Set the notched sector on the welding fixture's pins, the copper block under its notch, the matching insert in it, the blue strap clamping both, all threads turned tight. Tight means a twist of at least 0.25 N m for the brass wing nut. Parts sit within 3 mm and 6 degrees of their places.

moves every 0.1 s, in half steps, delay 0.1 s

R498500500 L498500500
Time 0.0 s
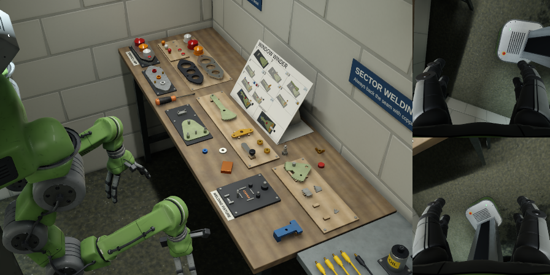C540 R475800464511598514515513402126t518426647i518574647m482574647r482426647e397762437 L422800543514599496428507431126t518574647i518426647m482426647r482574647e344755517

R500498502t500506500i500494500m500494500r500506500 L500498502
R503498505t500512500i500489500m500489500r500511500 L501498504500498500500
R511496517i500489500m500489500r500511500 L503496515500496500500
R521492533t500509499i500489499m500489499r500511499 L506492528502492498500
R533488553502502498500t500506500i500489500m500489500r500511500 L511488543502488498500
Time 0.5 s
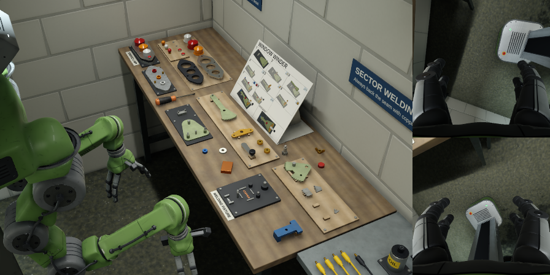C540 R476800467511598514515512402109t518438647i518563647m482563647r482437647e401762438 L423800545514599496430507429126t518574647i518426647m482426647r482574647e346755517

R542484569t500506500i500489500m500489500r500511500 L515484561502486498500
R543482581502502498500t500506500i500488500m500488500r500512500 L515480571502484498500
R541482591504502499500t500506500i500489500m500489500r500511500 L512480576502480498500
R528482594504502499500t500507500i500496500m500496500r500504500 L505480577504480499500
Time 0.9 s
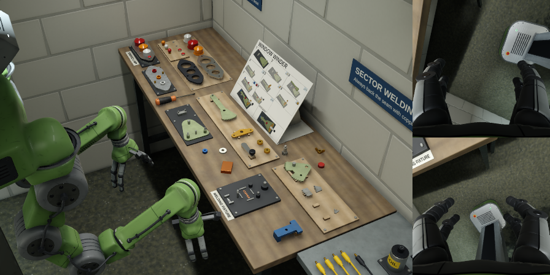C540 R485797483512598515513513402088t518445647i518549647m482549647r482451647e415763443 L426796558515599499438509422126t518574647i518426647m482426647r482574647e353754521

R512478595504502499500t500508500i500495500m500495500r500505500 L497478577504480499500
R490476592506502499500t500509500i500496500m500496500r500504500 L489478575504480499500
R472476590506502499500t500500501i500495500m500495500r500505500 L481478574504480499500
R455476584506502499500t500510499i500480497m500480497r500520497 L472476570504478499500
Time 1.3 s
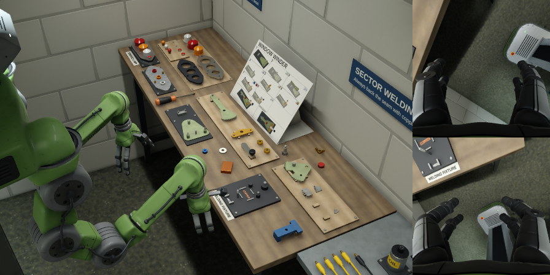C540 R487793503512598517511516402073t518455647i518543647m482543647r482457647e423761451 L425792576516599503451511414126t518574647i518426647m482426647r482574647e359752527

R442476575506502499500t500501500i500499500m500499500r500501500 L465476566504478499500
R428476564508502500500t500503499i500503500m500503500r500497500 L457476564504478499500e504498519
R419476552508502502500t500499500i500509501m500509501r500491501 L452476561506478501500e502498519
R410476535508502502500 L447478556506480501500e498494516
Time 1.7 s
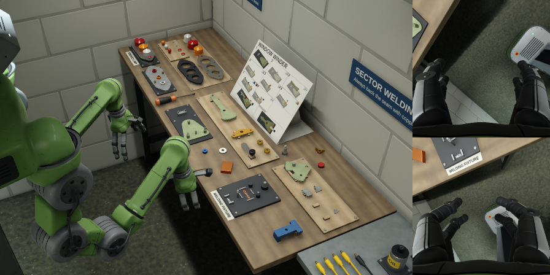C540 R471787521513597522510521403067t518457646i518540647m482540647r482460647e420762454 L416787592515598509468514406126t518574647i518426647m482426647r482574647e359751531

R405476520508502502500 L443476553504480501500e495492513
R400478508507502504500i500501500m500501500r500499500 L440476548504478499500e493496513
R402478499507502506500 L437476543504478501500
R410480492505502505500 L434476539504478501500
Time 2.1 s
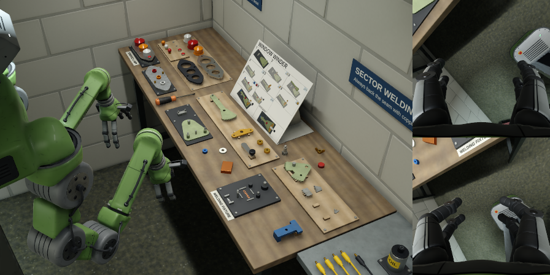C540 R453783524512596526508525404068t518458647i518541647m482541647r482459647e413762448 L405782603514598513481516403126t518574647i518426647m482426647r482574647e358749534

R423484489505500503500 L433476536504478501500
R443488489503500503500 L431476534506478501500
R465492490 L429478533505478503500
R483496494502500502500 L429478531503478503500
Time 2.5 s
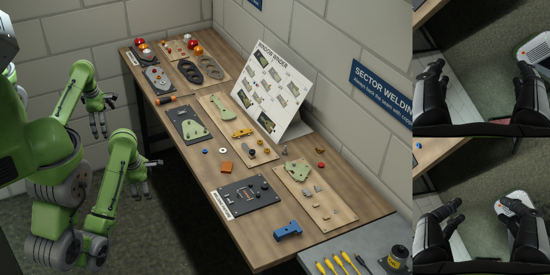C540 R438779522511595529506528404068t518458647i518542647m482542647r482458647e410762443 L390777611511598518497518402126t518574647i518426647m482426647r482574647e356747535

R493500496 L428478529504478501500
L428476529504480501500
L428476527503480503500e491494514
L436478523503482503500e493496515
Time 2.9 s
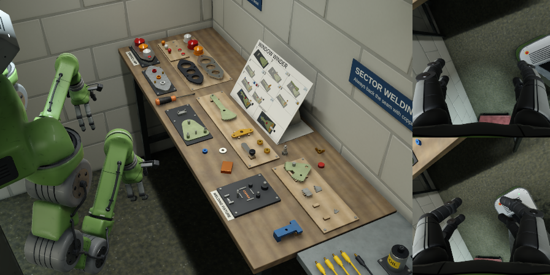C540 R436779522510595529506529404068t518458647i518542647m482542647r482458647e410762443 L374773618507597521513520403126t518574647i518426647m482426647r482574647e353745538

L445482518503484503500e493496513
L458486513502488502500e494496509
L474490508502492500500e497498505
L487494503e500500502
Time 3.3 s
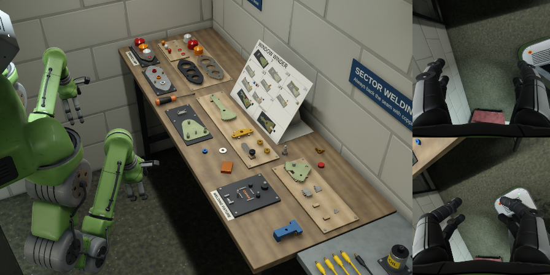C540 R436779522510595529506529404068t518458647i518542647m482542647r482458647e410762443 L363769622504597523523522405126t518574647i518426647m482426647r482574647e352744540

Le500500500
hold
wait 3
R498498498 L499498496
R499498496 L499496494
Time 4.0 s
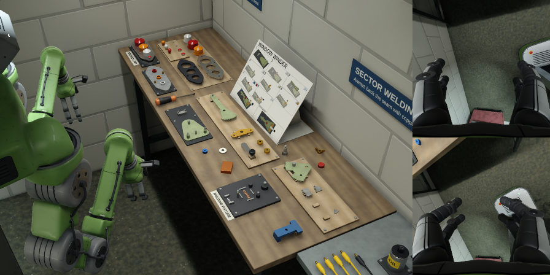C540 R436779522510595529506529404068t518458647i518542647m482542647r482458647e410762443 L362769623503597524524522405126t518574647i518426647m482426647r482574647e352744540

R499498496
hold
hold
hold
B502501499
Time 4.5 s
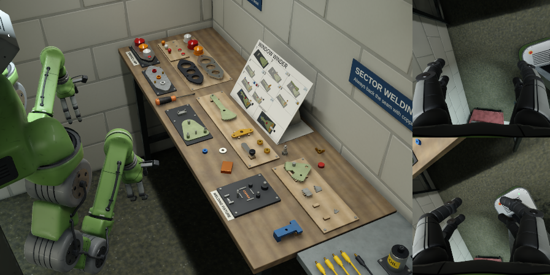C540 R436779522510595529506529404068t518458647i518542647m482542647r482458647e410762443 L362769622503597524524522405126t518574647i518426647m482426647r482574647e352744540

B508504497
B516507494
B525510491
B533514489
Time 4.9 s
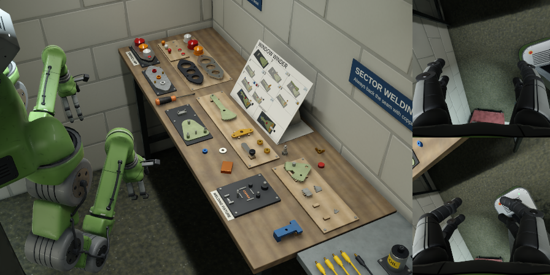C540 R439778524511595530505529405068t518458647i518542647m482542647r482458647e413762448 L366768625504597524523523405126t518574647i518426647m482426647r482574647e356744546

B540517486
B545519484
B550521482
B553522481
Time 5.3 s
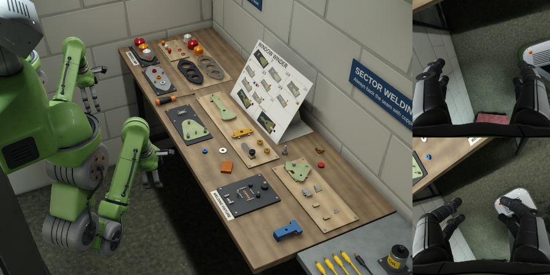C540 R452779539512595529501529404068t518458647i518542647m482542647r482458647e422762464 L383769643505597524518522404126t518574647i518426647m482426647r482574647e370744564

B556523479
B558524479
B559524479
B559524479
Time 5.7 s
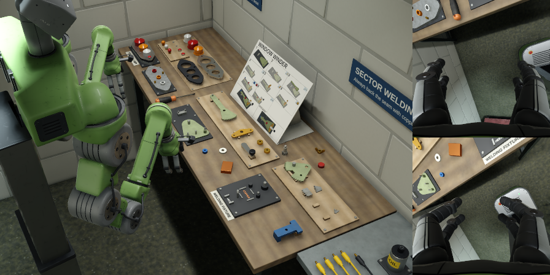C540 R472779558514595528494529404068t518458647i518542647m482542647r482458647e436762483 L411769667507597523511523403126t518574647i518426647m482426647r482574647e390744587

R500500498 B557524479
B554523480
B549520482
B544518485
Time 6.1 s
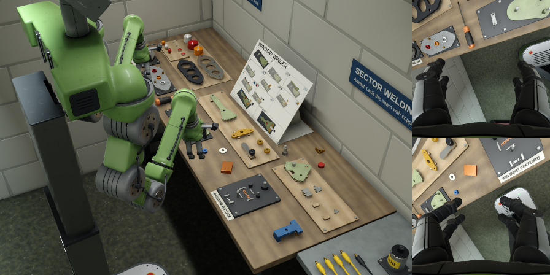C540 R489779573515595527489529405068t518458647i518542647m482542647r482458647e450762501 L434769685508597523506522403126t518574647i518426647m482426647r482574647e411744607

B538516487
B531513489
B523510491
B515507494
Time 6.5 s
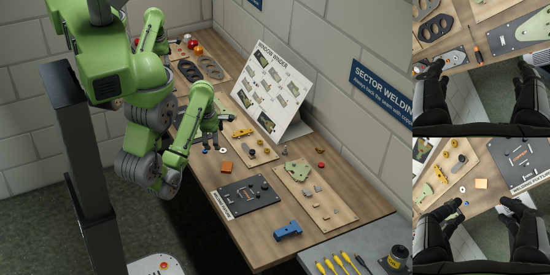C540 R501779582516595526485529405068t518458647i518542647m482542647r482458647e458762510 L451769696508597522502522403126t518574647i518426647m482426647r482574647e423744618

B507503497
hold
hold
hold
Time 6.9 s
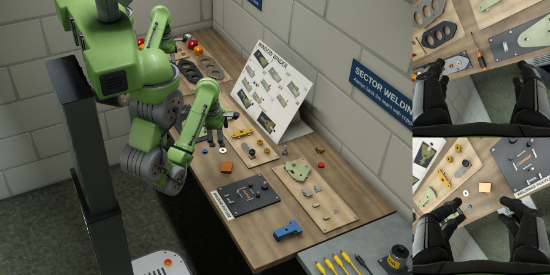C540 R503779583516595526484529406068t518458647i518542647m482542647r482458647e459762512 L454769698509597523502523403126t518574647i518426647m482426647r482574647e425744619

hold
hold
hold
L500500500
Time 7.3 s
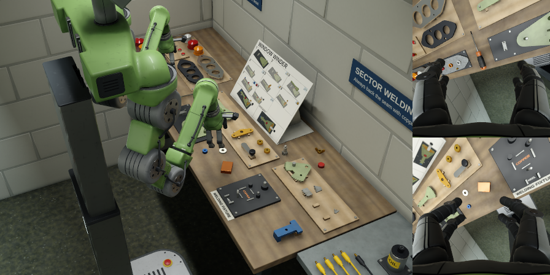C540 R503779583516595526484529405068t518458647i518542647m482542647r482458647e460762512 L454769698509597523502522403126t518574647i518426647m482426647r482574647e425744620

hold
hold
hold
R498504498 L498504498
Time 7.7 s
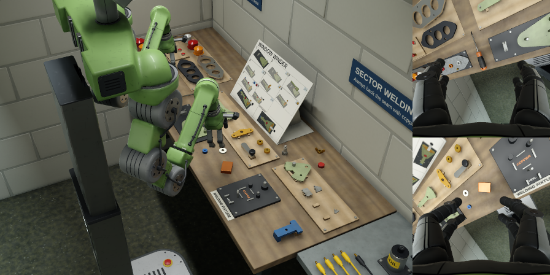C540 R503779583516595526484529406068t518458647i518542647m482542647r482458647e460762512 L454769698509597523502522403126t518574647i518426647m482426647r482574647e425744620

R500518498e500518500 L500516498e500518500
R500532498e500534500 L500532498e500532500
R500546498e500544500 L500544498e500544500
R498550498e498546498 L498550498e500548498
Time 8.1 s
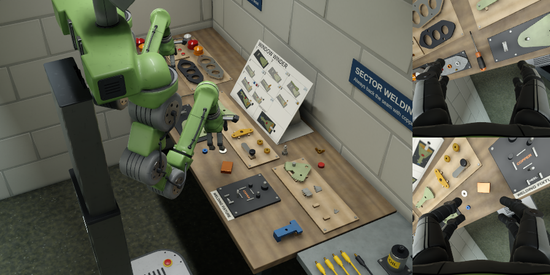C540 R503784583516595526484529406068t518458647i518542647m482542647r482458647e460768512 L454774698509597522502522403126t518574647i518426647m482426647r482574647e425750620

R497548497e498546498 L498546498e500546500
R498544498e500546500 L498542498e500544500
R498542498e500544500 L498540498e500544500
R498544498e500544500 L498542498e500544500
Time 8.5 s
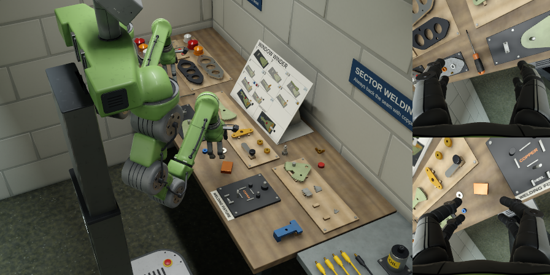C540 R503795583516595526484529406068t518458647i518542647m482542647r482458647e459778512 L454785698509597523502522403126t518574647i518426647m482426647r482574647e425761619

R498544498e500544500 L498542498e500544500
R498540498e502542502 L498540498e500542500
R498528498e503536505 L498530498e502536502
R498514498e503522505 L498514498e502522502
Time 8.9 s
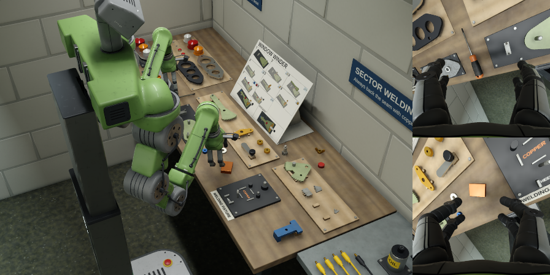C540 R503804583516595526484529405068t518458647i518542647m482542647r482458647e460788512 L454794698509597522502522403126t518574647i518426647m482426647r482574647e425770620

Re501508504
hold
hold
hold
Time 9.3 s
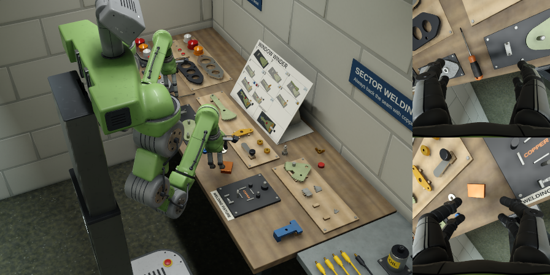C540 R503805583516595526484529405068t518458647i518542647m482542647r482458647e460789512 L454795698509597523502522403126t518574647i518426647m482426647r482574647e425770620

R503504503498500502500
R508512508493500505500
R518530522483500511500
R527546535476502515500
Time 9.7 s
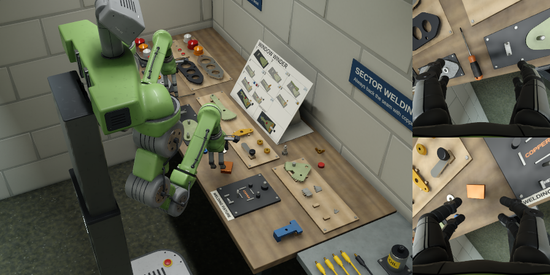C540 R506810587511598517483519403068t518458647i518542647m482542647r482458647e463787517 L454795698509597523502523403126t518574647i518426647m482426647r482574647e425770620

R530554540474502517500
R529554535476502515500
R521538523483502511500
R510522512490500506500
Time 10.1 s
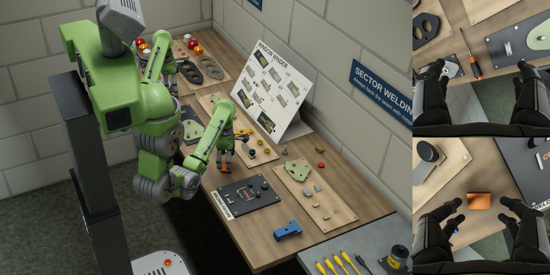C540 R511820593500600501480501402068t518458647i518542647m482542647r482458647e471783530 L454796698509597522502522403126t518574647i518426647m482426647r482574647e425771620

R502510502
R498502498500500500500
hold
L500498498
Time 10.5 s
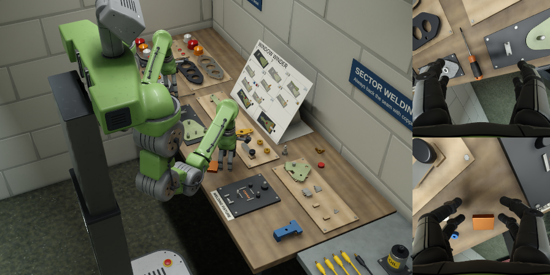C540 R511821593500600500481500402068t518458647i518542647m482542647r482458647e472783532 L454795698509597523502523403126t518574647i518426647m482426647r482574647e425770620

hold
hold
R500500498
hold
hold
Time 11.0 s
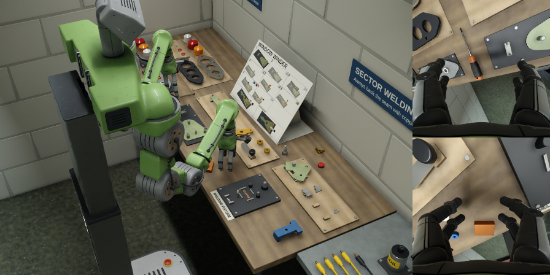C540 R512821594500600500481500402068t518458647i518542647m482542647r482458647e472783532 L454795698509597523502522403126t518574647i518426647m482426647r482574647e425770620

R494500499
R488500499
R469500499500502500500e488494491 Le500502500
R452500502
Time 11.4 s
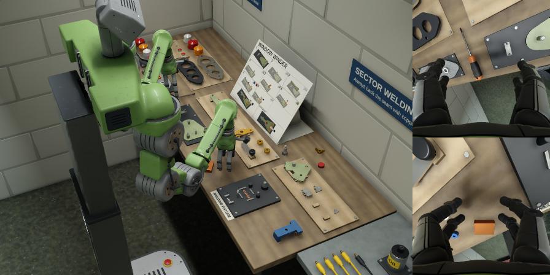C540 R508821594500600500480500402068t518458647i518542647m482542647r482458647e471783531 L454795698509597523502522403126t518574647i518426647m482426647r482574647e425771620

R441500505500502500500
R438504504500502500500
R446508504
R456514503500502500500t500503500i500497500m500497500r500503500
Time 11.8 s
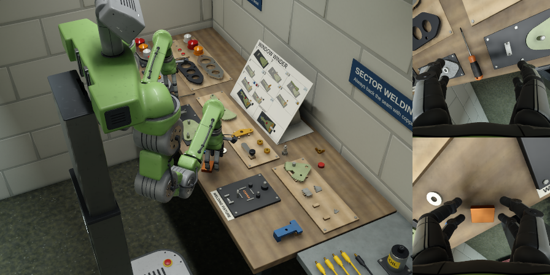C540 R496822595501600500479500402068t518458647i518542647m482542647r482458647e466784528 L454795698509597523502522403126t518574647i518426647m482426647r482574647e425771620

R475520501t500505500i500495500m500495500r500505500
R490524500t500505500
R496520499t500505500i500495500m500495500r500505500
R498512498t500505500i500495500m500495500r500505500
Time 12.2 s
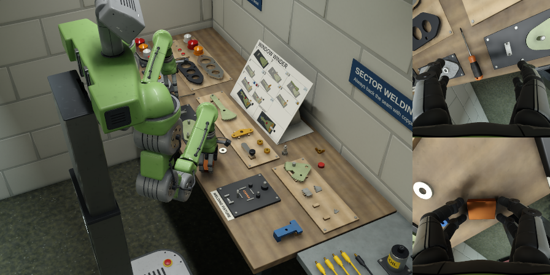C540 R493827596500600499478500402057t518464647i518537647m482537647r482464647e465787527 L454795698509597522502522403126t518574647i518426647m482426647r482574647e425771620

R499506496502500500500t500505500i500495500m500495500r500505500
Rt500505500i500499500m500499500r500505500
Rt500501500i500498500m500498500r500502500
Rt500508498i500488498m500488498r500512498
R500498498t500515496i500477494m500477494r500522494
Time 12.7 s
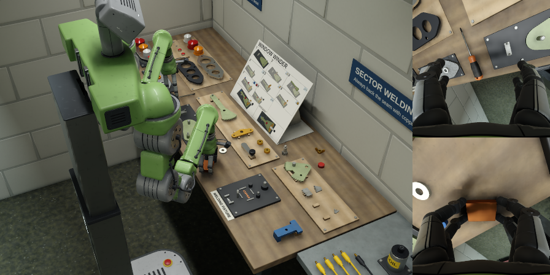C540 R493828596500600500478500402052t518467646i518534647m482534647r482467647e465787527 L454795698509597523502522403126t518574647i518426647m482426647r482574647e425771620

R500494498t500520495i500471492m500471492r500528492
R501488496500502500500t500519495
R504472493504510499500i500473492r500527492
R508458483509522498500
R519444469515544495500
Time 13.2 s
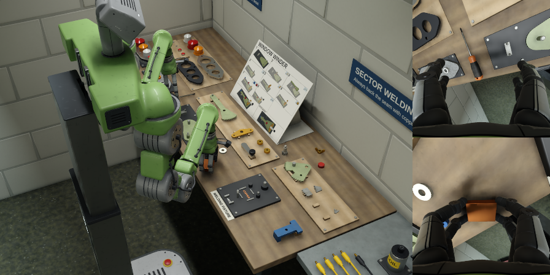C540 R493824595501600502473502404049t519468646i518533646m482533646r482467646e465786525 L454795698509597522502522403126t518574647i518426647m482426647r482574647e425771620

R528442457522566495500
R536450451524580495500e483498449 Le500502500
R538464447523586499500
R541476446520590502500
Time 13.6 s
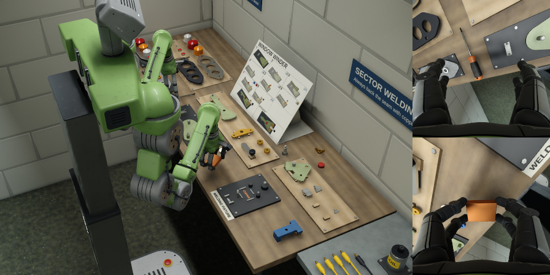C540 R500813586509598516430517431049t519468646i518533646m482533646r482467646e461787515 L454795698509597523502522403126t518574647i518426647m482426647r482574647e425771620

R541488444517590508500
R543494446514590511500
R543500446511592513500
R543504446507590514500
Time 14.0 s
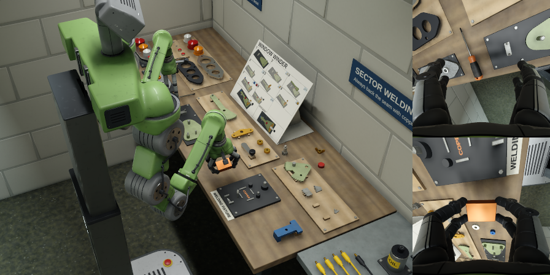C540 R510811575515597520402517493049t519468646i518533646m482533646r482467646e459791511 L454795698509597522502522403126t518574647i518426647m482426647r482574647e425771620

R543506446502590517500
R542504448500590520500
R542504450495588523500
R541502454491584523500
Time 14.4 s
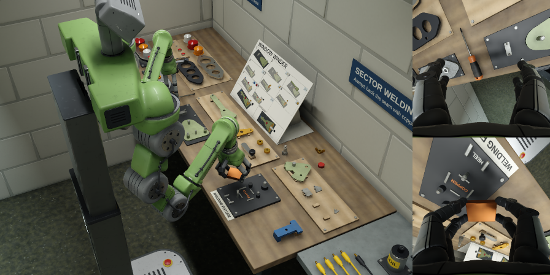C540 R521813562510599510423502564049t519468646i518533646m482533646r482467646e462789513 L454795698509597523502522403126t518574647i518426647m482426647r482574647e425771620

R536498457489576520500
R526496467491556514500
R515496479492534508500
R507496489495516503500
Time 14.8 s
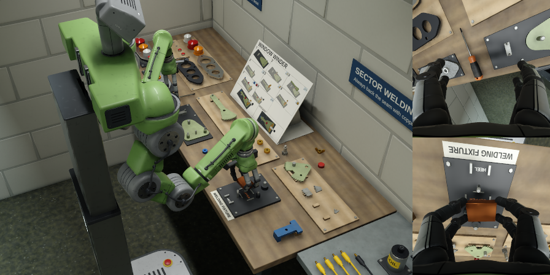C540 R526813555501600501455500589049t519468646i518533646m482533646r482467646e467779515 L454795698509597523502522403126t518574647i518426647m482426647r482574647e425771620

hold
hold
hold
hold
R498500500
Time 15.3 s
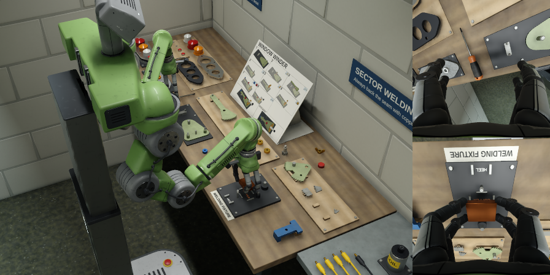C540 R527813555500600499459501591049t519468646i518533646m482533646r482467646e467778515 L454795698509597523502522403126t518574647i518426647m482426647r482574647e425771620

R498506500
R498516498e498506498
R500526498e495506497
R498532500500502500500e493506496
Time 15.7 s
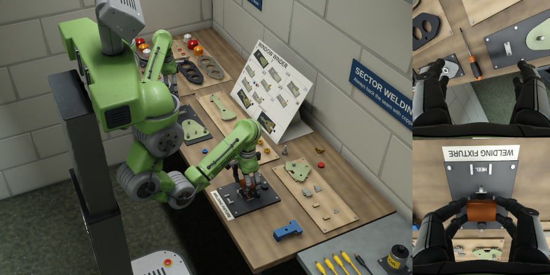C540 R527816555500600499459501591049t519468646i518533646m482533646r482467646e466780515 L454795698509597523502522403126t518574647i518426647m482426647r482574647e425771620

R498532500e495508497
R498528498e495508497
R500522498t500514497i500480495m500479495r500521495e497506497
R498514498t500505499i500493499m500493499r500507499
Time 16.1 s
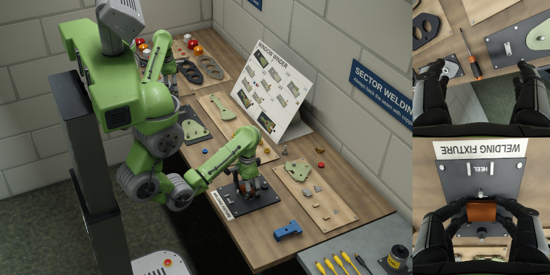C540 R527824555500600499460501591050t519468646i518533646m482533646r482467646e465781514 L454795698509597523502523403126t518574647i518426647m482426647r482574647e425771620

R498508498t500499500i500501500m500501500r500499500
Rt500499500i500501500m500501500r500499500
Rt500498500i500501500m500501500r500498501
Rt500498500i500501500m500501500r500497501
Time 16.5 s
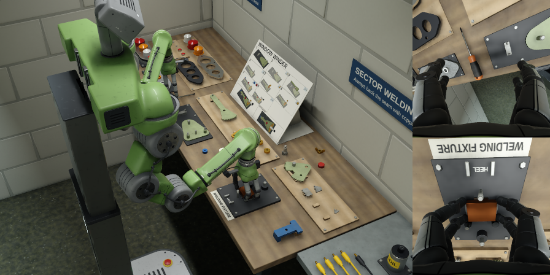C540 R527824555501600499460501592054t519466646i518536647m482536647r482466646e465782514 L454795698509597523502522403126t518574647i518426647m482426647r482574647e425771620

Rt500494500i500505500m500505500r500494500
Rt500494500i500507500m500507500r500493500
Ri500505500m500507500r500492500
Ri500502500m500503500r500497500
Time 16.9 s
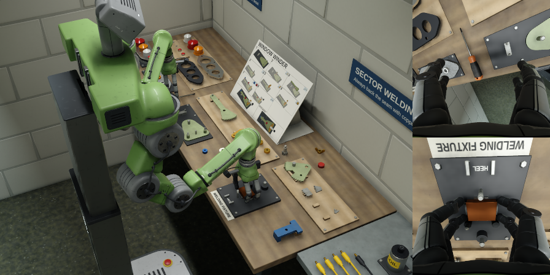C540 R527825555500600499460501591064t519460646i518540647m482540647r482460647e465782514 L454795698509597523502522403126t518574647i518426647m482426647r482574647e425771620

R498496500m500499500
R498492500r500501500
R502480500502500498500
R509464504506500493500t500501500
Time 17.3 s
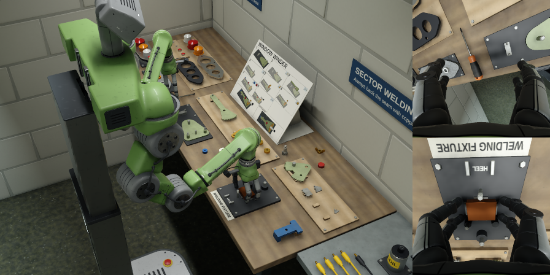C540 R527824555500600499460501591066t519459646i518541647m482541647r482458647e465781514 L454795698509597523502522403126t518574647i518426647m482426647r482574647e425771620

R527452518510500484500t500506500i500494500m500494500r500506500
R550446534516500475500t500512500i500488500m500489500r500511500
R573452549517500471500t500512500i500488500m500488500r500512500
R591464559514500472500t500512500i500488500m500488500r500512500
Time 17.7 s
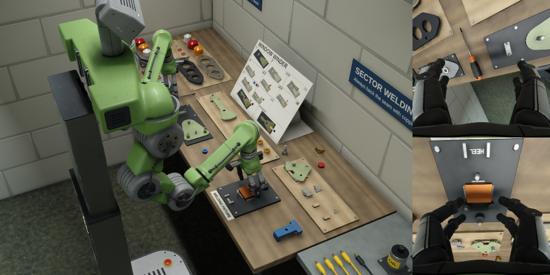C540 R538813562517598510459498591048t519469647i518532647m482533647r482467647e469782517 L454795698509597523502523403126t518574647i518426647m482426647r482574647e425771620

R602480568511500480500t500511500i500488500m500488500r500512500
R605492571505502487500t500503499i500495499m500496499r500505499
R605502571502502492500t500509497i500486496m500487496r500513496
R602510568499500494500t500502500i500497500m500497500r500504500
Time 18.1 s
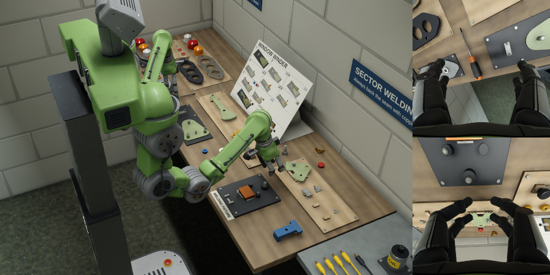C540 R558810576526596513460498592030t519477646i518523646m482524646r482476646e486780529 L454795698509597523502523403126t518574647i518426647m482426647r482574647e425771620

R591514561t500504500i500494499m500494499r500506499
R577516552501500494500t500509498i500488496m500487496r500513496
R557512539504500493500t500501500i500498500m500499500r500501500
R536508524t500497501i500505502m500504502r500496502
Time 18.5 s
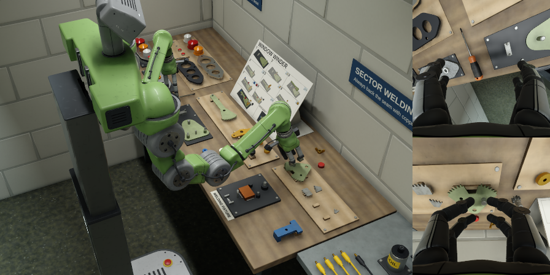C540 R577813589529595513460500592012t519485645i518513643m482513643r482487644e499774539 L454795698509597523502523403126t518574647i518426647m482426647r482574647e425771620

R518506510503500497500
R506502501i500506502
R500500498500500498500
hold
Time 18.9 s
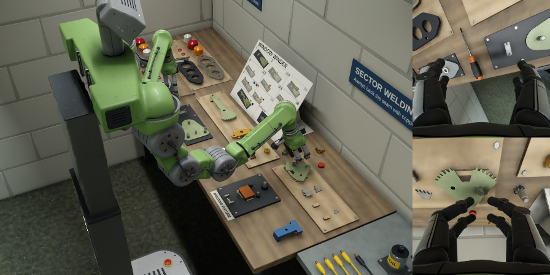C540 R581814592531594514460500592024t519480646i518520647m482520646r482480647e501774540 L454795698509597523502522403126t518574647i518426647m482426647r482574647e425771620

hold
hold
R498502498
R499504496
R497512495
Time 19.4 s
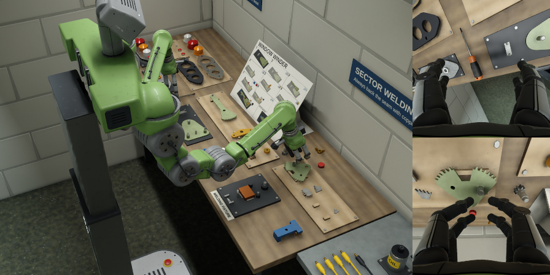C540 R581815592531594514460500592025t519480646i518520647m482520646r482480647e500774540 L454795698509597523502522403126t518574647i518426647m482426647r482574647e425771620

R497520497t500502500i500497500m500498500r500503500
R497522497t500504500i500495500m500495500r500505500
R498520498
R498516498t500504500i500495500m500495500r500505500
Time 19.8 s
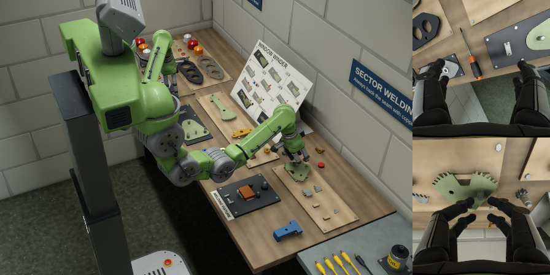C540 R581819592531594514460500592019t519482646i518517647m482517647r482483647e500776539 L454795698509597523502522403126t518574647i518426647m482426647r482574647e425771620

R498510498t500504500i500495500m500495500r500505500
Rt500504500i500495500m500495500r500505500
Rt500504500i500495500m500495500r500505500
Rt500499500i500500499m500495500r500505500
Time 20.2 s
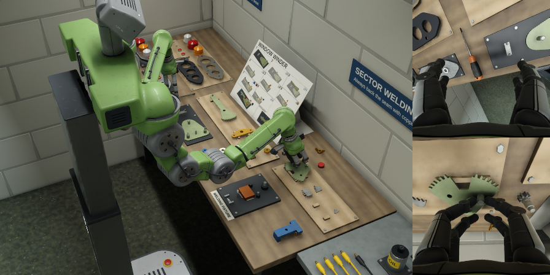C540 R581821592531594514460500592011t519486647i518513647m482511647r482489647e499776539 L454795698509597523502522403126t518574647i518426647m482426647r482574647e425771620

Rm500495500r500505500
Rm500495500r500505500
Rt500505499i500493498m500494498r500506498
R498500498t500515494i500478490m500481489r500520489
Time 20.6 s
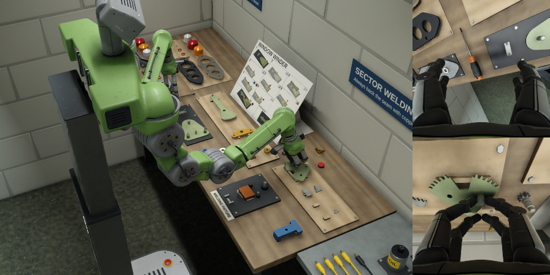C540 R581821592531594514460500592012t519486646i518514646m482507647r482493647e499776539 L454795698509597523502522403126t518574647i518426647m482426647r482574647e425771620

Rt500524487i500466480m500469478r500532478
Rt500526485i500463476m500466475r500535474
R498496498t500526485i500463476r500534475
R497490497t500525486i500463477
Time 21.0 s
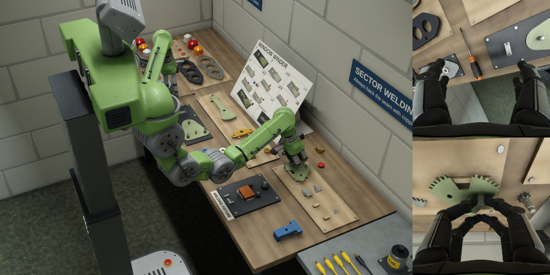C540 R581821592531594514460500592007t519488645i518512645m482505645r482495645e499776539 L454795698509597523502522403126t518574647i518426647m482426647r482574647e425771620

R489474493
R476460487
R451454471498500498500
R428454457496500499500
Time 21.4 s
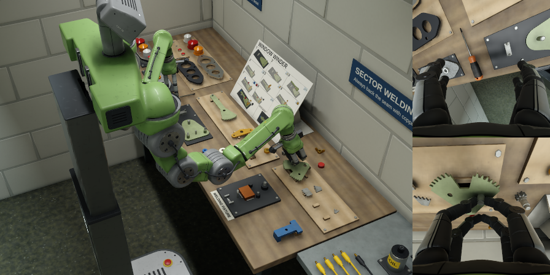C540 R575814589532594514460500592007t519488645i518511645m482505645r482495645e495777536 L454795698509597522502522403126t518574647i518426647m482426647r482574647e425771620

R407464449496500499500
R396478442496500499500
R394494442494500499500
R400504443e420516445
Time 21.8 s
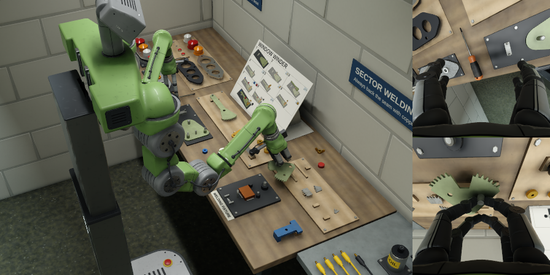C540 R557809579533594512460503591007t519488645i518511645m482505645r482495645e479783526 L454795698509597522502522403126t518574647i518426647m482426647r482574647e425771620

R413508450496500501500e431510450
R428506457496500501500e444506457
R447504470496500501500e462504469
R467502482e478502481
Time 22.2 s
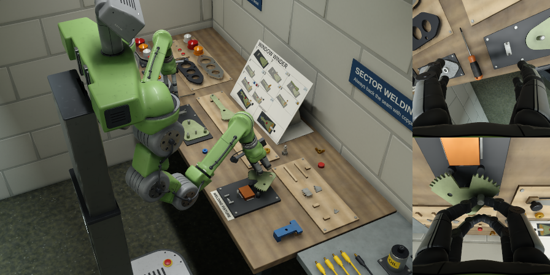C540 R540811569534594510460505591007t519488645i518511645m482505645r482495645e466785516 L454795698509597522502522403126t518574647i518426647m482426647r482574647e425770620

R484500490e492500492
Re500500498
hold
hold
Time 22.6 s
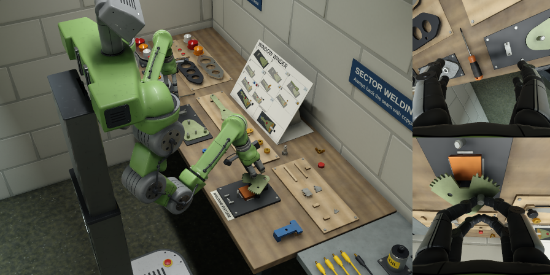C540 R537811567533594509460506591007t519488645i518511645m482505645r482495645e464786515 L454795698509597523502522403126t518574647i518426647m482426647r482574647e425771620

hold
hold
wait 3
R497500497
hold
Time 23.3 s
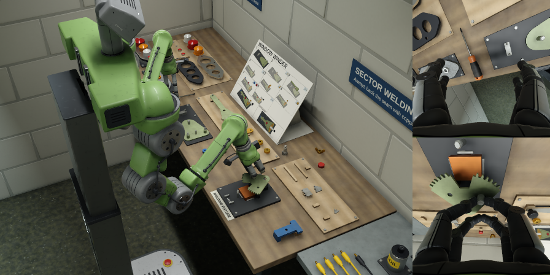C540 R537811567533594509460506591007t519488645i518511645m482505645r482495645e464786515 L454795698509597523502522403126t518574647i518426647m482426647r482574647e425771620

R498504498
R500506500502498500500
R500510498
R500512498
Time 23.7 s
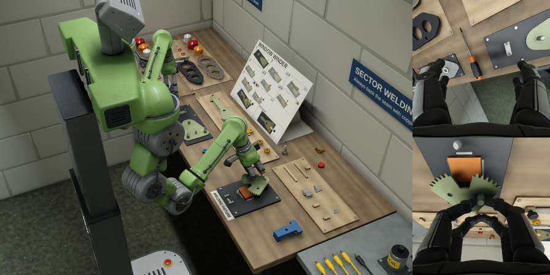C540 R537813567533594510459505591007t519488645i518511645m482505645r482495645e464786515 L454795698509597523502522403126t518574647i518426647m482426647r482574647e425771620

R498516498
R498516498
R498516498
R498518498t499520490i500471484m500474483r500527483
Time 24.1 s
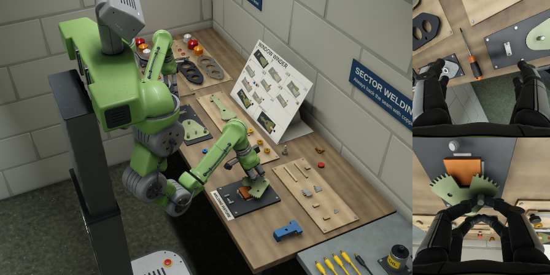C540 R537817567533594510459505591007t519488645i518511645m482505645r482495645e463787514 L454795698509597523502522403126t518574647i518426647m482426647r482574647e425771620

R498514498t500507497i500489496m500490495r500510495
R498506500t500499500i500501500m500501500r500499500
R498502498t500499500m500501500r500499500
R498502498t500499500i500502500m500501500r500499500
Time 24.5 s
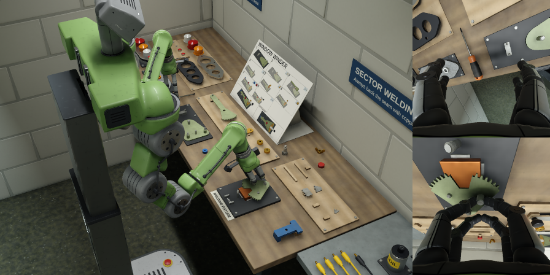C540 R537819567533594510459505591011t519485646i518512645m482507646r482493646e463788514 L454795698509597523502522403126t518574647i518426647m482426647r482574647e425771620

Rt500499499i500503500m500501499r500499499
Rt500495500i500507501m500507500r500493500
Rt500491500i500511502m500512501r500488501
R498500498502500498500t500493500i500512501m500512501r500488501
Rt500498500i500512502
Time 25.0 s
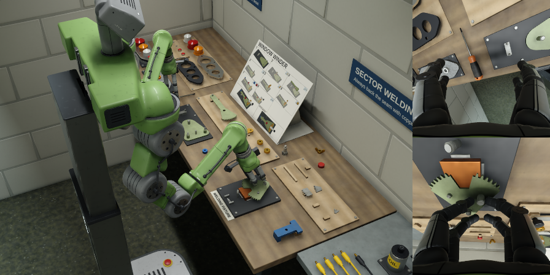C540 R537819567533594511459504591026t519477646i518519645m482518646r482482646e462788513 L454795698509597523502522403126t518574647i518426647m482426647r482574647e425771620

R498500498500500500500i500511502
R498496498i500510502r500498500
R502490498500502500500i500509502
R507478497502506500500i500505502m500501501
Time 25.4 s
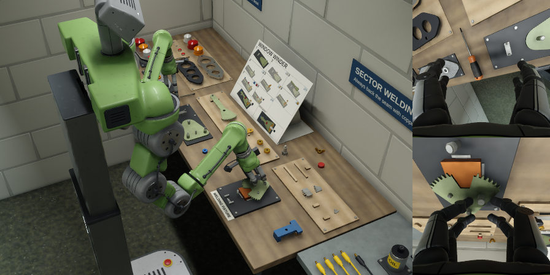C540 R537818567533594510459504591033t519479646i518528647m482520646r482480646e463788514 L454795698509597523502522403126t518574647i518426647m482426647r482574647e425771620

R522470493505518503500t500499500i500497500m500502500r500498500
R546468488512536509500i500494499
R567472482518554512500i500493499m500501500r500499500
R586478480522568513500
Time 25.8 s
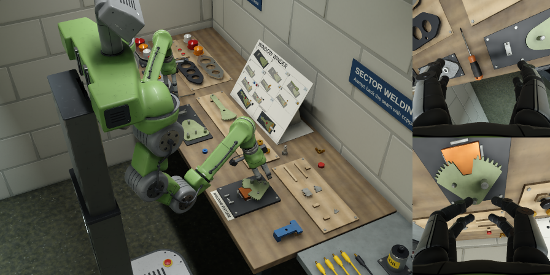C540 R549811565530595510490493599030t519478646i518523647m482522646r482478646e471786519 L454795698509597523502522403126t518574647i518426647m482426647r482574647e425771620

R599484477524578512500
R602490476526582510500
R602496474525582510500
R602502474522582513500
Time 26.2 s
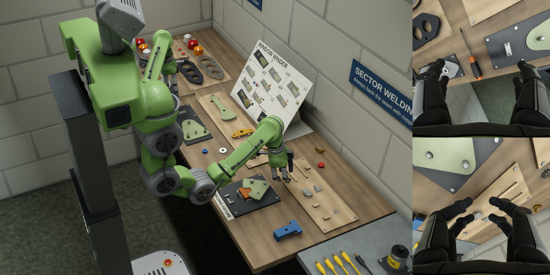C540 R569810560527596510543478588028t519478646i518522647m482522646r482478646e488783524 L454795698509597523502522403126t518574647i518426647m482426647r482574647e425771620

R597510477516580518500
R593520480509576523500
R586528482504568528500
R573532486498558528500
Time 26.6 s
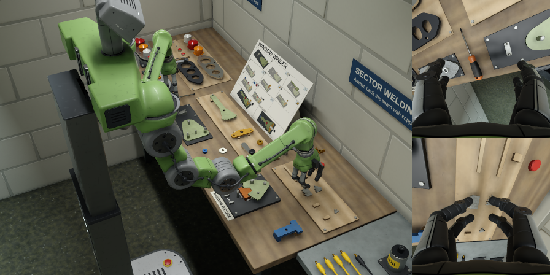C540 R589815556514599505586485548028t519478646i518522647m482522646r482478646e510773528 L454795698509597523502523403126t518574647i518426647m482426647r482574647e425771620

R556528488495546523500
R535520491496530518500
R515510495498518510500
R503504497
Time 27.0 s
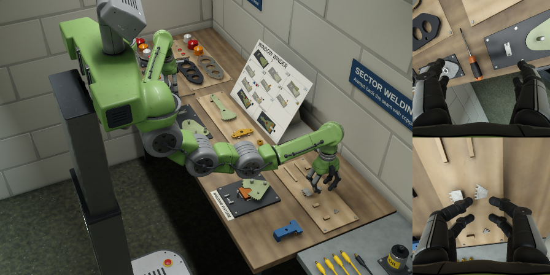C540 R598819554499600500597501524028t519478646i518522647m482522646r482478646e524760531 L454795698509597523502523403126t518574647i518426647m482426647r482574647e425771620

R498500500
hold
hold
hold
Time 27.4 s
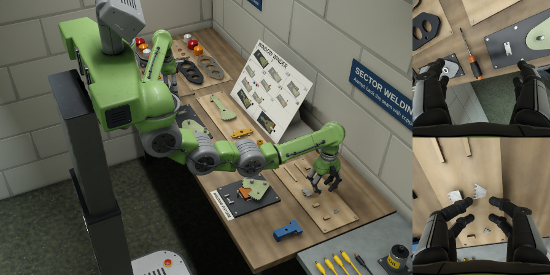C540 R598819554500600500597500524028t519478646i518522647m482522646r482478646e524760531 L454795698509597523502523403126t518574647i518426647m482426647r482574647e425771620

R498502500
R498504498
R497512497
R497518497t500501500i500497500m500498500r500502500
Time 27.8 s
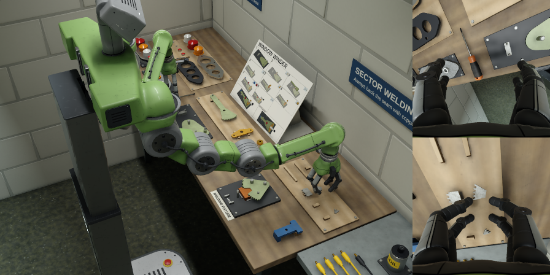C540 R598821554500600500597500524028t519478646i518522647m482522646r482478646e524760531 L454795698509597523502523403126t518574647i518426647m482426647r482574647e425771620

R496522499t500504500i500495500m500495500r500504500
R498520500r500504500
R498516498t500504500i500495500m500495500r500504500
R498508498t500504500i500495500m500495500r500504500
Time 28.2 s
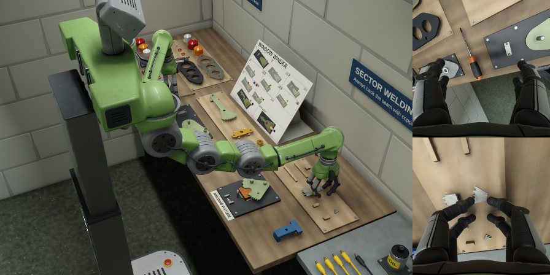C540 R598826554500600500597500524020t519482646i518517647m482517646r482482646e524761531 L454795698509597523502523403126t518574647i518426647m482426647r482574647e425771620

Ri500495500m500495500r500504500
Rt500504500i500498500m500495500r500504500
Rt500504500i500500499m500495500r500504500
R498502500t500504500m500495500r500504500
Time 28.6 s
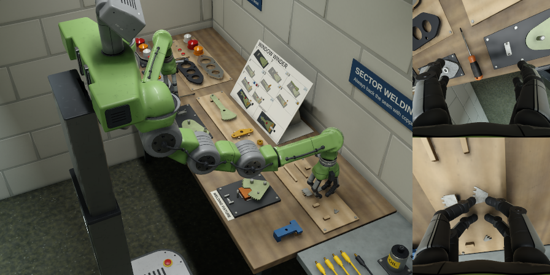C540 R598826554500600500597500524015t519485646i518516647m482511647r482487646e524761531 L454795698509597523502523403126t518574647i518426647m482426647r482574647e425771620

Rt500505500m500495500r500504500
Rt500505500m500495500r500504500
Rt500505500i500501500m500495500r500505500
Rt500505500
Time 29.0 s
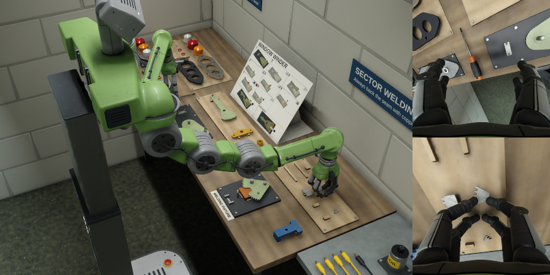C540 R598826554500600500597500524012t519489647i518517646m482507647r482491646e524761531 L454795698509597523502522403126t518574647i518426647m482426647r482574647e425771620

R498504498t500505500r500505500
Rt499500500i500499500m500498499r500502499
Rt500504498i500492498m500492496r500507497
Rt500508496i500486495m500485493r500513493
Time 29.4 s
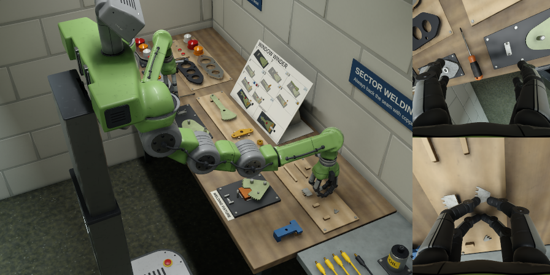C540 R598825554500600500597500524010t519491646i518518646m482506647r482492647e524761531 L454795698509597523502522403126t518574647i518426647m482426647r482574647e425771620

Rt500511495i500483493m500483491r500516492
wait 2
R497500497
R495494497
R484476497500498500500
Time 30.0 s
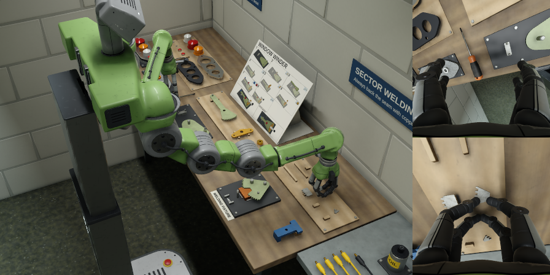C540 R598825554500600500597500524010t519491646i518517646m482504646r482493646e524761531 L454795698509597523502522403126t518574647i518426647m482426647r482574647e425771620

R470456497500496500500
R440444495500492500500
R411444493500490500500
R389456492500488502500
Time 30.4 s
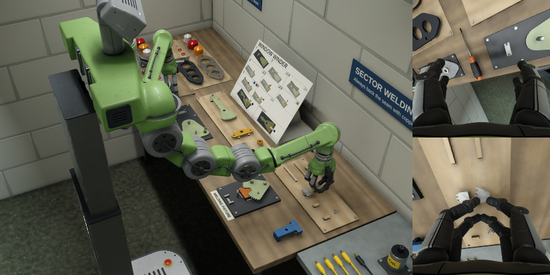C540 R586815553501600501596499529010t519491646i518517646m482504646r482493646e514769529 L454795698509597523502522403126t518574647i518426647m482426647r482574647e425771620

R377472491500486502500
R371488492500486502500
R371500492500486502500
R373508492499486504500
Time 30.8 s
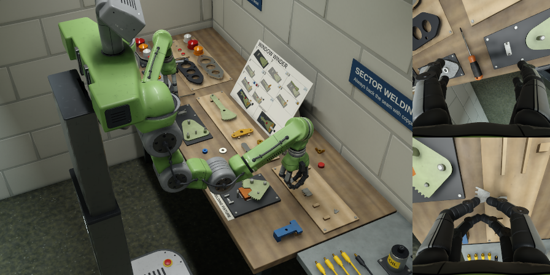C540 R563811552502600501593498538010t519491646i518517646m482504646r482493646e492777523 L454795698509597523502522403126t518574647i518426647m482426647r482574647e425771620

R379514491499486504500
R391514492499488504500
R409512494500490502500
R436508494500492502500
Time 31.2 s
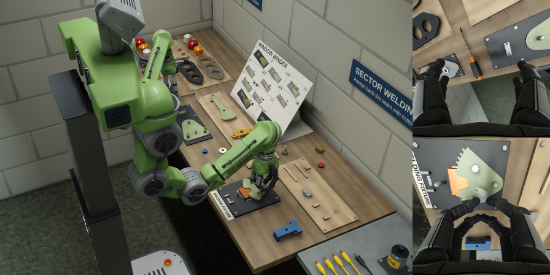C540 R538813550501600501589499546010t519491646i518517646m482504646r482493646e472780517 L454795698509597523502522403126t518574647i518426647m482426647r482574647e425771620

R460506495
R480504498
hold
hold
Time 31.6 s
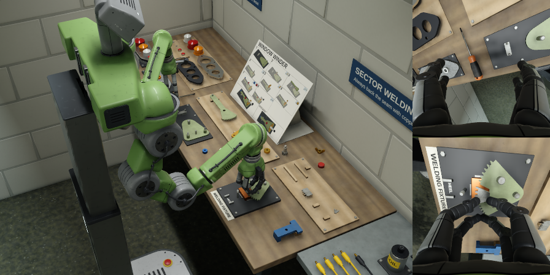C540 R531815550501600501587499548010t519491646i518517646m482504646r482493646e468780515 L454795698509597523502522403126t518574647i518426647m482426647r482574647e425771620

hold
R498502498
R498508498
R498514498500502500500e498506498
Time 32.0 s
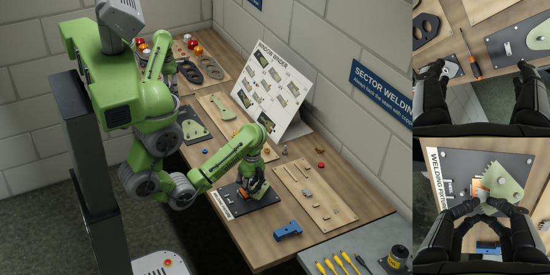C540 R531815550500600501587500548010t519491646i518517646m482504646r482493646e468781515 L454795698509597523502522403126t518574647i518426647m482426647r482574647e425771620

R498520498e493506496
R497522497500502500500e491506496
R497518497
R500512500
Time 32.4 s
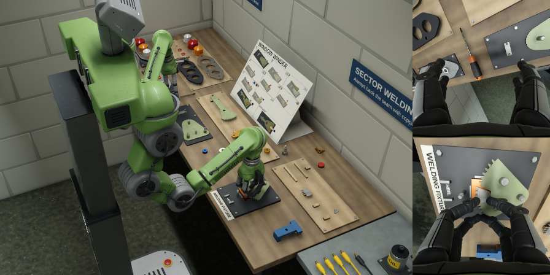C540 R530820550500600500588500547010t519491646i518517646m482504646r482493646e466782514 L454795698509597523502522403126t518574647i518426647m482426647r482574647e425771620

hold
R502500500e500496500
R502502498t500511495e500494500
Rt500506496i500487495m500491495r500509495e500498500
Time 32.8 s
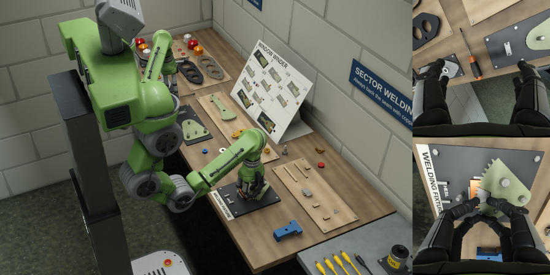C540 R531821550500600500588500547010t518491647i518517646m482504646r482493646e467782514 L454795698509597523502523403126t518574647i518426647m482426647r482574647e425770620

Rt500499499i500494499m500504499r500499499
Rt500493500i500500501m500512501r500491501
R498500498t500493501m500512501r500490501
Rt500493500i500502501r500492501
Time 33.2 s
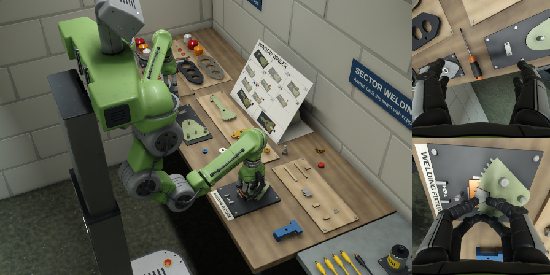C540 R531821550500600501588500547012t518487646i518515646m482510646r482489646e467782515 L454795698509597523502522403126t518574647i518426647m482426647r482574647e425770620

Rt500497500i500503501m500507501
Rm500505501
Rt500501500i500503501m500505501
R500500498501500496500
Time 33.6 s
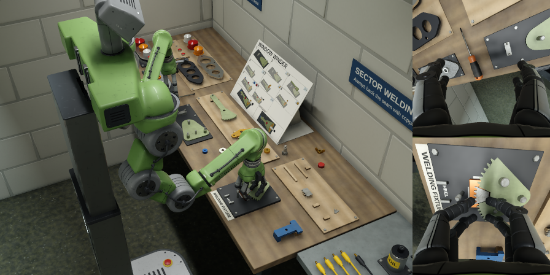C540 R531820550500600500588500547018t518482647i518516646m482516646r482483647e467782514 L454795698509597523502522403126t518574647i518426647m482426647r482574647e425770620

R500500498504500493500i500503501m500504501
R498500500505502489500
R498500500505500485500
R500498498505500487500m500501500
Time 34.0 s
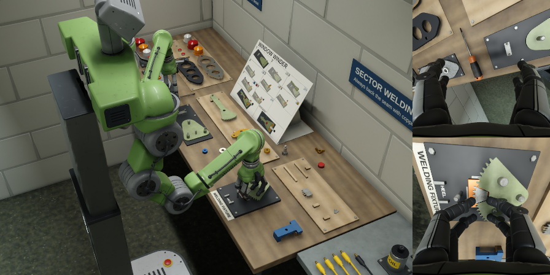C540 R531821550508600503588491547019t518483646i518518647m482520647r482483647e463785513 L454795698509597523502522403126t518574647i518426647m482426647r482574647e425770620

R502498498504500491500i500500499m500498500
R502500500i500499500
R502500500
R502500500i500499500m500498500
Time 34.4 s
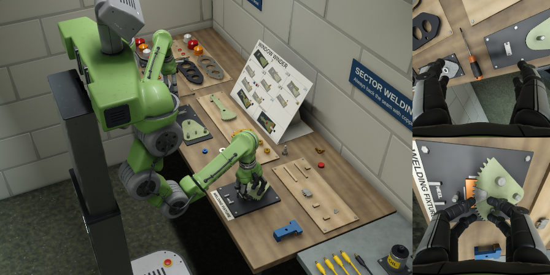C540 R532820550512599505587487547019t518483646i518518647m482518647r482483647e462786512 L454795698509597523502522403126t518574647i518426647m482426647r482574647e425770620

hold
hold
R498500498
hold
R498496498t500501500
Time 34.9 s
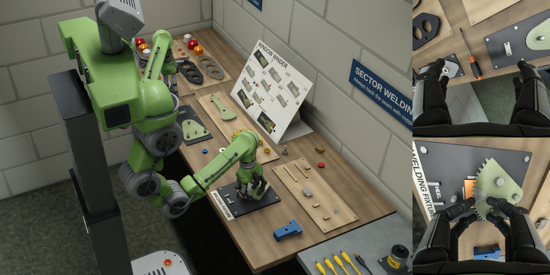C540 R532820551512599505587487547019t518483647i518517647m482517647r482483647e462786512 L454795698509597523502522403126t518574647i518426647m482426647r482574647e425770620

R500492498500500498500
R505482497501496496500
R514470493501490494500t500497500i500502500m500503500r500497500
R537466482501476488500t500492500i500508500m500508500r500491500
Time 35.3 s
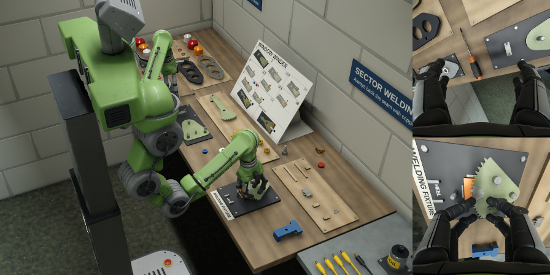C540 R534817550515599506585484550018t518483647i518517647m482517647r482483647e463785512 L454795698509597523502522403126t518574647i518426647m482426647r482574647e425770620

R560468468498458481500t500488500i500511500m500512500r500488500
R573474451495442478500t500491500
R576482433489430477500
R563488418484422478500r500498500
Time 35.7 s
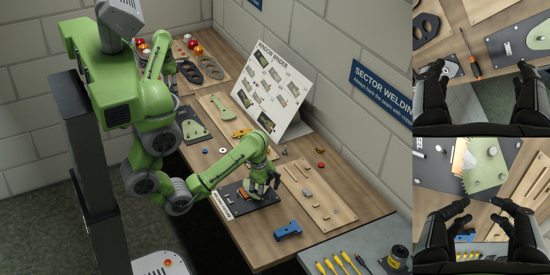C540 R549811540525596511555476580040t518472647i518527647m482528647r482472647e467784513 L454795698509597522502522403126t518574647i518426647m482426647r482574647e425770620

R545494408480420479500
R532506405479420477500
R524514409479422475500
R522520421479428475500
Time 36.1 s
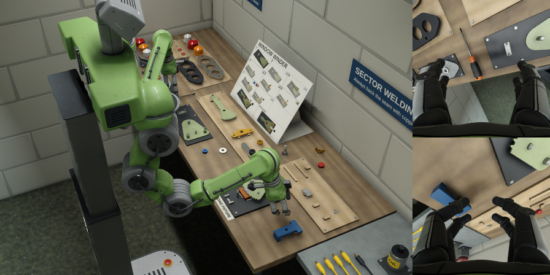C540 R558812521533593515497485599041t518472647i518528647m482529647r482472647e466784510 L454795698509597523502522403126t518574647i518426647m482426647r482574647e425770620

R519522433479438477500
R515518452484456482500
R508512471490474490500
R503506486495488495500
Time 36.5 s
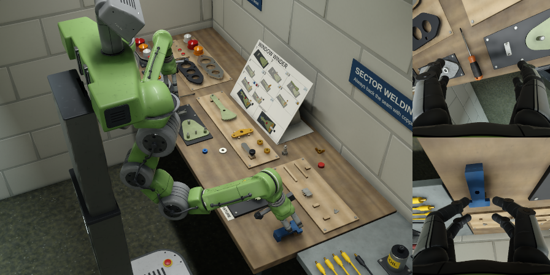C540 R562816510539590518461499592041t518472647i518528647m482529647r482472647e465785509 L454795698509597523502522403126t518574647i518426647m482426647r482574647e425770620

hold
hold
hold
hold
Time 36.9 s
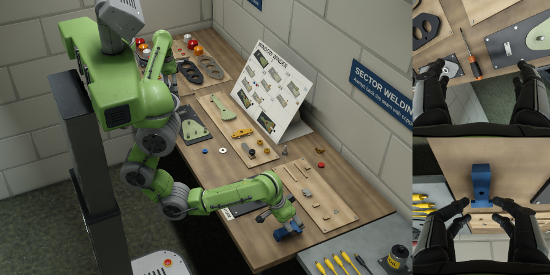C540 R562816510540590518460500592041t518472647i518528647m482529647r482472647e465785509 L454795698509597523502523403126t518574647i518426647m482426647r482574647e425770620

hold
hold
R498498500
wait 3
R498502500
R498506500
R498512500
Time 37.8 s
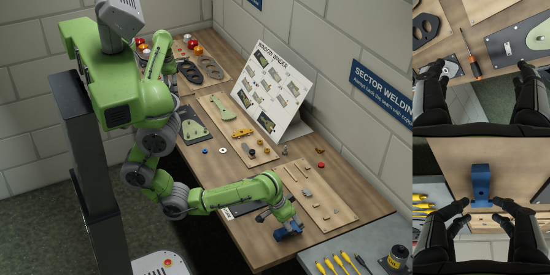C540 R562817510540590518460500592041t518472647i518528647m482529647r482472647e465785509 L454795698509597523502523403126t518574647i518426647m482426647r482574647e425770620

R498518500t500503500i500497500m500496500r500503500
R498522500t500505500i500495500m500494500r500505500
R498522500t500505500i500495500r500505500
R498516498t500505500i500495500m500494500r500505500
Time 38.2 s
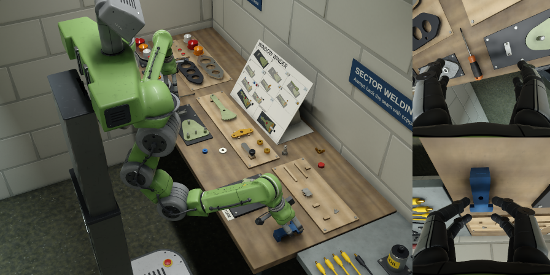C540 R562821510540590518460499592033t518476647i518524647m482524647r482475647e464787509 L454795698509597523502523403126t518574647i518426647m482426647r482574647e425770620

R498508498t500505500i500495500m500494500r500505500
Rt500505500i500495500m500494500r500505500
Rt500500499i500499500m500494500r500505500
R498500500t500499500m500494500r500505500
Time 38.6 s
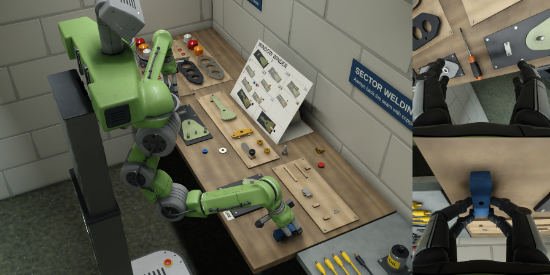C540 R562822510540590518460500592027t518479647i518522647m482519647r482480647e463787509 L454795698509597523502523403126t518574647i518426647m482426647r482574647e425770620

Rm500494500r500505500
Rm500494499r500505500
Rm500494500r500505500
R498500498m500494500r500505500
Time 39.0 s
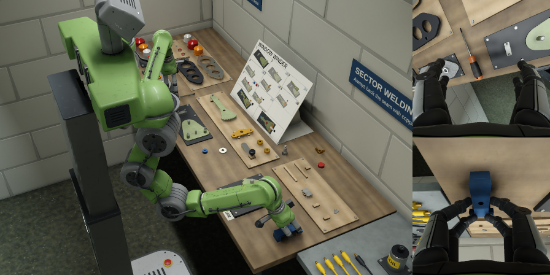C540 R562823510540590518460500592029t518477647i518522647m482512647r482485647e463787509 L454795698509597523502522403126t518574647i518426647m482426647r482574647e425770620

Rm500495500r500505500
Rm500494500r500505500
Rr500505500
R498500500r500506500
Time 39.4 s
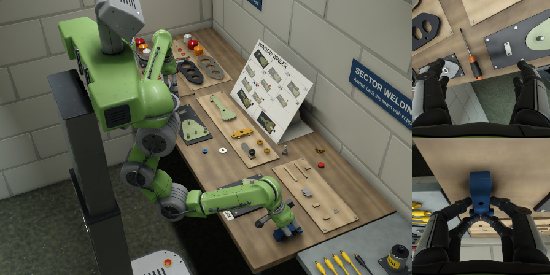C540 R562823510540590518460500592029t518477647i518522647m482506647r482491647e463787509 L454795698509597523502522403126t518574647i518426647m482426647r482574647e425770620

Rt500507498i500490497m500492496r500508496
Rt500518493i500475490m500477486r500522487
R500498500t500527488i500463481m500465475r500534476
R500488500t500522490i500470485m500472481r500528482
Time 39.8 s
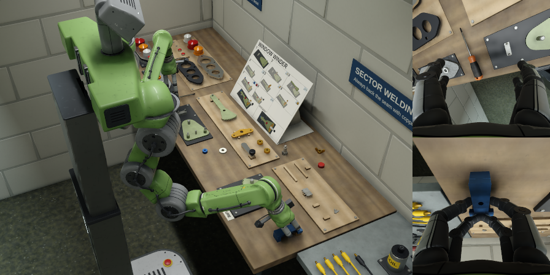C540 R562823510540590518460500592024t518479646i518520646m482504646r482494646e463787509 L454795698509597523502523403126t518574647i518426647m482426647r482574647e425770620

R498470508t500514495i500480492m500481489r500519490
R496450520t500515494i500478491m500480488r500520489
R494436546t500518492i500474488m500476485r500523486
R492434572t500521491i500470486m500472482r500527483
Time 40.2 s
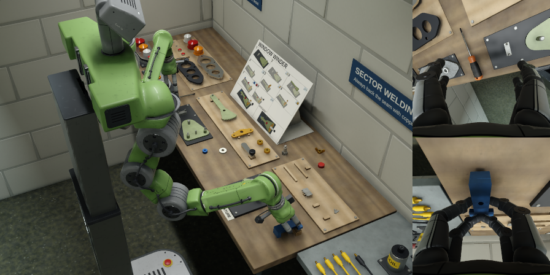C540 R561814515540590518460500592024t519480646i518520646m482504646r482494646e464785509 L454795698509597523502523403126t518574647i518426647m482426647r482574647e425770620

R489448596t500524489i500467483m500469479r500530480
R481470611t500526487i500463480m500466475r500533477
R466488613t500527487i500462479m500465474r500534476
R450502606
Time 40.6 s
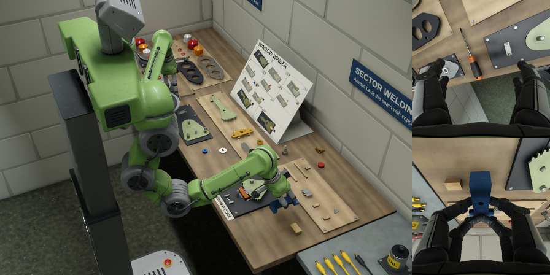C540 R557807538540590517461500592023t519480646i518520646m482504646r482494645e465784511 L454795698509597523502523403126t518574647i518426647m482426647r482574647e425770620

R431508581
R416510555
R409512531
R409512512
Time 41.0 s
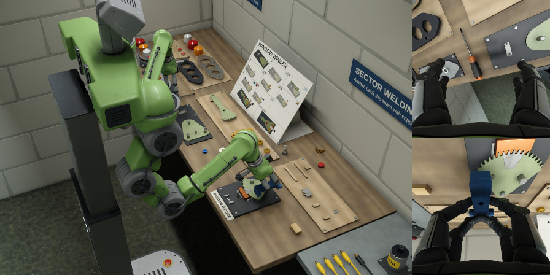C540 R543809552540590517461500592023t519480646i518520646m482504646r482494645e454785507 L454795698509597523502522403126t518574647i518426647m482426647r482574647e425770620

R413512503
R422510501
R440508501
R463504500
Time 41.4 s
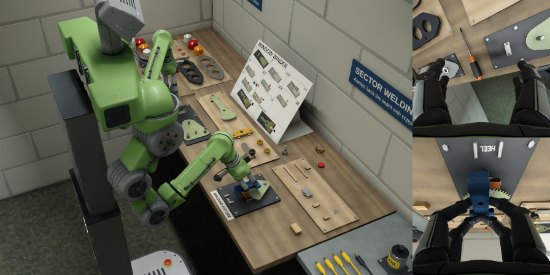C540 R525811553540590517460500592023t519480646i518519646m482504646r482494645e443785498 L454795698509597523502523403126t518574647i518426647m482426647r482574647e425770620

R482502500
hold
R498498498
hold
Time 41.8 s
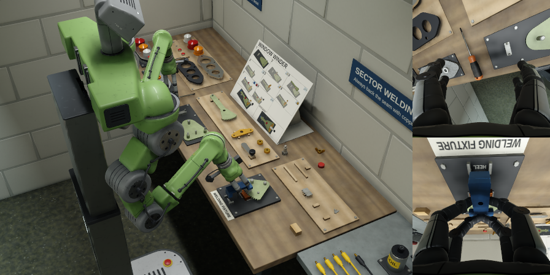C540 R522812553540590518460500592023t519480646i518519646m482504646r482494645e442784496 L454795698509597523502522403126t518574647i518426647m482426647r482574647e425770620

hold
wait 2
R498500500
R500502500
R500506498
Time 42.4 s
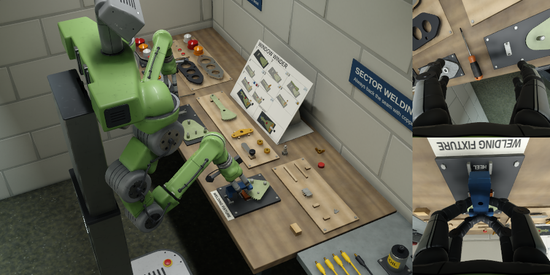C540 R522812553540590518460500592023t519480646i518519646m482504646r482494645e442784496 L454795698509597523502522403126t518574647i518426647m482426647r482574647e425770620

R500508498
R498512498
R498514500
R498516500
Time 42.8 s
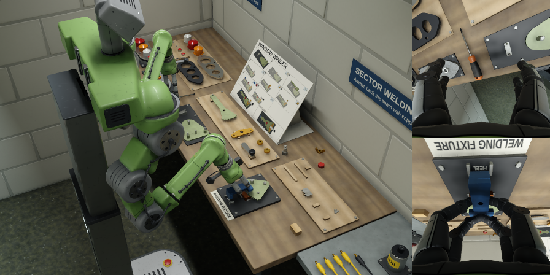C540 R522815553540590518460500592023t519480646i518519646m482504646r482494645e441785496 L454795698509597523502522403126t518574647i518426647m482426647r482574647e425770620

R498518498
R498518498t500521491i500471486m500472482r500527483
R498514498t500508497i500489496m500490495r500510495
R498506500t500499500i500501500m500501500r500499500
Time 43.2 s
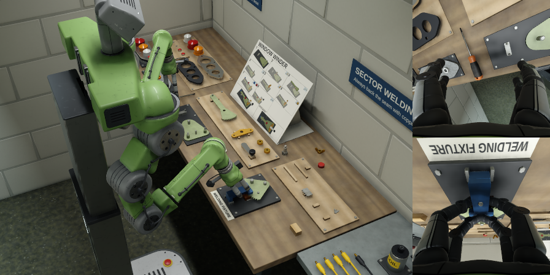C540 R522819553540590517460500592024t519479646i518519646m482504646r482494645e440786495 L454795698509597523502522403126t518574647i518426647m482426647r482574647e425770620

R498502498t500499500i500501500m500501500r500499500
R498502498t500498500i500501500m500501500r500499500
Rt500498500i500501500m500502500r500499500
Rt500494500i500505500m500507500r500493500
Rt500489500i500512500m500519500r500482500
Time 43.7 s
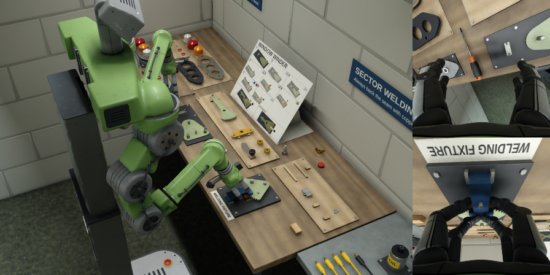C540 R522820553540590518460500592030t519476646i518522647m482506646r482491646e440786495 L454795698509597523502522403126t518574647i518426647m482426647r482574647e425770620

Rt500492500i500509500m500526500r500477500
Rt500496500i500505500m500526499r500478500
Rt500502500i500499500m500521499r500483500
R500502498t500504500m500511500r500488500
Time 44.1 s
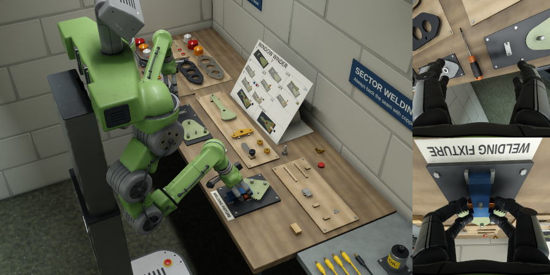C540 R522820553540590518460500592047t519468646i518531647m482534645r482468646e440786495 L454795698509597523502522403126t518574647i518426647m482426647r482574647e425770620

R500500498m500498501r500500501
Rm500492501r500506501
hold
Rr500505500
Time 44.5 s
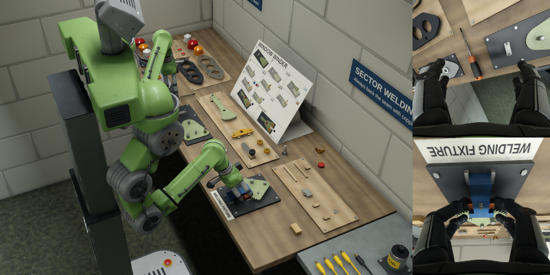C540 R522820553540590518460500592042t519471646i518529647m482533646r482467647e440786495 L454795698509597523502522403126t518574647i518426647m482426647r482574647e425770620

R498496498
R500494498
R504486501500502500500r500501500
R509474506502506502500t500501500i500499500
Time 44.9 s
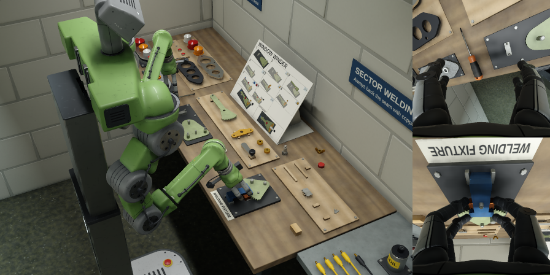C540 R523819553540590517460500592042t519471646i518529647m482530646r482470647e441786496 L454795698509597523502522403126t518574647i518426647m482426647r482574647e425770620

R526466520507514506500t500506500i500495500m500494500r500507500
R547464535512526511500t500505500m500489500r500510500
R571468551517538516500t500505500i500495500r500505500
R590478565520548521500t500505500i500495500m500496500r500505500
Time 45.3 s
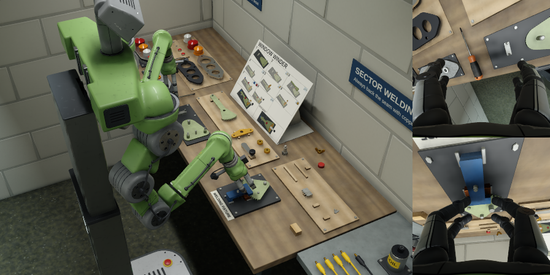C540 R530812559537591518474492596033t519476646i518525647m482523646r482477647e454787507 L454795698509597523502523403126t518574647i518426647m482426647r482574647e425770620

R597488569520552523500i500495500m500497500r500503500
R593496568518552520500t500501499i500497499r500503499
R579500559515546518500t500506498i500490497m500489497r500511497
R565500547513538515500t499500500i500499500m500500501r500501500
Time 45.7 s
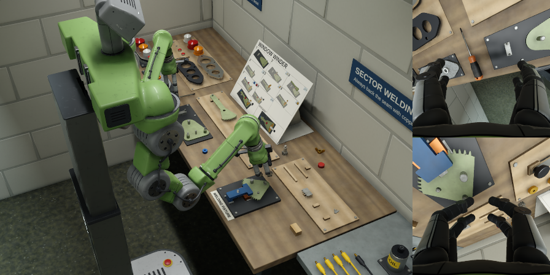C540 R550811574529594517515478596025t519480646i518520646m482519646r482480646e478784524 L454795698509597523502523403126t518574647i518426647m482426647r482574647e425770620

R546500531510528508500t500504500i500494499m500495499r500505499
R527500518505516503500t500498502i500503502m500505502r500496502
R510500508503508503500t500499501i500502501r500497501
hold
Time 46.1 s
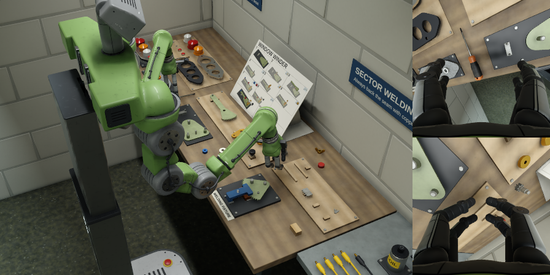C540 R559811580525595517533475591019t519482646i518517646m482516646r482484646e486781529 L454795698509597523502523403126t518574647i518426647m482426647r482574647e425770620

Rm500502500
hold
hold
B505501500
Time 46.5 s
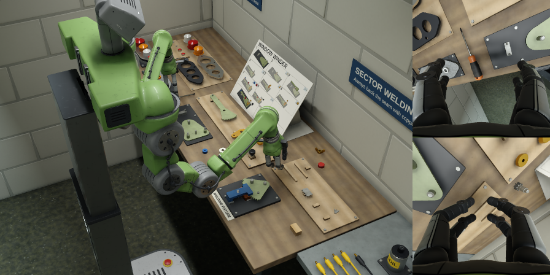C540 R559811581525595518534474590022t518481647i518519647m482519647r482481647e486782529 L454795698509597523502522403126t518574647i518426647m482426647r482574647e425770620

B515504499
B527507498
B537509498
B545510498
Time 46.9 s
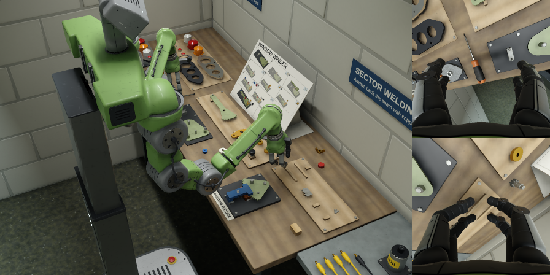C540 R569810588525595518534474590022t518481647i518519647m482519647r482481647e494782535 L464795705509597523501523403126t518574647i518426647m482426647r482574647e434770626

B548511498
B547511498
Re495494497 B541510498
R492494492500500498500 B531508498
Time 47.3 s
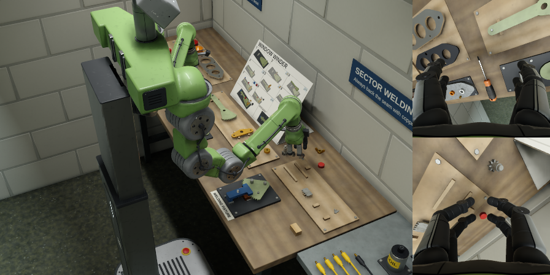C540 R586812599525595517535475590022t518481647i518519647m482519647r482481647e510781547 L481796717509597522501522402126t518574647i518426647m482426647r482574647e450770639

B519505499
B507502499
hold
R497496495
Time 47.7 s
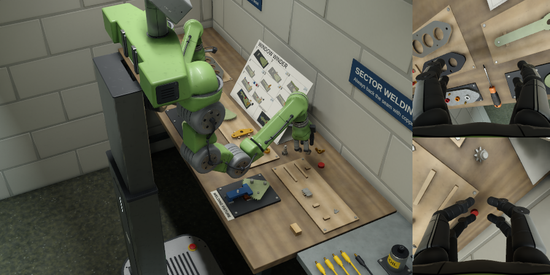C540 R588811601526595517535474590022t518481647i518519647m482519647r482481647e513781550 L484795720509597522500523403126t518574647i518426647m482426647r482574647e454770642

hold
hold
hold
hold
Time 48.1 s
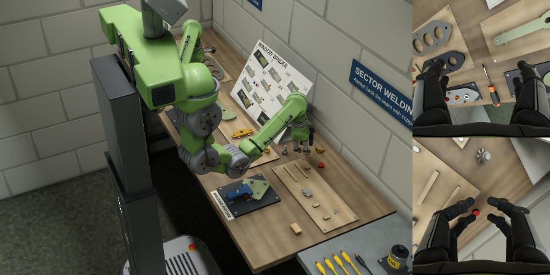C540 R589811601525595517535474590022t518481647i518519647m482519647r482481647e514781550 L485795720509597522500522403126t518574647i518426647m482426647r482574647e455770642

hold
hold
hold
R504500501500500502500e514508509
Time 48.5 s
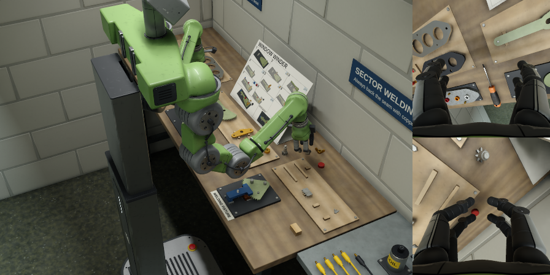C540 R589811601526595517535474590022t518481647i518519647m482519647r482481647e514781550 L485795720509597522500523403126t518574647i518426647m482426647r482574647e455770642

R513502507497500505500e527502516
R531506519492500510500e548478531
R548508533488500516500e570454546
R559516540485500521500e587440558
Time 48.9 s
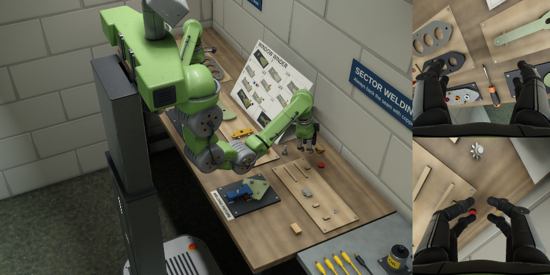C540 R596813606516598510537484591022t518481647i518519647m482519647r482481647e524777557 L485795720509597522500523403126t518574647i518426647m482426647r482574647e455771642

R563520541485500523500e591426561
R555524537487500520500
R541524528491500514500
R525520516494500509500
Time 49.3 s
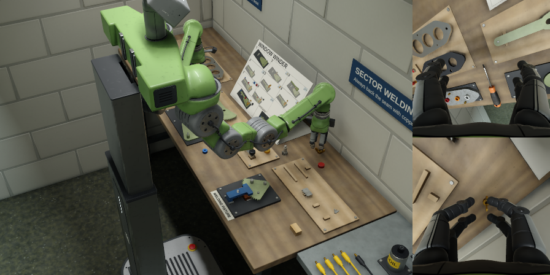C540 R606818613502600501538498592022t518481647i518519647m482519647r482481647e541762569 L485795720509597522500522403126t518574647i518426647m482426647r482574647e455771642

R513512507497500503500
R504506501
hold
hold
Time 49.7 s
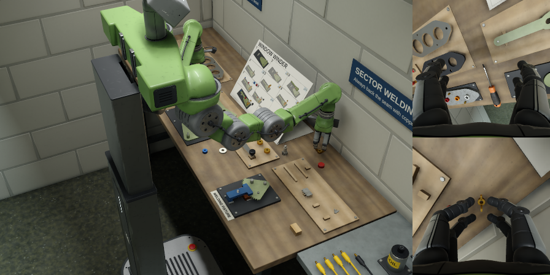C540 R608820614500600500538500592022t518481647i518519647m482519647r482481647e544758571 L485795720509597522500522403126t518574647i518426647m482426647r482574647e455771642

hold
R500500498
R498504500
R496512499502502502500
R497520497t500503500i500497500m500497500r500503500
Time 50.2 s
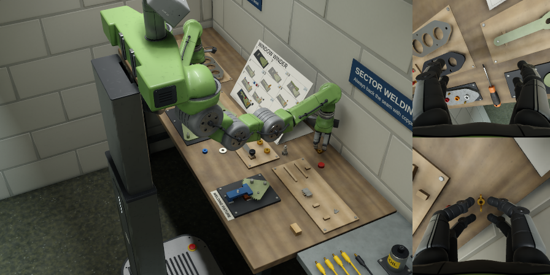C540 R608821615500600500539500592022t518481647i518519647m482519647r482481647e544759571 L485795720509597522500522403126t518574647i518426647m482426647r482574647e455771642

R498522498t500505500i500495500m500495500r500505500
R498522498t500505500
R498514498t500505500i500495500m500495500r500505500
R498508498t500505500i500495500m500495500r500505500
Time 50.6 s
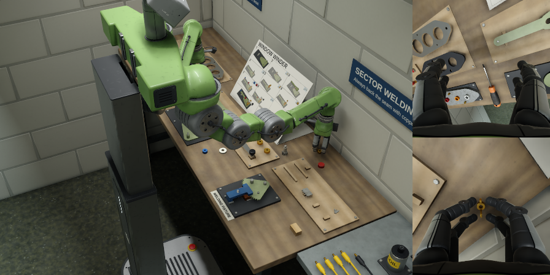C540 R608826615499600500539500592013t518486647i518515647m482515647r482485647e545759571 L485795720509597522500522403126t518574647i518426647m482426647r482574647e455771642

R498504498t500505500i500495500m500495500r500505500
Rt500505500i500495500m500495500r500505500
Rt500505500i500495500m500495500r500505500
Rt500505500i500495500m500495500r500505500
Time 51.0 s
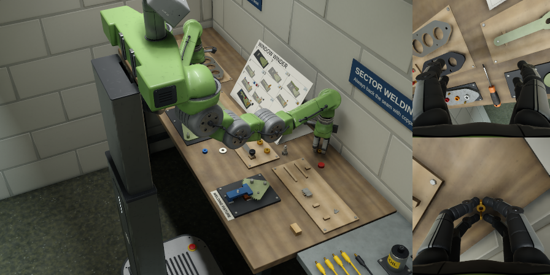C540 R608827615499600500539500592002t518492647i518510647m482509647r482491647e545759571 L485795720509597522500522403126t518574647i518426647m482426647r482574647e455771642

Rt500502499i500498499m500498499r500502499
Rt500511494i500483492m500484492r500516492
Rt500521488i500470481m500471482r500529482
R498496498t500527483i500462473m500463474r500537474
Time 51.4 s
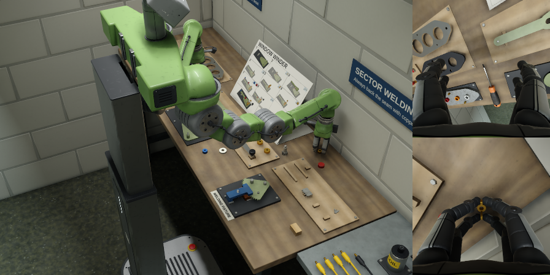C540 R608827615499600500539500592000t518493647i518508647m482508646r482493646e545759571 L485795720509597522500522403126t518574647i518426647m482426647r482574647e455771642

R497490497
R493478494500492500500r500535475
R490466492500482500500t500525484
R481454485500464498500
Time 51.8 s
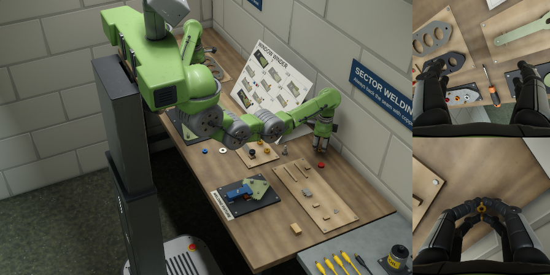C540 R607824614500600500535500594000t518494646i518508646m482507646r482494646e543760570 L485795720509597522500522403126t518574647i518426647m482426647r482574647e455771642

R472448479500444500500
R463448473500426500500
R458452470500414500500
R456464468500408500500
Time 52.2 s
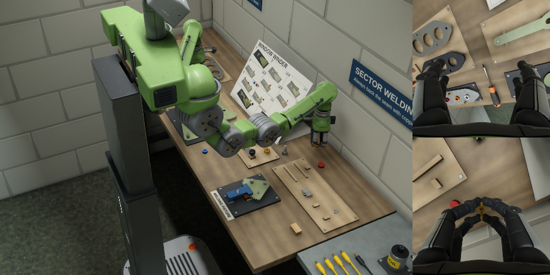C540 R600812609501600501482499598000t518494646i518508646m482507646r482494646e537763566 L485795720509597522500522403126t518574647i518426647m482426647r482574647e455771642

R456474468498406500500
R456484468498406502500
R456490468498408502500
R454494467498406500500
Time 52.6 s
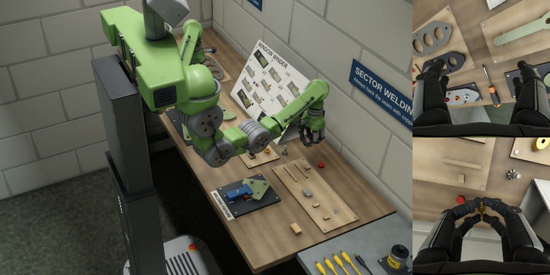C540 R592808604500600501429500571000t518494646i518508646m482507646r482494646e528763560 L485795720509597522500522403126t518574647i518426647m482426647r482574647e455771642

R454494467500406500500
R454494469500406502500
R456496470498406500500
R456498468498408500500
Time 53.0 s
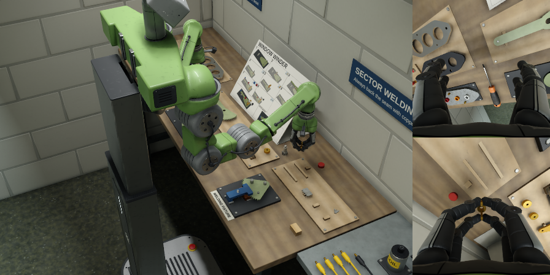C540 R582807597500600501400500508000t518494646i518508646m482507646r482494646e519763553 L485795720509597522500522403126t518574647i518426647m482426647r482574647e455771642

R456500468500408500500
R456502470500406500500
R456502470498406500500e461506475
R456502470498408500500e462514475
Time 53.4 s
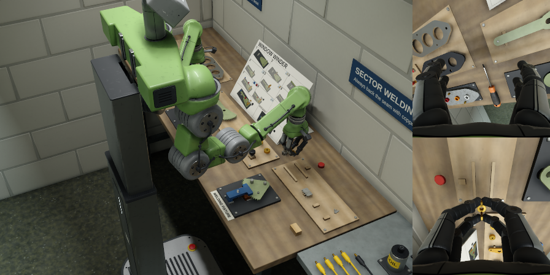C540 R573807591501600501419501442000t518494646i518508646m482507646r482494646e509763547 L485795720509597522500522403126t518574647i518426647m482426647r482574647e455771642

R454504467500408500500
R454506469500406500500
R456508470498406500500
R456506470498408500500
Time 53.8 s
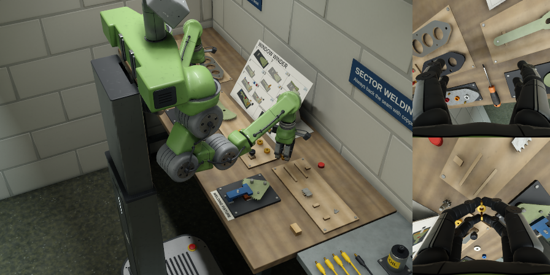C540 R562809583501600501484501401000t518494646i518508646m482507646r482494646e499763540 L485795720509597522500522403126t518574647i518426647m482426647r482574647e455771642

R456504468500408500500
R456504470500408500500
R456502470498410500500
R461500473498420500500
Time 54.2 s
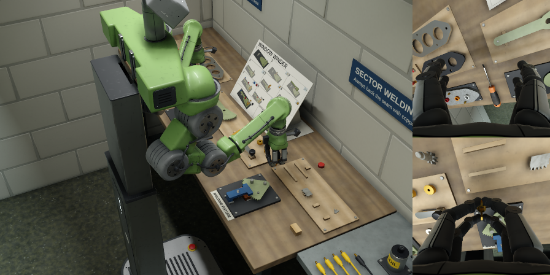C540 R552810577501600501550501413000t518494646i518508646m482507646r482494646e490765534 L485795720509597522500522403126t518574647i518426647m482426647r482574647e455771643

R468500477498432502500
R477500483500452502500
R486500489500470500500
R493500494500486500500
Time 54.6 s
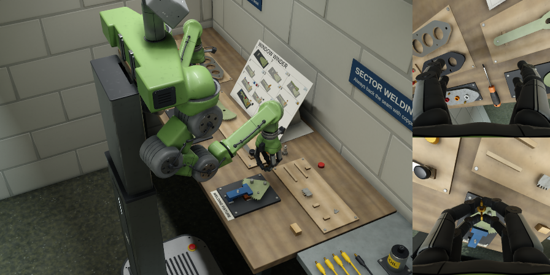C540 R547810573501600501579500438000t518494646i518508646m482507646r482494646e485765531 L485795720509597522500522403126t518574647i518426647m482426647r482574647e455771643

hold
hold
B499500500
B492498500
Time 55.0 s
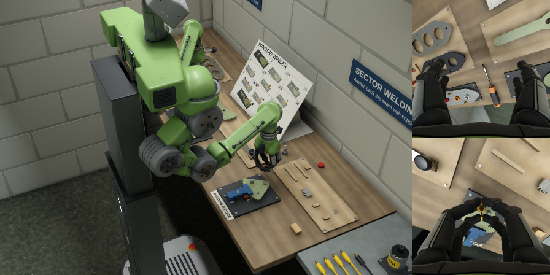C540 R547810573500600501580500440000t518494646i518508646m482507646r482494646e485765530 L485795720509597522500522403126t518574647i518426647m482426647r482574647e455771642

B478494500
Rr500534476 B463490500
B452487501
B448486501
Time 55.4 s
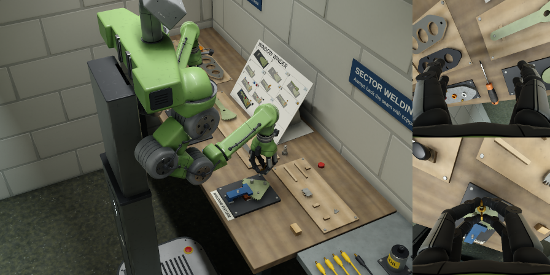C540 R539810567500600500580500440000t518494646i518508646m482507646r482494646e473765521 L477796713509597522500522402126t518574647i518426647m482426647r482574647e443771633

B450487501
B457489500
B471492500
B487497500
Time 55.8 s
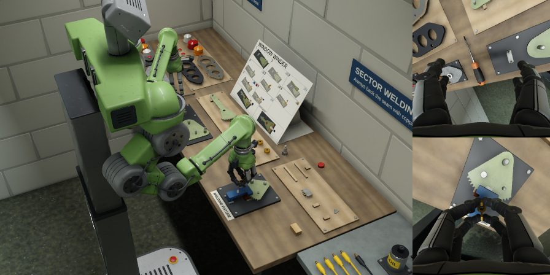C540 R520809552501600501580500440000t518494646i518508646m482507646r482494646e458765509 L457794698510597523501523403126t518574647i518426647m482426647r482574647e428771621

hold
hold
hold
hold
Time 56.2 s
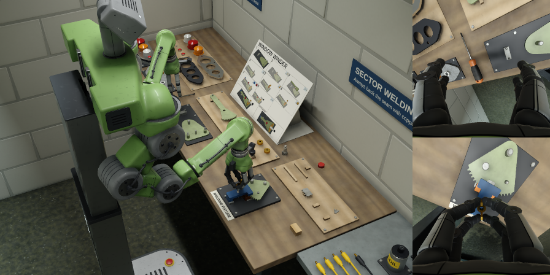C540 R521810553500600501580500440000t518494646i518508646m482507646r482494646e458765509 L458796699509597522500522403126t518574647i518426647m482426647r482574647e428771621

hold
hold
hold
hold
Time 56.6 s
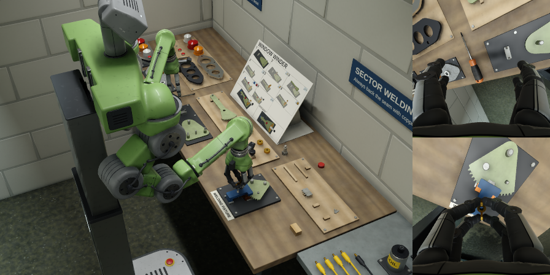C540 R520809552501600501580500440000t518494646i518508646m482507646r482494646e458765509 L457795698509597523501523403126t518574647i518426647m482426647r482574647e428771621

hold
R500502500
R497504497
R495508495e500514500 Le500498500
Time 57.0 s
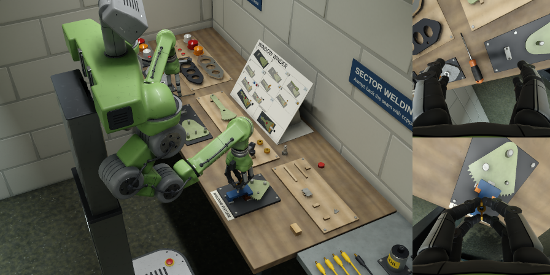C540 R520810552500600501580500440000t518494646i518508646m482507646r482494646e458765509 L458795699509597522501522403126t518574647i518426647m482426647r482574647e428771621

R495514495498500500500e502520500 Le500496500
R497514497
R498510498
hold
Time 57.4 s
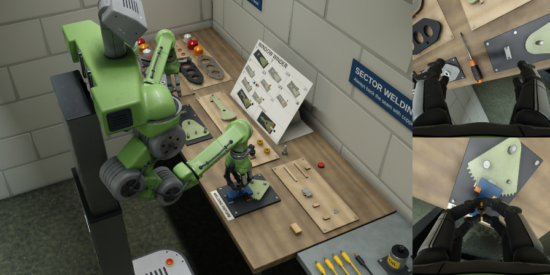C540 R519813552500600500580500440000t518494646i518508646m482507646r482494646e458768509 L457795698509597522501523403126t518574647i518426647m482426647r482574647e428771621

hold
hold
Ri500462473r500534477
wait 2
R496498499
hold
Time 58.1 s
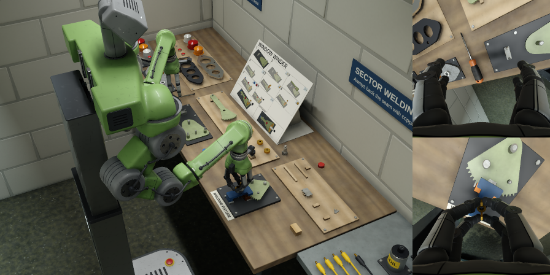C540 R519813552500600500580500440000t518494646i518508646m482507646r482494646e458768509 L457795698509597522501522403126t518574647i518426647m482426647r482574647e428771621

hold
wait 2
R498500498
R499502496
R499504496500500502500
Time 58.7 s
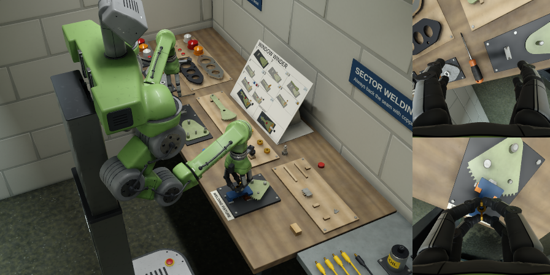C540 R519813552500600500580500440000t518494646i518508646m482507646r482494646e457769509 L457795698509597522501522403126t518574647i518426647m482426647r482574647e428771621

R497508497
R497510497
R498510498
R498508498
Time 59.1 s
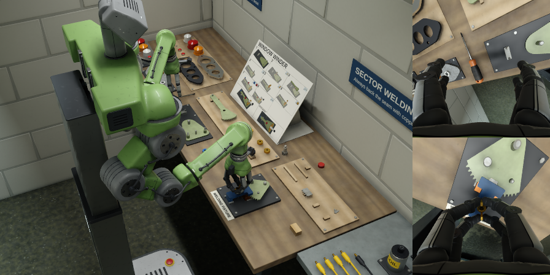C540 R519816551499600500580500440000t518494646i518508646m482507646r482494646e457769509 L457795698509597522501522403126t518574647i518426647m482426647r482574647e428771621

R498504498
hold
hold
R498504498500524500500
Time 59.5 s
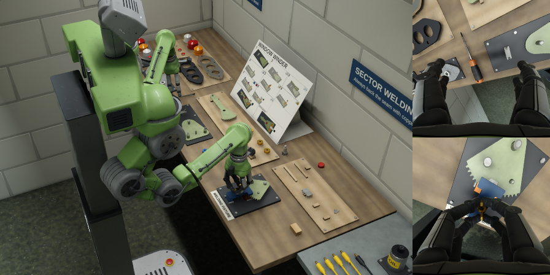C540 R519816551500600500578500438000t518494646i518507646m482507646r482494646e457770509 L457795698509597522501522403126t518574647i518426647m482426647r482574647e428771621

R498504498500552500500
R500504498500582500500
R500504498500606502500
R500504498500616502500
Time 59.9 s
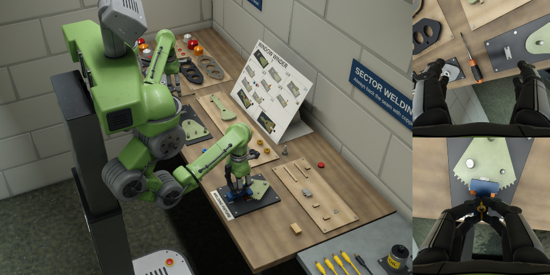C540 R519816552500600500535500406000t518494646i518507646m482507646r482494646e458773509 L457795698509597522501522403126t518574647i518426647m482426647r482574647e428771621

R500504498500618502500
R500504498500618500500e502506500
R501504496500620500500
R501504496500618502500e502506500
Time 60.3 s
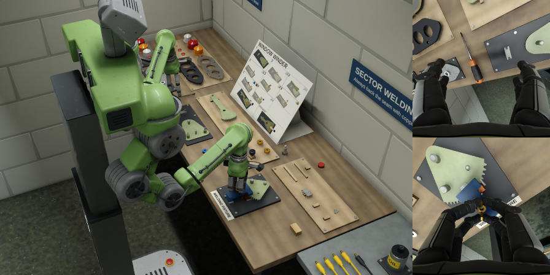C540 R519816552500600500450500413000t518494646i518507646m482507646r482494646e459776510 L457795698509597522501522403126t518574647i518426647m482426647r482574647e428771621

R501504496500618502500e502502500
R501504496500618502500e500500500
R499504496500618500500e500500500
R499504496500618500500e498502500
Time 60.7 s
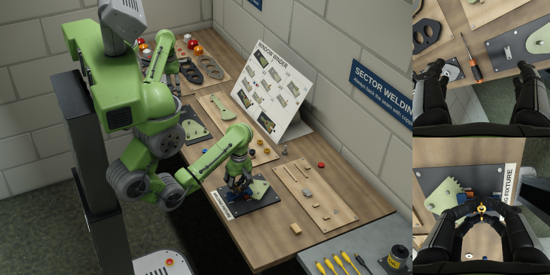C540 R519816552500600500401500483000t518494646i518507646m482507646r482494646e459776510 L457795699509597522501522403126t518574647i518426647m482426647r482574647e427771621

R499504496500618500500e500502500
R499504496500618502500e500502500
R499504496500618502500e500502500
R499504496500618500500e498502500
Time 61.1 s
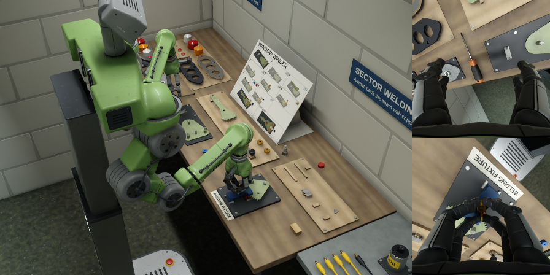C540 R519816551500600500431500573000t518494646i518507646m482507646r482494646e459776510 L457795699509597522501522403126t518574647i518426647m482426647r482574647e428771621

R499504496500618500500e497502497
R499504496500618500500e498502498
R498504498500618500500e498502498
R498504498500618500500e497502497
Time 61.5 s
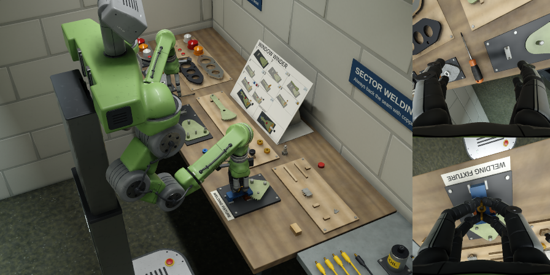C540 R519816551500600500501500600000t518494646i518507646m482507646r482494646e459776510 L457795699509597522501522403126t518574647i518426647m482426647r482574647e428771621

R498504498500616500500e498504498
R498504498500618500500e498506500
R498504498500618500500e498504500
R498504498500618500500e498502500
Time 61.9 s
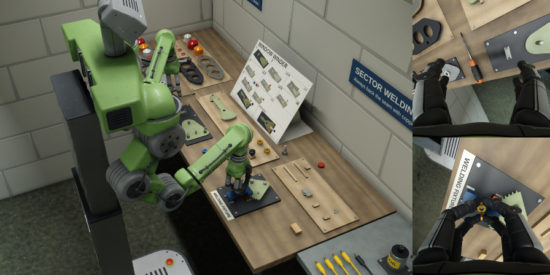C540 R519816551500600500577500563000t518494646i518507646m482507646r482494646e459776510 L457795698509597522501522403126t518574647i518426647m482426647r482574647e428771621

R498504498500618500500
R498504498500618500500
R498504498500614500500t500519489i500470481m500472483r500527484
R498504498500596502500t500507497i500489495m500489496r500510496
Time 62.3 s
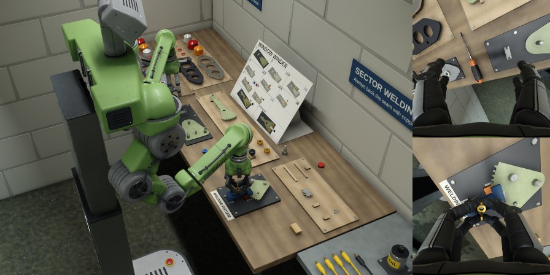C540 R519816551500600500596500474000t518494646i518507646m482507646r482494646e459780510 L457795698509597522501522403126t518574647i518426647m482426647r482574647e428771621

R498504498500574502500t500499500i500501500m500501500r500499500
R498504498498542500500t500499500m500501500
R498504498498516500500t500499500i500502500m500501500r500499500
Rt500499500i500502500m500501500r500498500
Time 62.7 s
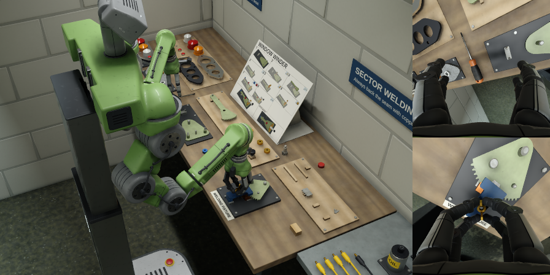C540 R519816551500600500586500449002t518491647i518509646m482510647r482492646e460781511 L457795698509597522501522403126t518574647i518426647m482426647r482574647e428771621

Rt500495499i500506500m500505499r500494500
Rt500487499i500511500m500512499r500487500
Rt500482499i500516500m500518499r500483500
Rt500486501m500514501r500486501
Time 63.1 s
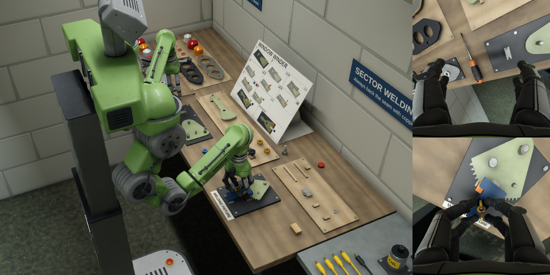C540 R519816551500600499586500449023t518480646i518518646m482519646r482482646e460782511 L457795698509597522501522403126t518574647i518426647m482426647r482574647e428771621

hold
R500500498500494500500
R500500498500486500500i500502500r500498500
R498498498502468500500
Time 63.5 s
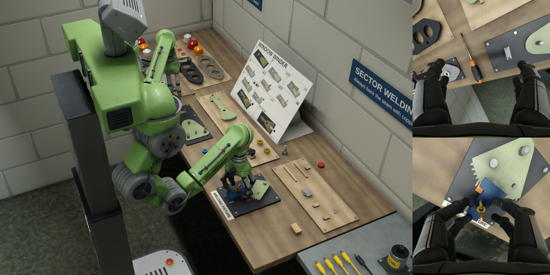C540 R519816551500600499589500453038t518472647i518527646m482527647r482474647e460781511 L457795698509597522501522403126t518574647i518426647m482426647r482574647e428771621

R498498498502446500500e495486497 Le500502500
R498500498500420500500
R498498498500398500500
R498498500500388500500
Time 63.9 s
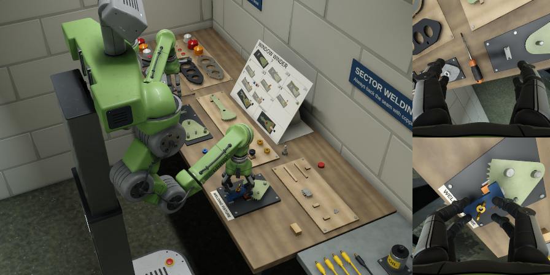C540 R519816551499600500600501509039t518472647i518527646m482527647r482473647e459778510 L457795698509597522501522403126t518574647i518426647m482426647r482574647e428771621

R498498500500384498500
R498498498502384500500
R498498498502384500500
R498498498500382500500
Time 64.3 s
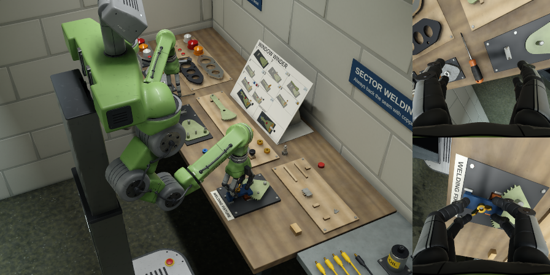C540 R519816551499600500557500582039t518472647i518527646m482527647r482473647e458774509 L457795698509597522501522403126t518574647i518426647m482426647r482574647e428771621

R498498498500382500500
R498498498500384500500e498494500
R498500498500386500500
R500498500500384500500e500500500
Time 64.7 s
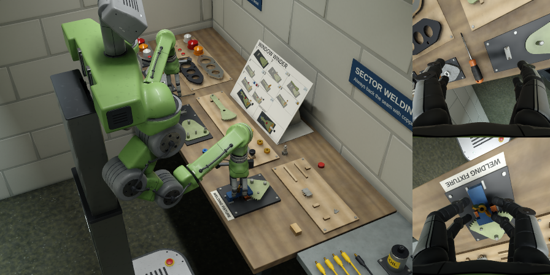C540 R519816551500600500474500596039t518472647i518527646m482527647r482473647e458771509 L457795698509597522501522403126t518574647i518426647m482426647r482574647e428771621

R500498500502382500500e500502500
R498498498502384500500e500504500
R498498498500384500500e500502500
R498498498500384498500e500500500
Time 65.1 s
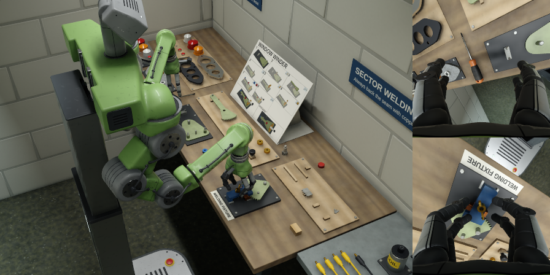C540 R519816551499600500409499541039t518472647i518527646m482527647r482473647e458771509 L457795698509597522501522403126t518574647i518426647m482426647r482574647e428771621

R498498498500382500500e500498500
R498500498500384500500e500500500
R498500498500384500500e500502500
R498498498500384500500e500502500
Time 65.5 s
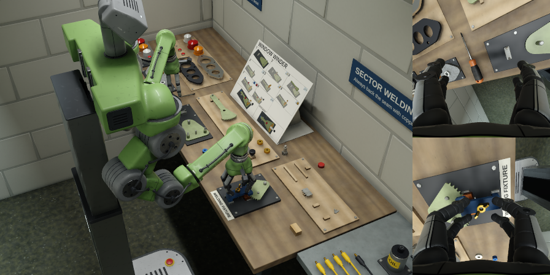C540 R519816551499600500410499456039t518472647i518527646m482527647r482473647e458771509 L457795698509597522501522403126t518574647i518426647m482426647r482574647e428771621

R498498500502384500500e500498500
R498498500502382500500e498498500
R498498498500382498500e500500500
R498498498500384498500e500502500
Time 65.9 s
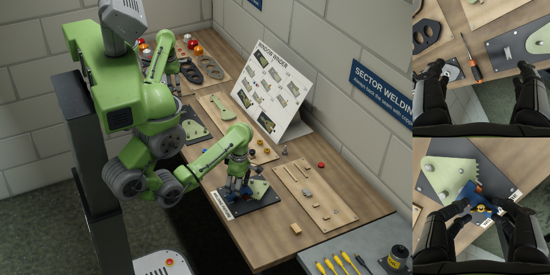C540 R519815551500600500476500403039t518472647i518527646m482527647r482473647e458771509 L457795698509597522501522403126t518574647i518426647m482426647r482574647e428771621

R498498498500384500500t500502500i500499501m500498500r500502500e502502500
R498498498500382500500t500506500i500496501m500495500r500505500
R498498498502384500500i500495500e500496500 Le500498500
R498498498502402500500t500506500i500494500m500495500r500505500
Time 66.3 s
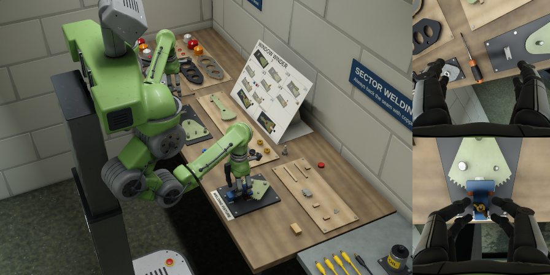C540 R519815551500600500559500419032t518477647i518525647m482524647r482476647e458771509 L457795699509597522501522403126t518574647i518426647m482426647r482574647e428771621

R500498498500424500500t500506500i500494500m500495500r500505500
R500498500500448500500t500506500i500495500m500495500r500505500
R498500500500466500500t500506500i500494500m500495500r500505500
R498500498500482500500t500506500i500494500m500495500r500505500
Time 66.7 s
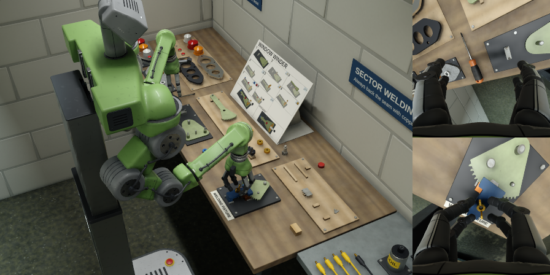C540 R519815551500600500588500452019t518484647i518519647m482519647r482481647e458769509 L457795698509597522501522403126t518574647i518426647m482426647r482574647e428771621

Rt500506500i500494500m500495500r500505500
Rt500506500i500494500m500495500r500505500
Rt500506500i500494500m500495500r500506500
Rt500506500i500494500m500495500r500506500
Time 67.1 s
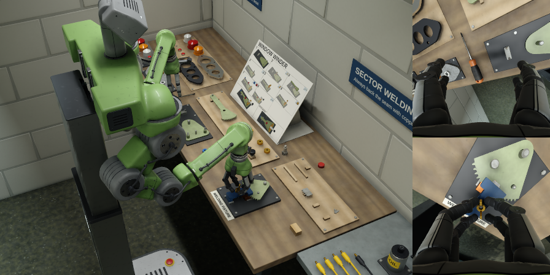C540 R519815551499600500589500454005t518491647i518512647m482513647r482487647e457768509 L457795698509597522501522403126t518574647i518426647m482426647r482574647e428771621

Rt500501500i500494500m500495500r500506500
R498498498500506498500t500500499i500494500m500495500r500506500
R500500498500514500500i500499499m500495500r500506500
R500500498500530500500t500506498i500493497m500495498r500506498
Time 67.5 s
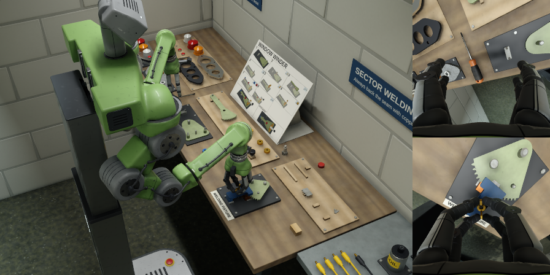C540 R519815551500600500586500450002t518490647i518508648m482509647r482492648e457769509 L457795698509597522501522403126t518574647i518426647m482426647r482574647e428771621

R498500498500552500500t500517492i500479489m500480489r500520489
R498500498500580500500t500527485i500468479m500467478r500532478
R500500498500604500500t500530482i500463474m500462473r500537473
R500498498500616500500m500463474r500536474
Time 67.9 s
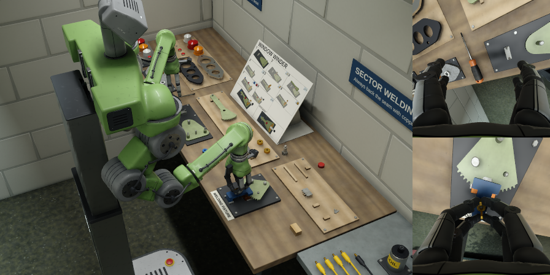C540 R519815551499600500536500407000t518493647i518506646m482508646r482494646e458772509 L457795699509597522501522403126t518574647i518426647m482426647r482574647e428771621

R500498498500618500500t500528483
R501498496500620500500e502508502
R501498496498618500500
R501498496498620500500e500500500
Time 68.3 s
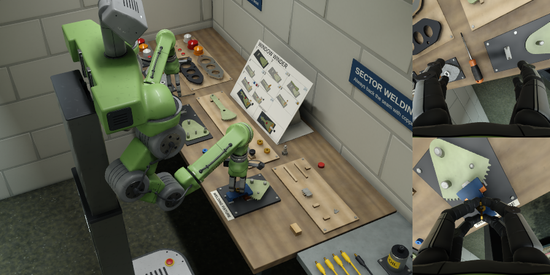C540 R519815552499600500460500408000t518493647i518506646m482508646r482494646e459775510 L457795699509597522501522403126t518574647i518426647m482426647r482574647e428771621

R499498496500620500500e498496500
R499498496500620500500e500496500
R499498496500618500500e500498500
R499498496500618500500e500498500
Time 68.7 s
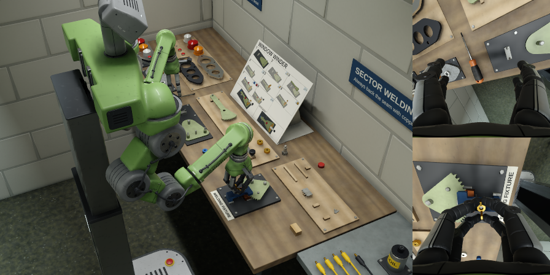C540 R519815552500600500403500474000t518493647i518506646m482508646r482494646e459775510 L457795699509597522501522403126t518574647i518426647m482426647r482574647e428771621

R499498496500618500500e500498500
R499498496500620500500e500498500
R499498496500620500500e500498500
R499498496500618500500e502498500
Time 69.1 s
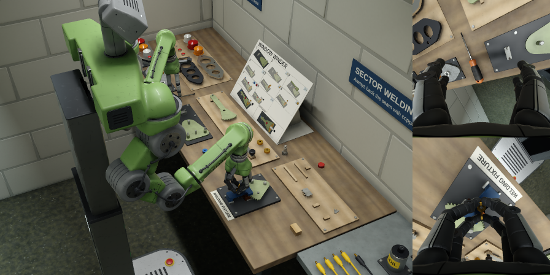C540 R519815551500600500419500559000t518493647i518506646m482508646r482494646e459775510 L457795699509597522501522403126t518574647i518426647m482426647r482574647e428771621

R498498498500618500500e502498500
R498498498500618500500e502498500
R498498498500620500500e500500500
R498498498500620500500e500500500
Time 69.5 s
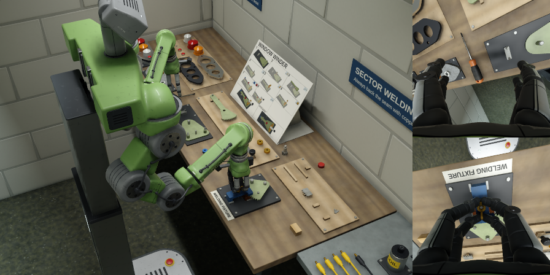C540 R519815551500600500495500600000t518493647i518506646m482508646r482494646e459775510 L457795698509597522501522403126t518574647i518426647m482426647r482574647e428771621

R498498498500618500500e500500500
R498498498500618500500e500500500
R498498498500618500500e498500500
R498498498500620500500e498500500
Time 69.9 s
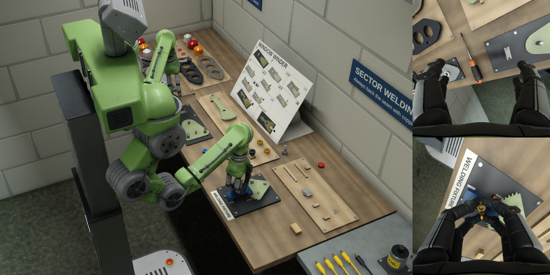C540 R519816551499600500581501558000t518493647i518506646m482508646r482494646e459775510 L457795698509597522501522403126t518574647i518426647m482426647r482574647e428771621

R498498498500620498500e500502500
R498498498500618498500
R498498498500616500500t500523487i500470482m500469481r500530481
R500498498500602500500t500509496i500488494m500487494r500512494
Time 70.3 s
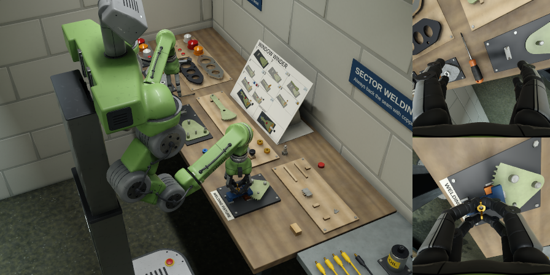C540 R519816551500600500599500485000t518493647i518506646m482508646r482494646e459778510 L457795699509597522501522403126t518574647i518426647m482426647r482574647e428771621

R500498498500578500500t500499500i500500501m500500501r500499500
R498498498500546500500t500499500i500501500m500501500r500499500
Rt500499500i500502500m500502500r500499500
Rt500499499i500502499m500502499r500499499
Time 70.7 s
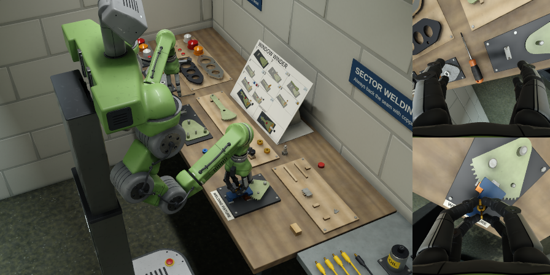C540 R519815551500600500586500449002t518490648i518508647m482510647r482492647e460780511 L457795698509597522501522403126t518574647i518426647m482426647r482574647e428771621

Rt500496499i500506499m500504499r500495499
Rt500490499i500511500m500511500r500489500
Rt500485499i500516500m500515500r500484500
Rt500486500i500515501m500514501r500485501
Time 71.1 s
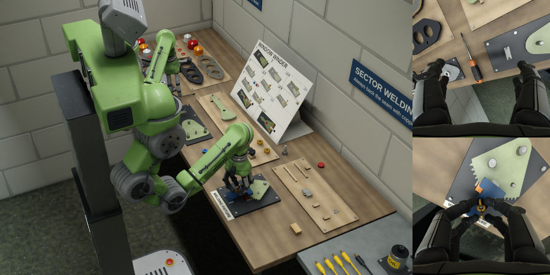C540 R519815551499600500586500449026t518478646i518520646m482521647r482480646e460780511 L457795698509597522501522403126t518574647i518426647m482426647r482574647e428771621

Rt500492500m500509500
R498500498500494500500
R498500498500486500500i500502500
R498498498500468500500
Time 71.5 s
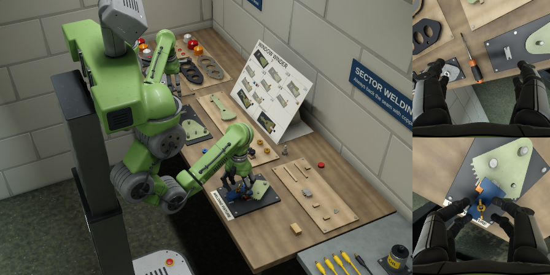C540 R519815551499600500589501454038t518473646i518527647m482527647r482473647e460780511 L457795698509597522501522403126t518574647i518426647m482426647r482574647e428771621

R500498498500446498500
R500500500500420498500
R498500498500398500500e493476496 Le500502500
R498498498500388500500
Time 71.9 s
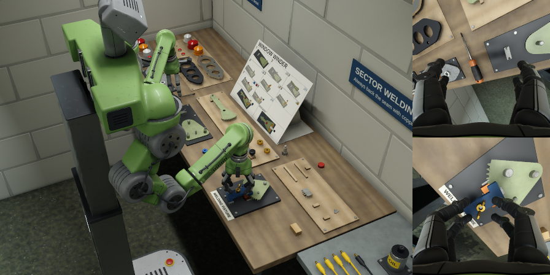C540 R519815551500600499600500509038t518473646i518527647m482528647r482473647e459777510 L457795698509597522501522403126t518574647i518426647m482426647r482574647e428771621

R498498498502386500500
R498500498500384500500
R498498500500384500500
R498498500500384500500
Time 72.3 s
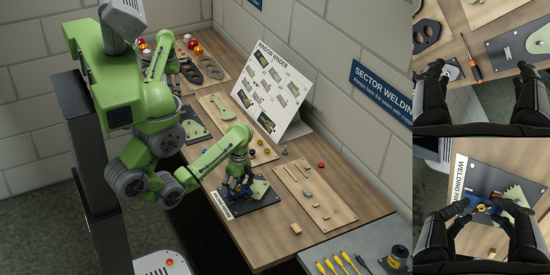C540 R519815551500600500557501582038t518473646i518527647m482528647r482473647e458772509 L457795698509597522501522403126t518574647i518426647m482426647r482574647e428771621

R498500498500384500500e498498500
R498500498502382500500
R500498498502382500500e502502500
R500498498500384500500e502504500
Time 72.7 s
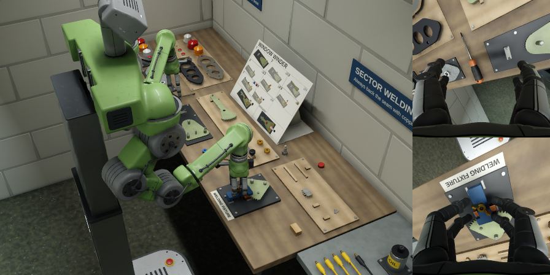C540 R519815551499600500473500596038t518473646i518527647m482528647r482473647e458771509 L457795698509597522501523403126t518574647i518426647m482426647r482574647e428772621

R498500498500384500500e500502500
R498498500500384500500e500498500
R498500498500384500500e500500500
R498500498500384500500e500500500
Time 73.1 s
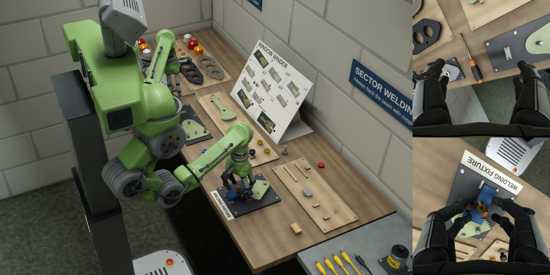C540 R519815551499600500409500541038t518473646i518527647m482528647r482473647e458771509 L457795698509597522501522403126t518574647i518426647m482426647r482574647e428772621

R498500498500384500500e498500500
R498498498502382498500e498500500
R498500498502382500500e498502500
R498500498500382500500e500500500
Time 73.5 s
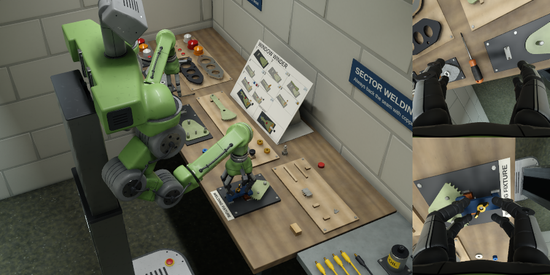C540 R519815551499600500410499456038t518473646i518527647m482528647r482473647e458771509 L457795698509597522501522403126t518574647i518426647m482426647r482574647e428772621

R498498500500384498500e500498500
R498498500500384498500e500500500
R498500498500384500500e502502500
R498500498500384500500e502500500
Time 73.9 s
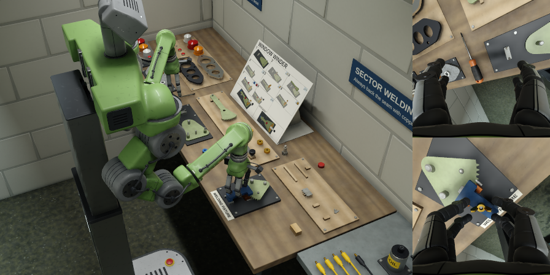C540 R519815551500600500476500403038t518473646i518527647m482528647r482473647e458771509 L457795698509597522501522403126t518574647i518426647m482426647r482574647e428772621

R498498498500382500500t500501500i500498500m500498500r500503500e500498500
R498498498502382500500t500505500i500495500m500495500r500506500e500500500
R498500498502384500500
R498500498500402500500t500505500i500495500m500495500r500506500e500498500 Le500498500
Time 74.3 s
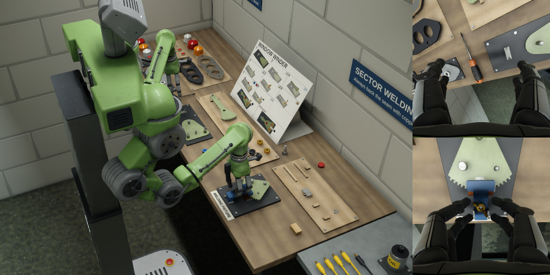C540 R519816551500600500559500420031t518476646i518524647m482524647r482478647e458770509 L457795698509597522501522403126t518574647i518426647m482426647r482574647e428772621

R500498500500424500500t500505500i500495500m500495500r500506500
R500498500500448500500t500505500i500495500m500495500r500506500
R498498498500466500500t500505500i500495500m500495500r500506500
R498500498500482500500t500505500i500495500m500495500r500506500
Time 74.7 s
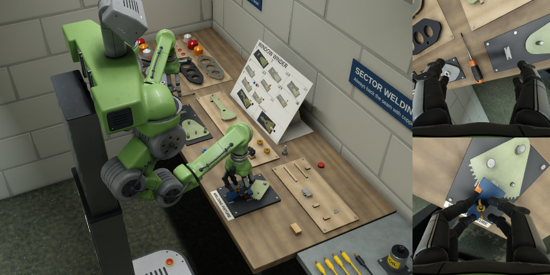C540 R519815551499600499588500453019t518483646i518518647m482518647r482485647e458769509 L457795698509597522501523403126t518574647i518426647m482426647r482574647e428771621

Rt500505500i500495500m500495500r500506500
Rt500505500i500495500m500495500r500506500
Rt500505500i500494500m500495500r500506499
Rt500505500i500494500m500495500r500506499
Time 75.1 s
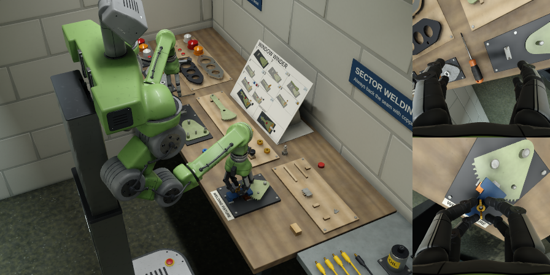C540 R519815551499600499589500454009t518488646i518513647m482513647r482490647e458769509 L457795698509597522501522403126t518574647i518426647m482426647r482574647e428771621

Rt500505500i500494500m500495500r500503500
R498498498502502500500t500505500i500494500m500495500r500501500
R498498498500508500500t500499500i500495500m500495500
R500500498500518500500t500503499i500495498m500496499r500505498
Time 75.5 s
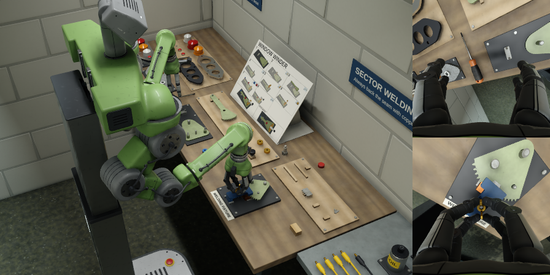C540 R519815551499600500588500452001t518491647i518508648m482510647r482491647e458769509 L457795699509597522501522403126t518574647i518426647m482426647r482574647e428771621

R498500498500536500500t500514493i500481490m500481490r500520490
R498500498500560500500t500525486i500470480m500469480r500533479
R498500498500588498500t500529482i500464474m500463473r500538473
R498498498500608498500m500464474
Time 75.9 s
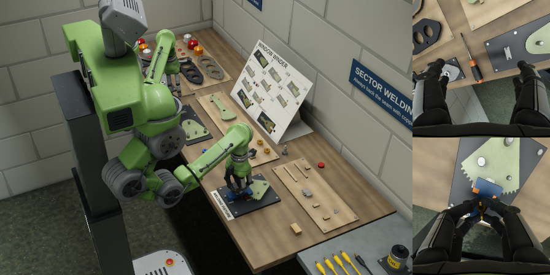C540 R519816551500600500558500419000t518492646i518506646m482508646r482494646e458772509 L457795699509597522501522403126t518574647i518426647m482426647r482574647e428771621

R498498498500616500500i500465475m500464475r500536475
R500498498500620500500e505508503
R500498498500620500500
R498498498500618500500e502500500
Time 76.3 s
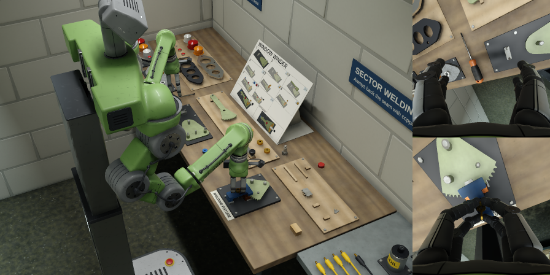C540 R519816551500600500474500403000t518492646i518506646m482508646r482494646e459776510 L457795698509597522501522403126t518574647i518426647m482426647r482574647e428771621

R498498498500618500500e500496500
R500498498500618500500e500496500
R499498496500620500500e502500500
R499498496500620500500e502500500
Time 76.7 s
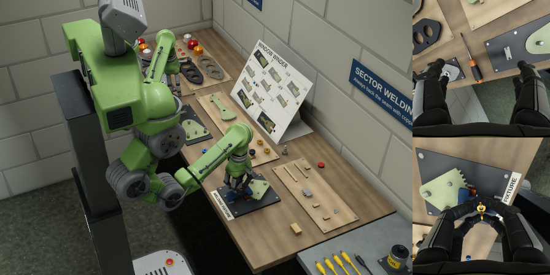C540 R519816551500600500409500459000t518492646i518506646m482508646r482494646e459776510 L457795699509597522501522403126t518574647i518426647m482426647r482574647e428771621

R498498498500620500500e502498500
R499498496500618500500e502496500
R499498496500620500500e502496500
R498498498500620500500e502498500
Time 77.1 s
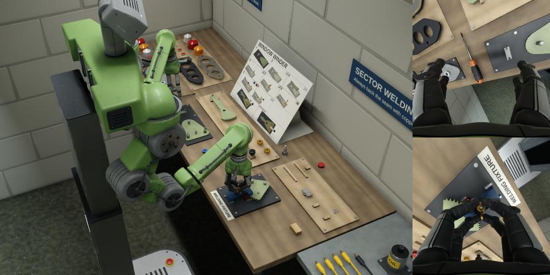C540 R519816551500600500411500545000t518493646i518506646m482508646r482494646e458775510 L457795699509597522501522403126t518574647i518426647m482426647r482574647e428771621

R498498498500620500500e502498500
R499498496500618500500e502498500
R498498498500620500500e502498500
R498498498500620500500e502500500
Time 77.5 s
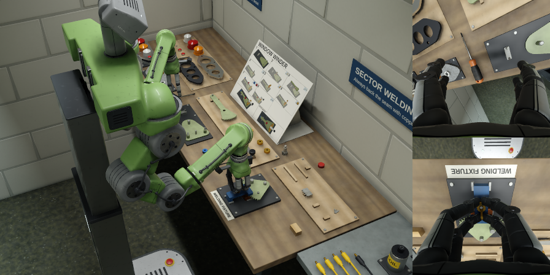C540 R519816551500600500479500598000t518492646i518506646m482508646r482494646e459775510 L457795699509597522501522403126t518574647i518426647m482426647r482574647e428771621

R498498498500618500500e502500500
R498498498500618500500e502500500
R498498498500620500500e500500500
R498498498502620500500e500498500
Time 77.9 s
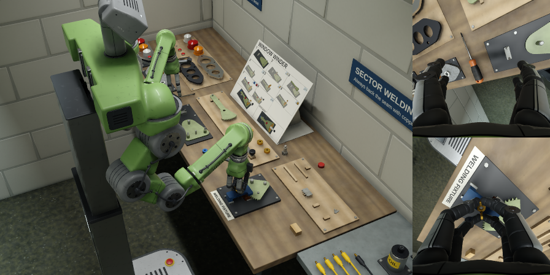C540 R519816551500600499572501570000t518492646i518506646m482508646r482494646e459776510 L457795698509597522501522403126t518574647i518426647m482426647r482574647e428771621

R498498498502618500500e500498500
R498498498500618500500
R498498498500620500500
R498498498500614500500t501518490i500475485m500475485r500525486e505516503
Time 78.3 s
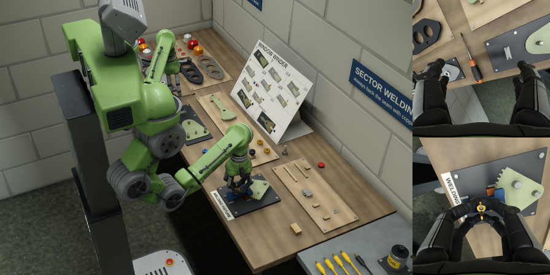C540 R519816551500600500600500499000t518493646i518506646m482508646r482494646e459778510 L457795699509597522501522403126t518574647i518426647m482426647r482574647e428771621

R498498498500594500500t500505498i500494497m500493497r500506497
R498498498500568500500t500499500i500501500m500501500r500499500
R500498498500536500500t500499500i500501500m500501500r500499500
Rt500499500i500501500m500501500r500499500
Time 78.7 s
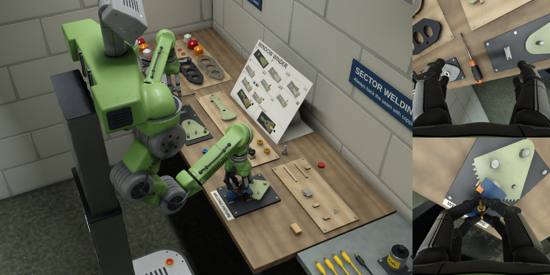C540 R519816551500600500586500450002t518490647i518507647m482510647r482492647e460780511 L457795698509597522501522403126t518574647i518426647m482426647r482574647e428771621

R498500498t500499499i500502499m500501499r500498499
Rt500494499i500508500m500506499r500492499
Rt500487499i500514500m500513499r500486500
Rt500482500i500518501m500518500r500482501
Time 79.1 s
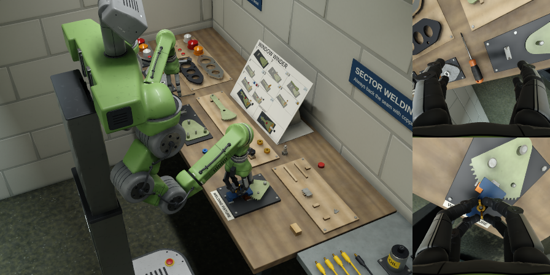C540 R519816551499600500586500449019t518481646i518516646m482518646r482483646e460780511 L457795698509597522501522403126t518574647i518426647m482426647r482574647e428771621

Rt500488500i500514500m500513500
R498498498500498500500t500495500m500507501r500492500
R498498498500490500500
R498500498500478500500
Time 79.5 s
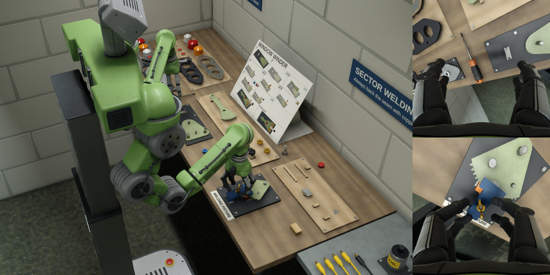C540 R519816551499600500589500454039t518472646i518527646m482528647r482473647e460780511 L457795698509597522501522403126t518574647i518426647m482426647r482574647e428771621

R498500500500460500500
R498500498500438500500
R498500498500412500500
R498498498502392498500
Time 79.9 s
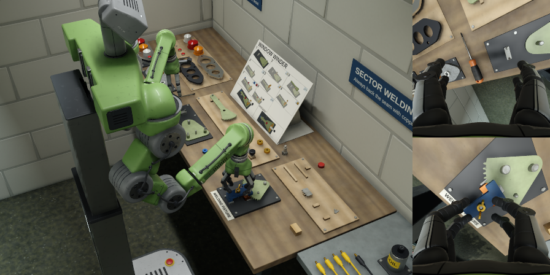C540 R519816551499600499600501496039t518472646i518527646m482528647r482473646e459778510 L457795698509597522501522403126t518574647i518426647m482426647r482574647e428771621

R498498498502384500500
R498498498500384500500
R498500498500384500500
R498500500500384500500
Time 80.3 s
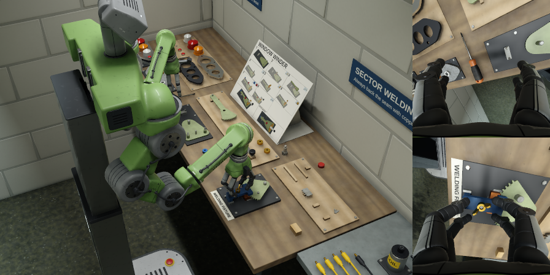C540 R519816551499600500559501581039t518472646i518527646m482528647r482473646e458773509 L457795698509597522501522403126t518574647i518426647m482426647r482574647e428771621

R498500498500384500500
R498498498500384500500e498492498
R500498498502382500500e500500500
R500500498502384500500e500502500
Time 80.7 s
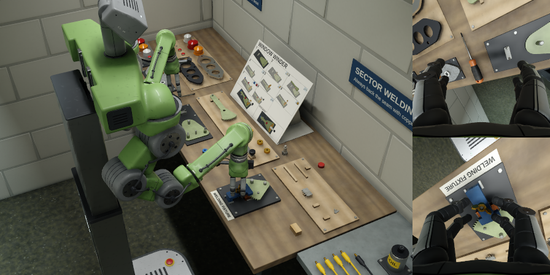C540 R519816551499600500475500597039t518472646i518527646m482528647r482473646e458771509 L457795698509597522501522403126t518574647i518426647m482426647r482574647e428771621

R498500498500384500500e500500500
R498500498500384498500e500502500
R498500500500382500500e500502500
R498500500500384500500e500498500
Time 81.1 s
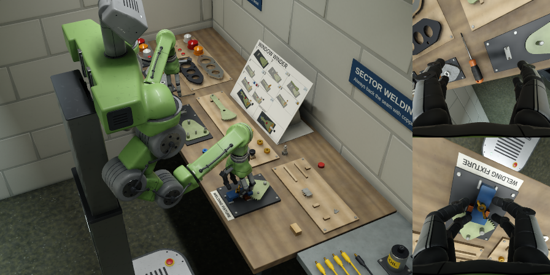C540 R519816551500600500415500552039t518472646i518527646m482528647r482473646e458771509 L457795698509597522501522403126t518574647i518426647m482426647r482574647e428771621

R498498498500384500500e500498500
R498498498500384500500e500502500
R498498498502382500500e500504500
R498500498502382500500e498498500
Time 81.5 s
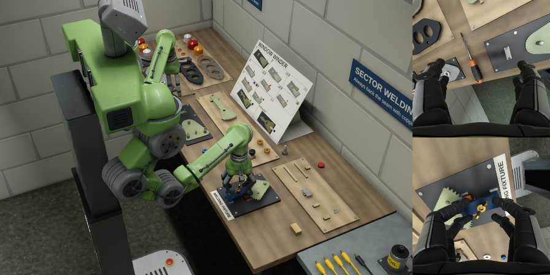C540 R519816551499600500405499468039t518472646i518527646m482528647r482473646e458771509 L457795698509597522501523403126t518574647i518426647m482426647r482574647e428771621

R498500498500384500500e498498500
R498500498500384498500e500500500
R498498498500382498500e500504500
R498498498500384500500e500500500
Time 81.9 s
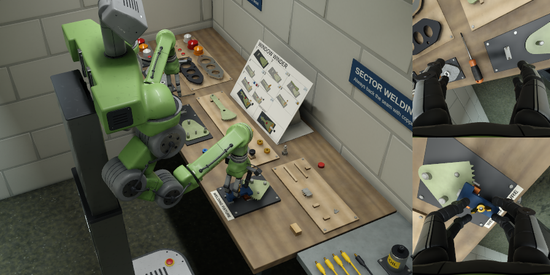C540 R519816551500600500464500407039t518472646i518527646m482528647r482473646e458771509 L457795698509597522501523403126t518574647i518426647m482426647r482574647e428771621

R498500500500384500500e502500500
R498500500502384500500t500503500i500497500m500496500r500504500e500498500
R498500498502384500500t500504500i500495500m500495500r500505500e500498500
R498498498500388500500t500504500m500495500
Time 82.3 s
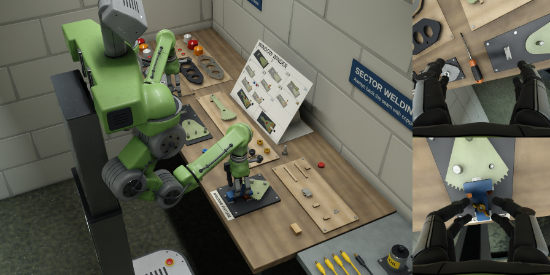C540 R519816551500600500548500412035t518475646i518525646m482525647r482475646e458771509 L457795698509597522501522403126t518574647i518426647m482426647r482574647e428771621

R498500498500408500500t500504500i500496500m500495500r500505500e500492500
R500498498500432500500t500504500i500495500m500495500r500505500e502502500
R500498498500456500500t500504500m500495500r500505500
R498498500502474500500t500504500i500496500m500495500r500505500
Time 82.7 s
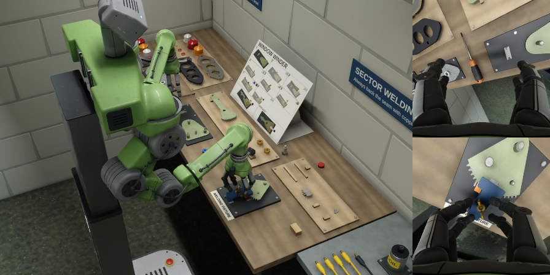C540 R519816551499600500587500451024t518480646i518520646m482519647r482481646e458770509 L457795698509597522501523403126t518574647i518426647m482426647r482574647e428771621

Rt500504500i500496500m500495500r500505500
Rt500504500i500496500m500494500r500505500
Rt500504500i500496500m500494500r500505500
Rt500504501i500496500m500494500r500505500
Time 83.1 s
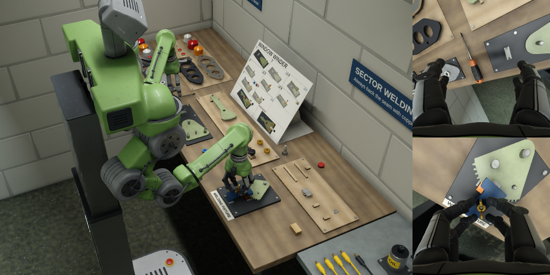C540 R519816551499600500589501454016t518484646i518516646m482514647r482486647e458770509 L457795698509597522501522403126t518574647i518426647m482426647r482574647e428771621

Rt500504500i500496500m500494499r500505500
Rt500504500i500495500m500494500r500505500
R500500498500504500500t500505500i500495500m500495500r500505500
R498500498500510500500t500505500i500495500m500500499r500505500
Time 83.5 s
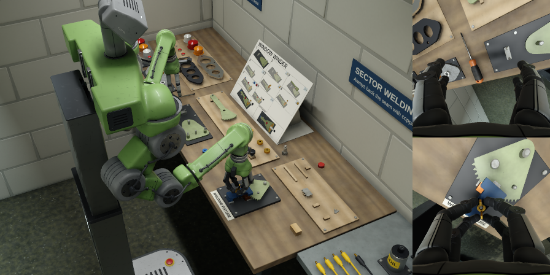C540 R519816551499600500588501453006t518489646i518511646m482509647r482491647e458770509 L457795698509597522501522403126t518574647i518426647m482426647r482574647e428771621

R498500498500526500500t501500500i500495500m500501499r500501500
R498500498500546500500i500495500
R498500498498574498500t500503499i500498499m500495498r500504498
R498500498498602500500t500515494i500484491m500479491r500519490
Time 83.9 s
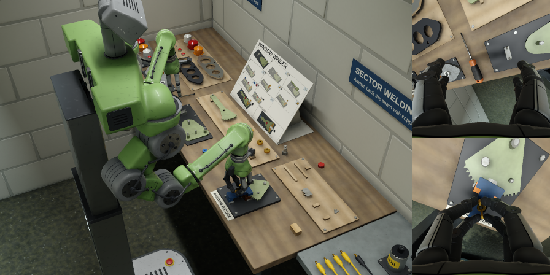C540 R519816551500600500559500419001t519489647i518506646m482511647r482493646e458772509 L457795699509597522501522403126t518574647i518426647m482426647r482574647e428771621

R500500498500616500500t500525487i500472481m500466480r500532480
R500498498500618500500t500528483i500465475m500462474r500537473
R500498498500618500500m500463475e502506500
R500498498500618500500i500466476e500496500
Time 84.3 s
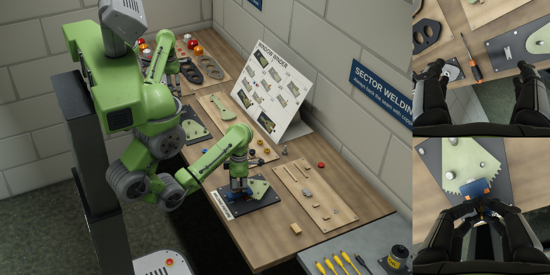C540 R519816551499600500485500401000t518492646i518505645m482508646r482495646e459776510 L457795699509597522501522403126t518574647i518426647m482426647r482574647e428771621

R501498496500618500500r500536474e500496500
R501498496498620500500e500500500
R499498496498620500500e500498500
R499498496500618500500e498498500
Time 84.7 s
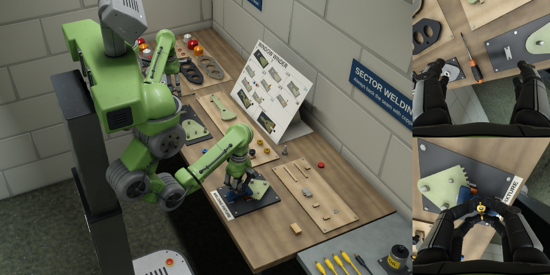C540 R519816552499600500414499449000t518492646i518505645m482508646r482495646e459776510 L457795699509597522501522403126t518574647i518426647m482426647r482574647e428771621

R499498496500618500500e500498500
R499498496498620500500e500498500
R499498496498620500500e500498500
R499498496500618500500e500498500
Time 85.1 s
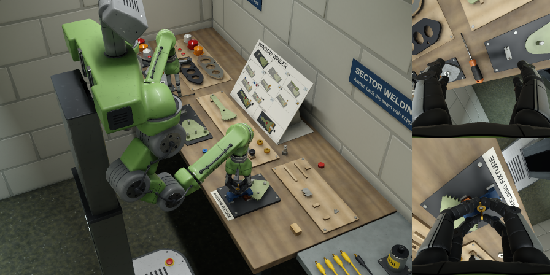C540 R519816552500600500411500545000t518492646i518506645m482508646r482495646e459776510 L457795699509597522501522403126t518574647i518426647m482426647r482574647e428771621

R499498496500618500500e500498500
R499498496500620500500e500498500
R498498498500620500500e500498500
R498498498500618500500e502498500
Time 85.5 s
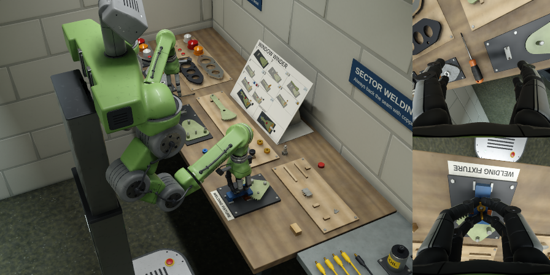C540 R519816551500600500469500595000t518492646i518506645m482508646r482495646e458776510 L457795699509597522501522403126t518574647i518426647m482426647r482574647e428771621

R498498498500618500500e502498500
R498498498500618500500e502498500
R498498498500620502500e502498500
R498498498500620500500e502498500
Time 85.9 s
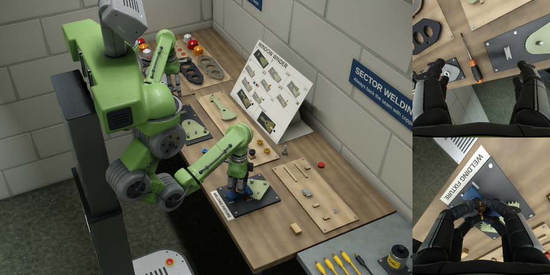C540 R519816551500600500554500584000t518492646i518506645m482508646r482495646e459776510 L457795698509597522501522403126t518574647i518426647m482426647r482574647e428771621

R498498498500618500500e500500500
R498498498500618500500e502500500
R498498498500620500500
R498498498500620500500t500523486i500469479m500466478r500534477
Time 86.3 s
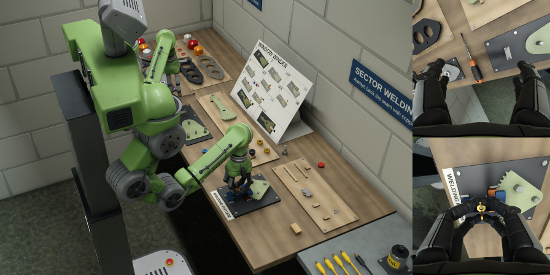C540 R519816551500600499599500511000t518492646i518506645m482508646r482495646e459777510 L457795699509597522501522403126t518574647i518426647m482426647r482574647e428771621

R498498498502604500500t500511495i500485492m500483492r500517492
R498498498500582500500t500499500i500500501m500499500r500500501
R500498498500552500500t500499500i500501500m500501500r500499500
Rt500499500i500502500m500501500r500499500
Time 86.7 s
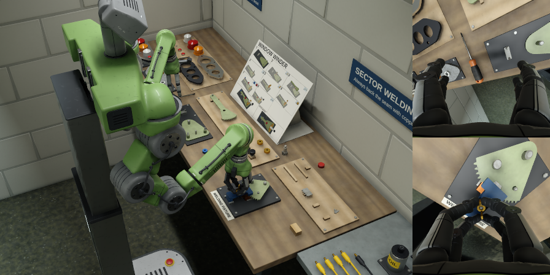C540 R519816551499600500586500450002t518489647i518507646m482510647r482493647e460780511 L457795698509597522501522403126t518574647i518426647m482426647r482574647e428771621

R498500498500504500500t500499499i500502499m500501499r500498499
Rt500498499i500504499m500503499r500497499
Rt500490499i500511500m500510499r500487499
Rt500484500i500517501m500516500r500483500
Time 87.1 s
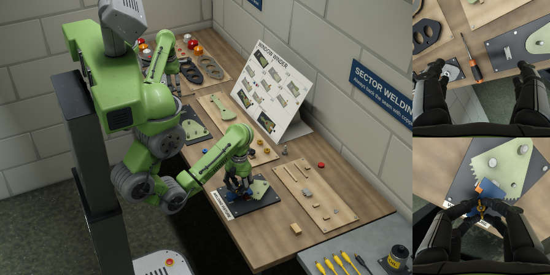C540 R519816551499600500586500449014t518483646i518513645m482516646r482487646e460780511 L457795698509597522501522403126t518574647i518426647m482426647r482574647e428771621

Ri500516502r500483501
Rt500492501i500511501
R498498498500494498500
R498498498500486498500i500503500
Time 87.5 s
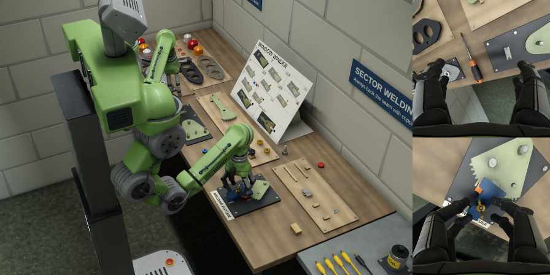C540 R519816551500600500588500452038t518472647i518526647m482527646r482473647e460780511 L457795698509597522501522403126t518574647i518426647m482426647r482574647e428771621

R498500500500468500500
R498500500500448500500
R498500498500422500500
R498500498502398500500
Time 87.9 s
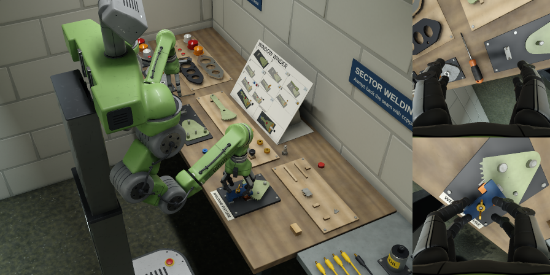C540 R519816551500600499599500488039t518472647i518527647m482527646r482473647e459779510 L457795698509597522501522403126t518574647i518426647m482426647r482574647e428771621

R498498498502386500500
R498498498500382500500
R498498498500382500500
R498500500500382500500e495470497 Le500502500
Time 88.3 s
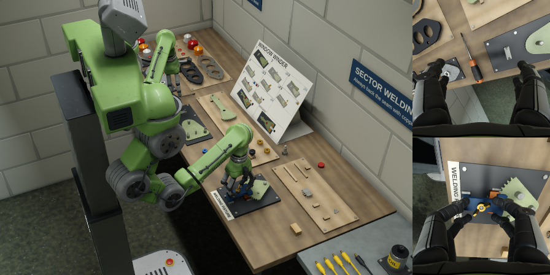C540 R519816551500600500573500568040t518472647i518527647m482527646r482473647e458775510 L457795698509597522501522403126t518574647i518426647m482426647r482574647e428771621

R498500500500382500500
R498498498500382500500e498494500
R498500498500382500500
R500498498502380500500t500502500i500499500m500499500r500501500e500502500
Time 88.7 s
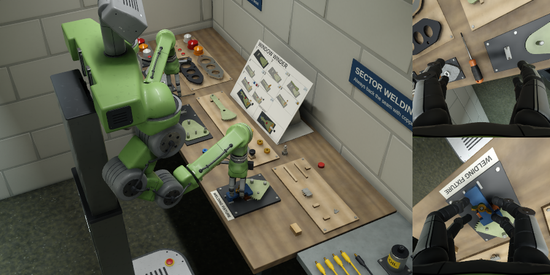C540 R519816551500600500482500598039t518472647i518527647m482527646r482473647e458771509 L457795699509597522501523403126t518574647i518426647m482426647r482574647e428772621

R500498498502380500500t500506500i500495500m500495500r500505500
R498500498500382500500e500502500 Le500498500
R498500498500398500500t500506500i500495500m500495500r500505500e500508500 Le500496500
R498498500500420498500t500506500i500495500m500495500r500505500
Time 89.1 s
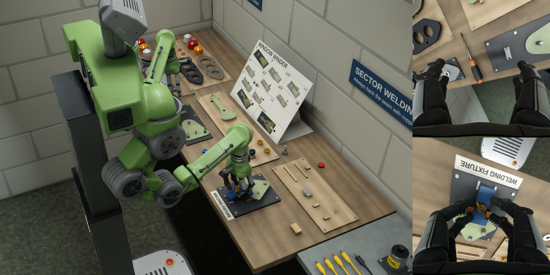C540 R519816551499600500421500561029t518478647i518523647m482523646r482477647e458772509 L457795698509597522501522403126t518574647i518426647m482426647r482574647e428772621

R498498498500444500500t500506500i500495500m500495500r500505500
R498500498500466500500t500506500i500495500m500495500r500505500
R498500498500482500500t500506500i500495500m500495500r500505500
Rt500506500i500495500m500495500r500505500
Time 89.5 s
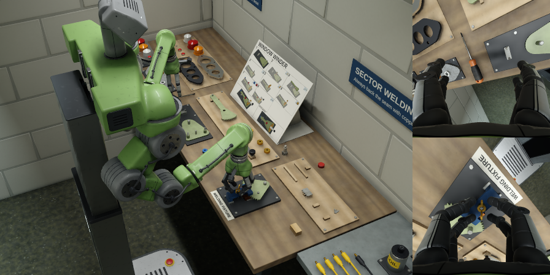C540 R519816551499600500406500534015t518486647i518517647m482517646r482483647e458771509 L457795698509597522501522403126t518574647i518426647m482426647r482574647e428772621

Rt500506500i500495500m500495500r500505500
Rt500506500i500495500m500495500r500505500
Rt500506500i500495500m500495500r500505500
Rt500505500i500495500m500495500r500505500
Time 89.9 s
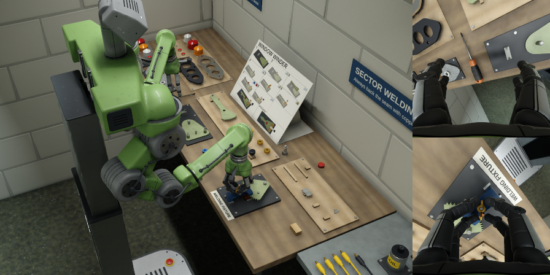C540 R519816551499600500406500534004t518492647i518512647m482512647r482488647e458770509 L457795698509597522501522403126t518574647i518426647m482426647r482574647e428772621

Rt500501500i500495500m500495500r500505500
R498498500500504500500i500499500m500495500r500505500
R498498500500508500500t500500499m500495500r500501499
R498500500500514498500t500509496i500490495m500492496r500510495
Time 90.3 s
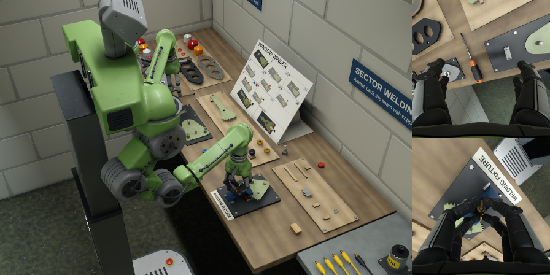C540 R519816551499600499407500537002t518492648i518510647m482508647r482491648e458771509 L457795698509597522501522403126t518574647i518426647m482426647r482574647e428772621

R498500498500524498500t500520490i500475487m500478487r500524487
R500500498500538500500t500528483i500464477m500466476r500535477
R500498500500552500500t500529482i500463475m500464475r500537475
R498498500500574500500m500464475r500535476
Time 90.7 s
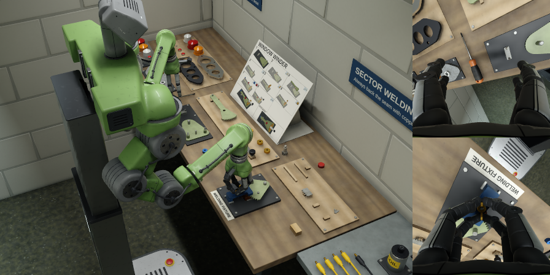C540 R519816551500600499425500566000t518495647i518508646m482507646r482494646e458773509 L457795698509597522501523403126t518574647i518426647m482426647r482574647e428772621

R498498500502592500500
R500498500502598500500
R500498500500600500500e503504503
R500498500500600500500
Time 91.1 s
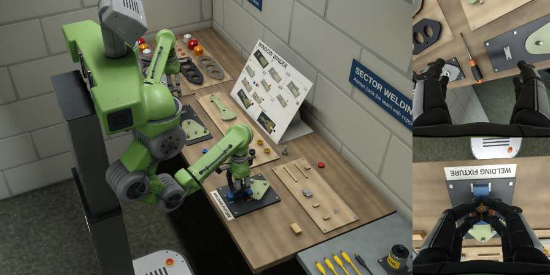C540 R519816551499600500479500598000t518495647i518508646m482507646r482494646e459776510 L457795698509597522501522403126t518574647i518426647m482426647r482574647e428772621

R500498498500598500500e500502500
R500498498500588500500e500498500
R500498498500574500500
R500498498500560498500t500528482i500465476m500463474r500533477e500498500 Le500502500
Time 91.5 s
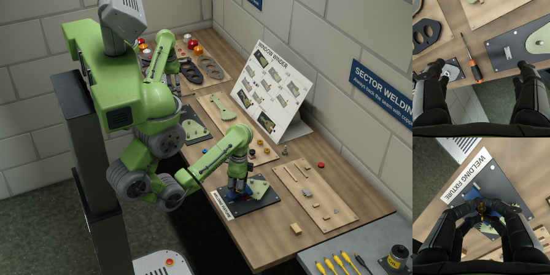C540 R519816551499600500542500591000t518494647i518507646m482509646r482495645e459777510 L457795699509597522501522403126t518574647i518426647m482426647r482574647e428771621

R502498498500548498500i500466477r500531478
R502498498500536500500
R502498498500528500500
Ri500468478m500461473r500530479
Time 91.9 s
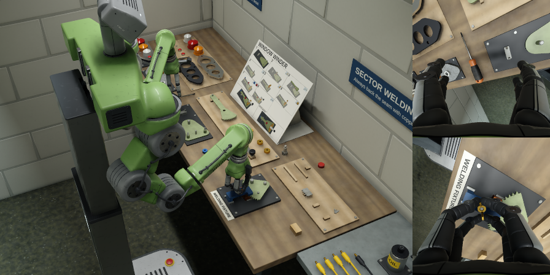C540 R519816551499600500565500576000t518492647i518505645m482510647r482496645e459777510 L457795698509597522501523403126t518574647i518426647m482426647r482574647e428771621

R501498496500508498500
Rt501531481i500469479r500530480
hold
Rt501523488i500477487m500470483r500521487
Rt500507497i500493497m500490496r500507497
Rt500499500i500501500m500500501r500499500
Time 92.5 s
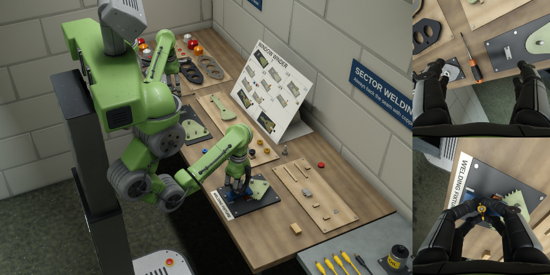C540 R519816551500600500567500575000t518491648i518506646m482511647r482496646e459777510 L457795698509597522501522403126t518574647i518426647m482426647r482574647e428771621

Rt500499500m500501500r500499500
Rt500499499i500502499m500501499r500498499
Rt500499499i500502499m500501499r500498499
R500500498t500494499i500507500m500505499r500493500
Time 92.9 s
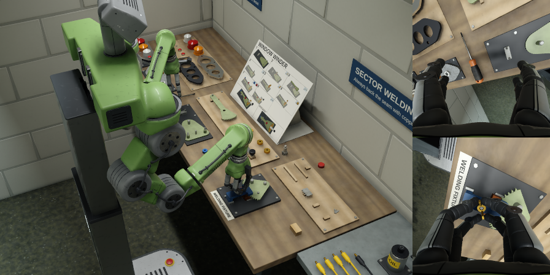C540 R519816551500600500567500574004t518488647i518508645m482513647r482493645e459777510 L457795698509597522501522403126t518574647i518426647m482426647r482574647e428771621

Rt500490499i500511501m500510499r500488501
Rm500508499
Rt501496500m500503500
R498498498t501499500i500504501m500501501r500495501
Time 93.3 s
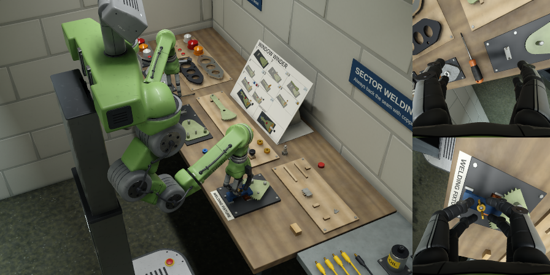C540 R519816551500600500567500574023t518479647i518518646m482521646r482483646e459777510 L457795698509597522501522403126t518574647i518426647m482426647r482574647e428771621

R498496498t500495500i500508500m500505500r500491500
R498490498t500493500i500510500m500507500r500490500
R498476498500498498500i500508500m500507500
R500462500503492497500t500499500i500502500m500502500r500498500
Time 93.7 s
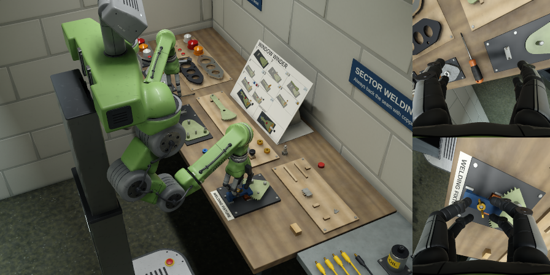C540 R519814551500600500567499574037t518473647i518526646m482526646r482474646e459776510 L457795698509597522501522403126t518574647i518426647m482426647r482574647e428771621

R500448500506484491500t500495500i500505500m500505500r500495500
R502440500507476485500t500490500i500510500m500510500r500490500
R504436501509468479500t500484500i500516500m500515500r500484500
R503434503510464475500m500513500
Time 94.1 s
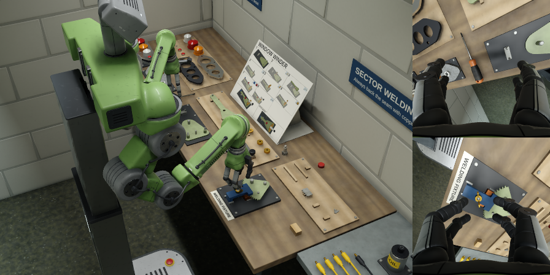C540 R520801552510599507553489584054t518464647i518535647m482535647r482465647e457772508 L457795698509597522501522403126t518574647i518426647m482426647r482574647e428771621

R503438503510464475500
R504446501507470477500
R502464500506478483500
R500478500502486490500
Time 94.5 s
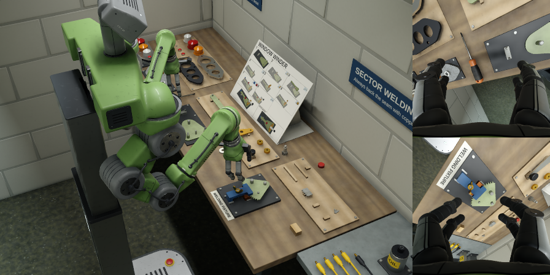C540 R522790553524595517528476593069t518457647i518543646m482543647r482457646e453772506 L457795698509597522501522403126t518574647i518426647m482426647r482574647e428771621

R500490498501494496500
R500496498
hold
hold
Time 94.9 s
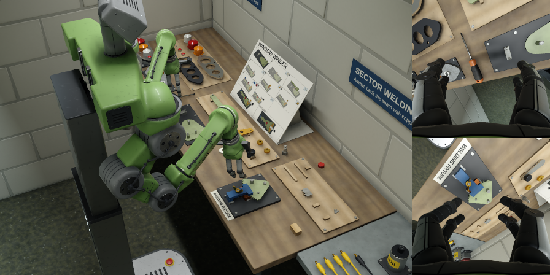C540 R522789553525595517526476593069t518457647i518543646m482543647r482457646e453772506 L457795698509597522501522403126t518574647i518426647m482426647r482574647e428771621

hold
hold
hold
hold
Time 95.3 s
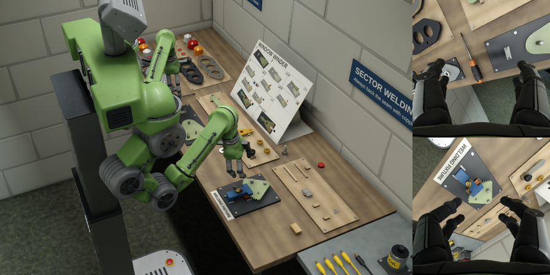C540 R522789553525595517527476593069t518457647i518543646m482543647r482457646e453772506 L457795698509597522501522403126t518574647i518426647m482426647r482574647e428771621

hold
hold
hold
hold
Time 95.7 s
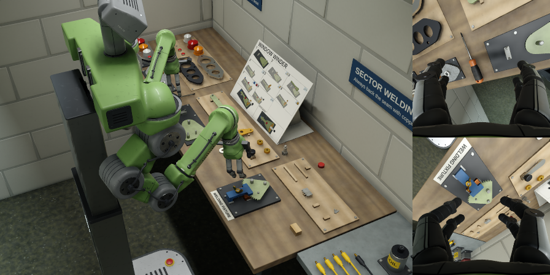C540 R522789553525595517527476593069t518457647i518543646m482543647r482457646e453772506 L457795698509597522501522403126t518574647i518426647m482426647r482574647e428771621

done
